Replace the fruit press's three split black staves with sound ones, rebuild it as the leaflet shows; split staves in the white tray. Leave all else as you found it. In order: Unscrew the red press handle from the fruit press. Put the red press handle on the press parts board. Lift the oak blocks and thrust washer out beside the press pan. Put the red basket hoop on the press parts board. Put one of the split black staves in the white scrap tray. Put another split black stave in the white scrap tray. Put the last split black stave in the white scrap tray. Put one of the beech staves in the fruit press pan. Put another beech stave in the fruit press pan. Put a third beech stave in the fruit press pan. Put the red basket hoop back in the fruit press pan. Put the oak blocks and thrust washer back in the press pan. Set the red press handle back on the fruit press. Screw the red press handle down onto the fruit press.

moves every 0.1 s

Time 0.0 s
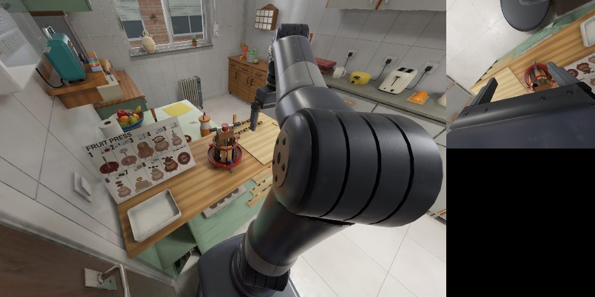C544 R540578351500600501406500466110e526530268

hold
B500497501
B502491503
B504482506
B505472510
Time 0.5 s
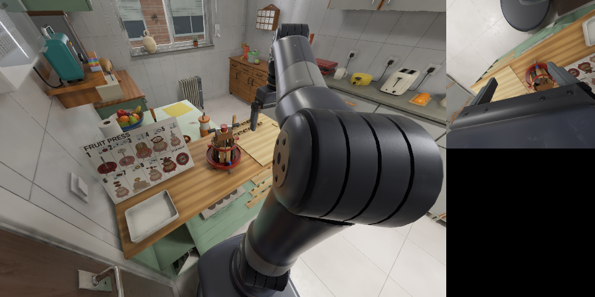C544 R540577351500600501406500466110e525530267

B507463513
B509456515
B510449517
B511443520
B512439522
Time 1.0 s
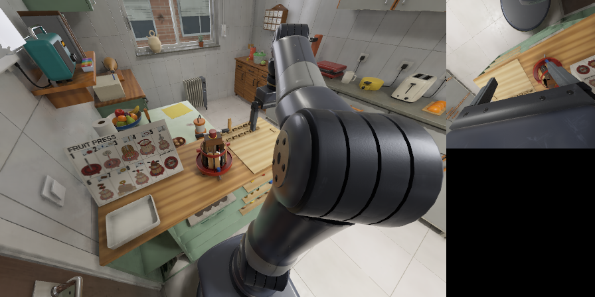C544 R540578351500600501406500466110e526530268

B513435523
B514434523
B514433523
B514433523
B513436522
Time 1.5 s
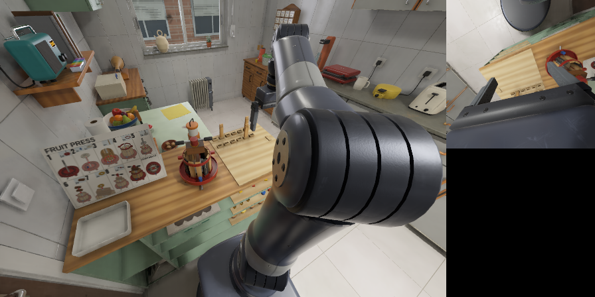C544 R540578351500600501406500466110e523530266

B512439522
B511444520
B510450517
B509457515
B507464513
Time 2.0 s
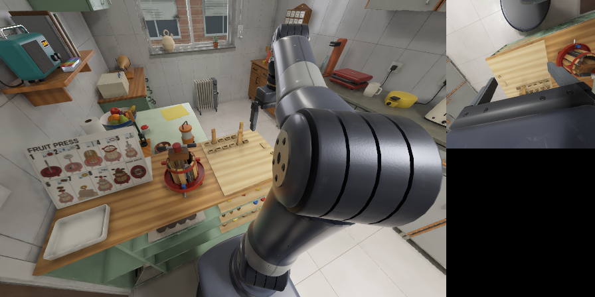C544 R540578351500600501406500466110e524530267

B505472510
B503480506
B502491503
hold
hold
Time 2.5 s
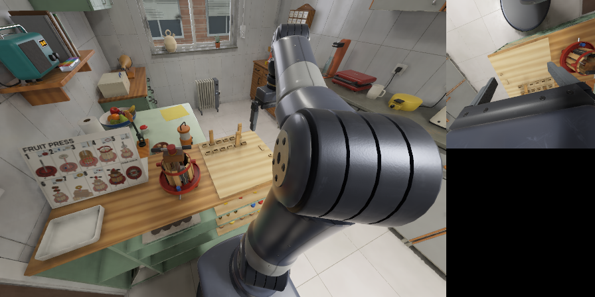C544 R540578351500600501406500466110e526530268

hold
hold
hold
hold
R500497500
R500490500e500491500
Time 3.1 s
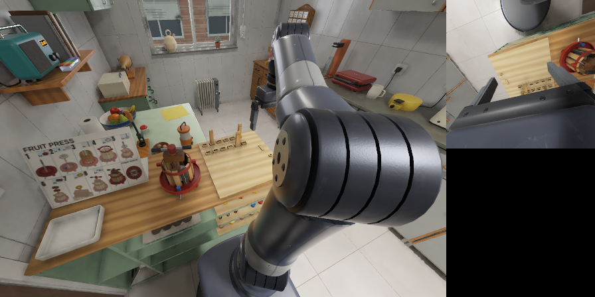C544 R540577351500600501406500466110e526530268

R500482500e500482500
R501477500e500478500
R501478500e500479500
R500481500e500479500
R500488500e500483499
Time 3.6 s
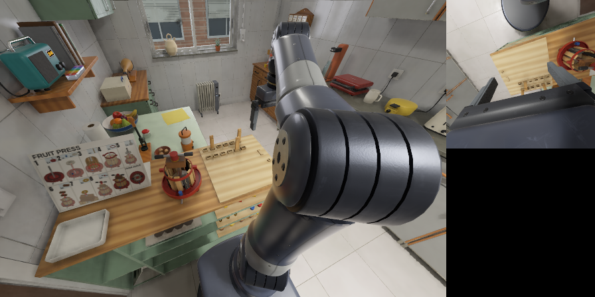C544 R540577351500600501406500466110e526531268

hold
hold
hold
hold
hold
R487505504500503500460
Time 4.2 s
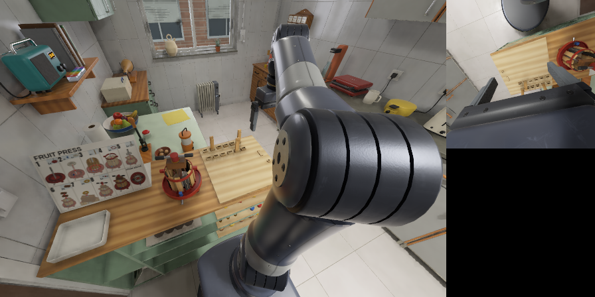C544 R540578351500600501406500466110e526530268

R472512508500507500460
R459518512500510500460
R451522514500511500462
R448522514500512500500
R446523514500513500500
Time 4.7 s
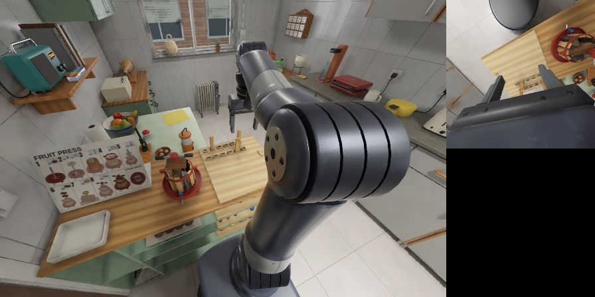C544 R520586357501600500402501481075e525530273

R446522513500513501500
R445521511500512501500
R444521509501513501500
R444521507501513501500
R444521504500513501500
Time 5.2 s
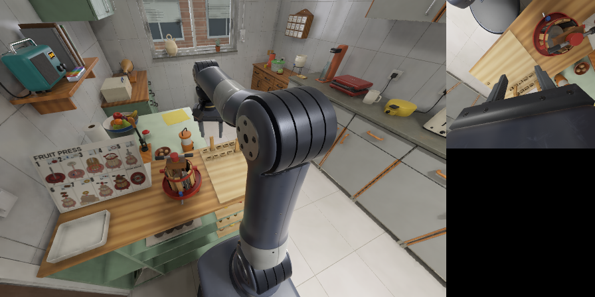C544 R487600363500600500400500508060e518532285

R444522502500513500500
R444522500501512500500
R445522498501512501500
R446523498500513501500
R452524497500511501500
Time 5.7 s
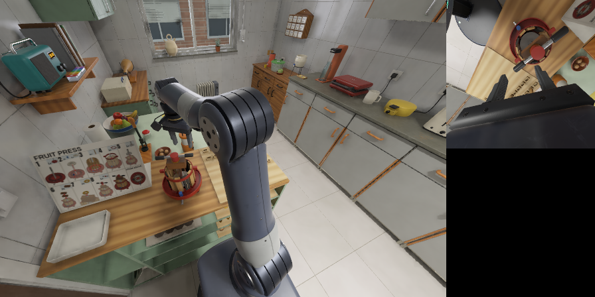C544 R456612364501600500405501531060e504538296

R466524498500508501500
R482521499500504501500
R495512500
R500504499
hold
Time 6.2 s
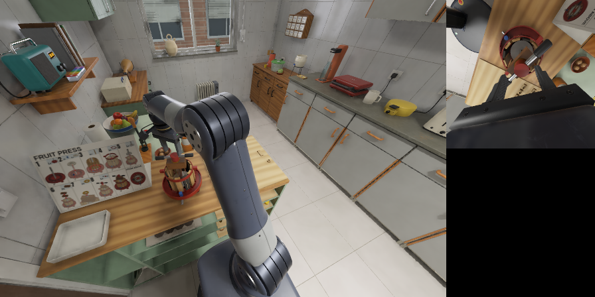C544 R446621363500600500408500538060e497541300

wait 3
R502498499
R503498499
hold
R501499500
hold
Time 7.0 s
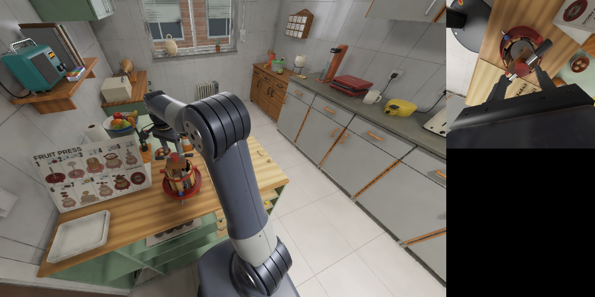C544 R446621363500600500408500538060e498541299

hold
R505501489500501500460
R510503479500501500460
R512505475501500501460
R512507478501500501460
R513512486500501500460
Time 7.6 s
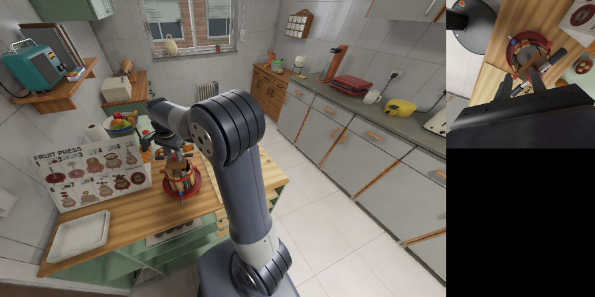C544 R450623355499600501408499539038e502537292

R515517496500501500467
R516517506
R515512514
R513508519
R511503524
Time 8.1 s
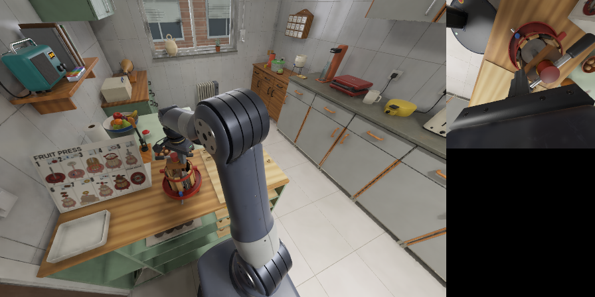C544 R458631358499600500408499540000e504538295

R504500532
R494499538
R479499536
R466499529500500500500
R457499512
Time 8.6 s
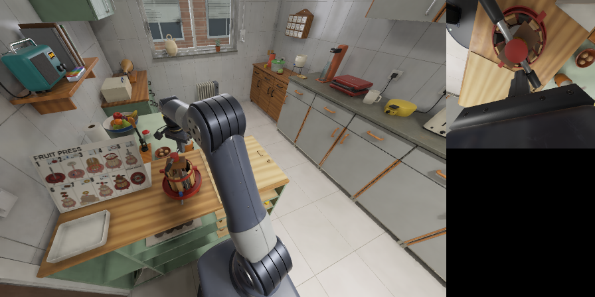C544 R451631376500600500408500540000e496547309

R454499495
R460498476
R473498462
R492498454
R509498453
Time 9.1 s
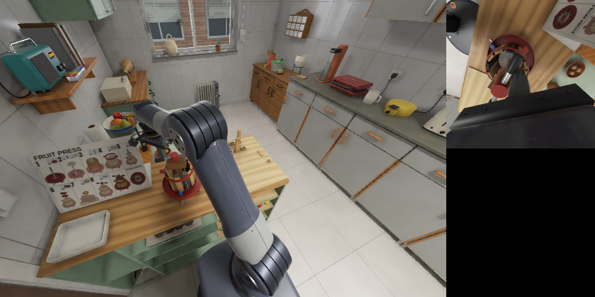C544 R433631362500600500408500540000e489547303

R527498461
R540499474
R547499493
R548499510
R538499528
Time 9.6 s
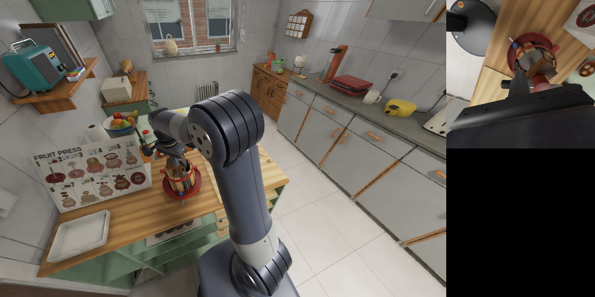C544 R453630353499600500408499540000e503537293

R523499541
R505499547
R488499545
R470499533
R458499520
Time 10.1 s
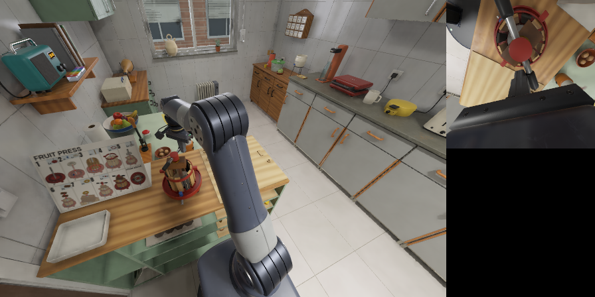C544 R454630373499600500408500540000e497546308

R454499499
R457499482
R469498465
R484498455
R504498453
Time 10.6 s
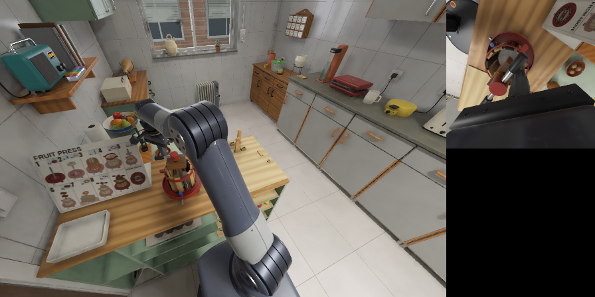C544 R434630366500600500408500540000e489547304

R521498457
R538498470
R546498485
R547499505
R541499523
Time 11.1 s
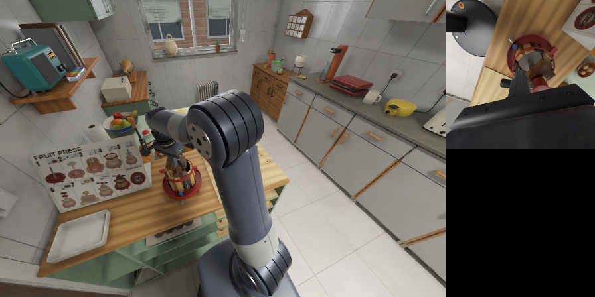C544 R449629351499600501408499540000e502537293

R527499538
R511499546
R492499545
R477499540
R463499524
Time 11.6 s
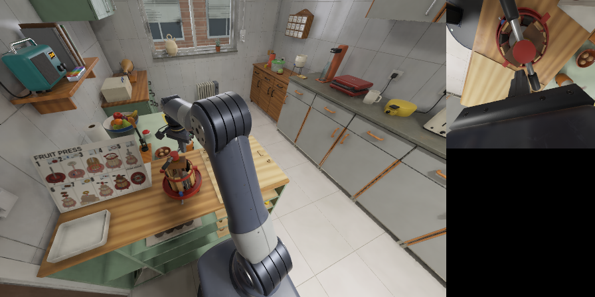C544 R455629372499600500408499540000e498545307

R454499506
R455499487
R464499471
R480498457
R498498452
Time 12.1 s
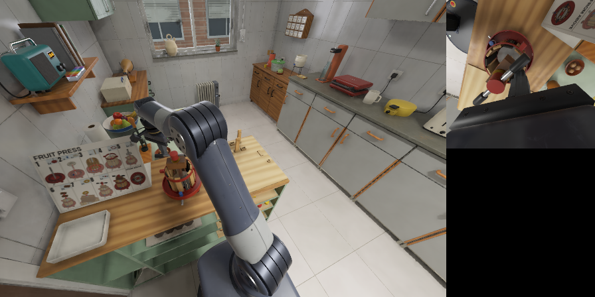C544 R434629365500600500408500540000e489548305

R517498456
R533499465
R544499481
R548498499
R543498519
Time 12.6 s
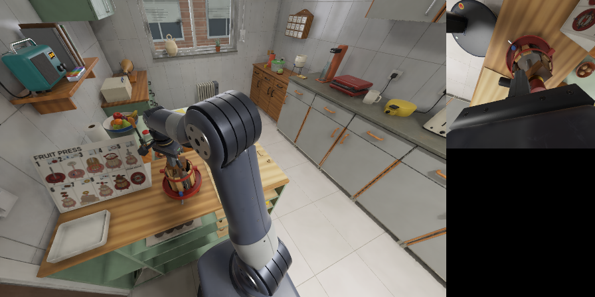C544 R450628352499600500408499540000e502537292

R534499535
R516500544
R498499546
R479499541
R465499529
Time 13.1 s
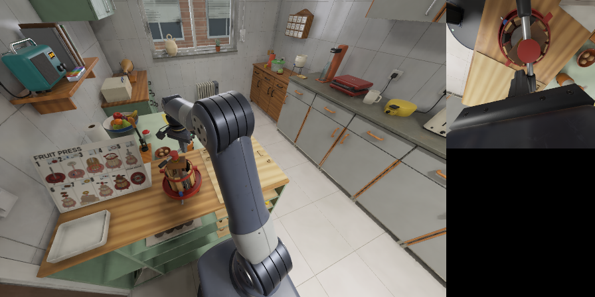C544 R455628373499600500408499540000e499544305

R455499511
R454499493
R462498474
R473498462
R488498460
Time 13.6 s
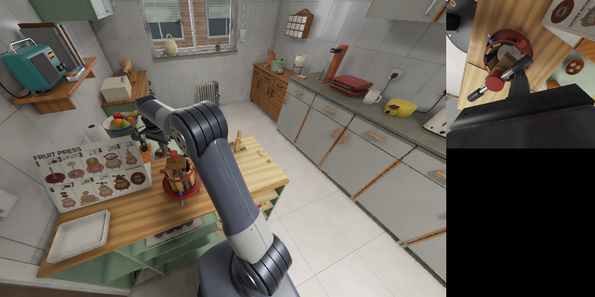C544 R434628367500600500408500540000e488548306

R501499466
R509499474
R511499479
R508498488
hold
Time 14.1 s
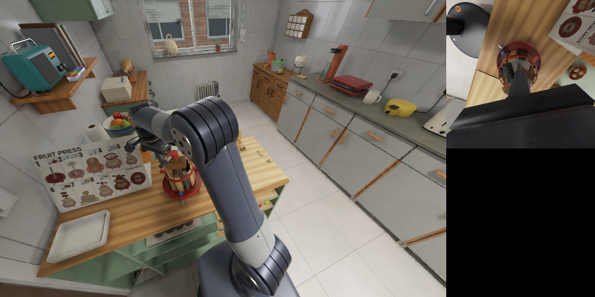C544 R435627354499600500408499540000e493542297

hold
hold
R501487502
R501476505500500500540
R506478509500500500540
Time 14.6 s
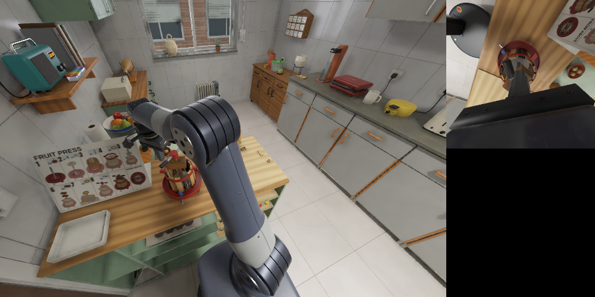C544 R435622355499600500408499540000e493542297

R513488511500500500540
R517494513500500500540
R519498513500500500538
R518499512
R517499510
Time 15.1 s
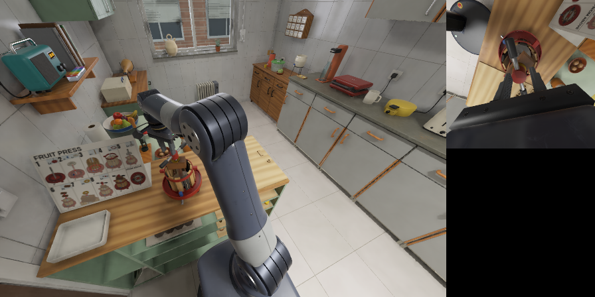C544 R444619362499600500408499540044e497541299

R510499506
R504499502
hold
hold
R501510499500502500500
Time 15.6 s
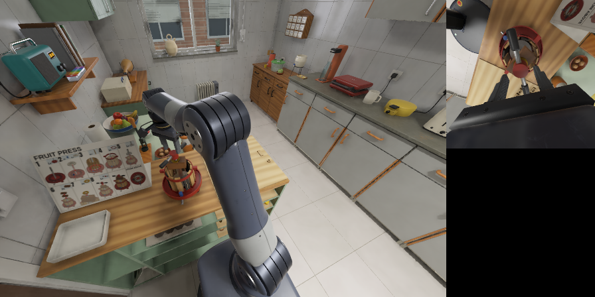C544 R446619364499600500408499540055e498541299

R501520499500504500500
R501522500500504500500
R501518500501503500500
R501510499501502500500
hold
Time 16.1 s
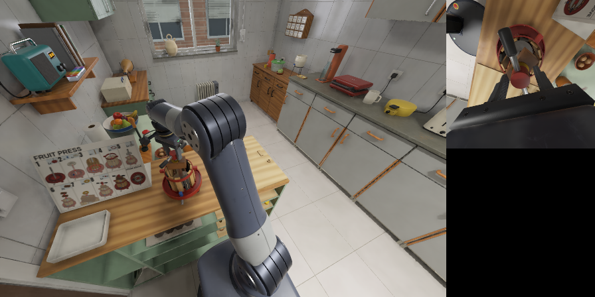C544 R446628364500600501411500545055e496542301

hold
R501500500500500500460
R501500500500500500460
R501499500500500500460
R501499499500500501460
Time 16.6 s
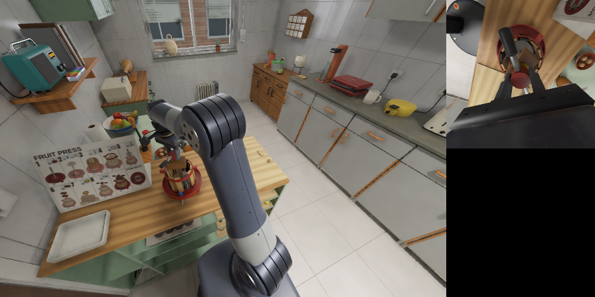C544 R446629364500600501411500545036e496542301

R500499500500500501464
hold
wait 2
R501499500500488500500
R500498500500475500500
R500498500500464500500
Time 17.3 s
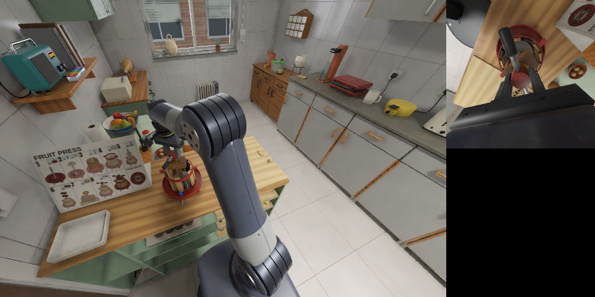C544 R446629364500600501402499521036e496542301

R500498500500455500500
R500497500500451500500
R500497500500450500500
R500497500500449500500
R500497500500450500500
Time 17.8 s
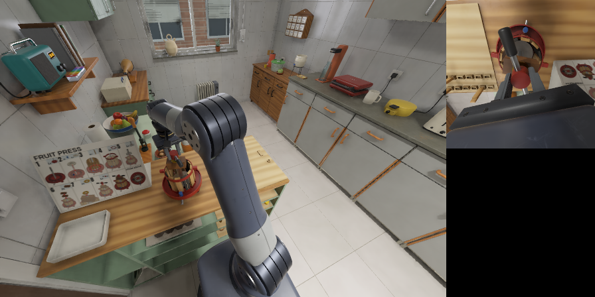C544 R446628364499600501419500442036e496542301

R500497500500449500500
R500497500499449500500
R500497500499450500500
R500497500500451500500
R500497500500454500500
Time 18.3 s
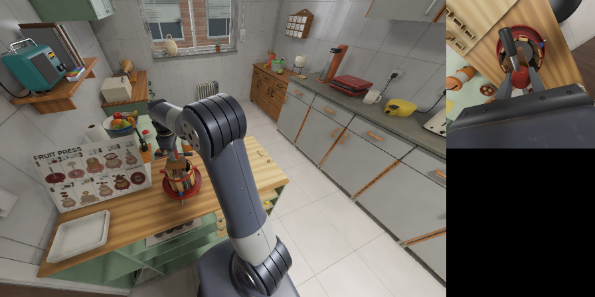C544 R446628364499600500501500400036e496542301

R500497499500460500500
R500496499500471500500
R500495500500483500500
hold
R501497499
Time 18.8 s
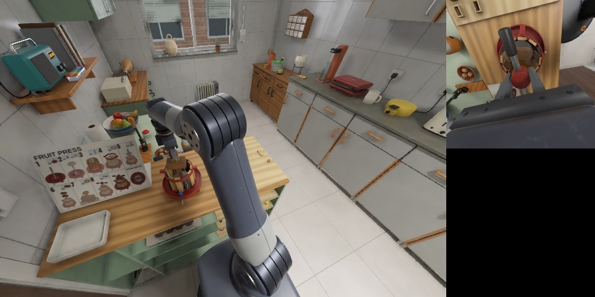C544 R446627364500600500545501411036e496542301

hold
hold
R508488503
R517479508500501500500
R533483516500503501500
R547495523499505500500
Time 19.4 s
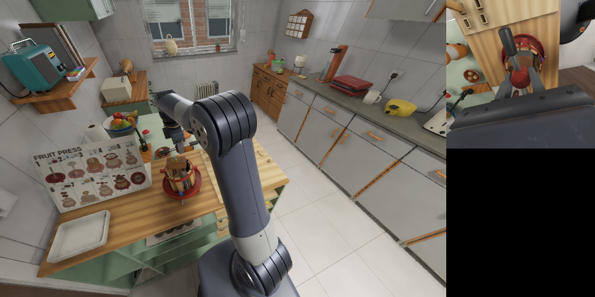C544 R456622369499600500543501410036e501541300

R553504527500505500500
R552510528500505500500
R548520525500506500500
R544532522500506500500
R539540519501505500500
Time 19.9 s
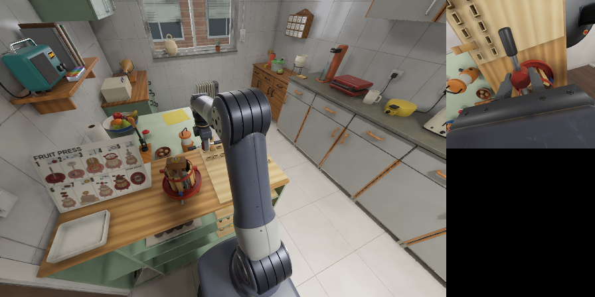C544 R482633382498600500533500406036e509542308

R535544517501505499500
R533546517500506499500
R532546517500506500500
R533546517500505500500
R533546516501505500500
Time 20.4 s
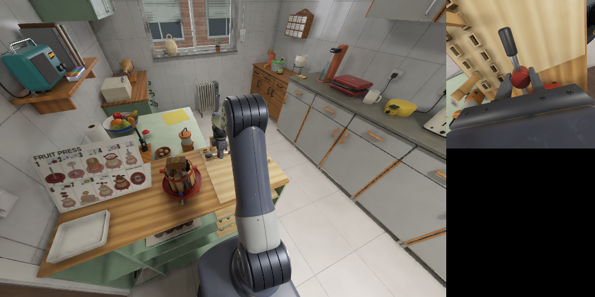C544 R500659392499600499523500403036e513551322

R531546515501505500500
R527544513500504500500
R520540510500503500500
R512534506
R505525502
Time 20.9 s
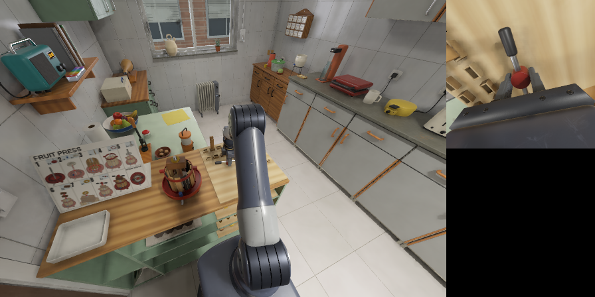C544 R511682397499600499518500402036e517564336

R502515500
R501507499
hold
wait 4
R499498499
hold
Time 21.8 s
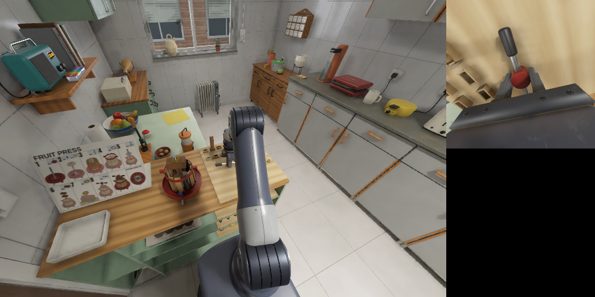C544 R511685398499600500518500402036e517567338

hold
hold
R501499499500500500518
hold
hold
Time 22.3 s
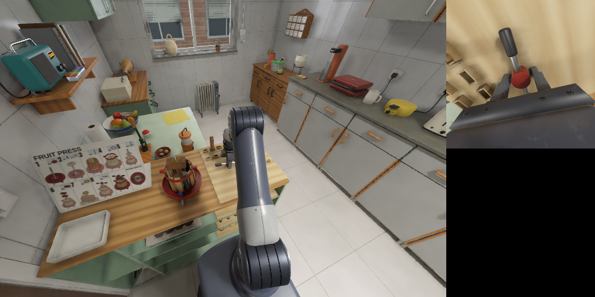C544 R511685398499600500518500402053e517567338

R500500499
hold
hold
R500491499
R500476499
R495463496
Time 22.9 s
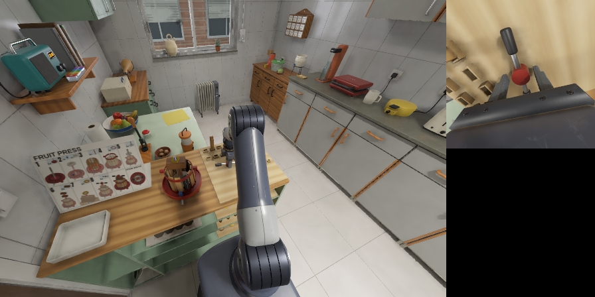C544 R511682398499600500518500402054e517564336

R485456491
R474455485500501500500
R467457480
R463458478500501500500
R462459478
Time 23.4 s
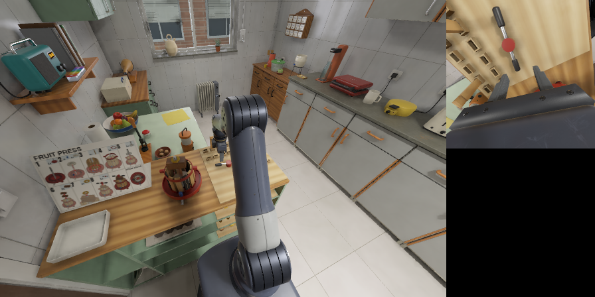C544 R496657390499600500516501401054e512550322

R461458479500501500500
R462459479
R462459478500501500500
R462460478
R459462477499501500503
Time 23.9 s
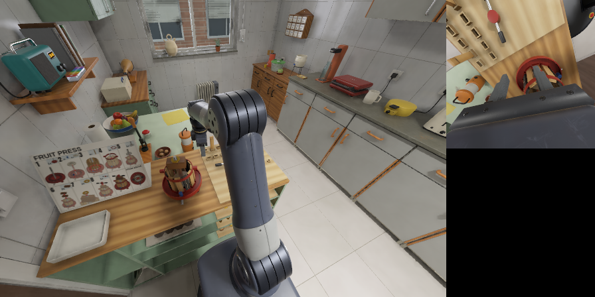C544 R475634379499600501515501401054e506542307

R456467476
R454477475500501500500
R454491474
R460503477
R472512484
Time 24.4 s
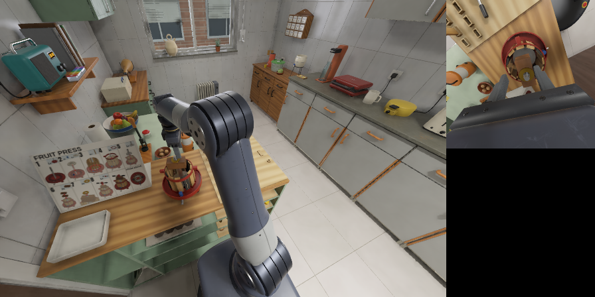C544 R450625366500600501513501401057e499541301

R485511491
R495506496
hold
hold
hold
hold
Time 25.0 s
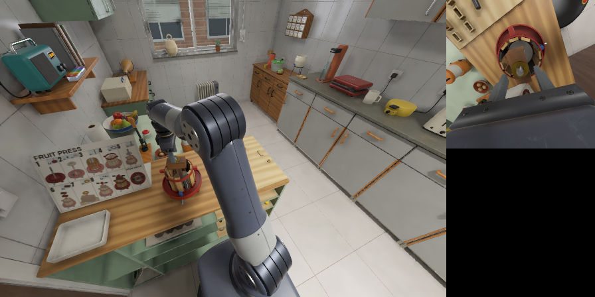C544 R446629363500600500513500401057e496542301

hold
R502499500
R502499500500501500500
R502499500
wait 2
R501510499
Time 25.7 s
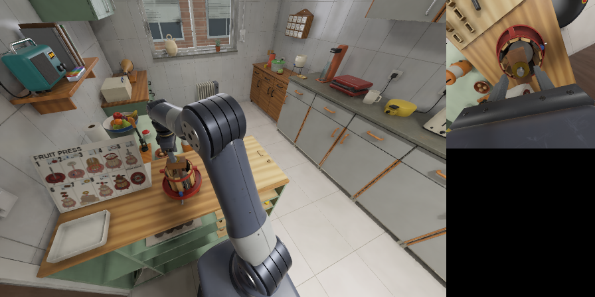C544 R446629364500600500512500401057e496542301

R501520499
R501526500
R501527500
R501525499
R501517500500499501500
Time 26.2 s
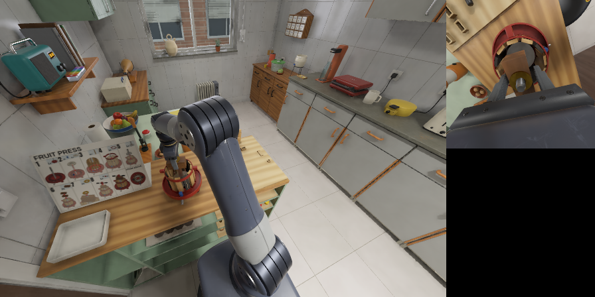C544 R446642364500600500512500401057e493545304

R501509500
hold
R501499499
R501499499500500500460
R501499499500500500460
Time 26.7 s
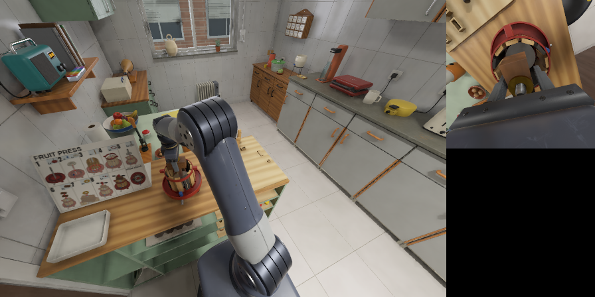C544 R446644364499600500513500401057e493546305

R501499500500500500460
R501499500500500500460
R501499500500501500490
R501499499500501500490
R501499499500500500490
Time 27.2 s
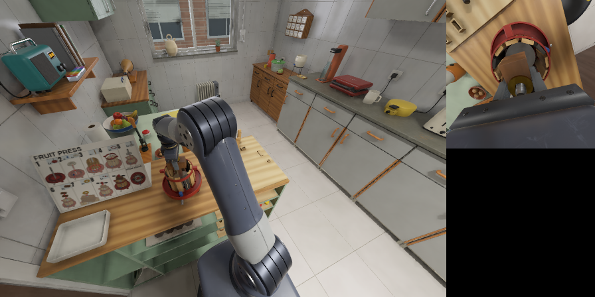C544 R446644364499600500512500401040e493546305

hold
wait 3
R502490500
R502480500
R501471499
R501466499
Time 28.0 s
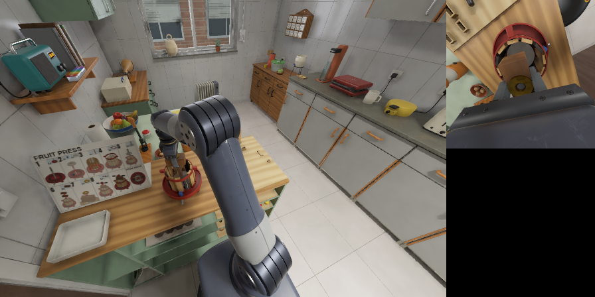C544 R446637364499600500513500401040e495544303

R500459498
R498459493
R488475476
R478496460
R475515455
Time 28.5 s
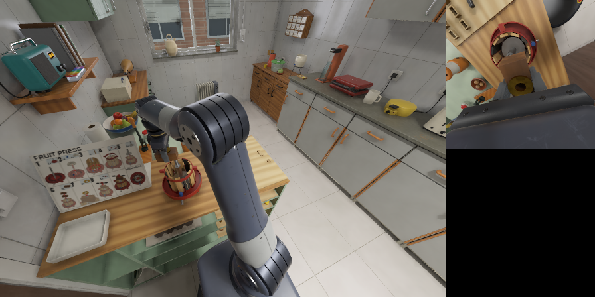C544 R440623354500600500513500401040e496540295

R476527457
R478536461
R481541466
R484547471500500501500
R487551476
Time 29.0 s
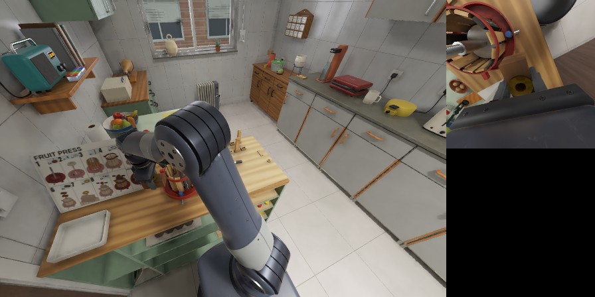C544 R428643334500600500513500401040e488542292

R492555483
R495556489
R497555493
R499553495
R499545496
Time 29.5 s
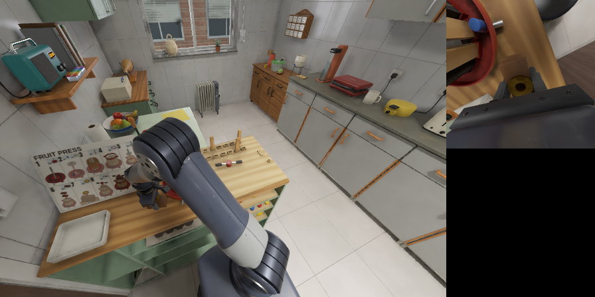C544 R424674328499600500513500401040e473554297

R499536496
R499524497
R500515498
R501507499
hold
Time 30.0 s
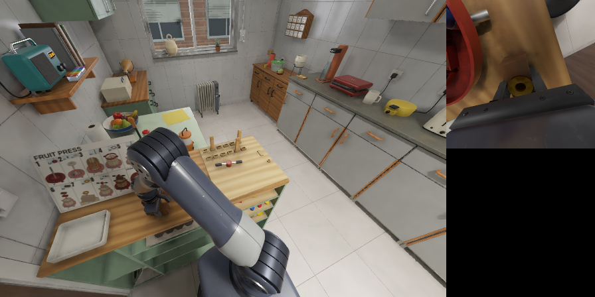C544 R424688327499600500513500401040e467561300

hold
hold
R501499499500500500516
hold
hold
hold
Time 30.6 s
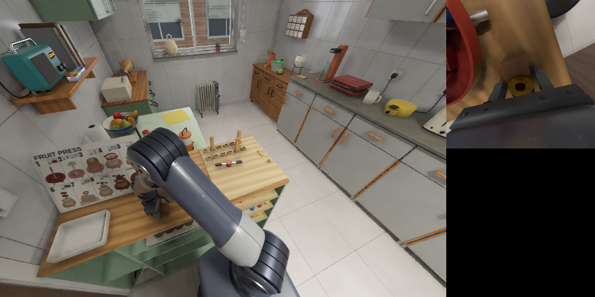C544 R424688327499600500513500401056e467561300

R501491500
R501477500
R502463500
R503454501
R505448503
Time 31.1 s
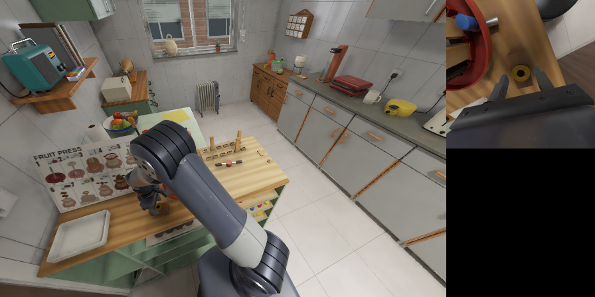C544 R424673327499600500513500401056e474553296

R507444506
R511443510
R515445514
R520449518
R526453524
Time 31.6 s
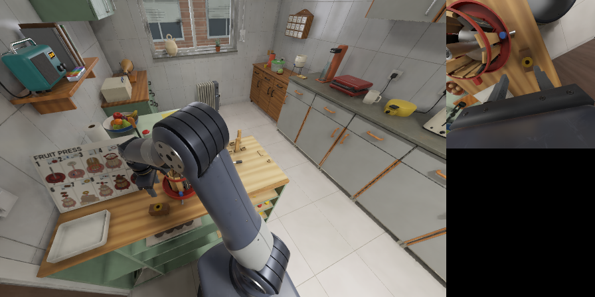C544 R429646332499600500513500401056e490541291

R531457529
R534461531
R537469534
R540480537
R541493538500500499474
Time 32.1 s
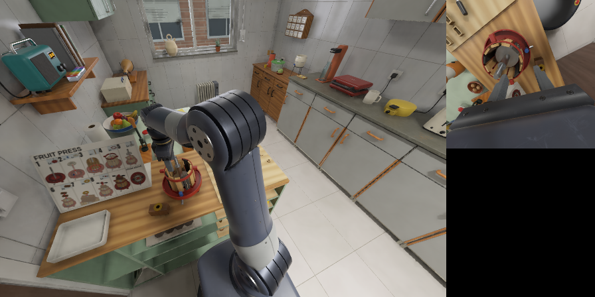C544 R449625351499600500513500401056e502537291

R541505539
R535521532
R521538518501500500500
R511543510
R508534507
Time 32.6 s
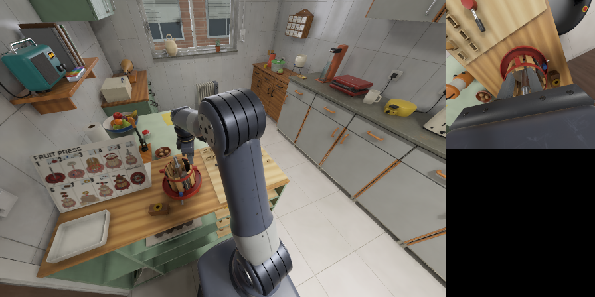C544 R464636364499600500513500401030e503540301

R507520505
R505508502
hold
hold
hold
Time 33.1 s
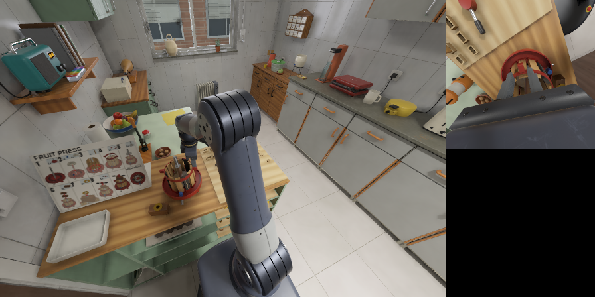C544 R466644366499600501513501401030e503541303

hold
R500499500
hold
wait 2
R501511499
R501522498
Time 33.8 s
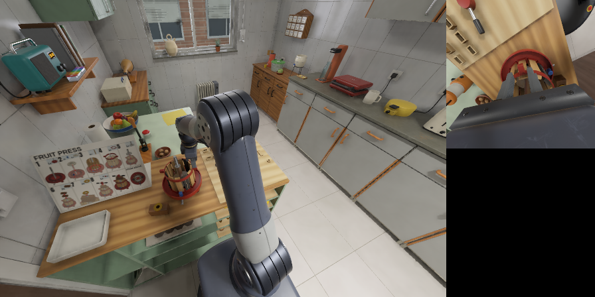C544 R466647366499600501513501401030e502542304

R501524498
R501520498
R501512499
hold
hold
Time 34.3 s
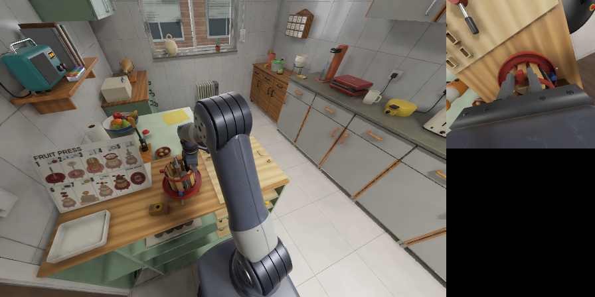C544 R466654366499600501513501401030e500544308

R501499499500500500470
hold
R501499500
hold
hold
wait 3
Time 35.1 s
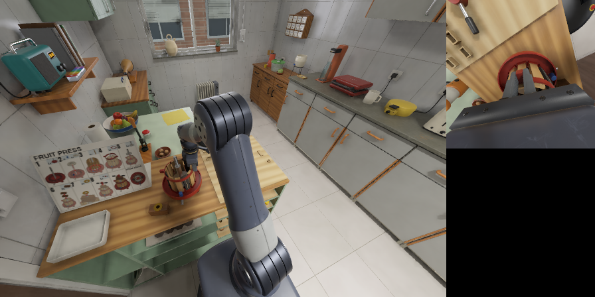C544 R466654366500600500513501401014e500544308

R501489499
R501479499
R501468499
R501461500
R501454500
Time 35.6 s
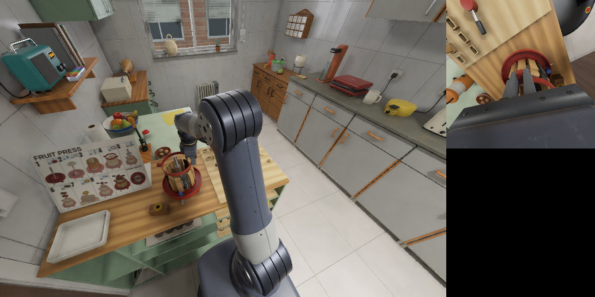C544 R466639366500600501513501401014e503541302

R502451499500501501500
R508452498500503501500
R517457496499505501500
R536477493499510500500
R553497490500515500500
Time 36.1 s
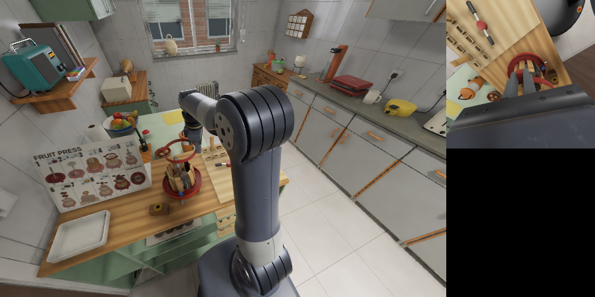C544 R478620364500600500501500400014e512535293

R560511487500518501500
R557519486500519501500
R549532486500519500500
R540544487500519500500
R532550488500518500500
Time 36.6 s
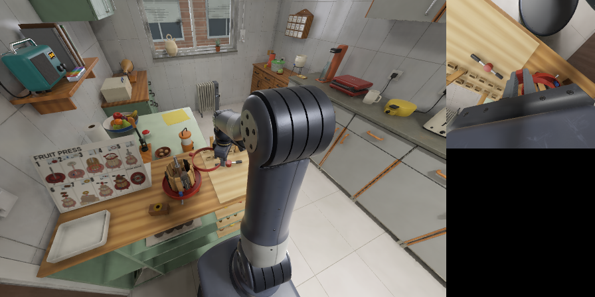C544 R504637357499600500465500406014e520532287

R529553488500518500500
R526555488500518500500
R523555489500518500500
R521556489500518500500
R518554490501517501500
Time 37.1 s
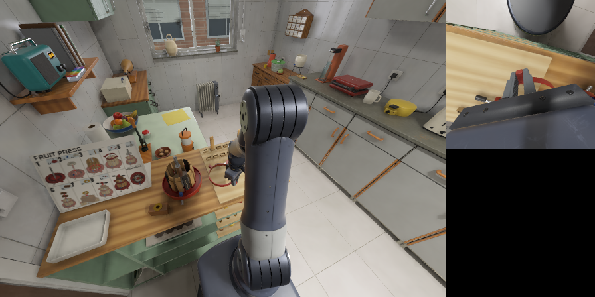C544 R517668350500600499435500424014e521538302

R513549493501511501500
R508542497500504500500
R504529499
R502517500
R500507500
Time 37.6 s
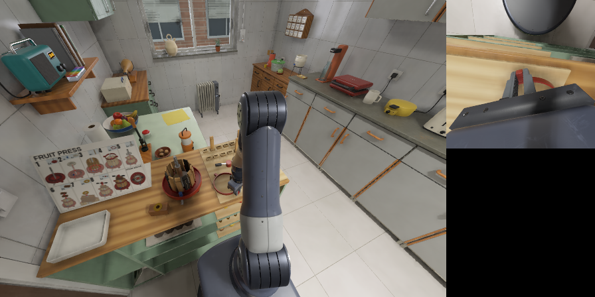C544 R520686349500600500430500428014e522548319

hold
R500499499
hold
R500500499500500501516
hold
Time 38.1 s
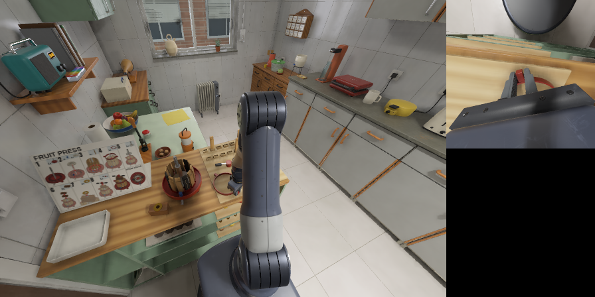C544 R520686349499600500430499429022e522548320

hold
hold
R501497500
R500484500
R497469501
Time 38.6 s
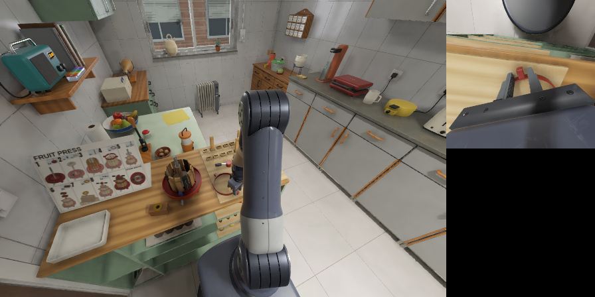C544 R520681349499600500430499428030e522546317

R484462506500497500500
R469461513500495500500
R458463518500493500500
R454467520499492500500
R451469521499492500500
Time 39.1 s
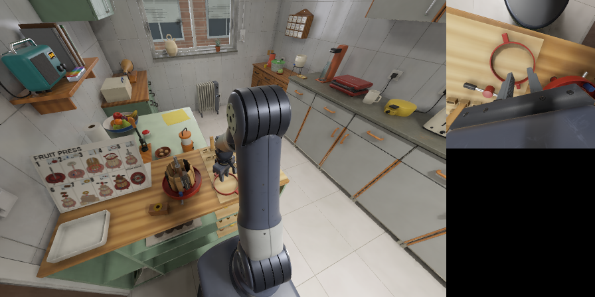C544 R500661358500600499439499421030e516539305

R451470521500492501500
R451469521500492501500
R451469521499492501494
R449473521499492501500
R449477522500492501500
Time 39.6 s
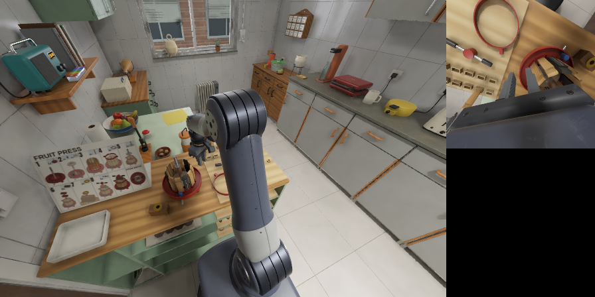C544 R472645370499600498452498412024e506542306

R447480523500492501500
R450485521500493501500
R463498515500495501500
R480510508500497501500
R493510504
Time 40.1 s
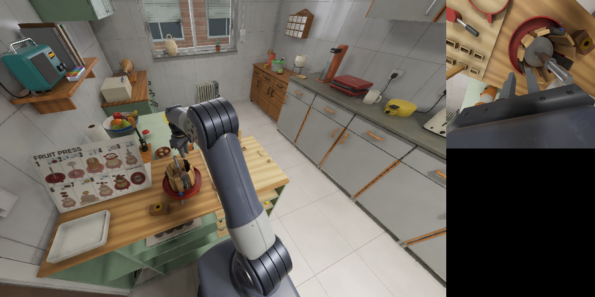C544 R453642379499600498460497408024e495550314

R499503501
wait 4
R502499499
hold
hold
hold
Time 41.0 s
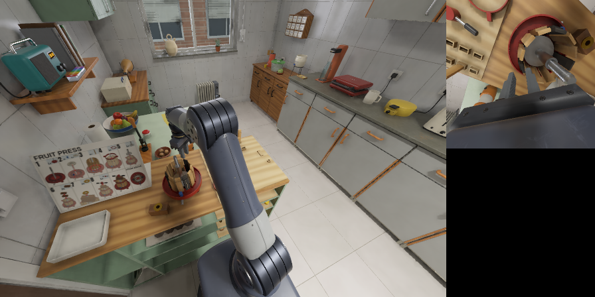C544 R453643379498600498461497408024e494551314

R501509499
R500520499500499500500
R500526499
R501526499
R501523499
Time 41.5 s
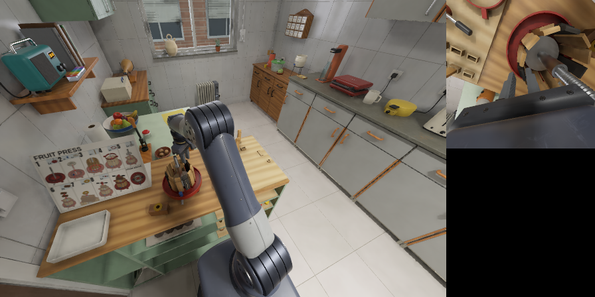C544 R453654379498600498461497408024e492554317

R500518499
R500510499
R501502499
hold
R501499499501500500486
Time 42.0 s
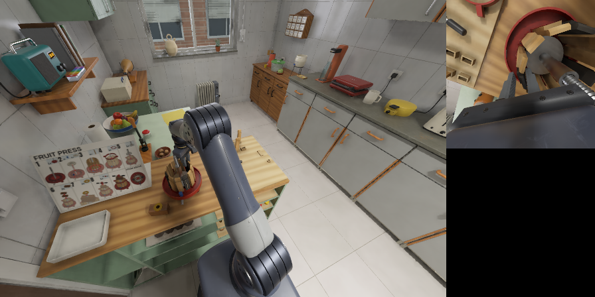C544 R452659379498600498461497408024e491556319

hold
R501499500500500500500
hold
hold
hold
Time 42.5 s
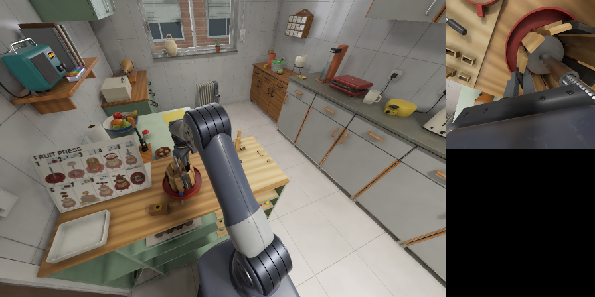C544 R452659379498600498461498408012e491556319

R501483499
R501464499
R502448498
R500440498
R492442497500497500500
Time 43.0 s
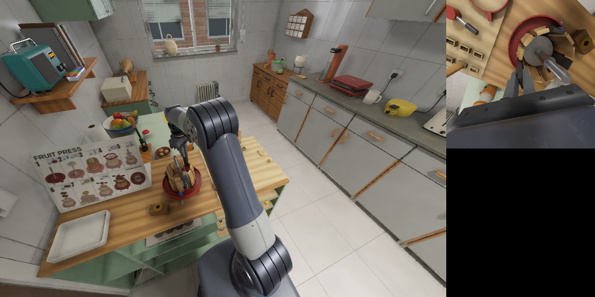C544 R452639379498600499461498408012e495549313

R480450494500494500500
R463470487500488500500
R449490480499483500500
R443501472499481500500
R445503466500482501500
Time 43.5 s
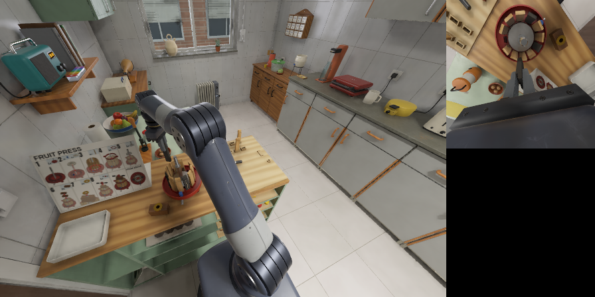C544 R430625370499600498485497401012e486552309

R449506463499485504500
R450512462498488507500
R450517463498491509500
R450520464497493510500
R450520464497493511500
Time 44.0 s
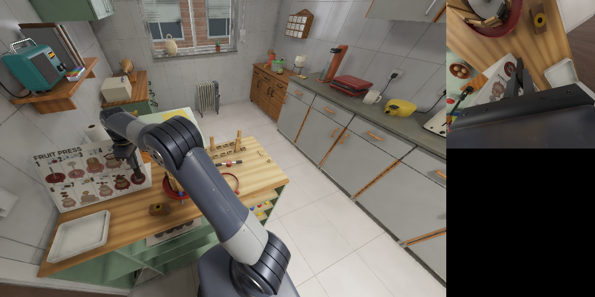C544 R404631353490599495506495400012e474557304

R450520464497494512500
R449520463497494512500
R449521464498494512500
R449521464498494512500
R449520464498494513500
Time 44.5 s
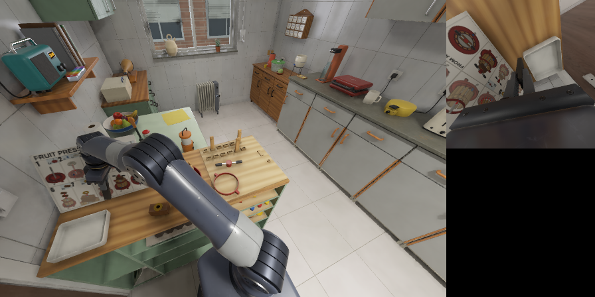C544 R373644331469594487521493402012e462566299

R449520464499494513500
R450519464499494512500
R451519465499494512500
R452518467500494512500
R462514474500496510500
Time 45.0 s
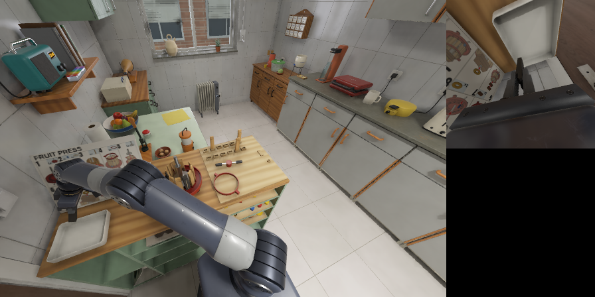C544 R348654314453587482532497405012e449581293

R473510482499498508500
R487504492
R497500498500500502500
hold
hold
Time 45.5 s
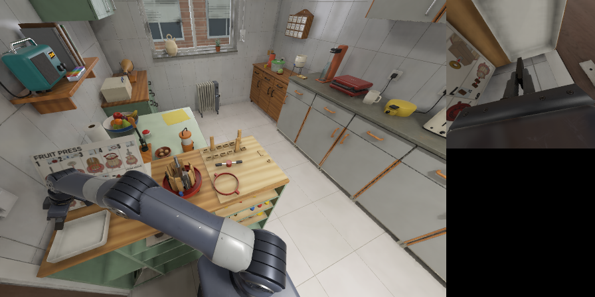C544 R337658307446582480535500407012e446587292

R502514501
R504527502
R511529504501500499500
R518522507501500498500
R523520508502500496500
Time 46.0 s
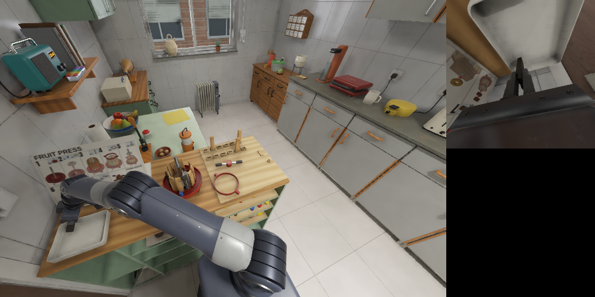C544 R341669309448583480535500406012e446589293

R524520509503500493500
R522523508503500491500
R519525507503500491500
R516524505503500492500
R512521503503500493514
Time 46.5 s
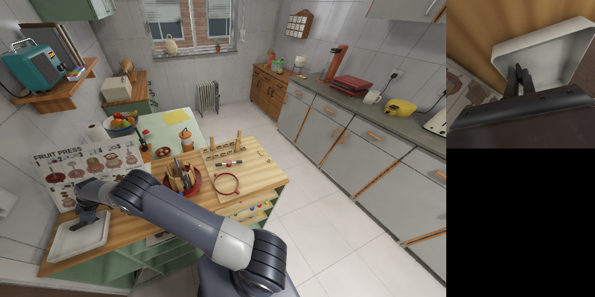C544 R351681313459590484536500407012e446590295

R507513502
hold
hold
hold
hold
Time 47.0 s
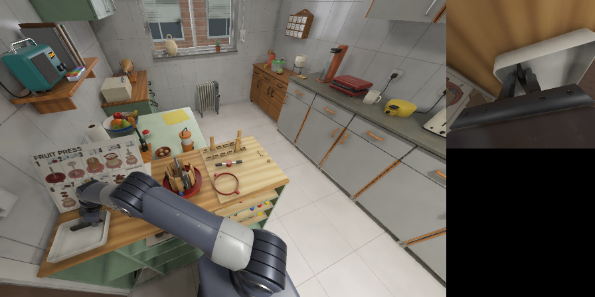C544 R353686314463592486536500407026e445592295

R505484500
R510469502500501499497
R519458508499505498500
R530457513498510495500
R541463520497516492500
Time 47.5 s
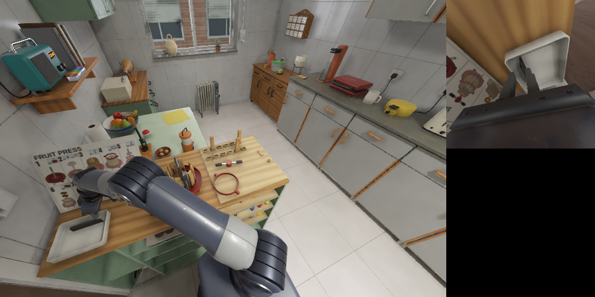C544 R361670317465593488528498404023e452578295

R549473524496521490500
R552477527496524490500
R553478527497524490500
R553478526497524489500
R553478526498525490500
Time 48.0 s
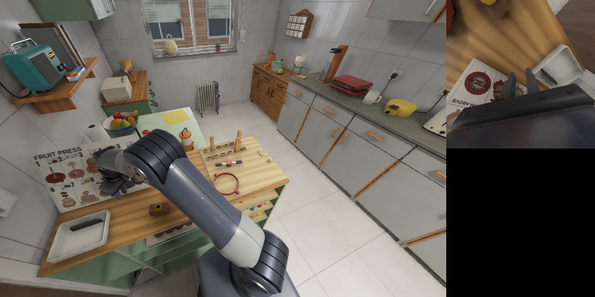C544 R391656332480598493480489403023e466560298

R552478527499525490500
R554478527500525490500
R553478527500525491500
R553477527501526491500
R552478526502525491500
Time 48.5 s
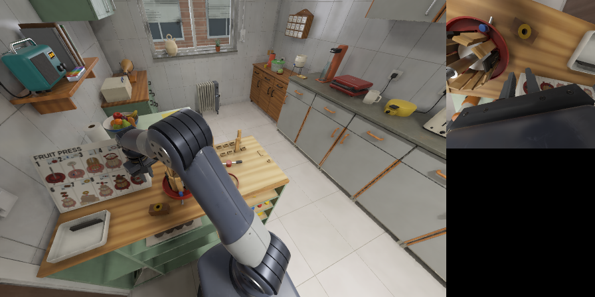C544 R417645345493600499439495421023e481549299

R548482524502523492500
R535495518502517495500
R521508511501510497500
R510508505501504498500
hold
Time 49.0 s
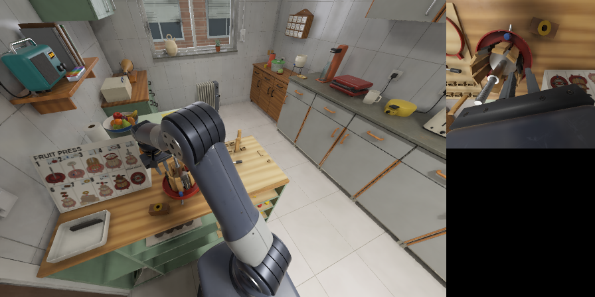C544 R433643353501600502420502440023e487546300

hold
R501510499
R501521500500501500500
R501526500
R501526500
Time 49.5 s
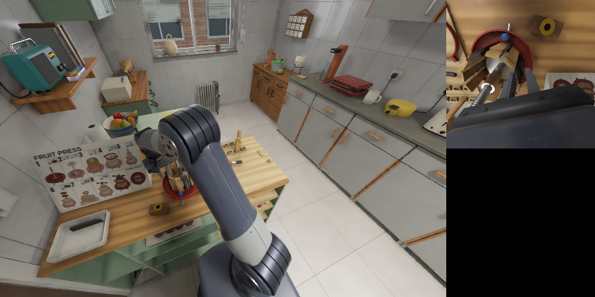C544 R433651353502600502420503440023e485549302

R502523500
R502518500
R501510500
hold
hold
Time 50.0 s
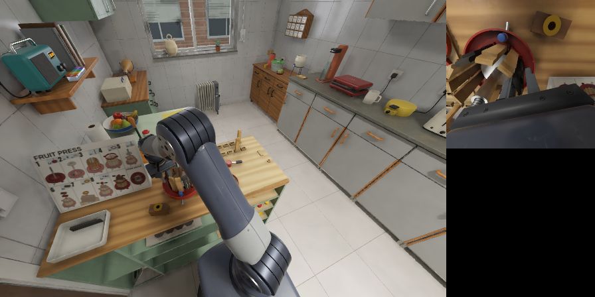C544 R433659354502600502420503440023e482552305

R501498500500500500487
hold
hold
hold
hold
hold
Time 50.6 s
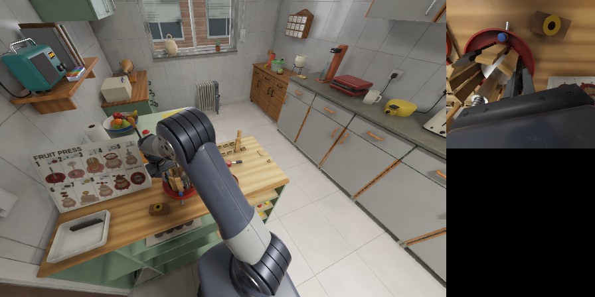C544 R433659354502600502420503440012e482552305

R502485499
R499472497
R488470489
R475477480499501501500
R462486472499508503500
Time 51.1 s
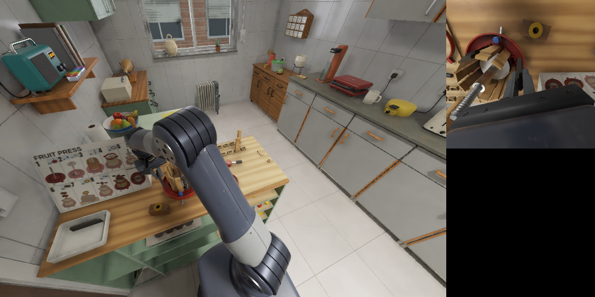C544 R424647348500600502418501442012e483549300

R454495467498518506500
R451500467495526508500
R449500468493532510500
R448501468492535510500
R449501468491534510500
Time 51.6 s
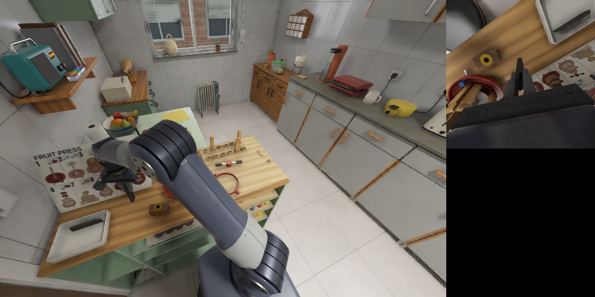C544 R396647330484599495402484494012e473553295

R449503469489534509500
R449505469487534509500
R449507469486533508500
R450508469485533508500
R450510469484533507500
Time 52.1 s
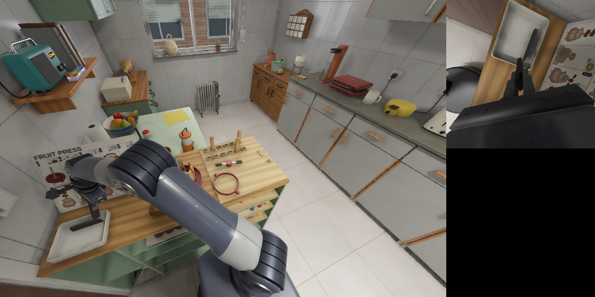C544 R368651313464592487422478558012e462562292

R450511470482532506500
R451512471481530506500
R453512472481528506500
R463509477485523504500
R475505485489516503500
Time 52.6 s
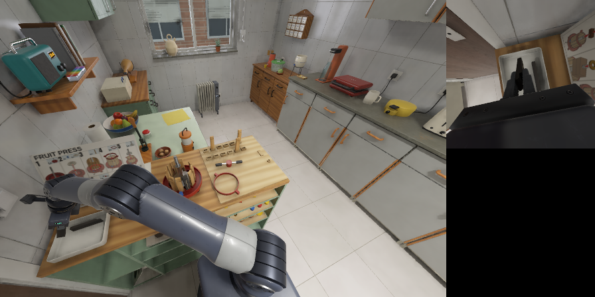C544 R344657300449584481461497592012e450576288

R488502493494508502500
hold
hold
R501499500500500501500
hold
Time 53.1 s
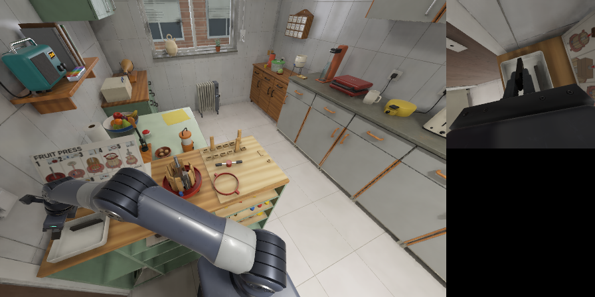C544 R341658298446582480465500594012e449579287

hold
R501513500
R502526500
R509529503500499499500
R517522506501499498500
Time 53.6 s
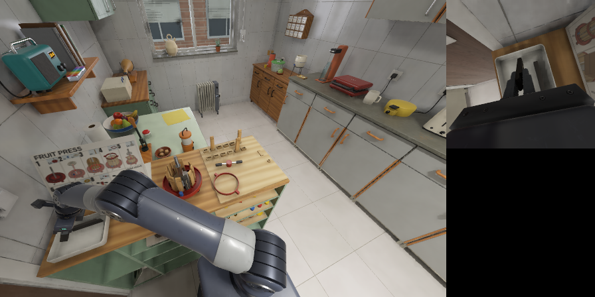C544 R344668300448583480464500593012e447582288

R523520508502500495500
R524520508503500493497
R522523508503500492500
R520525508504500491500
R516525506504500492500
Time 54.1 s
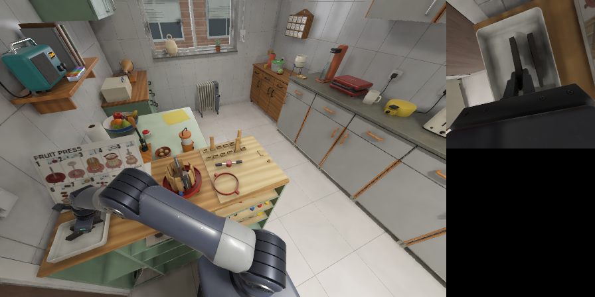C544 R355680304459590485464500593012e447582290

R512522504503500493514
R507512502
R503504500
hold
hold
hold
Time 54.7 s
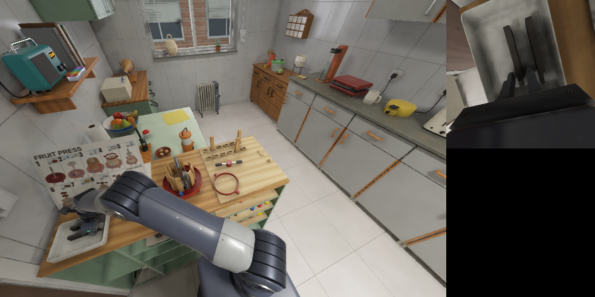C544 R357685304463592486464500593026e446585290

hold
hold
R500498500
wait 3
R505483501
R511467504500500499500
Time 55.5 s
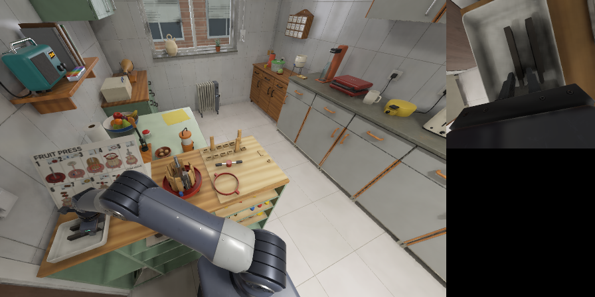C544 R357684304463592486464500593026e447583290

R523458509501499498500
R534459515502498497500
R546466520503497496500
R554475525504496495500
R556479526504496494500
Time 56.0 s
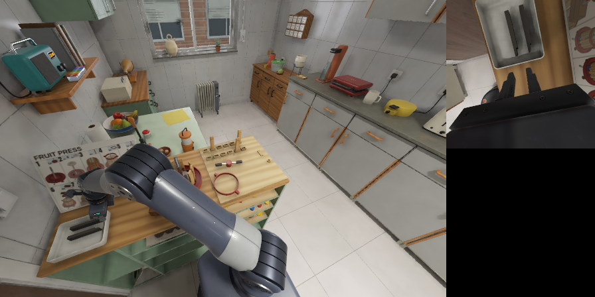C544 R377663314469594489460498592026e461563292

R556480526504495494500
R557480526504495494500
R557480527505495494500
R557480526504496493500
R558480527504496493500
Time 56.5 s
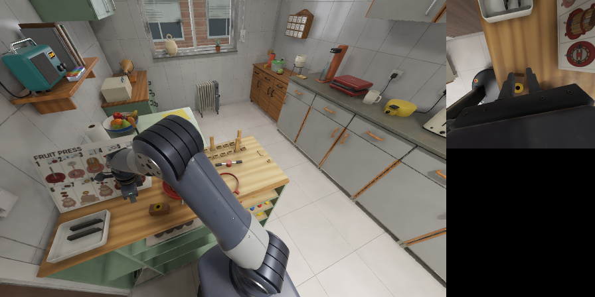C544 R407653328480598494452495588026e479548294

R557480527504495494500
R557480527504495494500
R557482527503495493500
R557484527503495493500
R558485527503495493500
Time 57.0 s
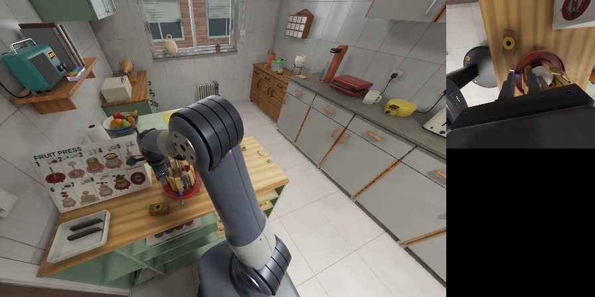C544 R438643342491600499444496583026e496539293

R555489525503496494500
R540501518503497495500
R523511511
R510510505
hold
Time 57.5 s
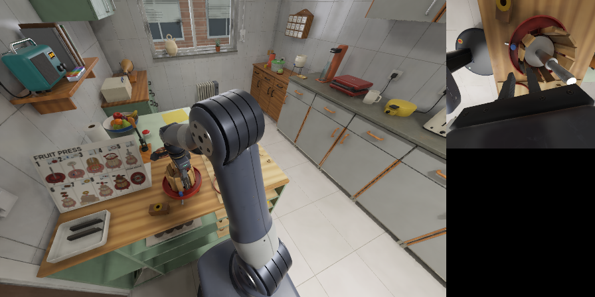C544 R456643350497600502440497580026e502538294

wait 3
R501500500
hold
R501500500
R501500500
hold
hold
R501510500
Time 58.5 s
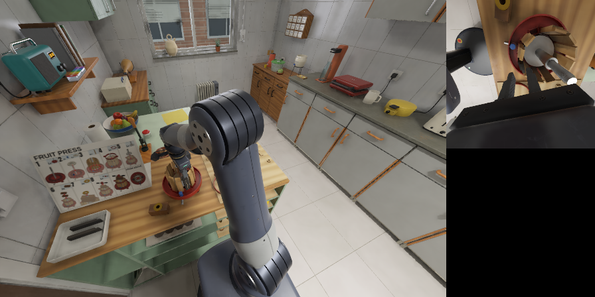C544 R456644350498600503440496580026e502538294

R500520500
R500525500
R500525500500499500500
R501523500
R501519500
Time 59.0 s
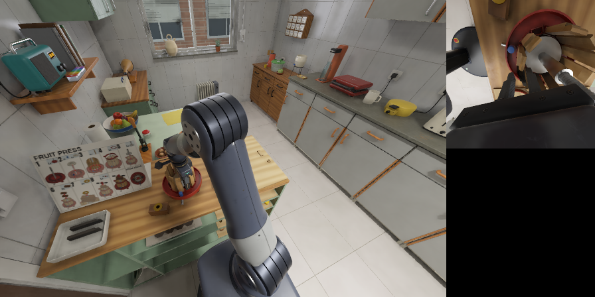C544 R456657351498600502440497580026e497542300

R501510500500500500500
R501503499
hold
R501499499500500500484
hold
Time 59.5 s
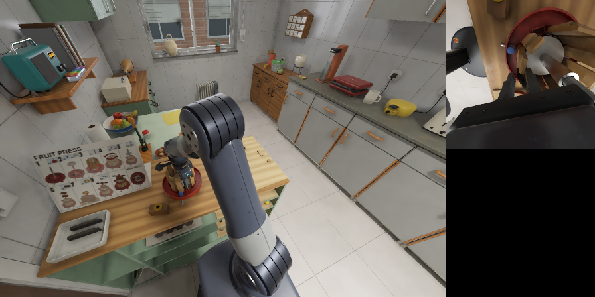C544 R456659350498600502440497580021e496543301

hold
hold
hold
hold
R501484500
R503471497
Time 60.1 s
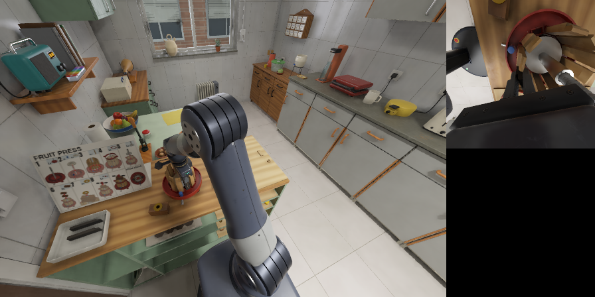C544 R456655350498600502440497580012e497542300

R512470485
R516478471500501501500
R497488464499502503500
R471495463497503506500
R453500467496503507500
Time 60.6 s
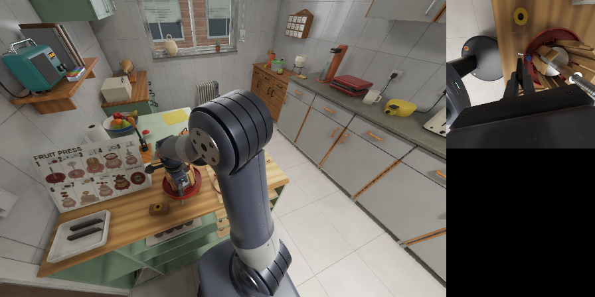C544 R450647334492600500443495582012e503536288

R445500472496504507500
R443501474496504508500
R442501475496504508500
R442501475495504508500
R441501474495503508500
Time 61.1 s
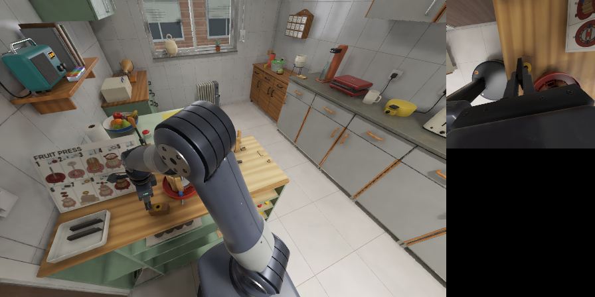C544 R422647322480598494449494586012e491540288

R442502475495503508500
R442504475495504509500
R442506475495504509500
R442507474495504508500
R443508475495504508500
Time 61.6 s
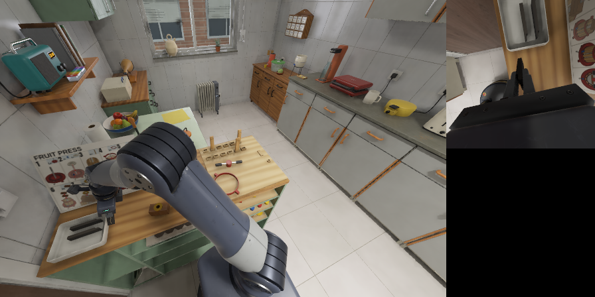C544 R387650307465593487456496590012e475549287

R443509475495503508500
R443509475495503508500
R442509475495504508500
R443509475495504508500
R447509477495503508500
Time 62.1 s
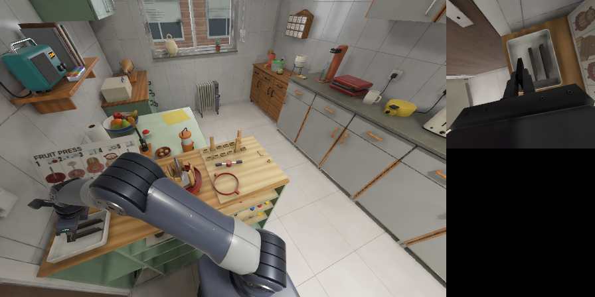C544 R356655294452586482462498593012e458563284

R457507481496502507500
R471504487497502505500
R485502494
hold
R500499500
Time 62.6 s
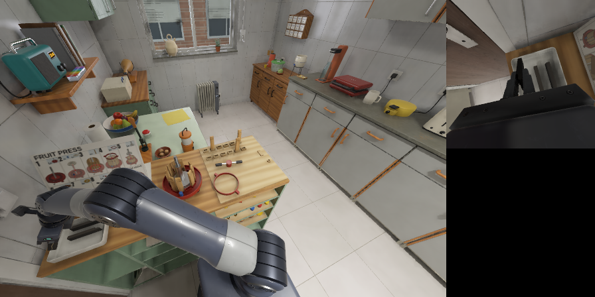C544 R345657289447582480465500593012e451573282

hold
R501501500
R501513500
R503526500
R509528502
R517523506501500498500
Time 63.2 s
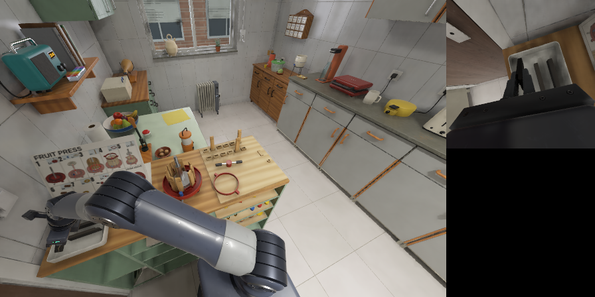C544 R346665289447582480464500593012e449576283

R522520509502500495500
R523519509503500493500
R523524508503500492500
R520525507503500491500
R516525505503500491500
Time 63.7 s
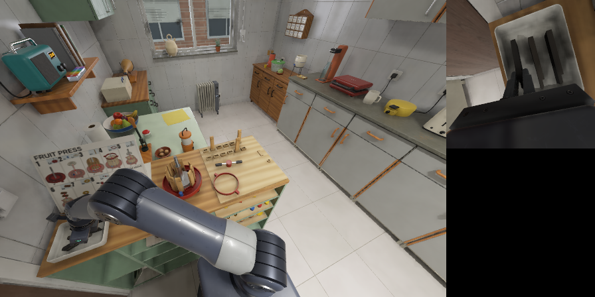C544 R357677294456588483464500593012e449577285

R511521504503500493514
R506512502
R503504500
hold
hold
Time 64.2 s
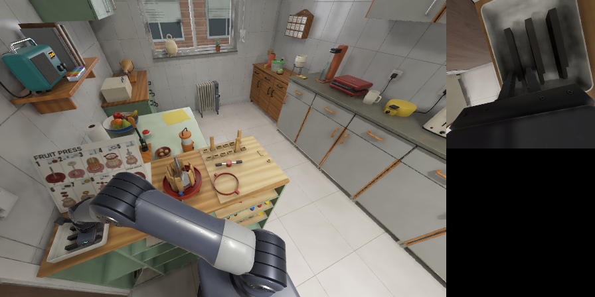C544 R360685295463592486464500593026e447580285

R501499500
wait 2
R505484501
R510469504500500499500
R518459513501500499500
R525458522501500498500
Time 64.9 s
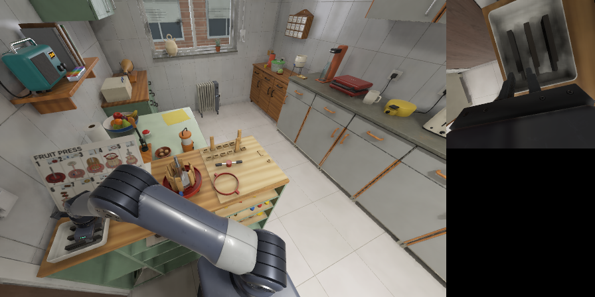C544 R364674298464592486464500593026e453571286

R532466533501500497500
R537476540502500497500
R540481544502500496500
R539481543502500496500
R540481544502500496500
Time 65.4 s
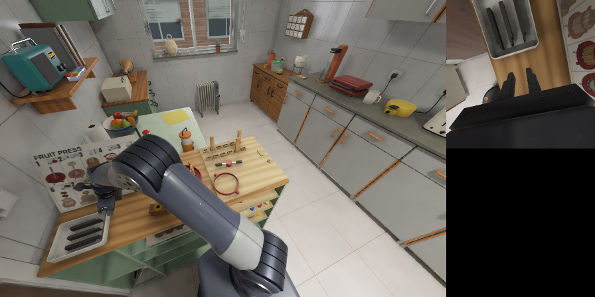C544 R384660319469594489465499593026e466558293

R539481543502500496500
R539481544502500496500
R539481544502500497500
R540481544502500497500
R539482543502500496500
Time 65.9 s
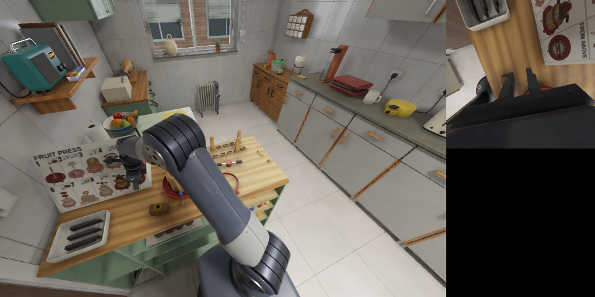C544 R405650343475597493464498593026e478552301

R539484544502501496500
R540487545503501496500
R541492546503500496500
R542497546502500496500
R541499545502500497500
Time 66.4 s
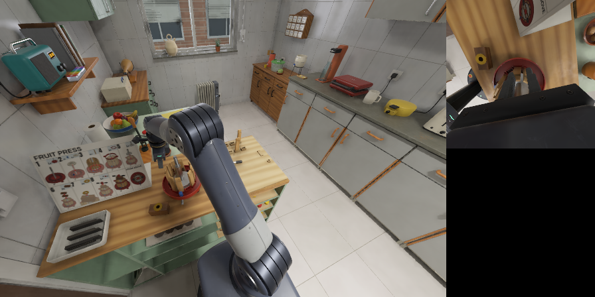C544 R428645367482598496465497594026e487552310

R541499545502500497500
R541500545502500496500
R541500545502500496511
R541500545503500496500
R542501546503500497500
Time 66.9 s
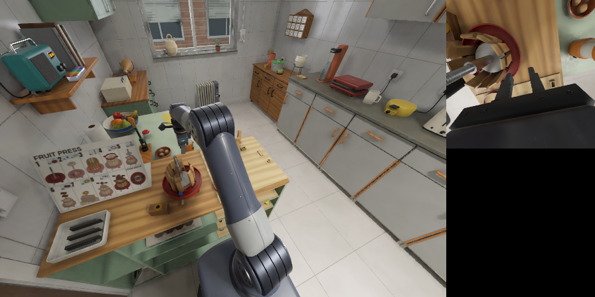C544 R448645390488599499465496593035e494557322

R542502546502500497500
R540502545502501496500
R541502545503501496500
R540503544503500497500
R538504542502500497500
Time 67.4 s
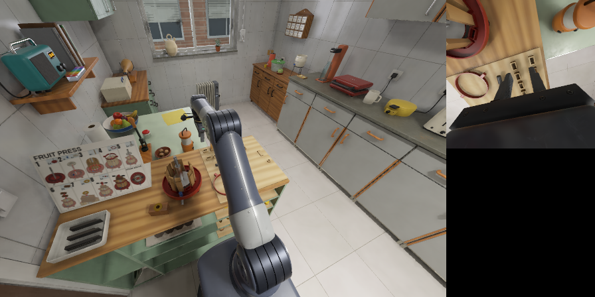C544 R473646417495600504465495593037e501570336

R534507538502500497500
R525513528
R515515516
R507510507
hold
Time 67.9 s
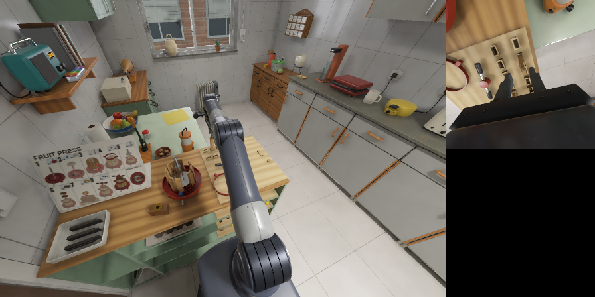C544 R484653430498600505464494593037e505583345

hold
hold
hold
R500499499
R499499499
hold
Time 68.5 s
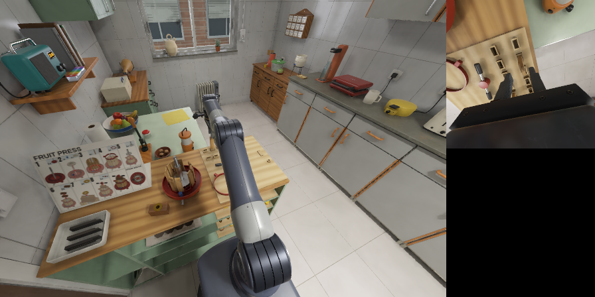C544 R484652431498600506464494593037e505583345

hold
R501499499
hold
R502506499
R502519499
R502528499
R501529500
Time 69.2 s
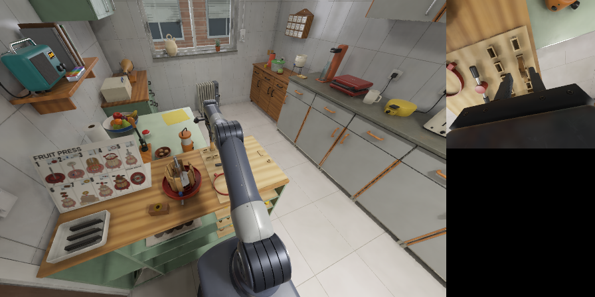C544 R484662431498600505464494593037e505585346

R501521500
R501509500501500500500
hold
R500498499
R500499499500500500471
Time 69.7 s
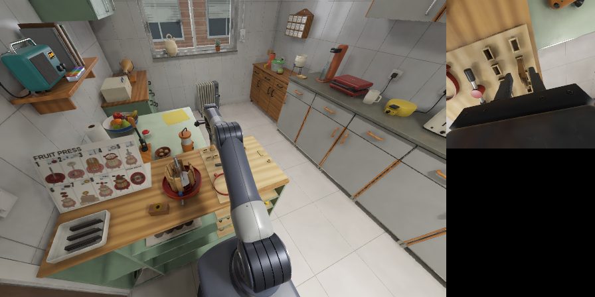C544 R484666431498600506464493593037e505587347

hold
hold
hold
hold
hold
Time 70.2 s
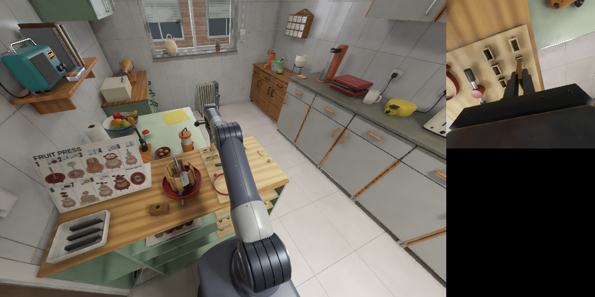C544 R484666431498600506464494593012e504587347

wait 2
R500484497
R499469493
R495461482500499500500
R491462471499497500500
R487465460499496500500
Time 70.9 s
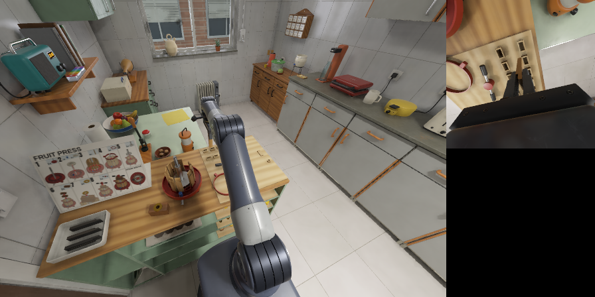C544 R482651424498600506462494592012e504574340

R485469452499495500500
R484471448499495499500
R484471448499495499500
R483470448499494499500
R483471449499494500500
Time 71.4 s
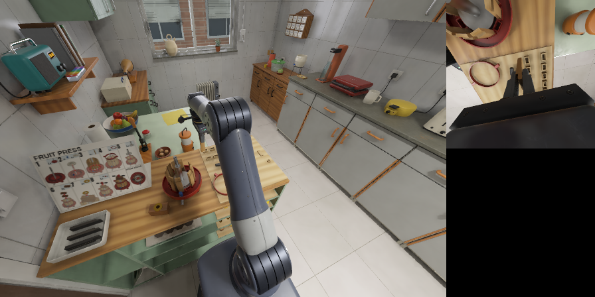C544 R472635397498600505453495588012e503551319

R483473448498495500500
R483476446498495500500
R482485445499495499500
R482493443499494499500
R482498444499494500500
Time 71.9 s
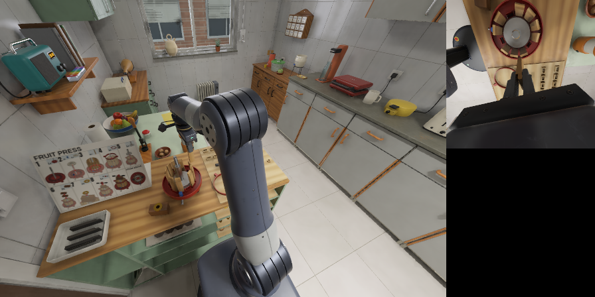C544 R463625371499600504446496584012e505538298

R483502448499495500500
R488513463499497500500
R493524479499498500500
R497531491
R500533498
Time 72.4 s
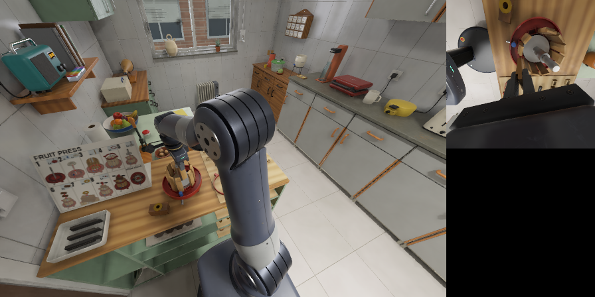C544 R456633350499600502440497580012e504536291

R501533501
R501533501
R501530500
R501524500
R501513500
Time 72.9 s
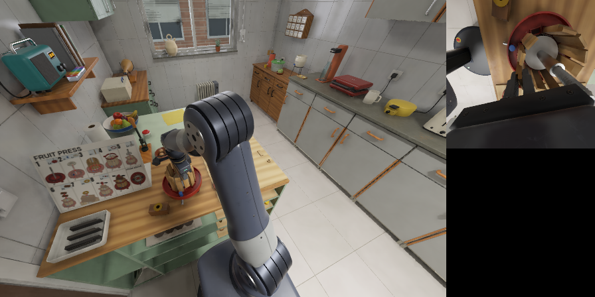C544 R456650350499600502440498580012e498540298

R501504500
hold
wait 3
R502499500
hold
hold
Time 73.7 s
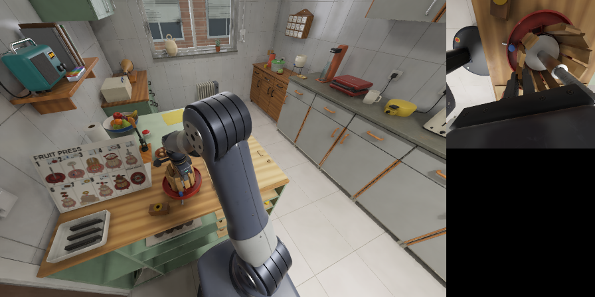C544 R456653351499600502440497580012e498541298

hold
R500501500
R500503500
R501504500
R501505499
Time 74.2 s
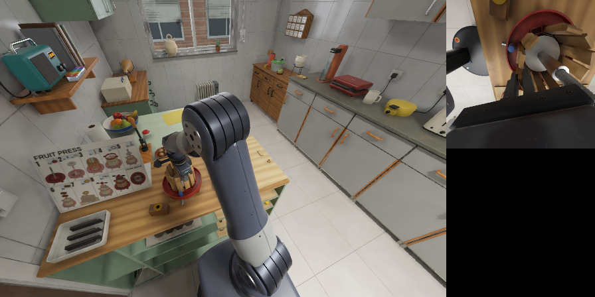C544 R456654351499600502440497580012e497541299

R501505499
R501504499
R501504500
R501505500
R501505500
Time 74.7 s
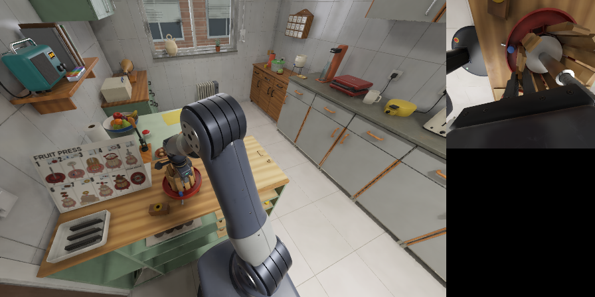C544 R456657351499600502440498580012e496542300

R501504500
R501505500
R501505500
R501503500
hold
hold
R501499500
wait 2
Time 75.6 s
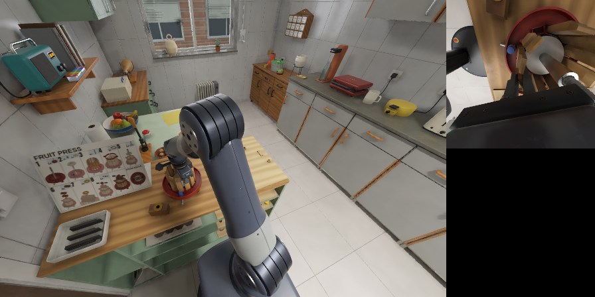C544 R456659351499600502440498580012e496543301

hold
R501500500500500500513
hold
hold
hold
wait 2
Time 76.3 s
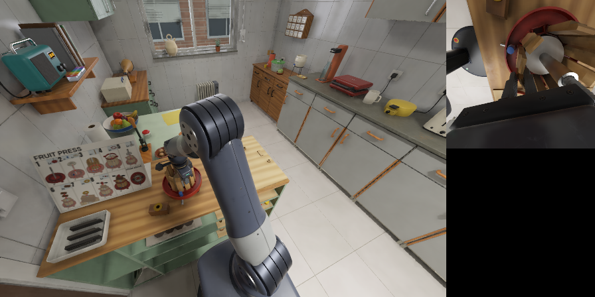C544 R456659351499600502440498580017e495543302

hold
hold
R501494499
R501482499
R501470499
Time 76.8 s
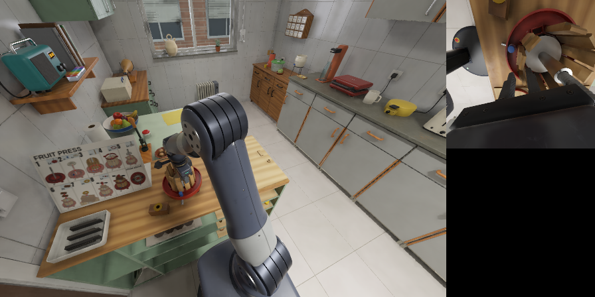C544 R456654351499600502440498580025e497542300

R503463500
R509465508500501500500
R521477522500503500500
R531490535499504500500
R537499541499504500500
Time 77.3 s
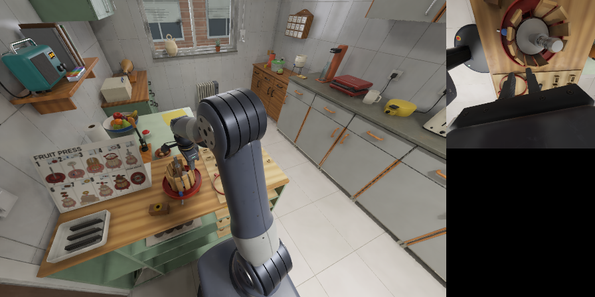C544 R466642362499600501443498582025e504539298

R540503544500504500500
R540504544500505500500
R539503544500505500500
R540503544500505499500
R539504544500504499500
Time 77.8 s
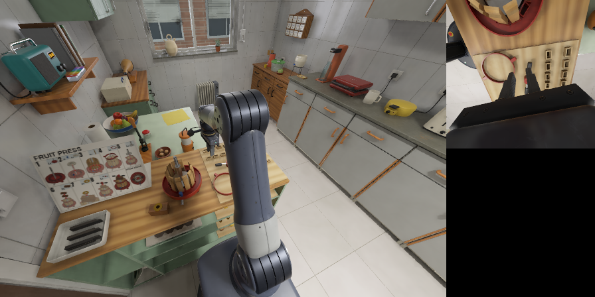C544 R488644386499600501451499587025e509545312

R538504543500504500500
R539503544501505500500
R540503544501505499500
R539503543500505499500
R539503544500505500500
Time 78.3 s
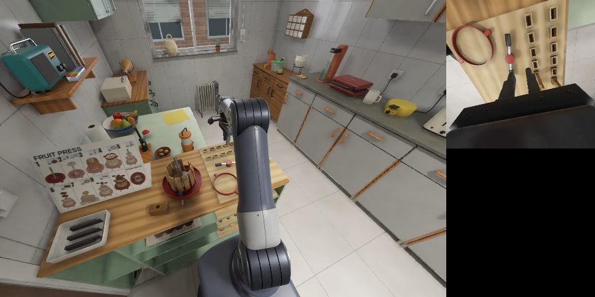C544 R507646408500600500458500591025e517556329

R538504542500504500500
R535506539500504500500
R530510533
R521514523501502499500
R511514512
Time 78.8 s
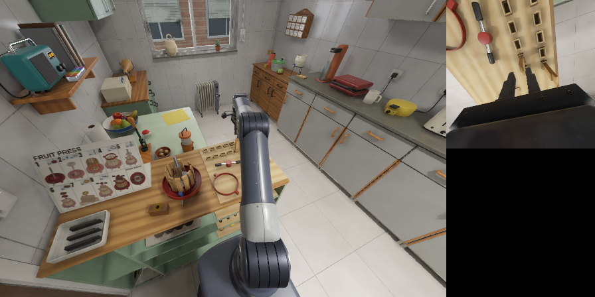C544 R525652427500600500464500593025e524575344

R505507504
hold
R500499499
hold
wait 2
R499499498
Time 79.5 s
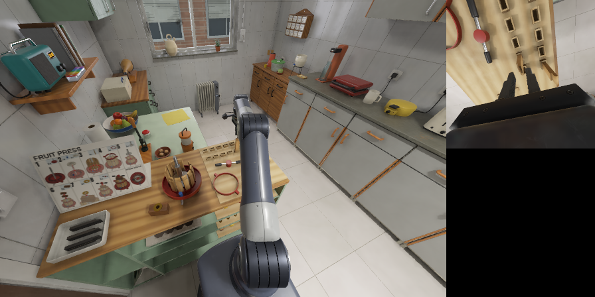C544 R526653428500600500464500593025e525577345

hold
hold
hold
R500513499
R500526499500499501500
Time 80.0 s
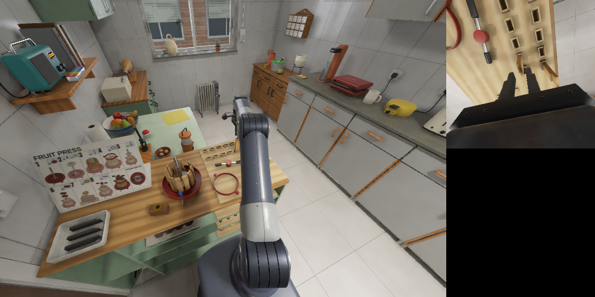C544 R525655428500600500464500593025e524577345

R500529499
R501524498
R500514498
R500504499
hold
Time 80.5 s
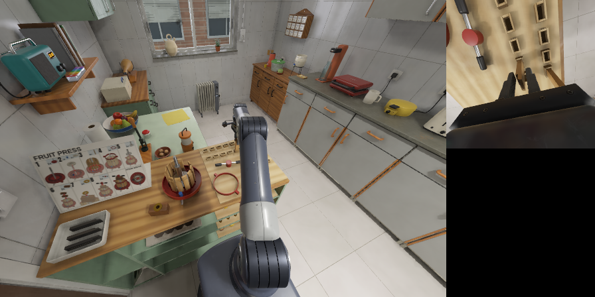C544 R525666428499600500464500593025e525581347

R500499499501500500484
hold
R501499499500500500500
hold
hold
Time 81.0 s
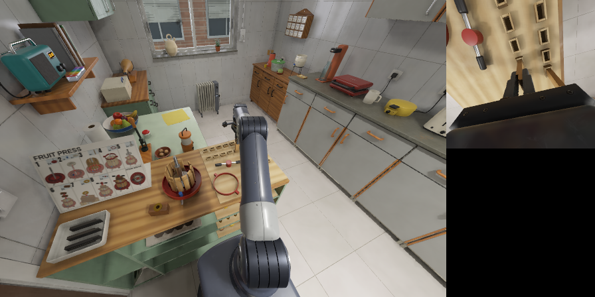C544 R526666428499600501464499593012e525580347

R500499499
R500499499500500500497
R500499499500500500497
R500499499500500500497
R500499499500500500505
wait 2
R499484498
R497470496500498500500
R487467491500489500500
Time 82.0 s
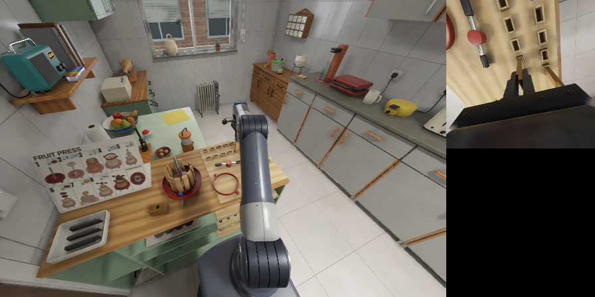C544 R525659427499600501462499593012e524577345

R477474485500478500500
R469483481500470500500
R466491480500465500500
R464495480500463500500
R464495479500463500500
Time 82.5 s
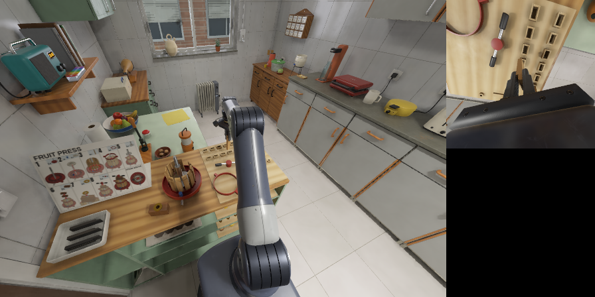C544 R508651418500600501418499558012e517566338

R464495479499463501500
R465494479499463501500
R465495479500464500500
R464495479500463500500
R464495479499463501500
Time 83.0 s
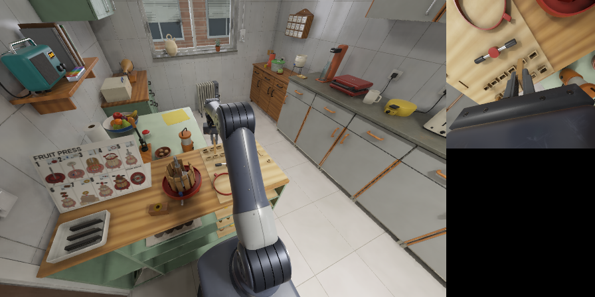C544 R490649408500600500400500498012e508560331

R465495480499463501500
R465494480500463501500
R465495479500464501500
R464495478500463501500
R465495478500464501500
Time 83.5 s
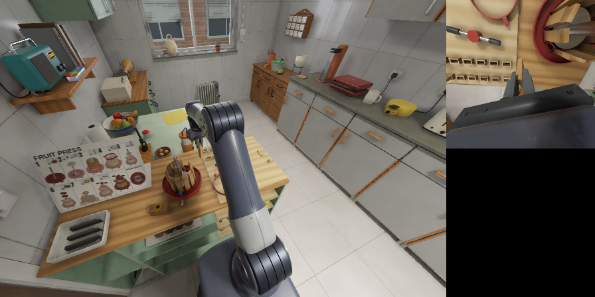C544 R470647398499600499425499433012e499557324

R469496475500470501500
R472499471500476501500
R478502468500486500500
R484506468500495500500
R491514478
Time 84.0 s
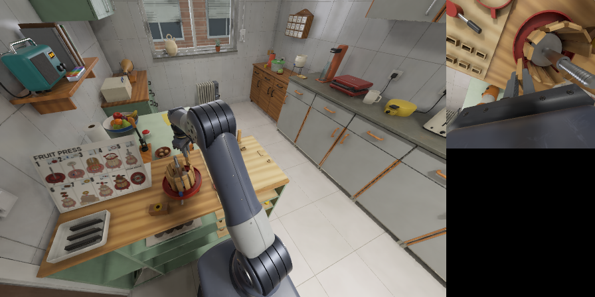C544 R453647381499600499461499408012e494553316

R497518489
R500513496
R501503498
hold
hold
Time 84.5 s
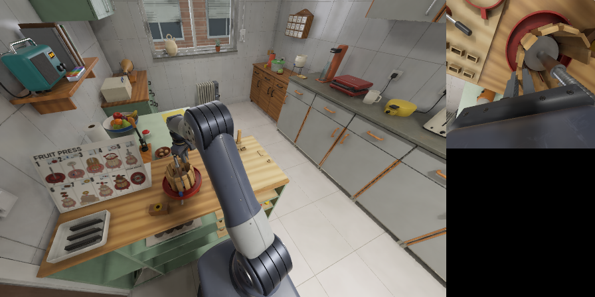C544 R452653378499600499461499408012e492553316

hold
hold
R502499500
hold
R502499500
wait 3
R501500499
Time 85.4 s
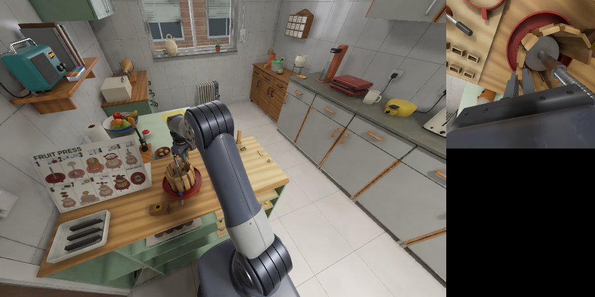C544 R453653379499600499461499408012e492553316

R501503500
R501505500
R501504500
R501504499
R501505499
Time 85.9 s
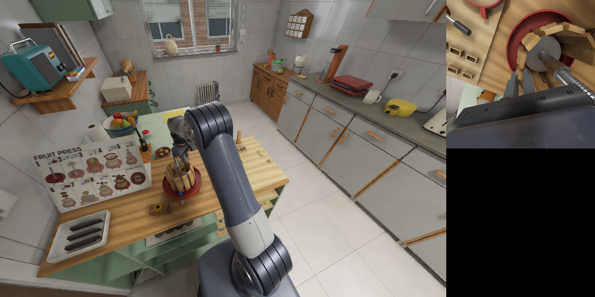C544 R452655379499600499461499408012e492554317

R501505499
R500505500
R500505500
R500504500
R500504499
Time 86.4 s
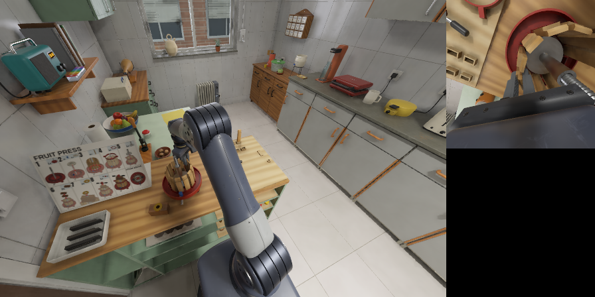C544 R453658379500600499461499408012e491555318

R500504499
R500504500
hold
hold
R501499500500500500500
hold
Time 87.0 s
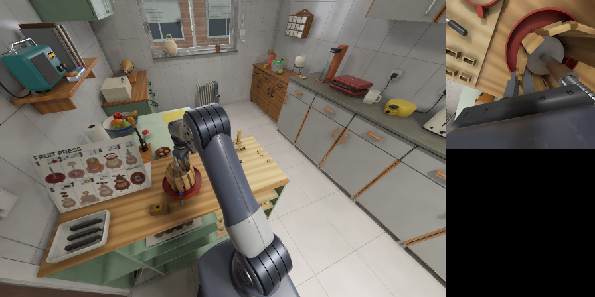C544 R452659379500600499461499408012e491556319

hold
hold
R501500499500500500513
hold
hold
hold
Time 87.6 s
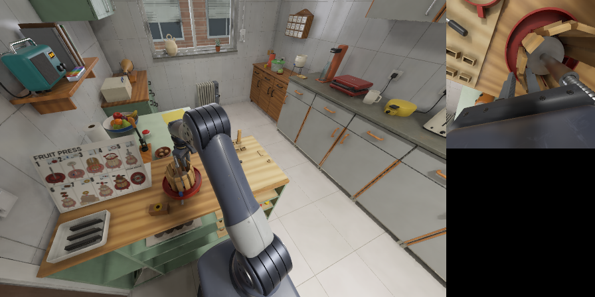C544 R453659379500600499461499408025e491556319

R501498500
R501487500500500501500
R501474500
R503464501500499500500
R506460505500497500500
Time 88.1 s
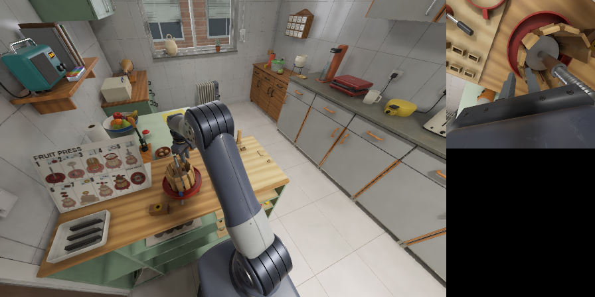C544 R453650379499600499462498408025e493553316

R515471521501491500500
R526488537501484500500
R533500547500480500500
R534504549500479500500
R529504541501482500500
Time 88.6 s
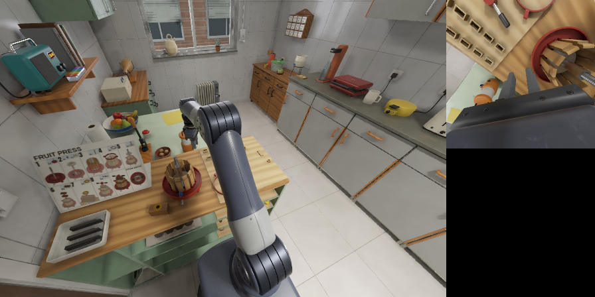C544 R466643399499600499490499401025e498558325

R521503529501487500500
R511501515501493500500
R504500505
R501499500
hold
hold
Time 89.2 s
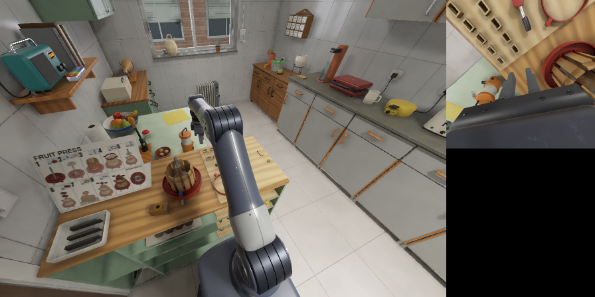C544 R472644407500600500502500400025e500562330

B500494500
B500481501
B500466501
B500454501
B500446502
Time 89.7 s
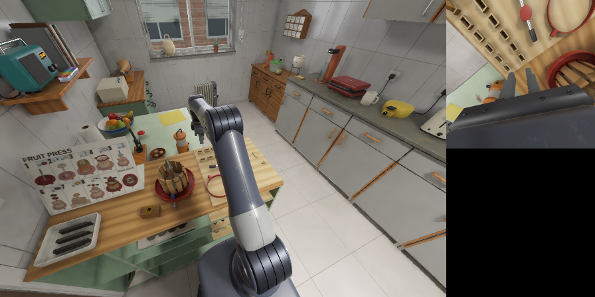C544 R472644407500600500502500400025e501562331

B500443502
B500445502
B500452502
B500464501
B500478500
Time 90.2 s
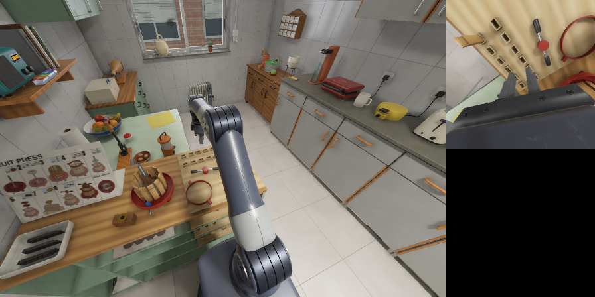C544 R471644407499600500502500400025e499563330

hold
hold
hold
R501499499
hold
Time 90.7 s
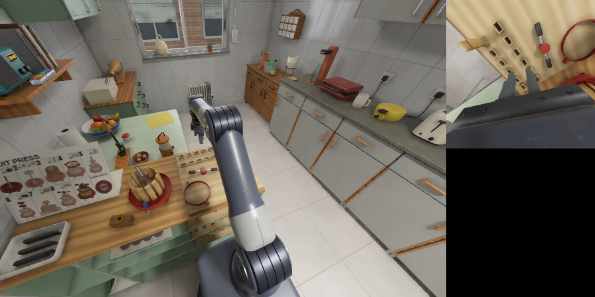C544 R472644407500600500502500400025e500562330

hold
hold
R510501510501495500513
R520502523502490501500
R530504534502486501500
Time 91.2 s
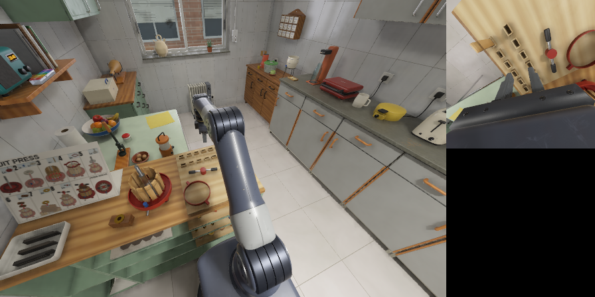C544 R476645412499600501509501400034e502565333

R534505540503484501500
R534508540504484501500
R530510535503486500500
R522513526502491500500
R513515516
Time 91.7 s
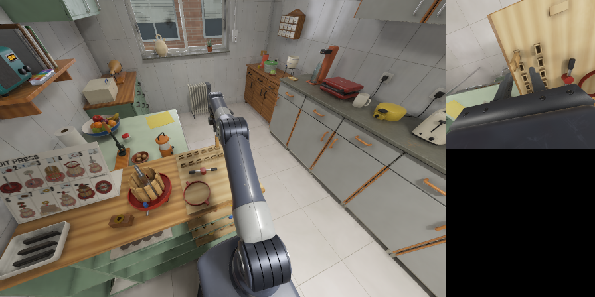C544 R493651432497600505535506407038e509581345

R507509507
hold
R500499499
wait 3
R500499499
R499499499
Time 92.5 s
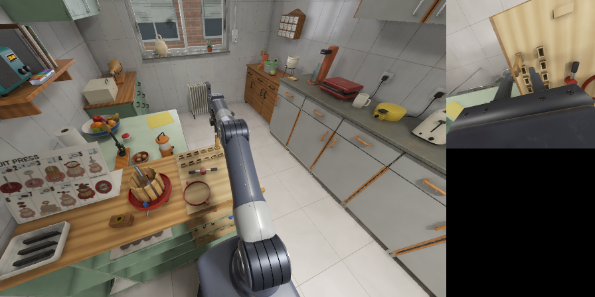C544 R494652433498600506535506406038e509584347

hold
hold
hold
R501513501
R500526502
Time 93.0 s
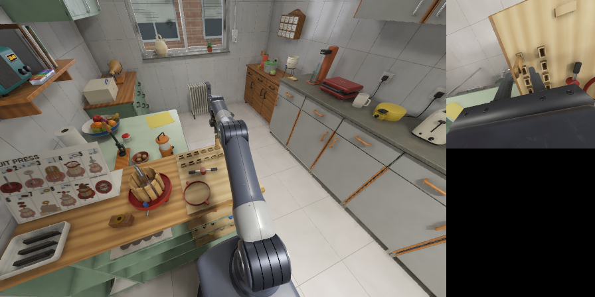C544 R493657434498600506535506406038e509585347

R500530502500499500500
R499525502501499500500
R500515501
hold
hold
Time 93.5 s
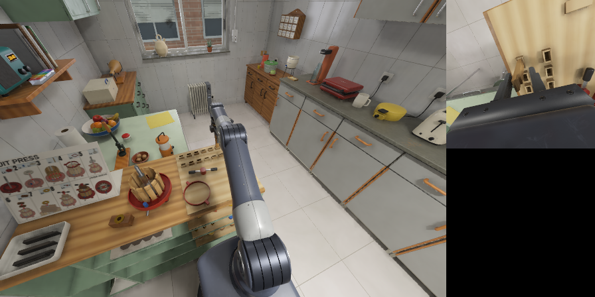C544 R493666435498600506536507407038e509590349

R501499499500500500471
hold
hold
hold
hold
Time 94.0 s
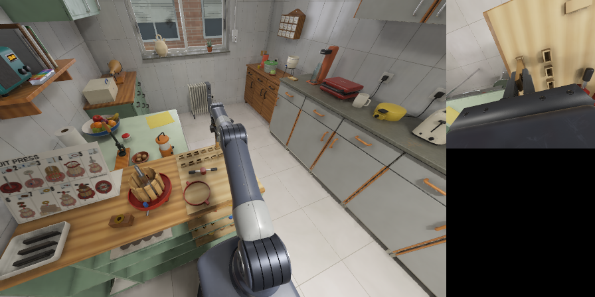C544 R493666435498600506536507407012e509590349

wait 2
R500499499500500500497
R500499499500500500497
R500499499500500500497
R501499499500500500497
R501499499500500500497
R501499499501500500497
R500499499501500500497
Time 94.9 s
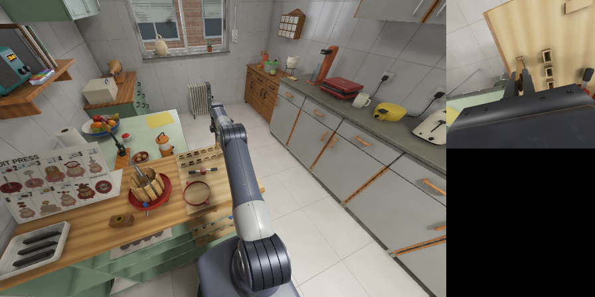C544 R493666435498600507536507407012e509590349

R500499499500500500497
R500499499500500500497
R500497499500500500505
R500484497
R497471494500501501500
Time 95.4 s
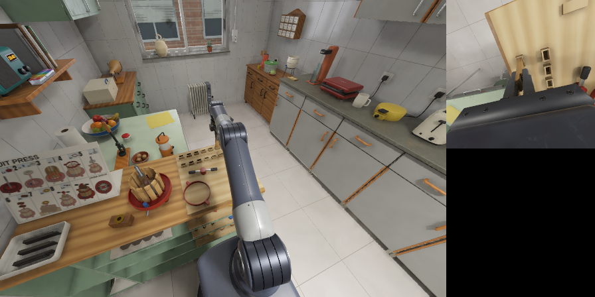C544 R493661434498600507535507407012e509588348

R487465486500504501500
R476467478499508500500
R466474470499512500500
R458479465499515500500
R455481463499515500500
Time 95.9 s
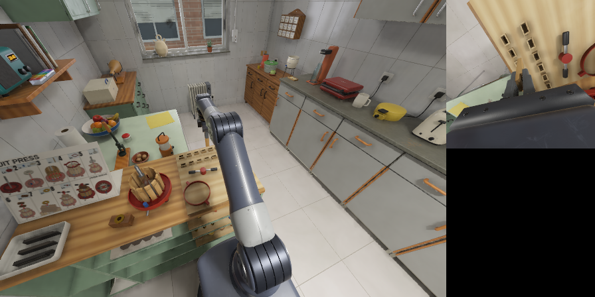C544 R475647420499600506516506401012e502572339

R455483463499515501500
R456483464499515501500
R455482464499516500500
R456482464498516500500
R456482463499515501500
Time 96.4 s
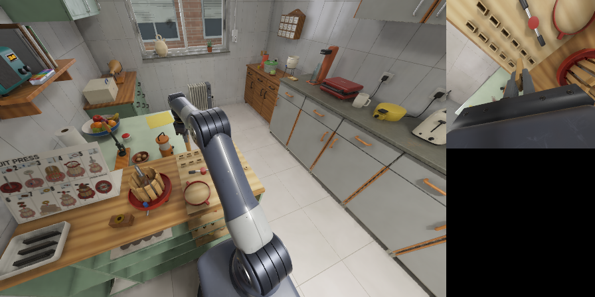C544 R450637401499600504486504401012e492563327

R456482464499515501500
R455482463499516500500
R456483464499515500500
R456483464499515501500
R455483463499516501500
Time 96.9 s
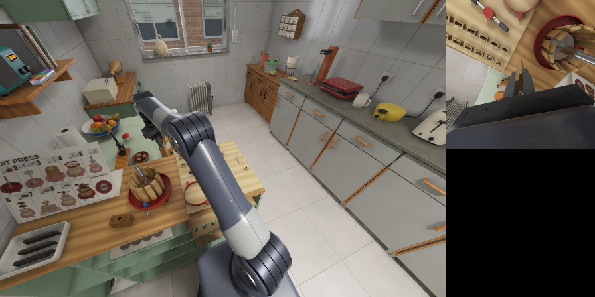C544 R424628381500600503458503409012e481561317

R455485463500516500500
R455491463500515500500
R456495463499515500500
R460498458499516500500
R467499453500516501500
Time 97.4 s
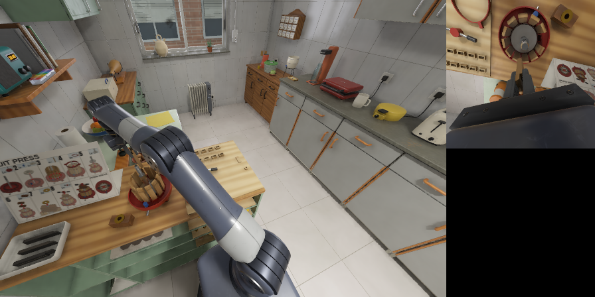C544 R400625360501600502433502426012e468566309

R479499448500515501500
R490502448499514500500
R497512462499510500500
R499523479500506500500
R500531491
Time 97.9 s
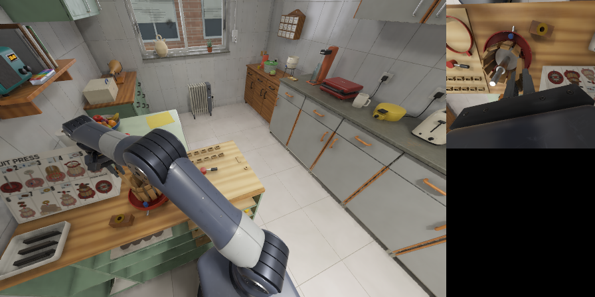C544 R395632340502600501420502440012e467560298

R500533497
R501534500
R502532500
R502529500500500501500
R501525499
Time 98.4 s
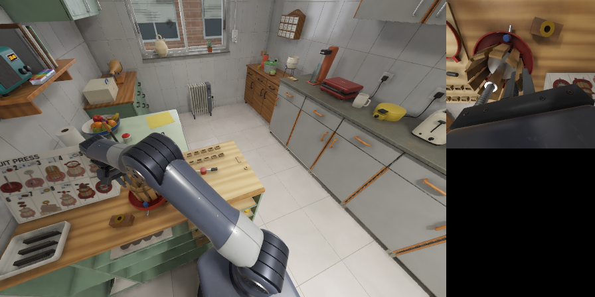C544 R395649340501600501420502441012e464564299

R501513500
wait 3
R501499499
hold
R501500500
R500502500
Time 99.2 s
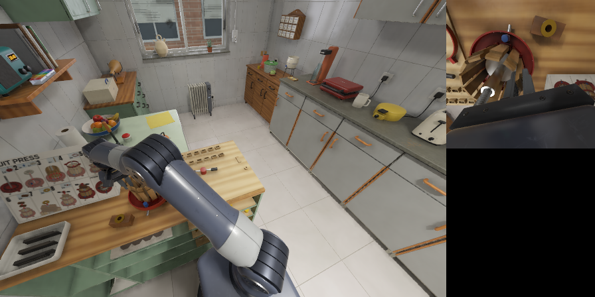C544 R394653340501600501420501441012e463565300

R500503501
R500504500
R501504500
R501504500
R501504500
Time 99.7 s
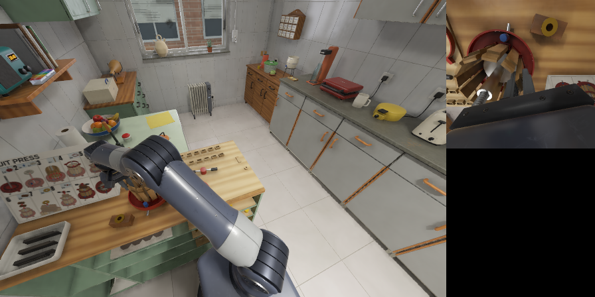C544 R394656340501600501420502441012e462566300

R501504499
R501504499
R501504500
R501505500
R501505499
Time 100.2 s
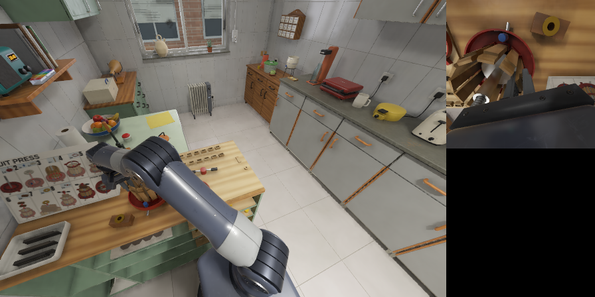C544 R394658341501600501420502440012e461567301

R501503499
hold
hold
R501500499500500500513
hold
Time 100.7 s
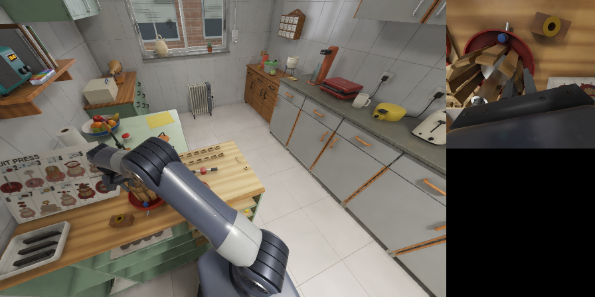C544 R394659340501600501420502441016e461568301

hold
R502499500
R502491500
R501476500
R501464499
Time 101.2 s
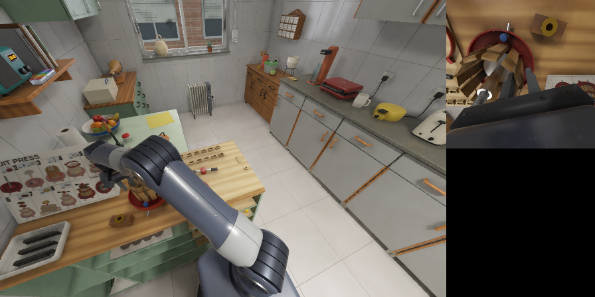C544 R394653340501600501420502441025e462566300

R501457499
R501452499
R502447499499499500500
R514451499
R535464500500498500500
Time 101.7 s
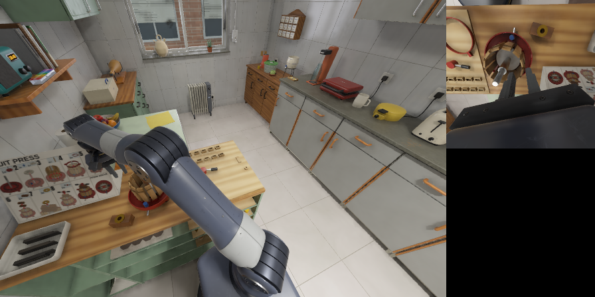C544 R396630340501600501420501440025e468558297

R552479500500498500500
R561492500500498500500
R562504500
R561513500499499500500
R559520500499498500500
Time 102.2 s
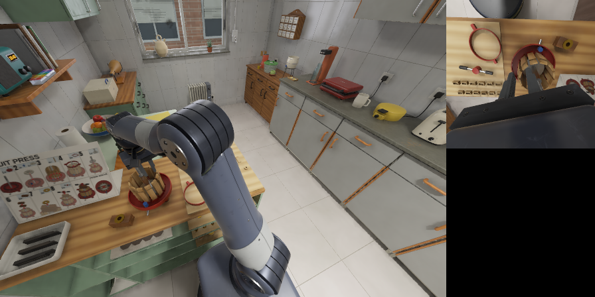C544 R427627340500600501422500437025e490541291

R559524500
R557524500500498500500
R557524500
R550521500500499500500
R537516500
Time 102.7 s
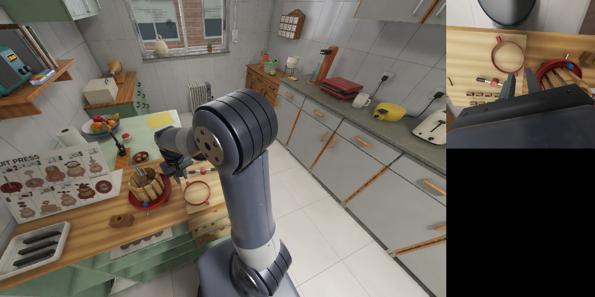C544 R456641340500600500424500435025e504535288

R522510500
R509504500
hold
R501499499
hold
B500503500
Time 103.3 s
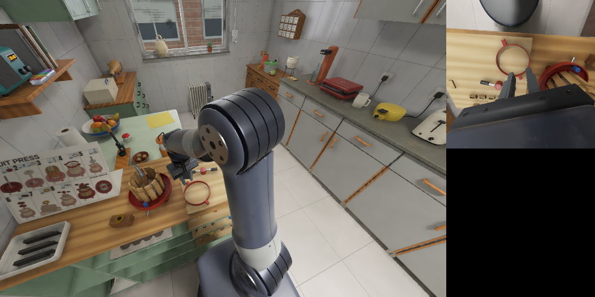C544 R462643340500600500424500435025e507535288

B500514500
B500528500
R498500499500499500500 B500542500
B500551501
B500557501
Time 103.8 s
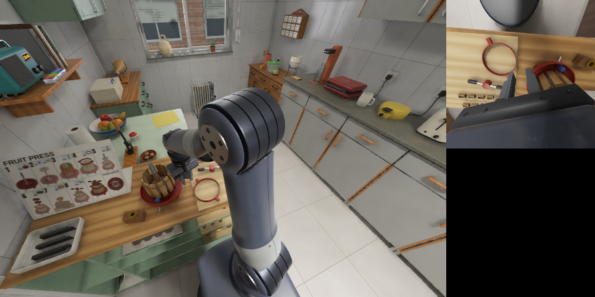C544 R462643340500600500425500434025e506535287

B500558500
B500556500
B500549501
B501539501
B501525500
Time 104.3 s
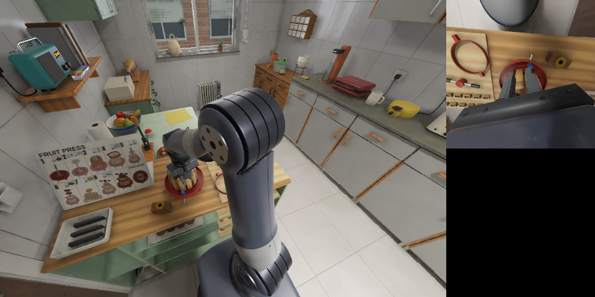C544 R463643340500600500425500434025e507535288

B500510500
hold
hold
hold
hold
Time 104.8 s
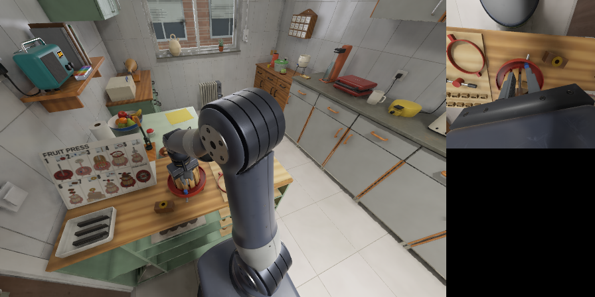C544 R462643340500600500425500434025e506535288

hold
hold
R514503502
R529507505500499500506
R541512507
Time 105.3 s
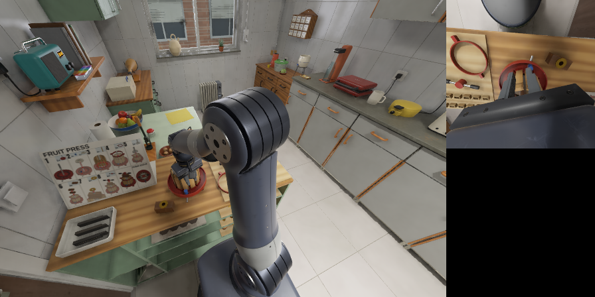C544 R468645341500600500425500434030e509534288

R548518508500499500500
R550522509500498500500
R551523509500498500500
R551524509
R550524509501498500500
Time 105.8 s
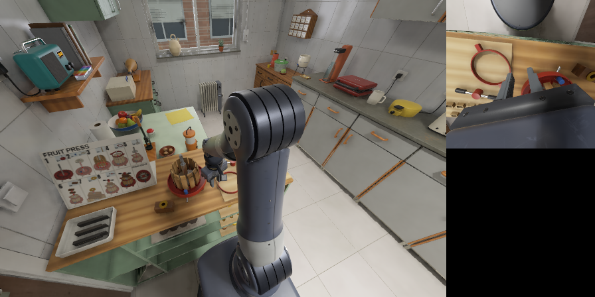C544 R492655345499600500427499432031e515535293

R551524510
R551524509500498500500
R548525508
R544525508
R532522506
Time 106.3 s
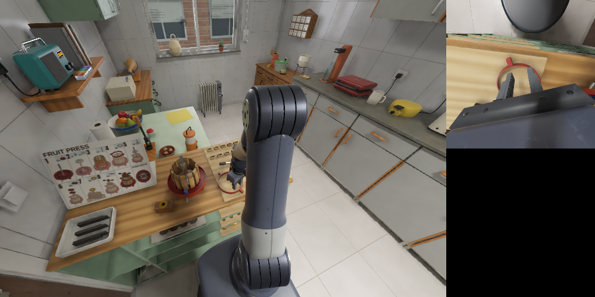C544 R519669349498600500429499430031e523539306

R520518504501499499500
R510510502
hold
hold
hold
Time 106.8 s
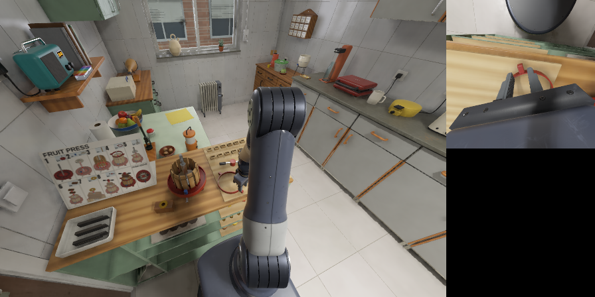C544 R527675351499600501429500429031e526542311

hold
hold
R500500501
hold
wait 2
R500511499
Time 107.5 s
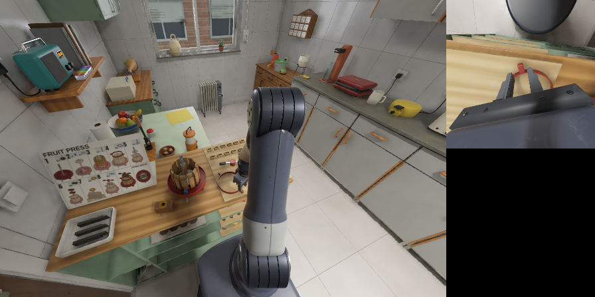C544 R527675351499600501429500429031e526542311

R499523499
R499525499499500500500
R499520500
R500511499
R500503499
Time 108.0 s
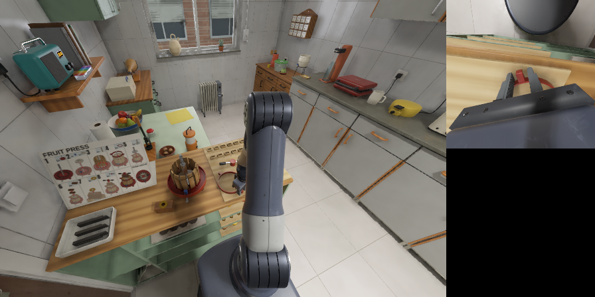C544 R526686351499600500429499429031e525548321

hold
R500500499500500500470
hold
hold
hold
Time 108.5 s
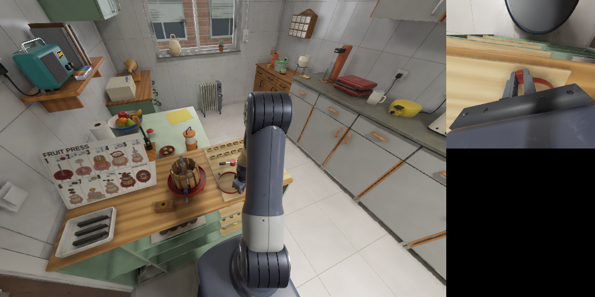C544 R526686351500600500429500429014e525548321

hold
hold
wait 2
R498485500
R496469500500499500500
R493456503501496500500
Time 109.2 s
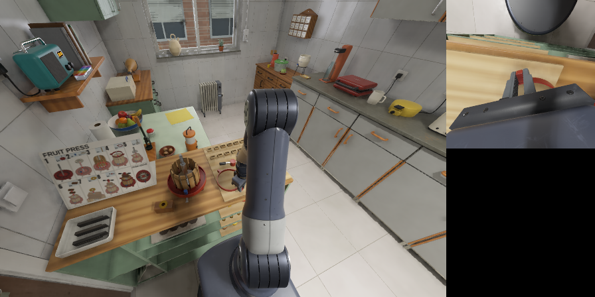C544 R525677351500600499430500428014e525544315

R490451505500491501500
R486445508500486501500
R482444510501484501500
R479445511501483501500
R477446512500483501500
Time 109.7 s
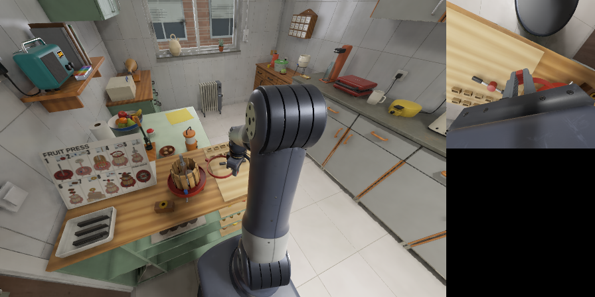C544 R517651355500600500450500413014e523534294

R474447512500483500500
R470448513501482501500
R465453513501482501500
R459459514500482501500
R451473514500482501500
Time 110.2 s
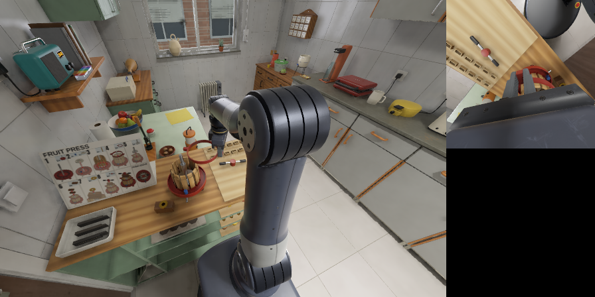C544 R496623363500600500486500401014e519533288

R445484514500482501500
R445495512500484501500
R451506510501486501500
R469523507501491501500
R487537503
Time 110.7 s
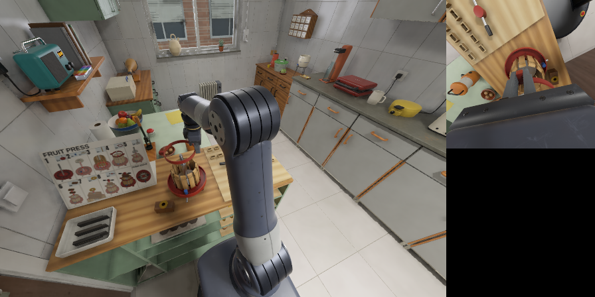C544 R473625369501600500510500401014e509537298

R498543501
R501542499
R502536499
R501527499
R501515499
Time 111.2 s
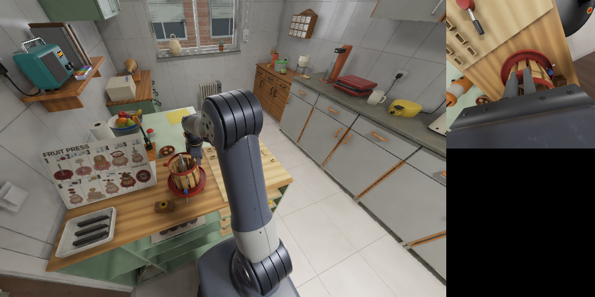C544 R472647369501600500510500401014e504542305

hold
hold
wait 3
R502498500500499502500
hold
hold
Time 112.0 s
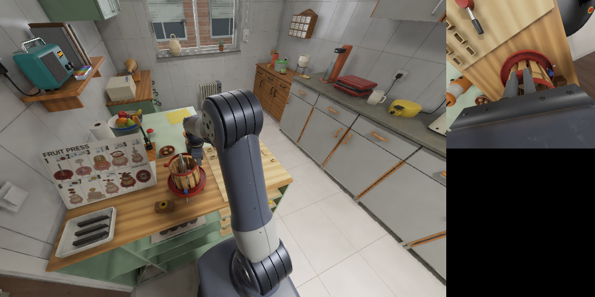C544 R472647369499600501511501401014e505542306

hold
R500499499
R501501499
R501503499
R501504499
R501505499
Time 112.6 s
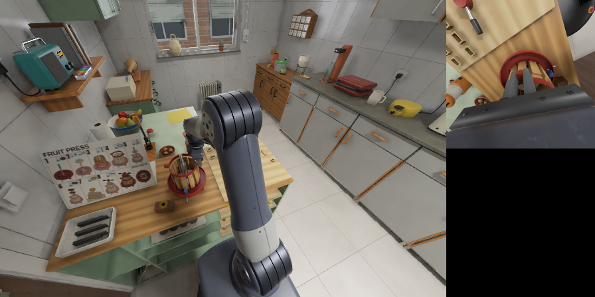C544 R472649369499600501511501401014e504542306

R501505499
R501504499
R501504499
R501504499
R500504499
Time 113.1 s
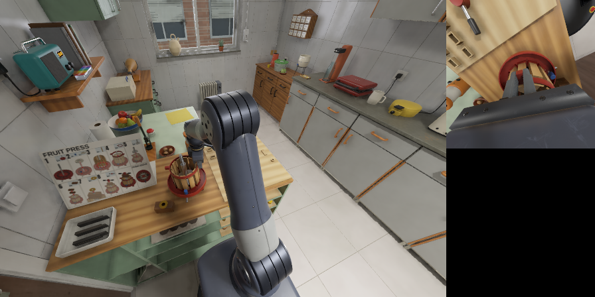C544 R473652369499600501511501401014e504543307

R500504499
R501504499
R501504500
R501502500
hold
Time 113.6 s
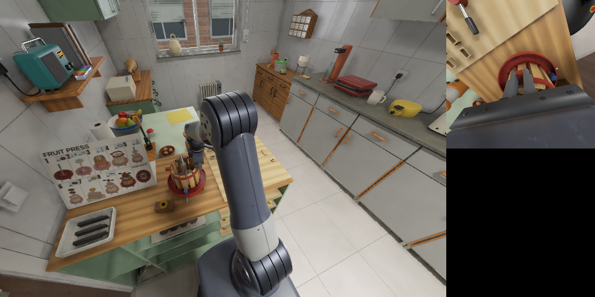C544 R472654369499600500511500401014e503544309

hold
R500501499500500500516
hold
hold
hold
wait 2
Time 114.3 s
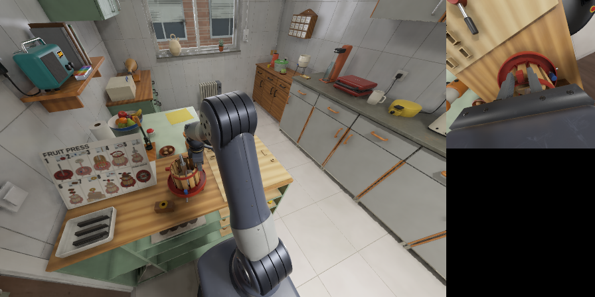C544 R472655369499600500511500401030e503544309

R501490500
R501475500
R500461498
R498450496
R490447489
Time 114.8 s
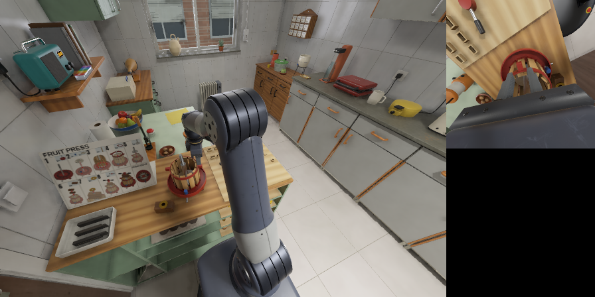C544 R472642368499600501511501401030e506540302

R480452480
R469466471
R460484462
R457504459
R459519460
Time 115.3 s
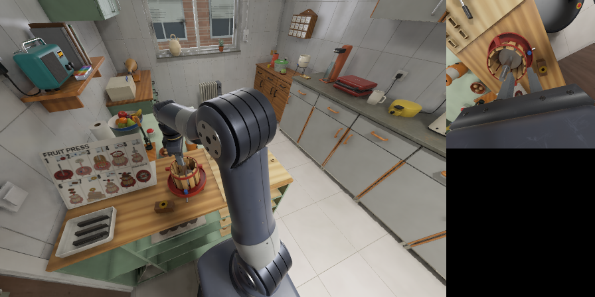C544 R453625352499600501511501401030e504536291

R462531464
R465539467
R470548471500500500526
R476554476
R483556483
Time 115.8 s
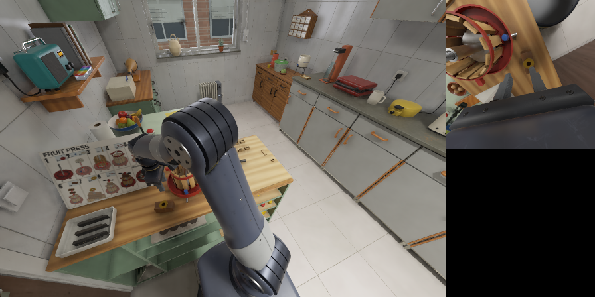C544 R435648335500600501511501401043e490541292

R490558489
R492551491
R492538491
R494522493
R498508496
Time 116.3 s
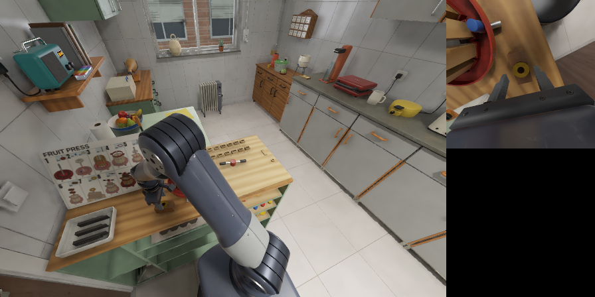C544 R430671330500600500511500401056e477551297

hold
hold
hold
R501509501
R500520501
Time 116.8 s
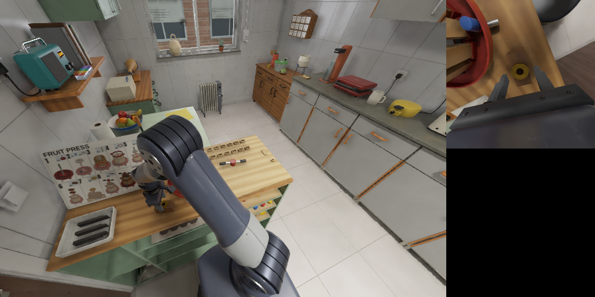C544 R429675330500600501511501401056e476552298

R500526501
R501526501
R501524501499500501500
R501518501
R501509500
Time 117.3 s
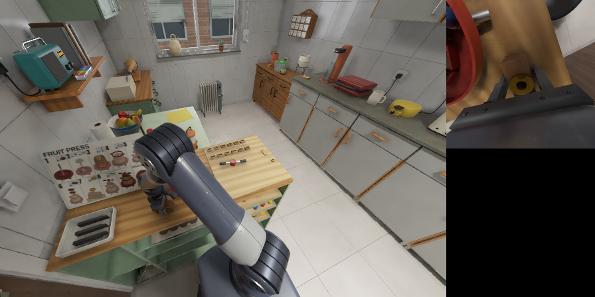C544 R429687330499600499511499401056e470559302

hold
hold
R501499500500500500460
R501499500500500500460
R501499500500500500460
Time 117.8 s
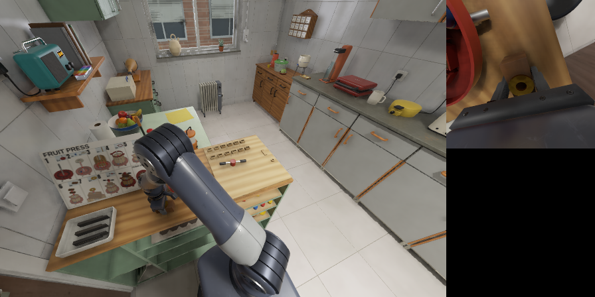C544 R429688330499600499511500401042e470560302

R501499500500500500460
R501499500500500500490
R502499500500500500490
R502499500500500500490
hold
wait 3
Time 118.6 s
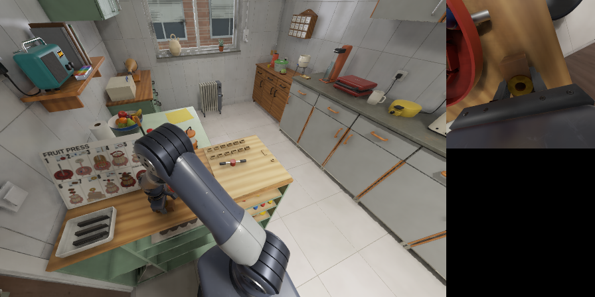C544 R429687330499600499511500401040e470560303

R502485501
R503469503
R503456504
R503449503
R504443505
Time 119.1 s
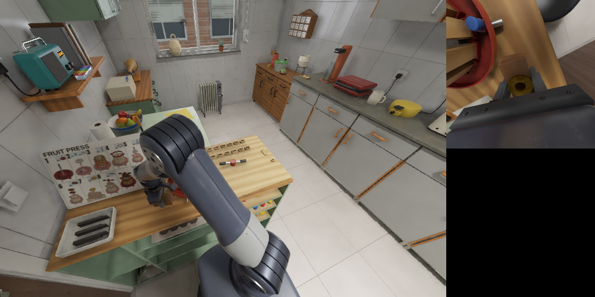C544 R430670332499600500511500401040e478551298

R506439507
R509440512
R512441518
R516446525
R520451531
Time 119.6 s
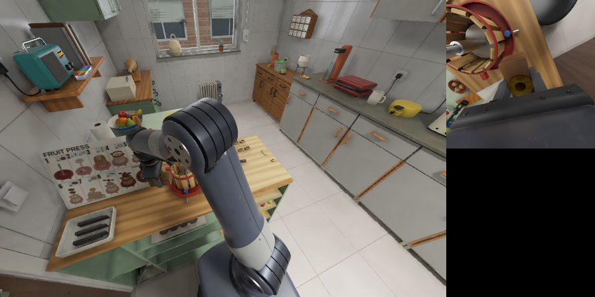C544 R435639340499600499511500401040e493540292

R524457536
R526462539501500500500
R529472544
R529486544
R520503532
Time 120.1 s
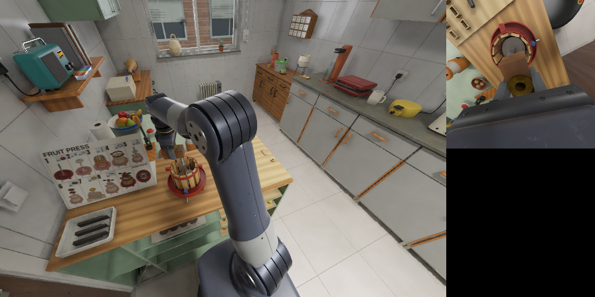C544 R450622362499600500511500401040e500540298

R511515516
R504512505
hold
R501499499
R501499499
hold
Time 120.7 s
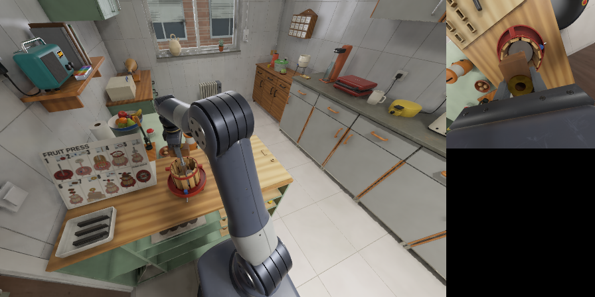C544 R452626367499600500511500401040e500541301

R500502499
R500505499
R500507499
R501508500
R501511500
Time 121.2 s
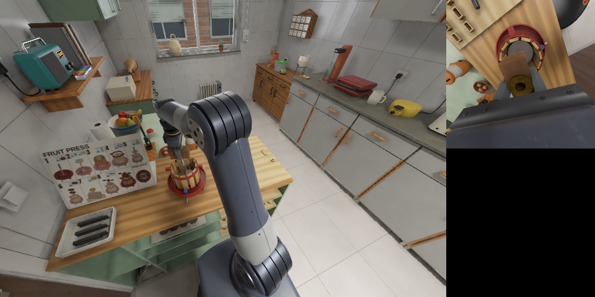C544 R452630367499600500511500401040e499542302

R501513499
R501516499
R501518499
R501519500
R501519500
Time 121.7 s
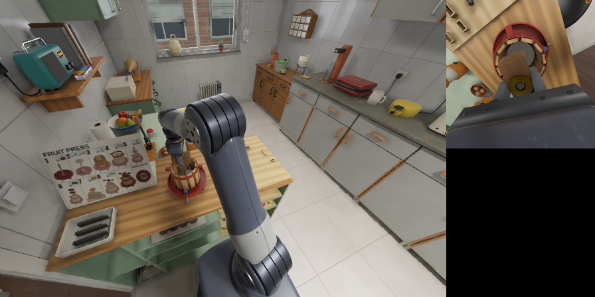C544 R452640367499600500511500401040e497544304

R501516499
R501510499
R501504499
R501501500
hold
hold
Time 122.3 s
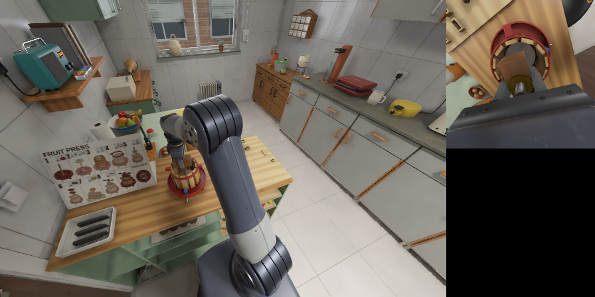C544 R452644367499600500511500401040e495545306

R501500500500500500516
hold
hold
hold
hold
R501499499
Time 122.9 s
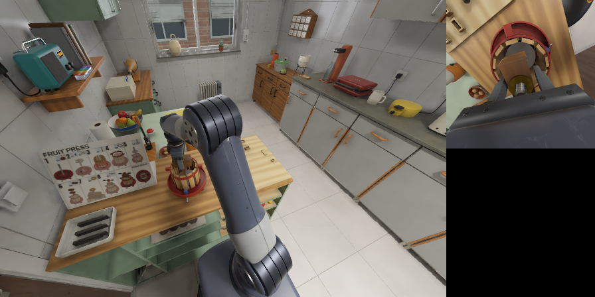C544 R452644367499600500511500401056e495545306

R501491499
R501477499
R501464499
R502457499
R510460504
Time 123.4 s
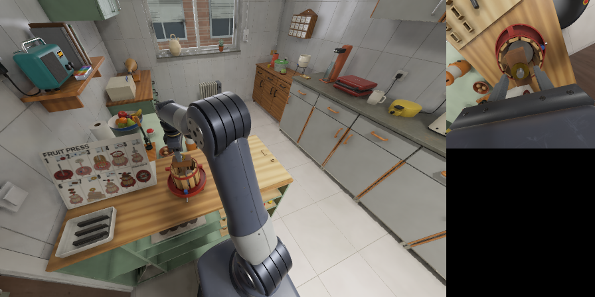C544 R452628367499600500511500401056e499542302

R523471511
R537487518
R547504523500499500500
R549519524
R547529523500499500500
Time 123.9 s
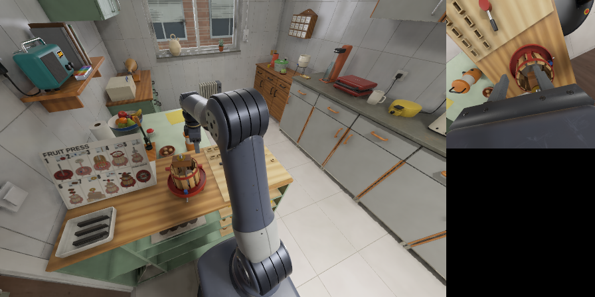C544 R474629377499600500512500401056e506541304

R544535522
R542538521500499500500
R541540520
R540540519501499500500
R540540519501498499500
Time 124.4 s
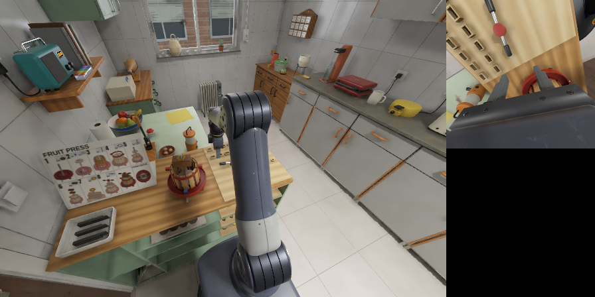C544 R497651389499600500514500401056e512547317

R540539519
R538538519
R537538519500499500500
R531534516
R523526510
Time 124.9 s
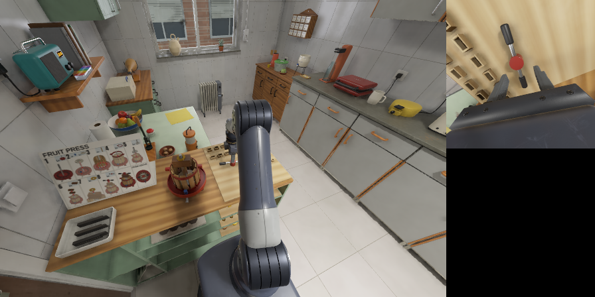C544 R516671398499600499516499401056e519559331

R513515505
R506506502501500500500
hold
hold
hold
hold
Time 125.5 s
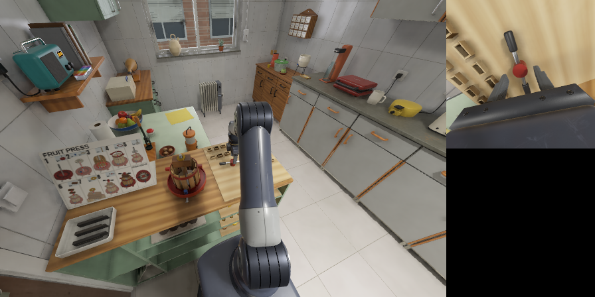C544 R518674399499600500516500401056e521561334

R499499498
hold
hold
R500499499
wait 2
R499511501
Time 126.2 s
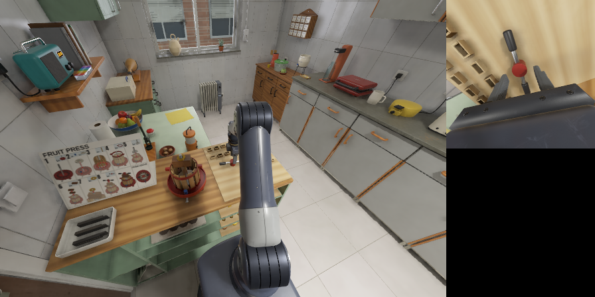C544 R518674399499600500516500401056e521561334

R498523502500501500500
R499527501
R500523500
R501512499
R500503499
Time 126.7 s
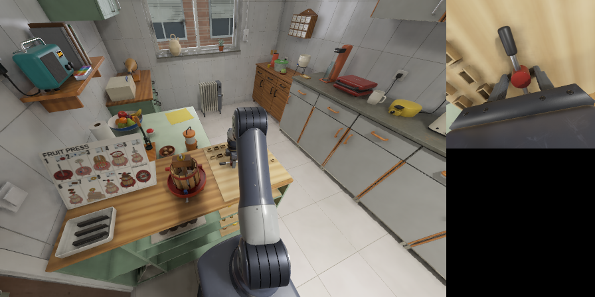C544 R517685400499600500515500401056e520568339

hold
R500499499501500500460
R501499499500500500460
R501499499500500500460
R501500499500500500460
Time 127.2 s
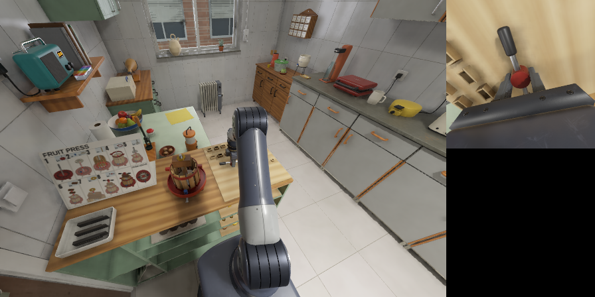C544 R517685400499600500515500401036e520568339

R500499500500500500464
hold
hold
hold
R498484498
R494468496
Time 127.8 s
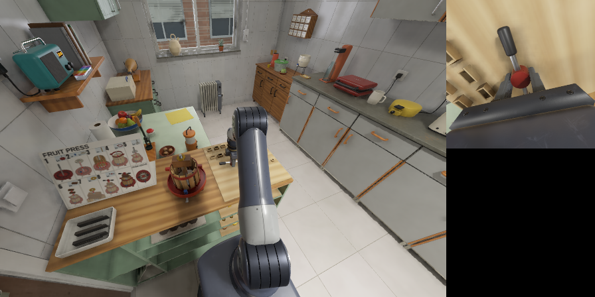C544 R517683399499600500515500401036e520566338

R487457492501499500500
R481453488500498500500
R473449485500498500500
R468448482500498500500
R466448481500497500500
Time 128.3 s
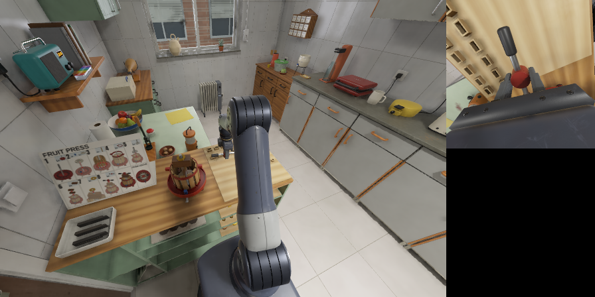C544 R504657393500600501518501402036e515551323

R466449481499497500500
R466449481499497500500
R466450481500497501500
R463452480500497501500
R460457478500497500500
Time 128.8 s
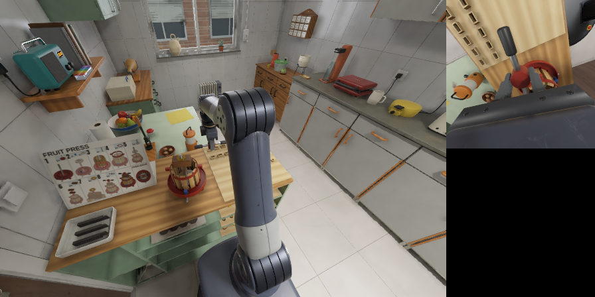C544 R487633384499600501524501403036e511542308

R453470475500497500500
R448482472500497500500
R446490471500497500500
R450495473500497501500
R464507480
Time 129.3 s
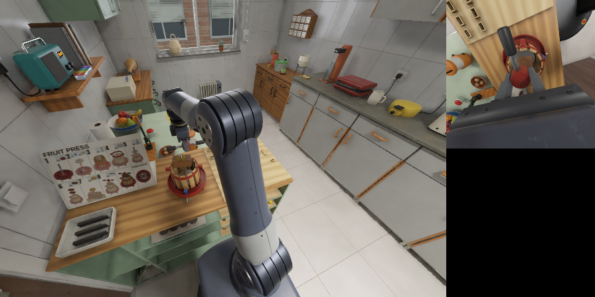C544 R457621369500600501530501405036e502540300

R482515490
R494512496
R499503499500499500500
R501499499
hold
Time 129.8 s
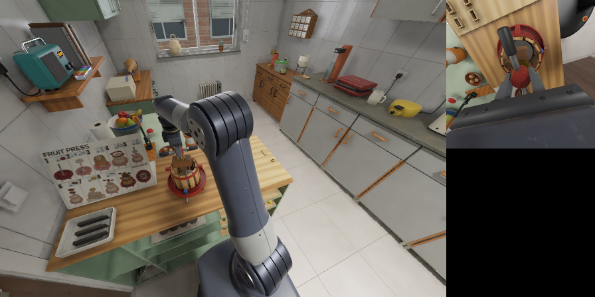C544 R452626366500600501531501405036e499541301

hold
hold
R503498500
hold
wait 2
R502500500
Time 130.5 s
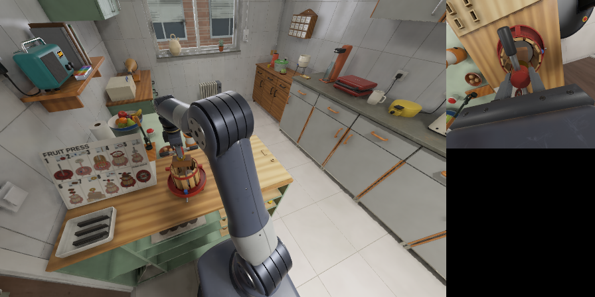C544 R452626367500600501531501405036e499541301

R502502500
R501503499
R501503499
R501503499
R501503500
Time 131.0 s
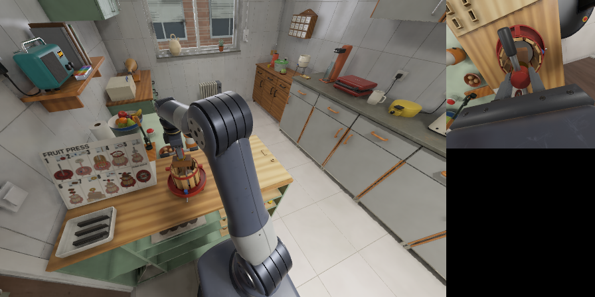C544 R452628366500600500531500405036e499542301

R501498499
hold
hold
R502498500
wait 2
R502498500500512500500
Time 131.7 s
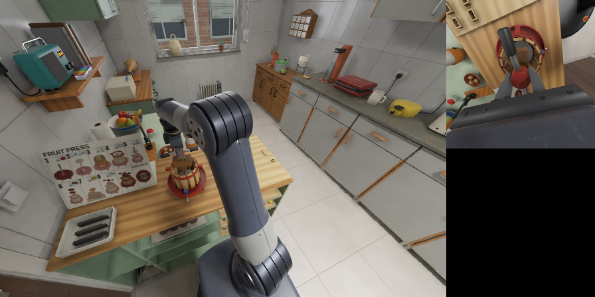C544 R452628367499600501531501405036e499542301

R502498500500525500500
R502499500500537500500
R502499500500545500500
R502499500500549500500
R502499500500549500500
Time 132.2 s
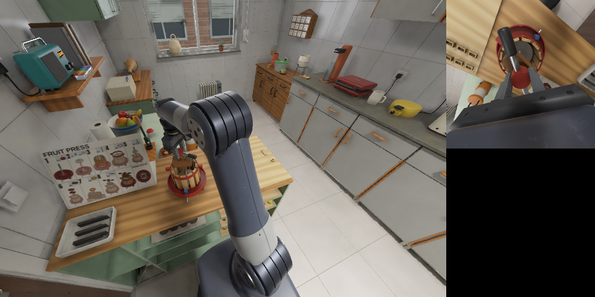C544 R452629367500600500454500411036e499542302

R502499500500550500500
R502499500500550500500
R502499500500551500500
R502499500500549500500
R502499500500545500500
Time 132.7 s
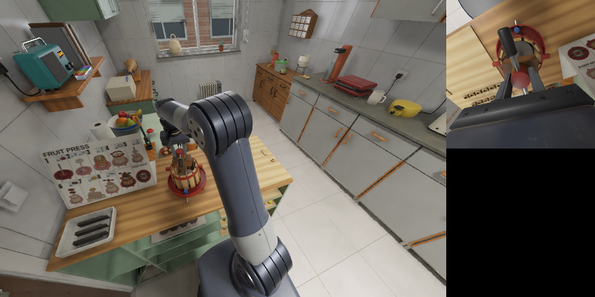C544 R452629367499600500401500484036e499542302

R502499500500541500500
R502498500500529500500
R502496500500516500500
R502496500500507500500
hold
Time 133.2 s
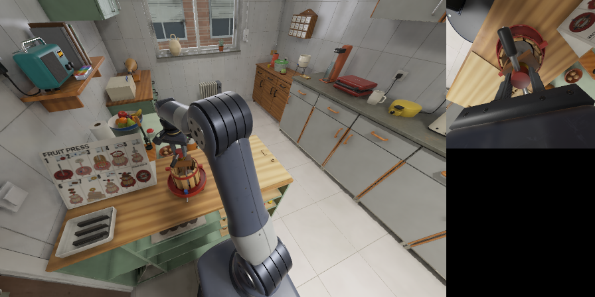C544 R452629366499600500402499521036e499542301

hold
R502498499
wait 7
R501498499500500500514
R501499499
hold
hold
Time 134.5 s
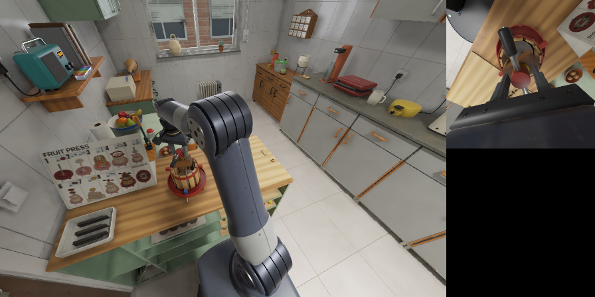C544 R452629366499600500402499521050e499542301

hold
R502491499
R503476499500500500460
R509474497500500500460
R517485492500500500460
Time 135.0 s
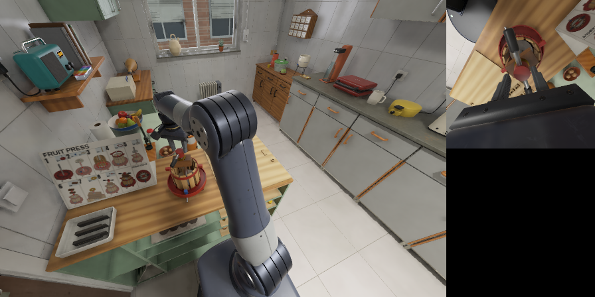C544 R453622366499600501402499521045e501540299

R522494488500500500460
R524498487
R519505486
R509513485
R497516485
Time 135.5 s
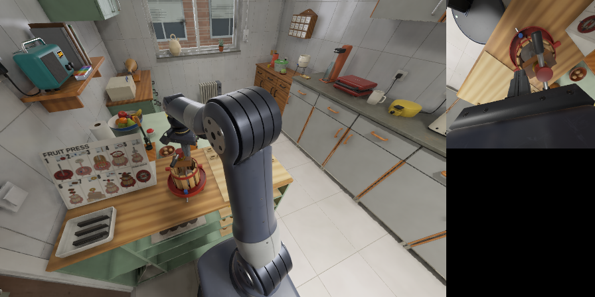C544 R463622360499600500402499521000e507536292

R489514486
R483510488
R478505490
R472501496
R466499504
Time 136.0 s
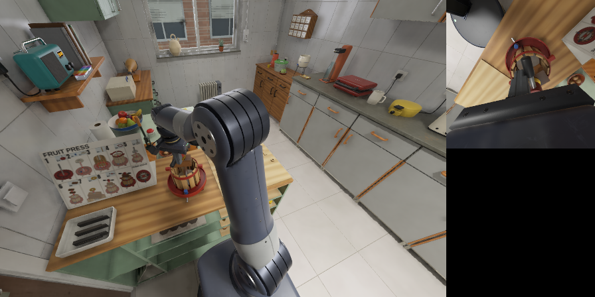C544 R452628354500600500402500521000e502537293

R464500517
R468500531
R482500541
R501500546
R519500542
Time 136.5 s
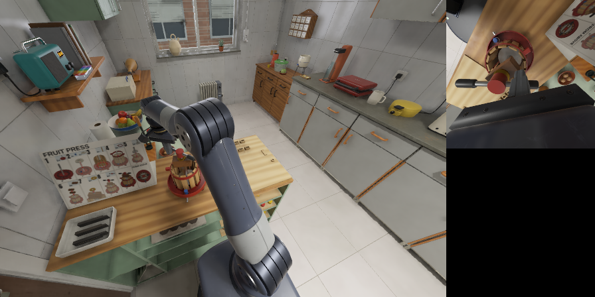C544 R440628371500600500402500521000e492548307

R535500533
R544500516
R548500497
R543499479
R532499464
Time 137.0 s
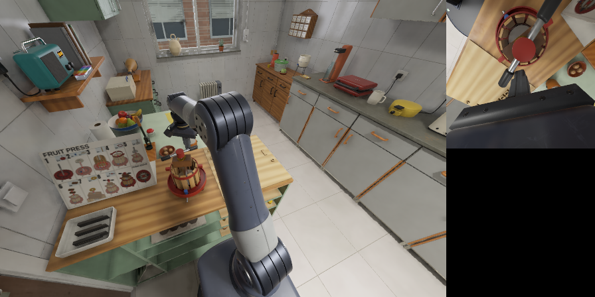C544 R461628376499600500402499521000e502543306

R514500455500500500500
R496500453
R478500459
R464500470
R457499489
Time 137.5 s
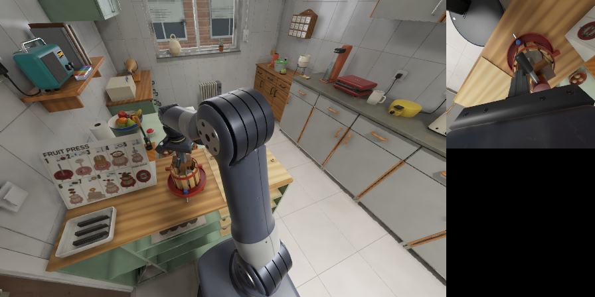C544 R456629355499600501402499521000e504537293

R455499507
R462500526
R474501538
R493500545
R512500546
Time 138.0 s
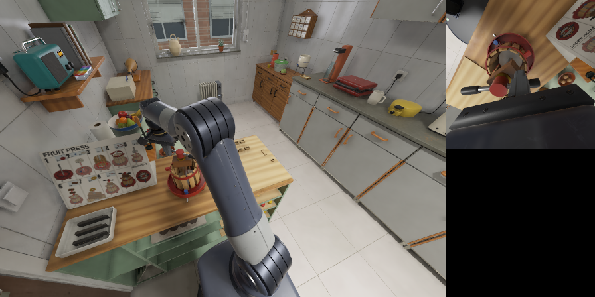C544 R440629369500600500402500521000e492547306

R530500537
R542500524
R547500504
R546500485
R536499469
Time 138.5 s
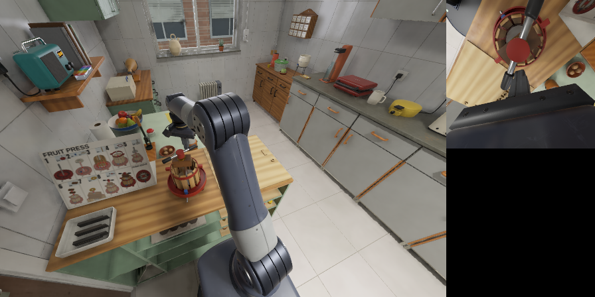C544 R460629377499600500402499521000e501544307

R522499458
R503500453
R485500455
R469500467
R457500481
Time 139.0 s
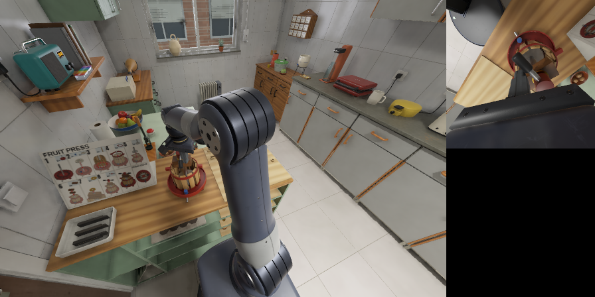C544 R458630355499600501402499521000e504537293

R455500501
R458500519
R470500534
R483500543
R505500546
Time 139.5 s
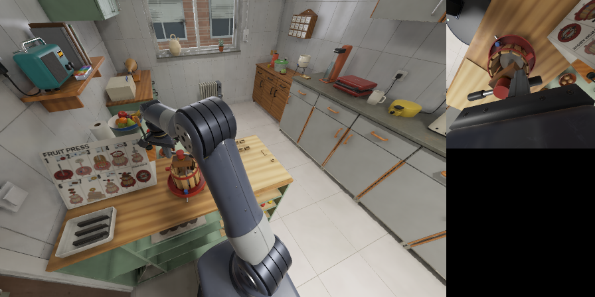C544 R440630364500600500402500521000e492546305

R523500542
R537500529
R547500513
R547499492
R543499474
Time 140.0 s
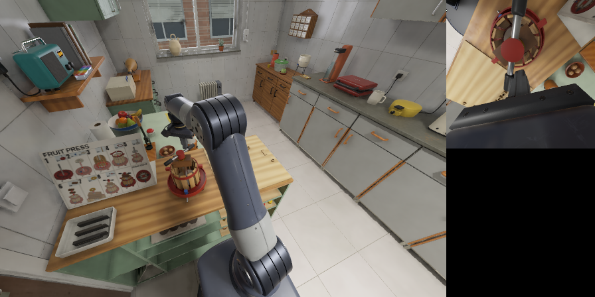C544 R456630379499600500402499521000e500545308

R528500461
R510500454
R491500455
R474499461
R462499476
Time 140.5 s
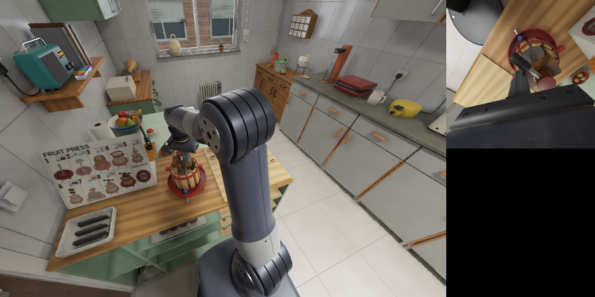C544 R461631358499600501402499521000e505537293

R454500493
R456501513
R463500529
R479500539
R498500546
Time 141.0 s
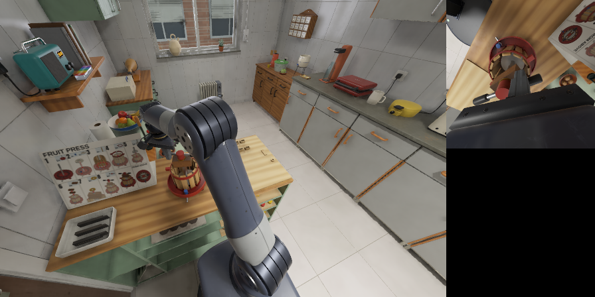C544 R439631365500600500402500521000e492546304

R517500544
R533500535
R539500521
R536500507
R529500496
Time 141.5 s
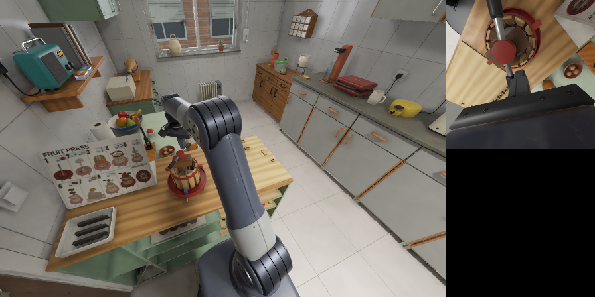C544 R454631380499600500402499521000e497548311

R525499491
R517499492
R508499496
hold
hold
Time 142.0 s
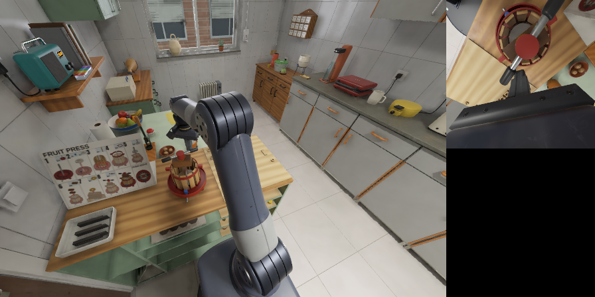C544 R461631378499600500402499521000e501544308

hold
R502500498
R504500497
R505500496
R505499495
R505499495
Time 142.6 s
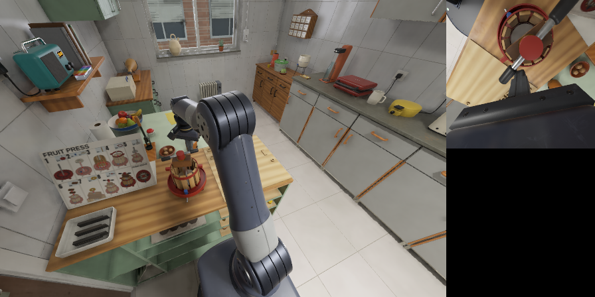C544 R462631376499600500402499521000e502543307

R505499495
R505499495
R504499495
R504499494
R504500494
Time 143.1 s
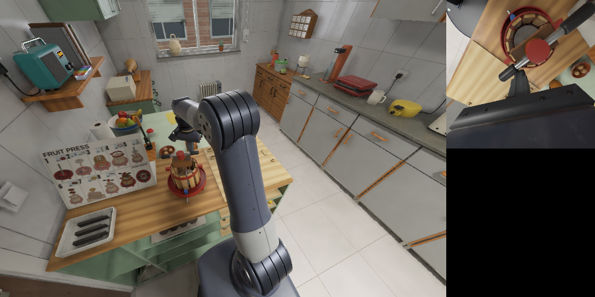C544 R464631374499600500402499521000e503542305

R505500494
R501499499500500500500
R500499501
hold
hold
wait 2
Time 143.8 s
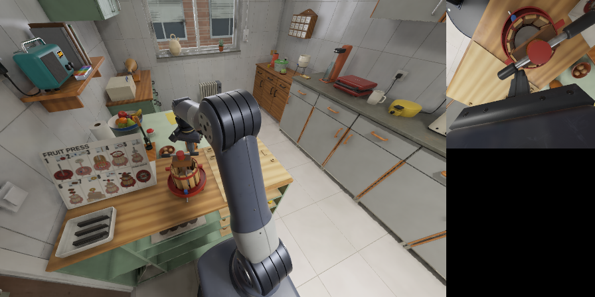C544 R464631373499600500402499521000e503542304

R501486501
R501472501500500500540
R503467492500500500540
R505469481500500500540
R508477469500500500540
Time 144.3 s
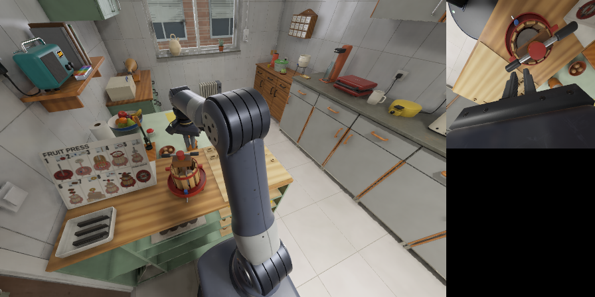C544 R465619370499600500402499521019e506538298

R511485462500500500540
R512488459500500500540
R512488460499500500540
R512489459499500500540
R512489460500500500540
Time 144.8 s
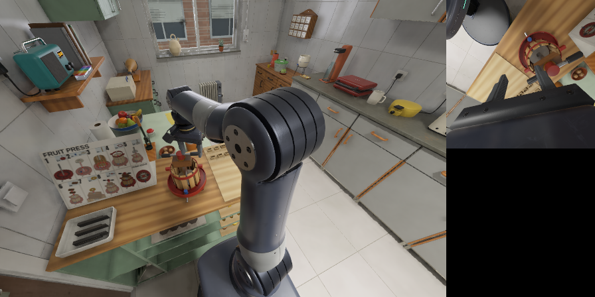C544 R471612348499600500402499521064e516531280

R511490465500500500540
R509493474499500500537
R505496486
hold
hold
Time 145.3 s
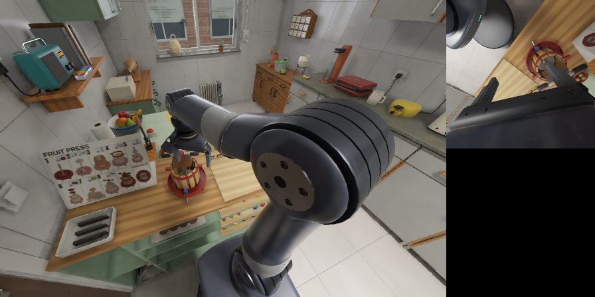C544 R474609337499600500402499522109e523530270

hold
R501500500
hold
R500500500
hold
hold
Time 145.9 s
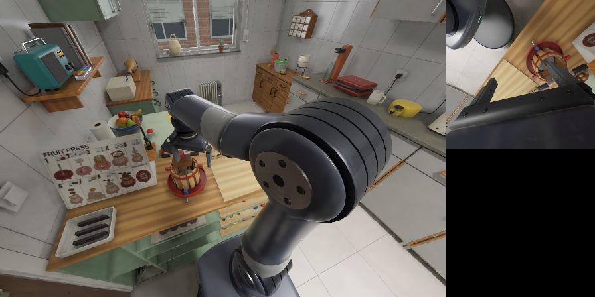C544 R474609337499600500402499521110e522530270

hold
hold
hold
hold
hold
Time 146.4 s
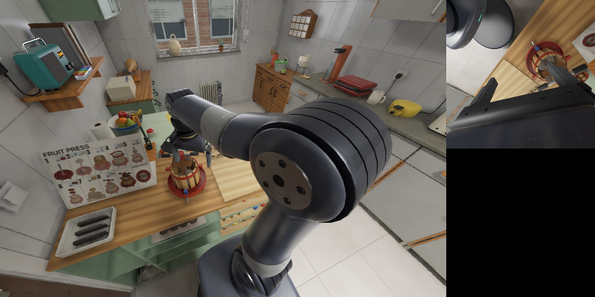C544 R474609337499600500402499521110e522530270

hold
hold
hold
hold
hold
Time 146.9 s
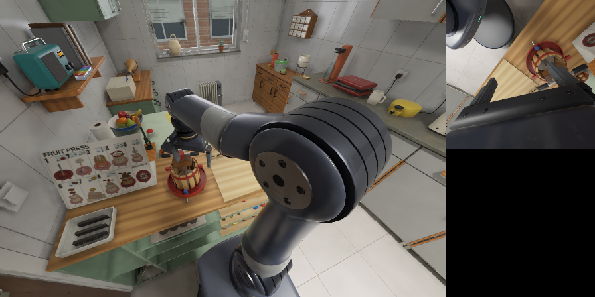C544 R474609337499600500402499521110e522530270

done
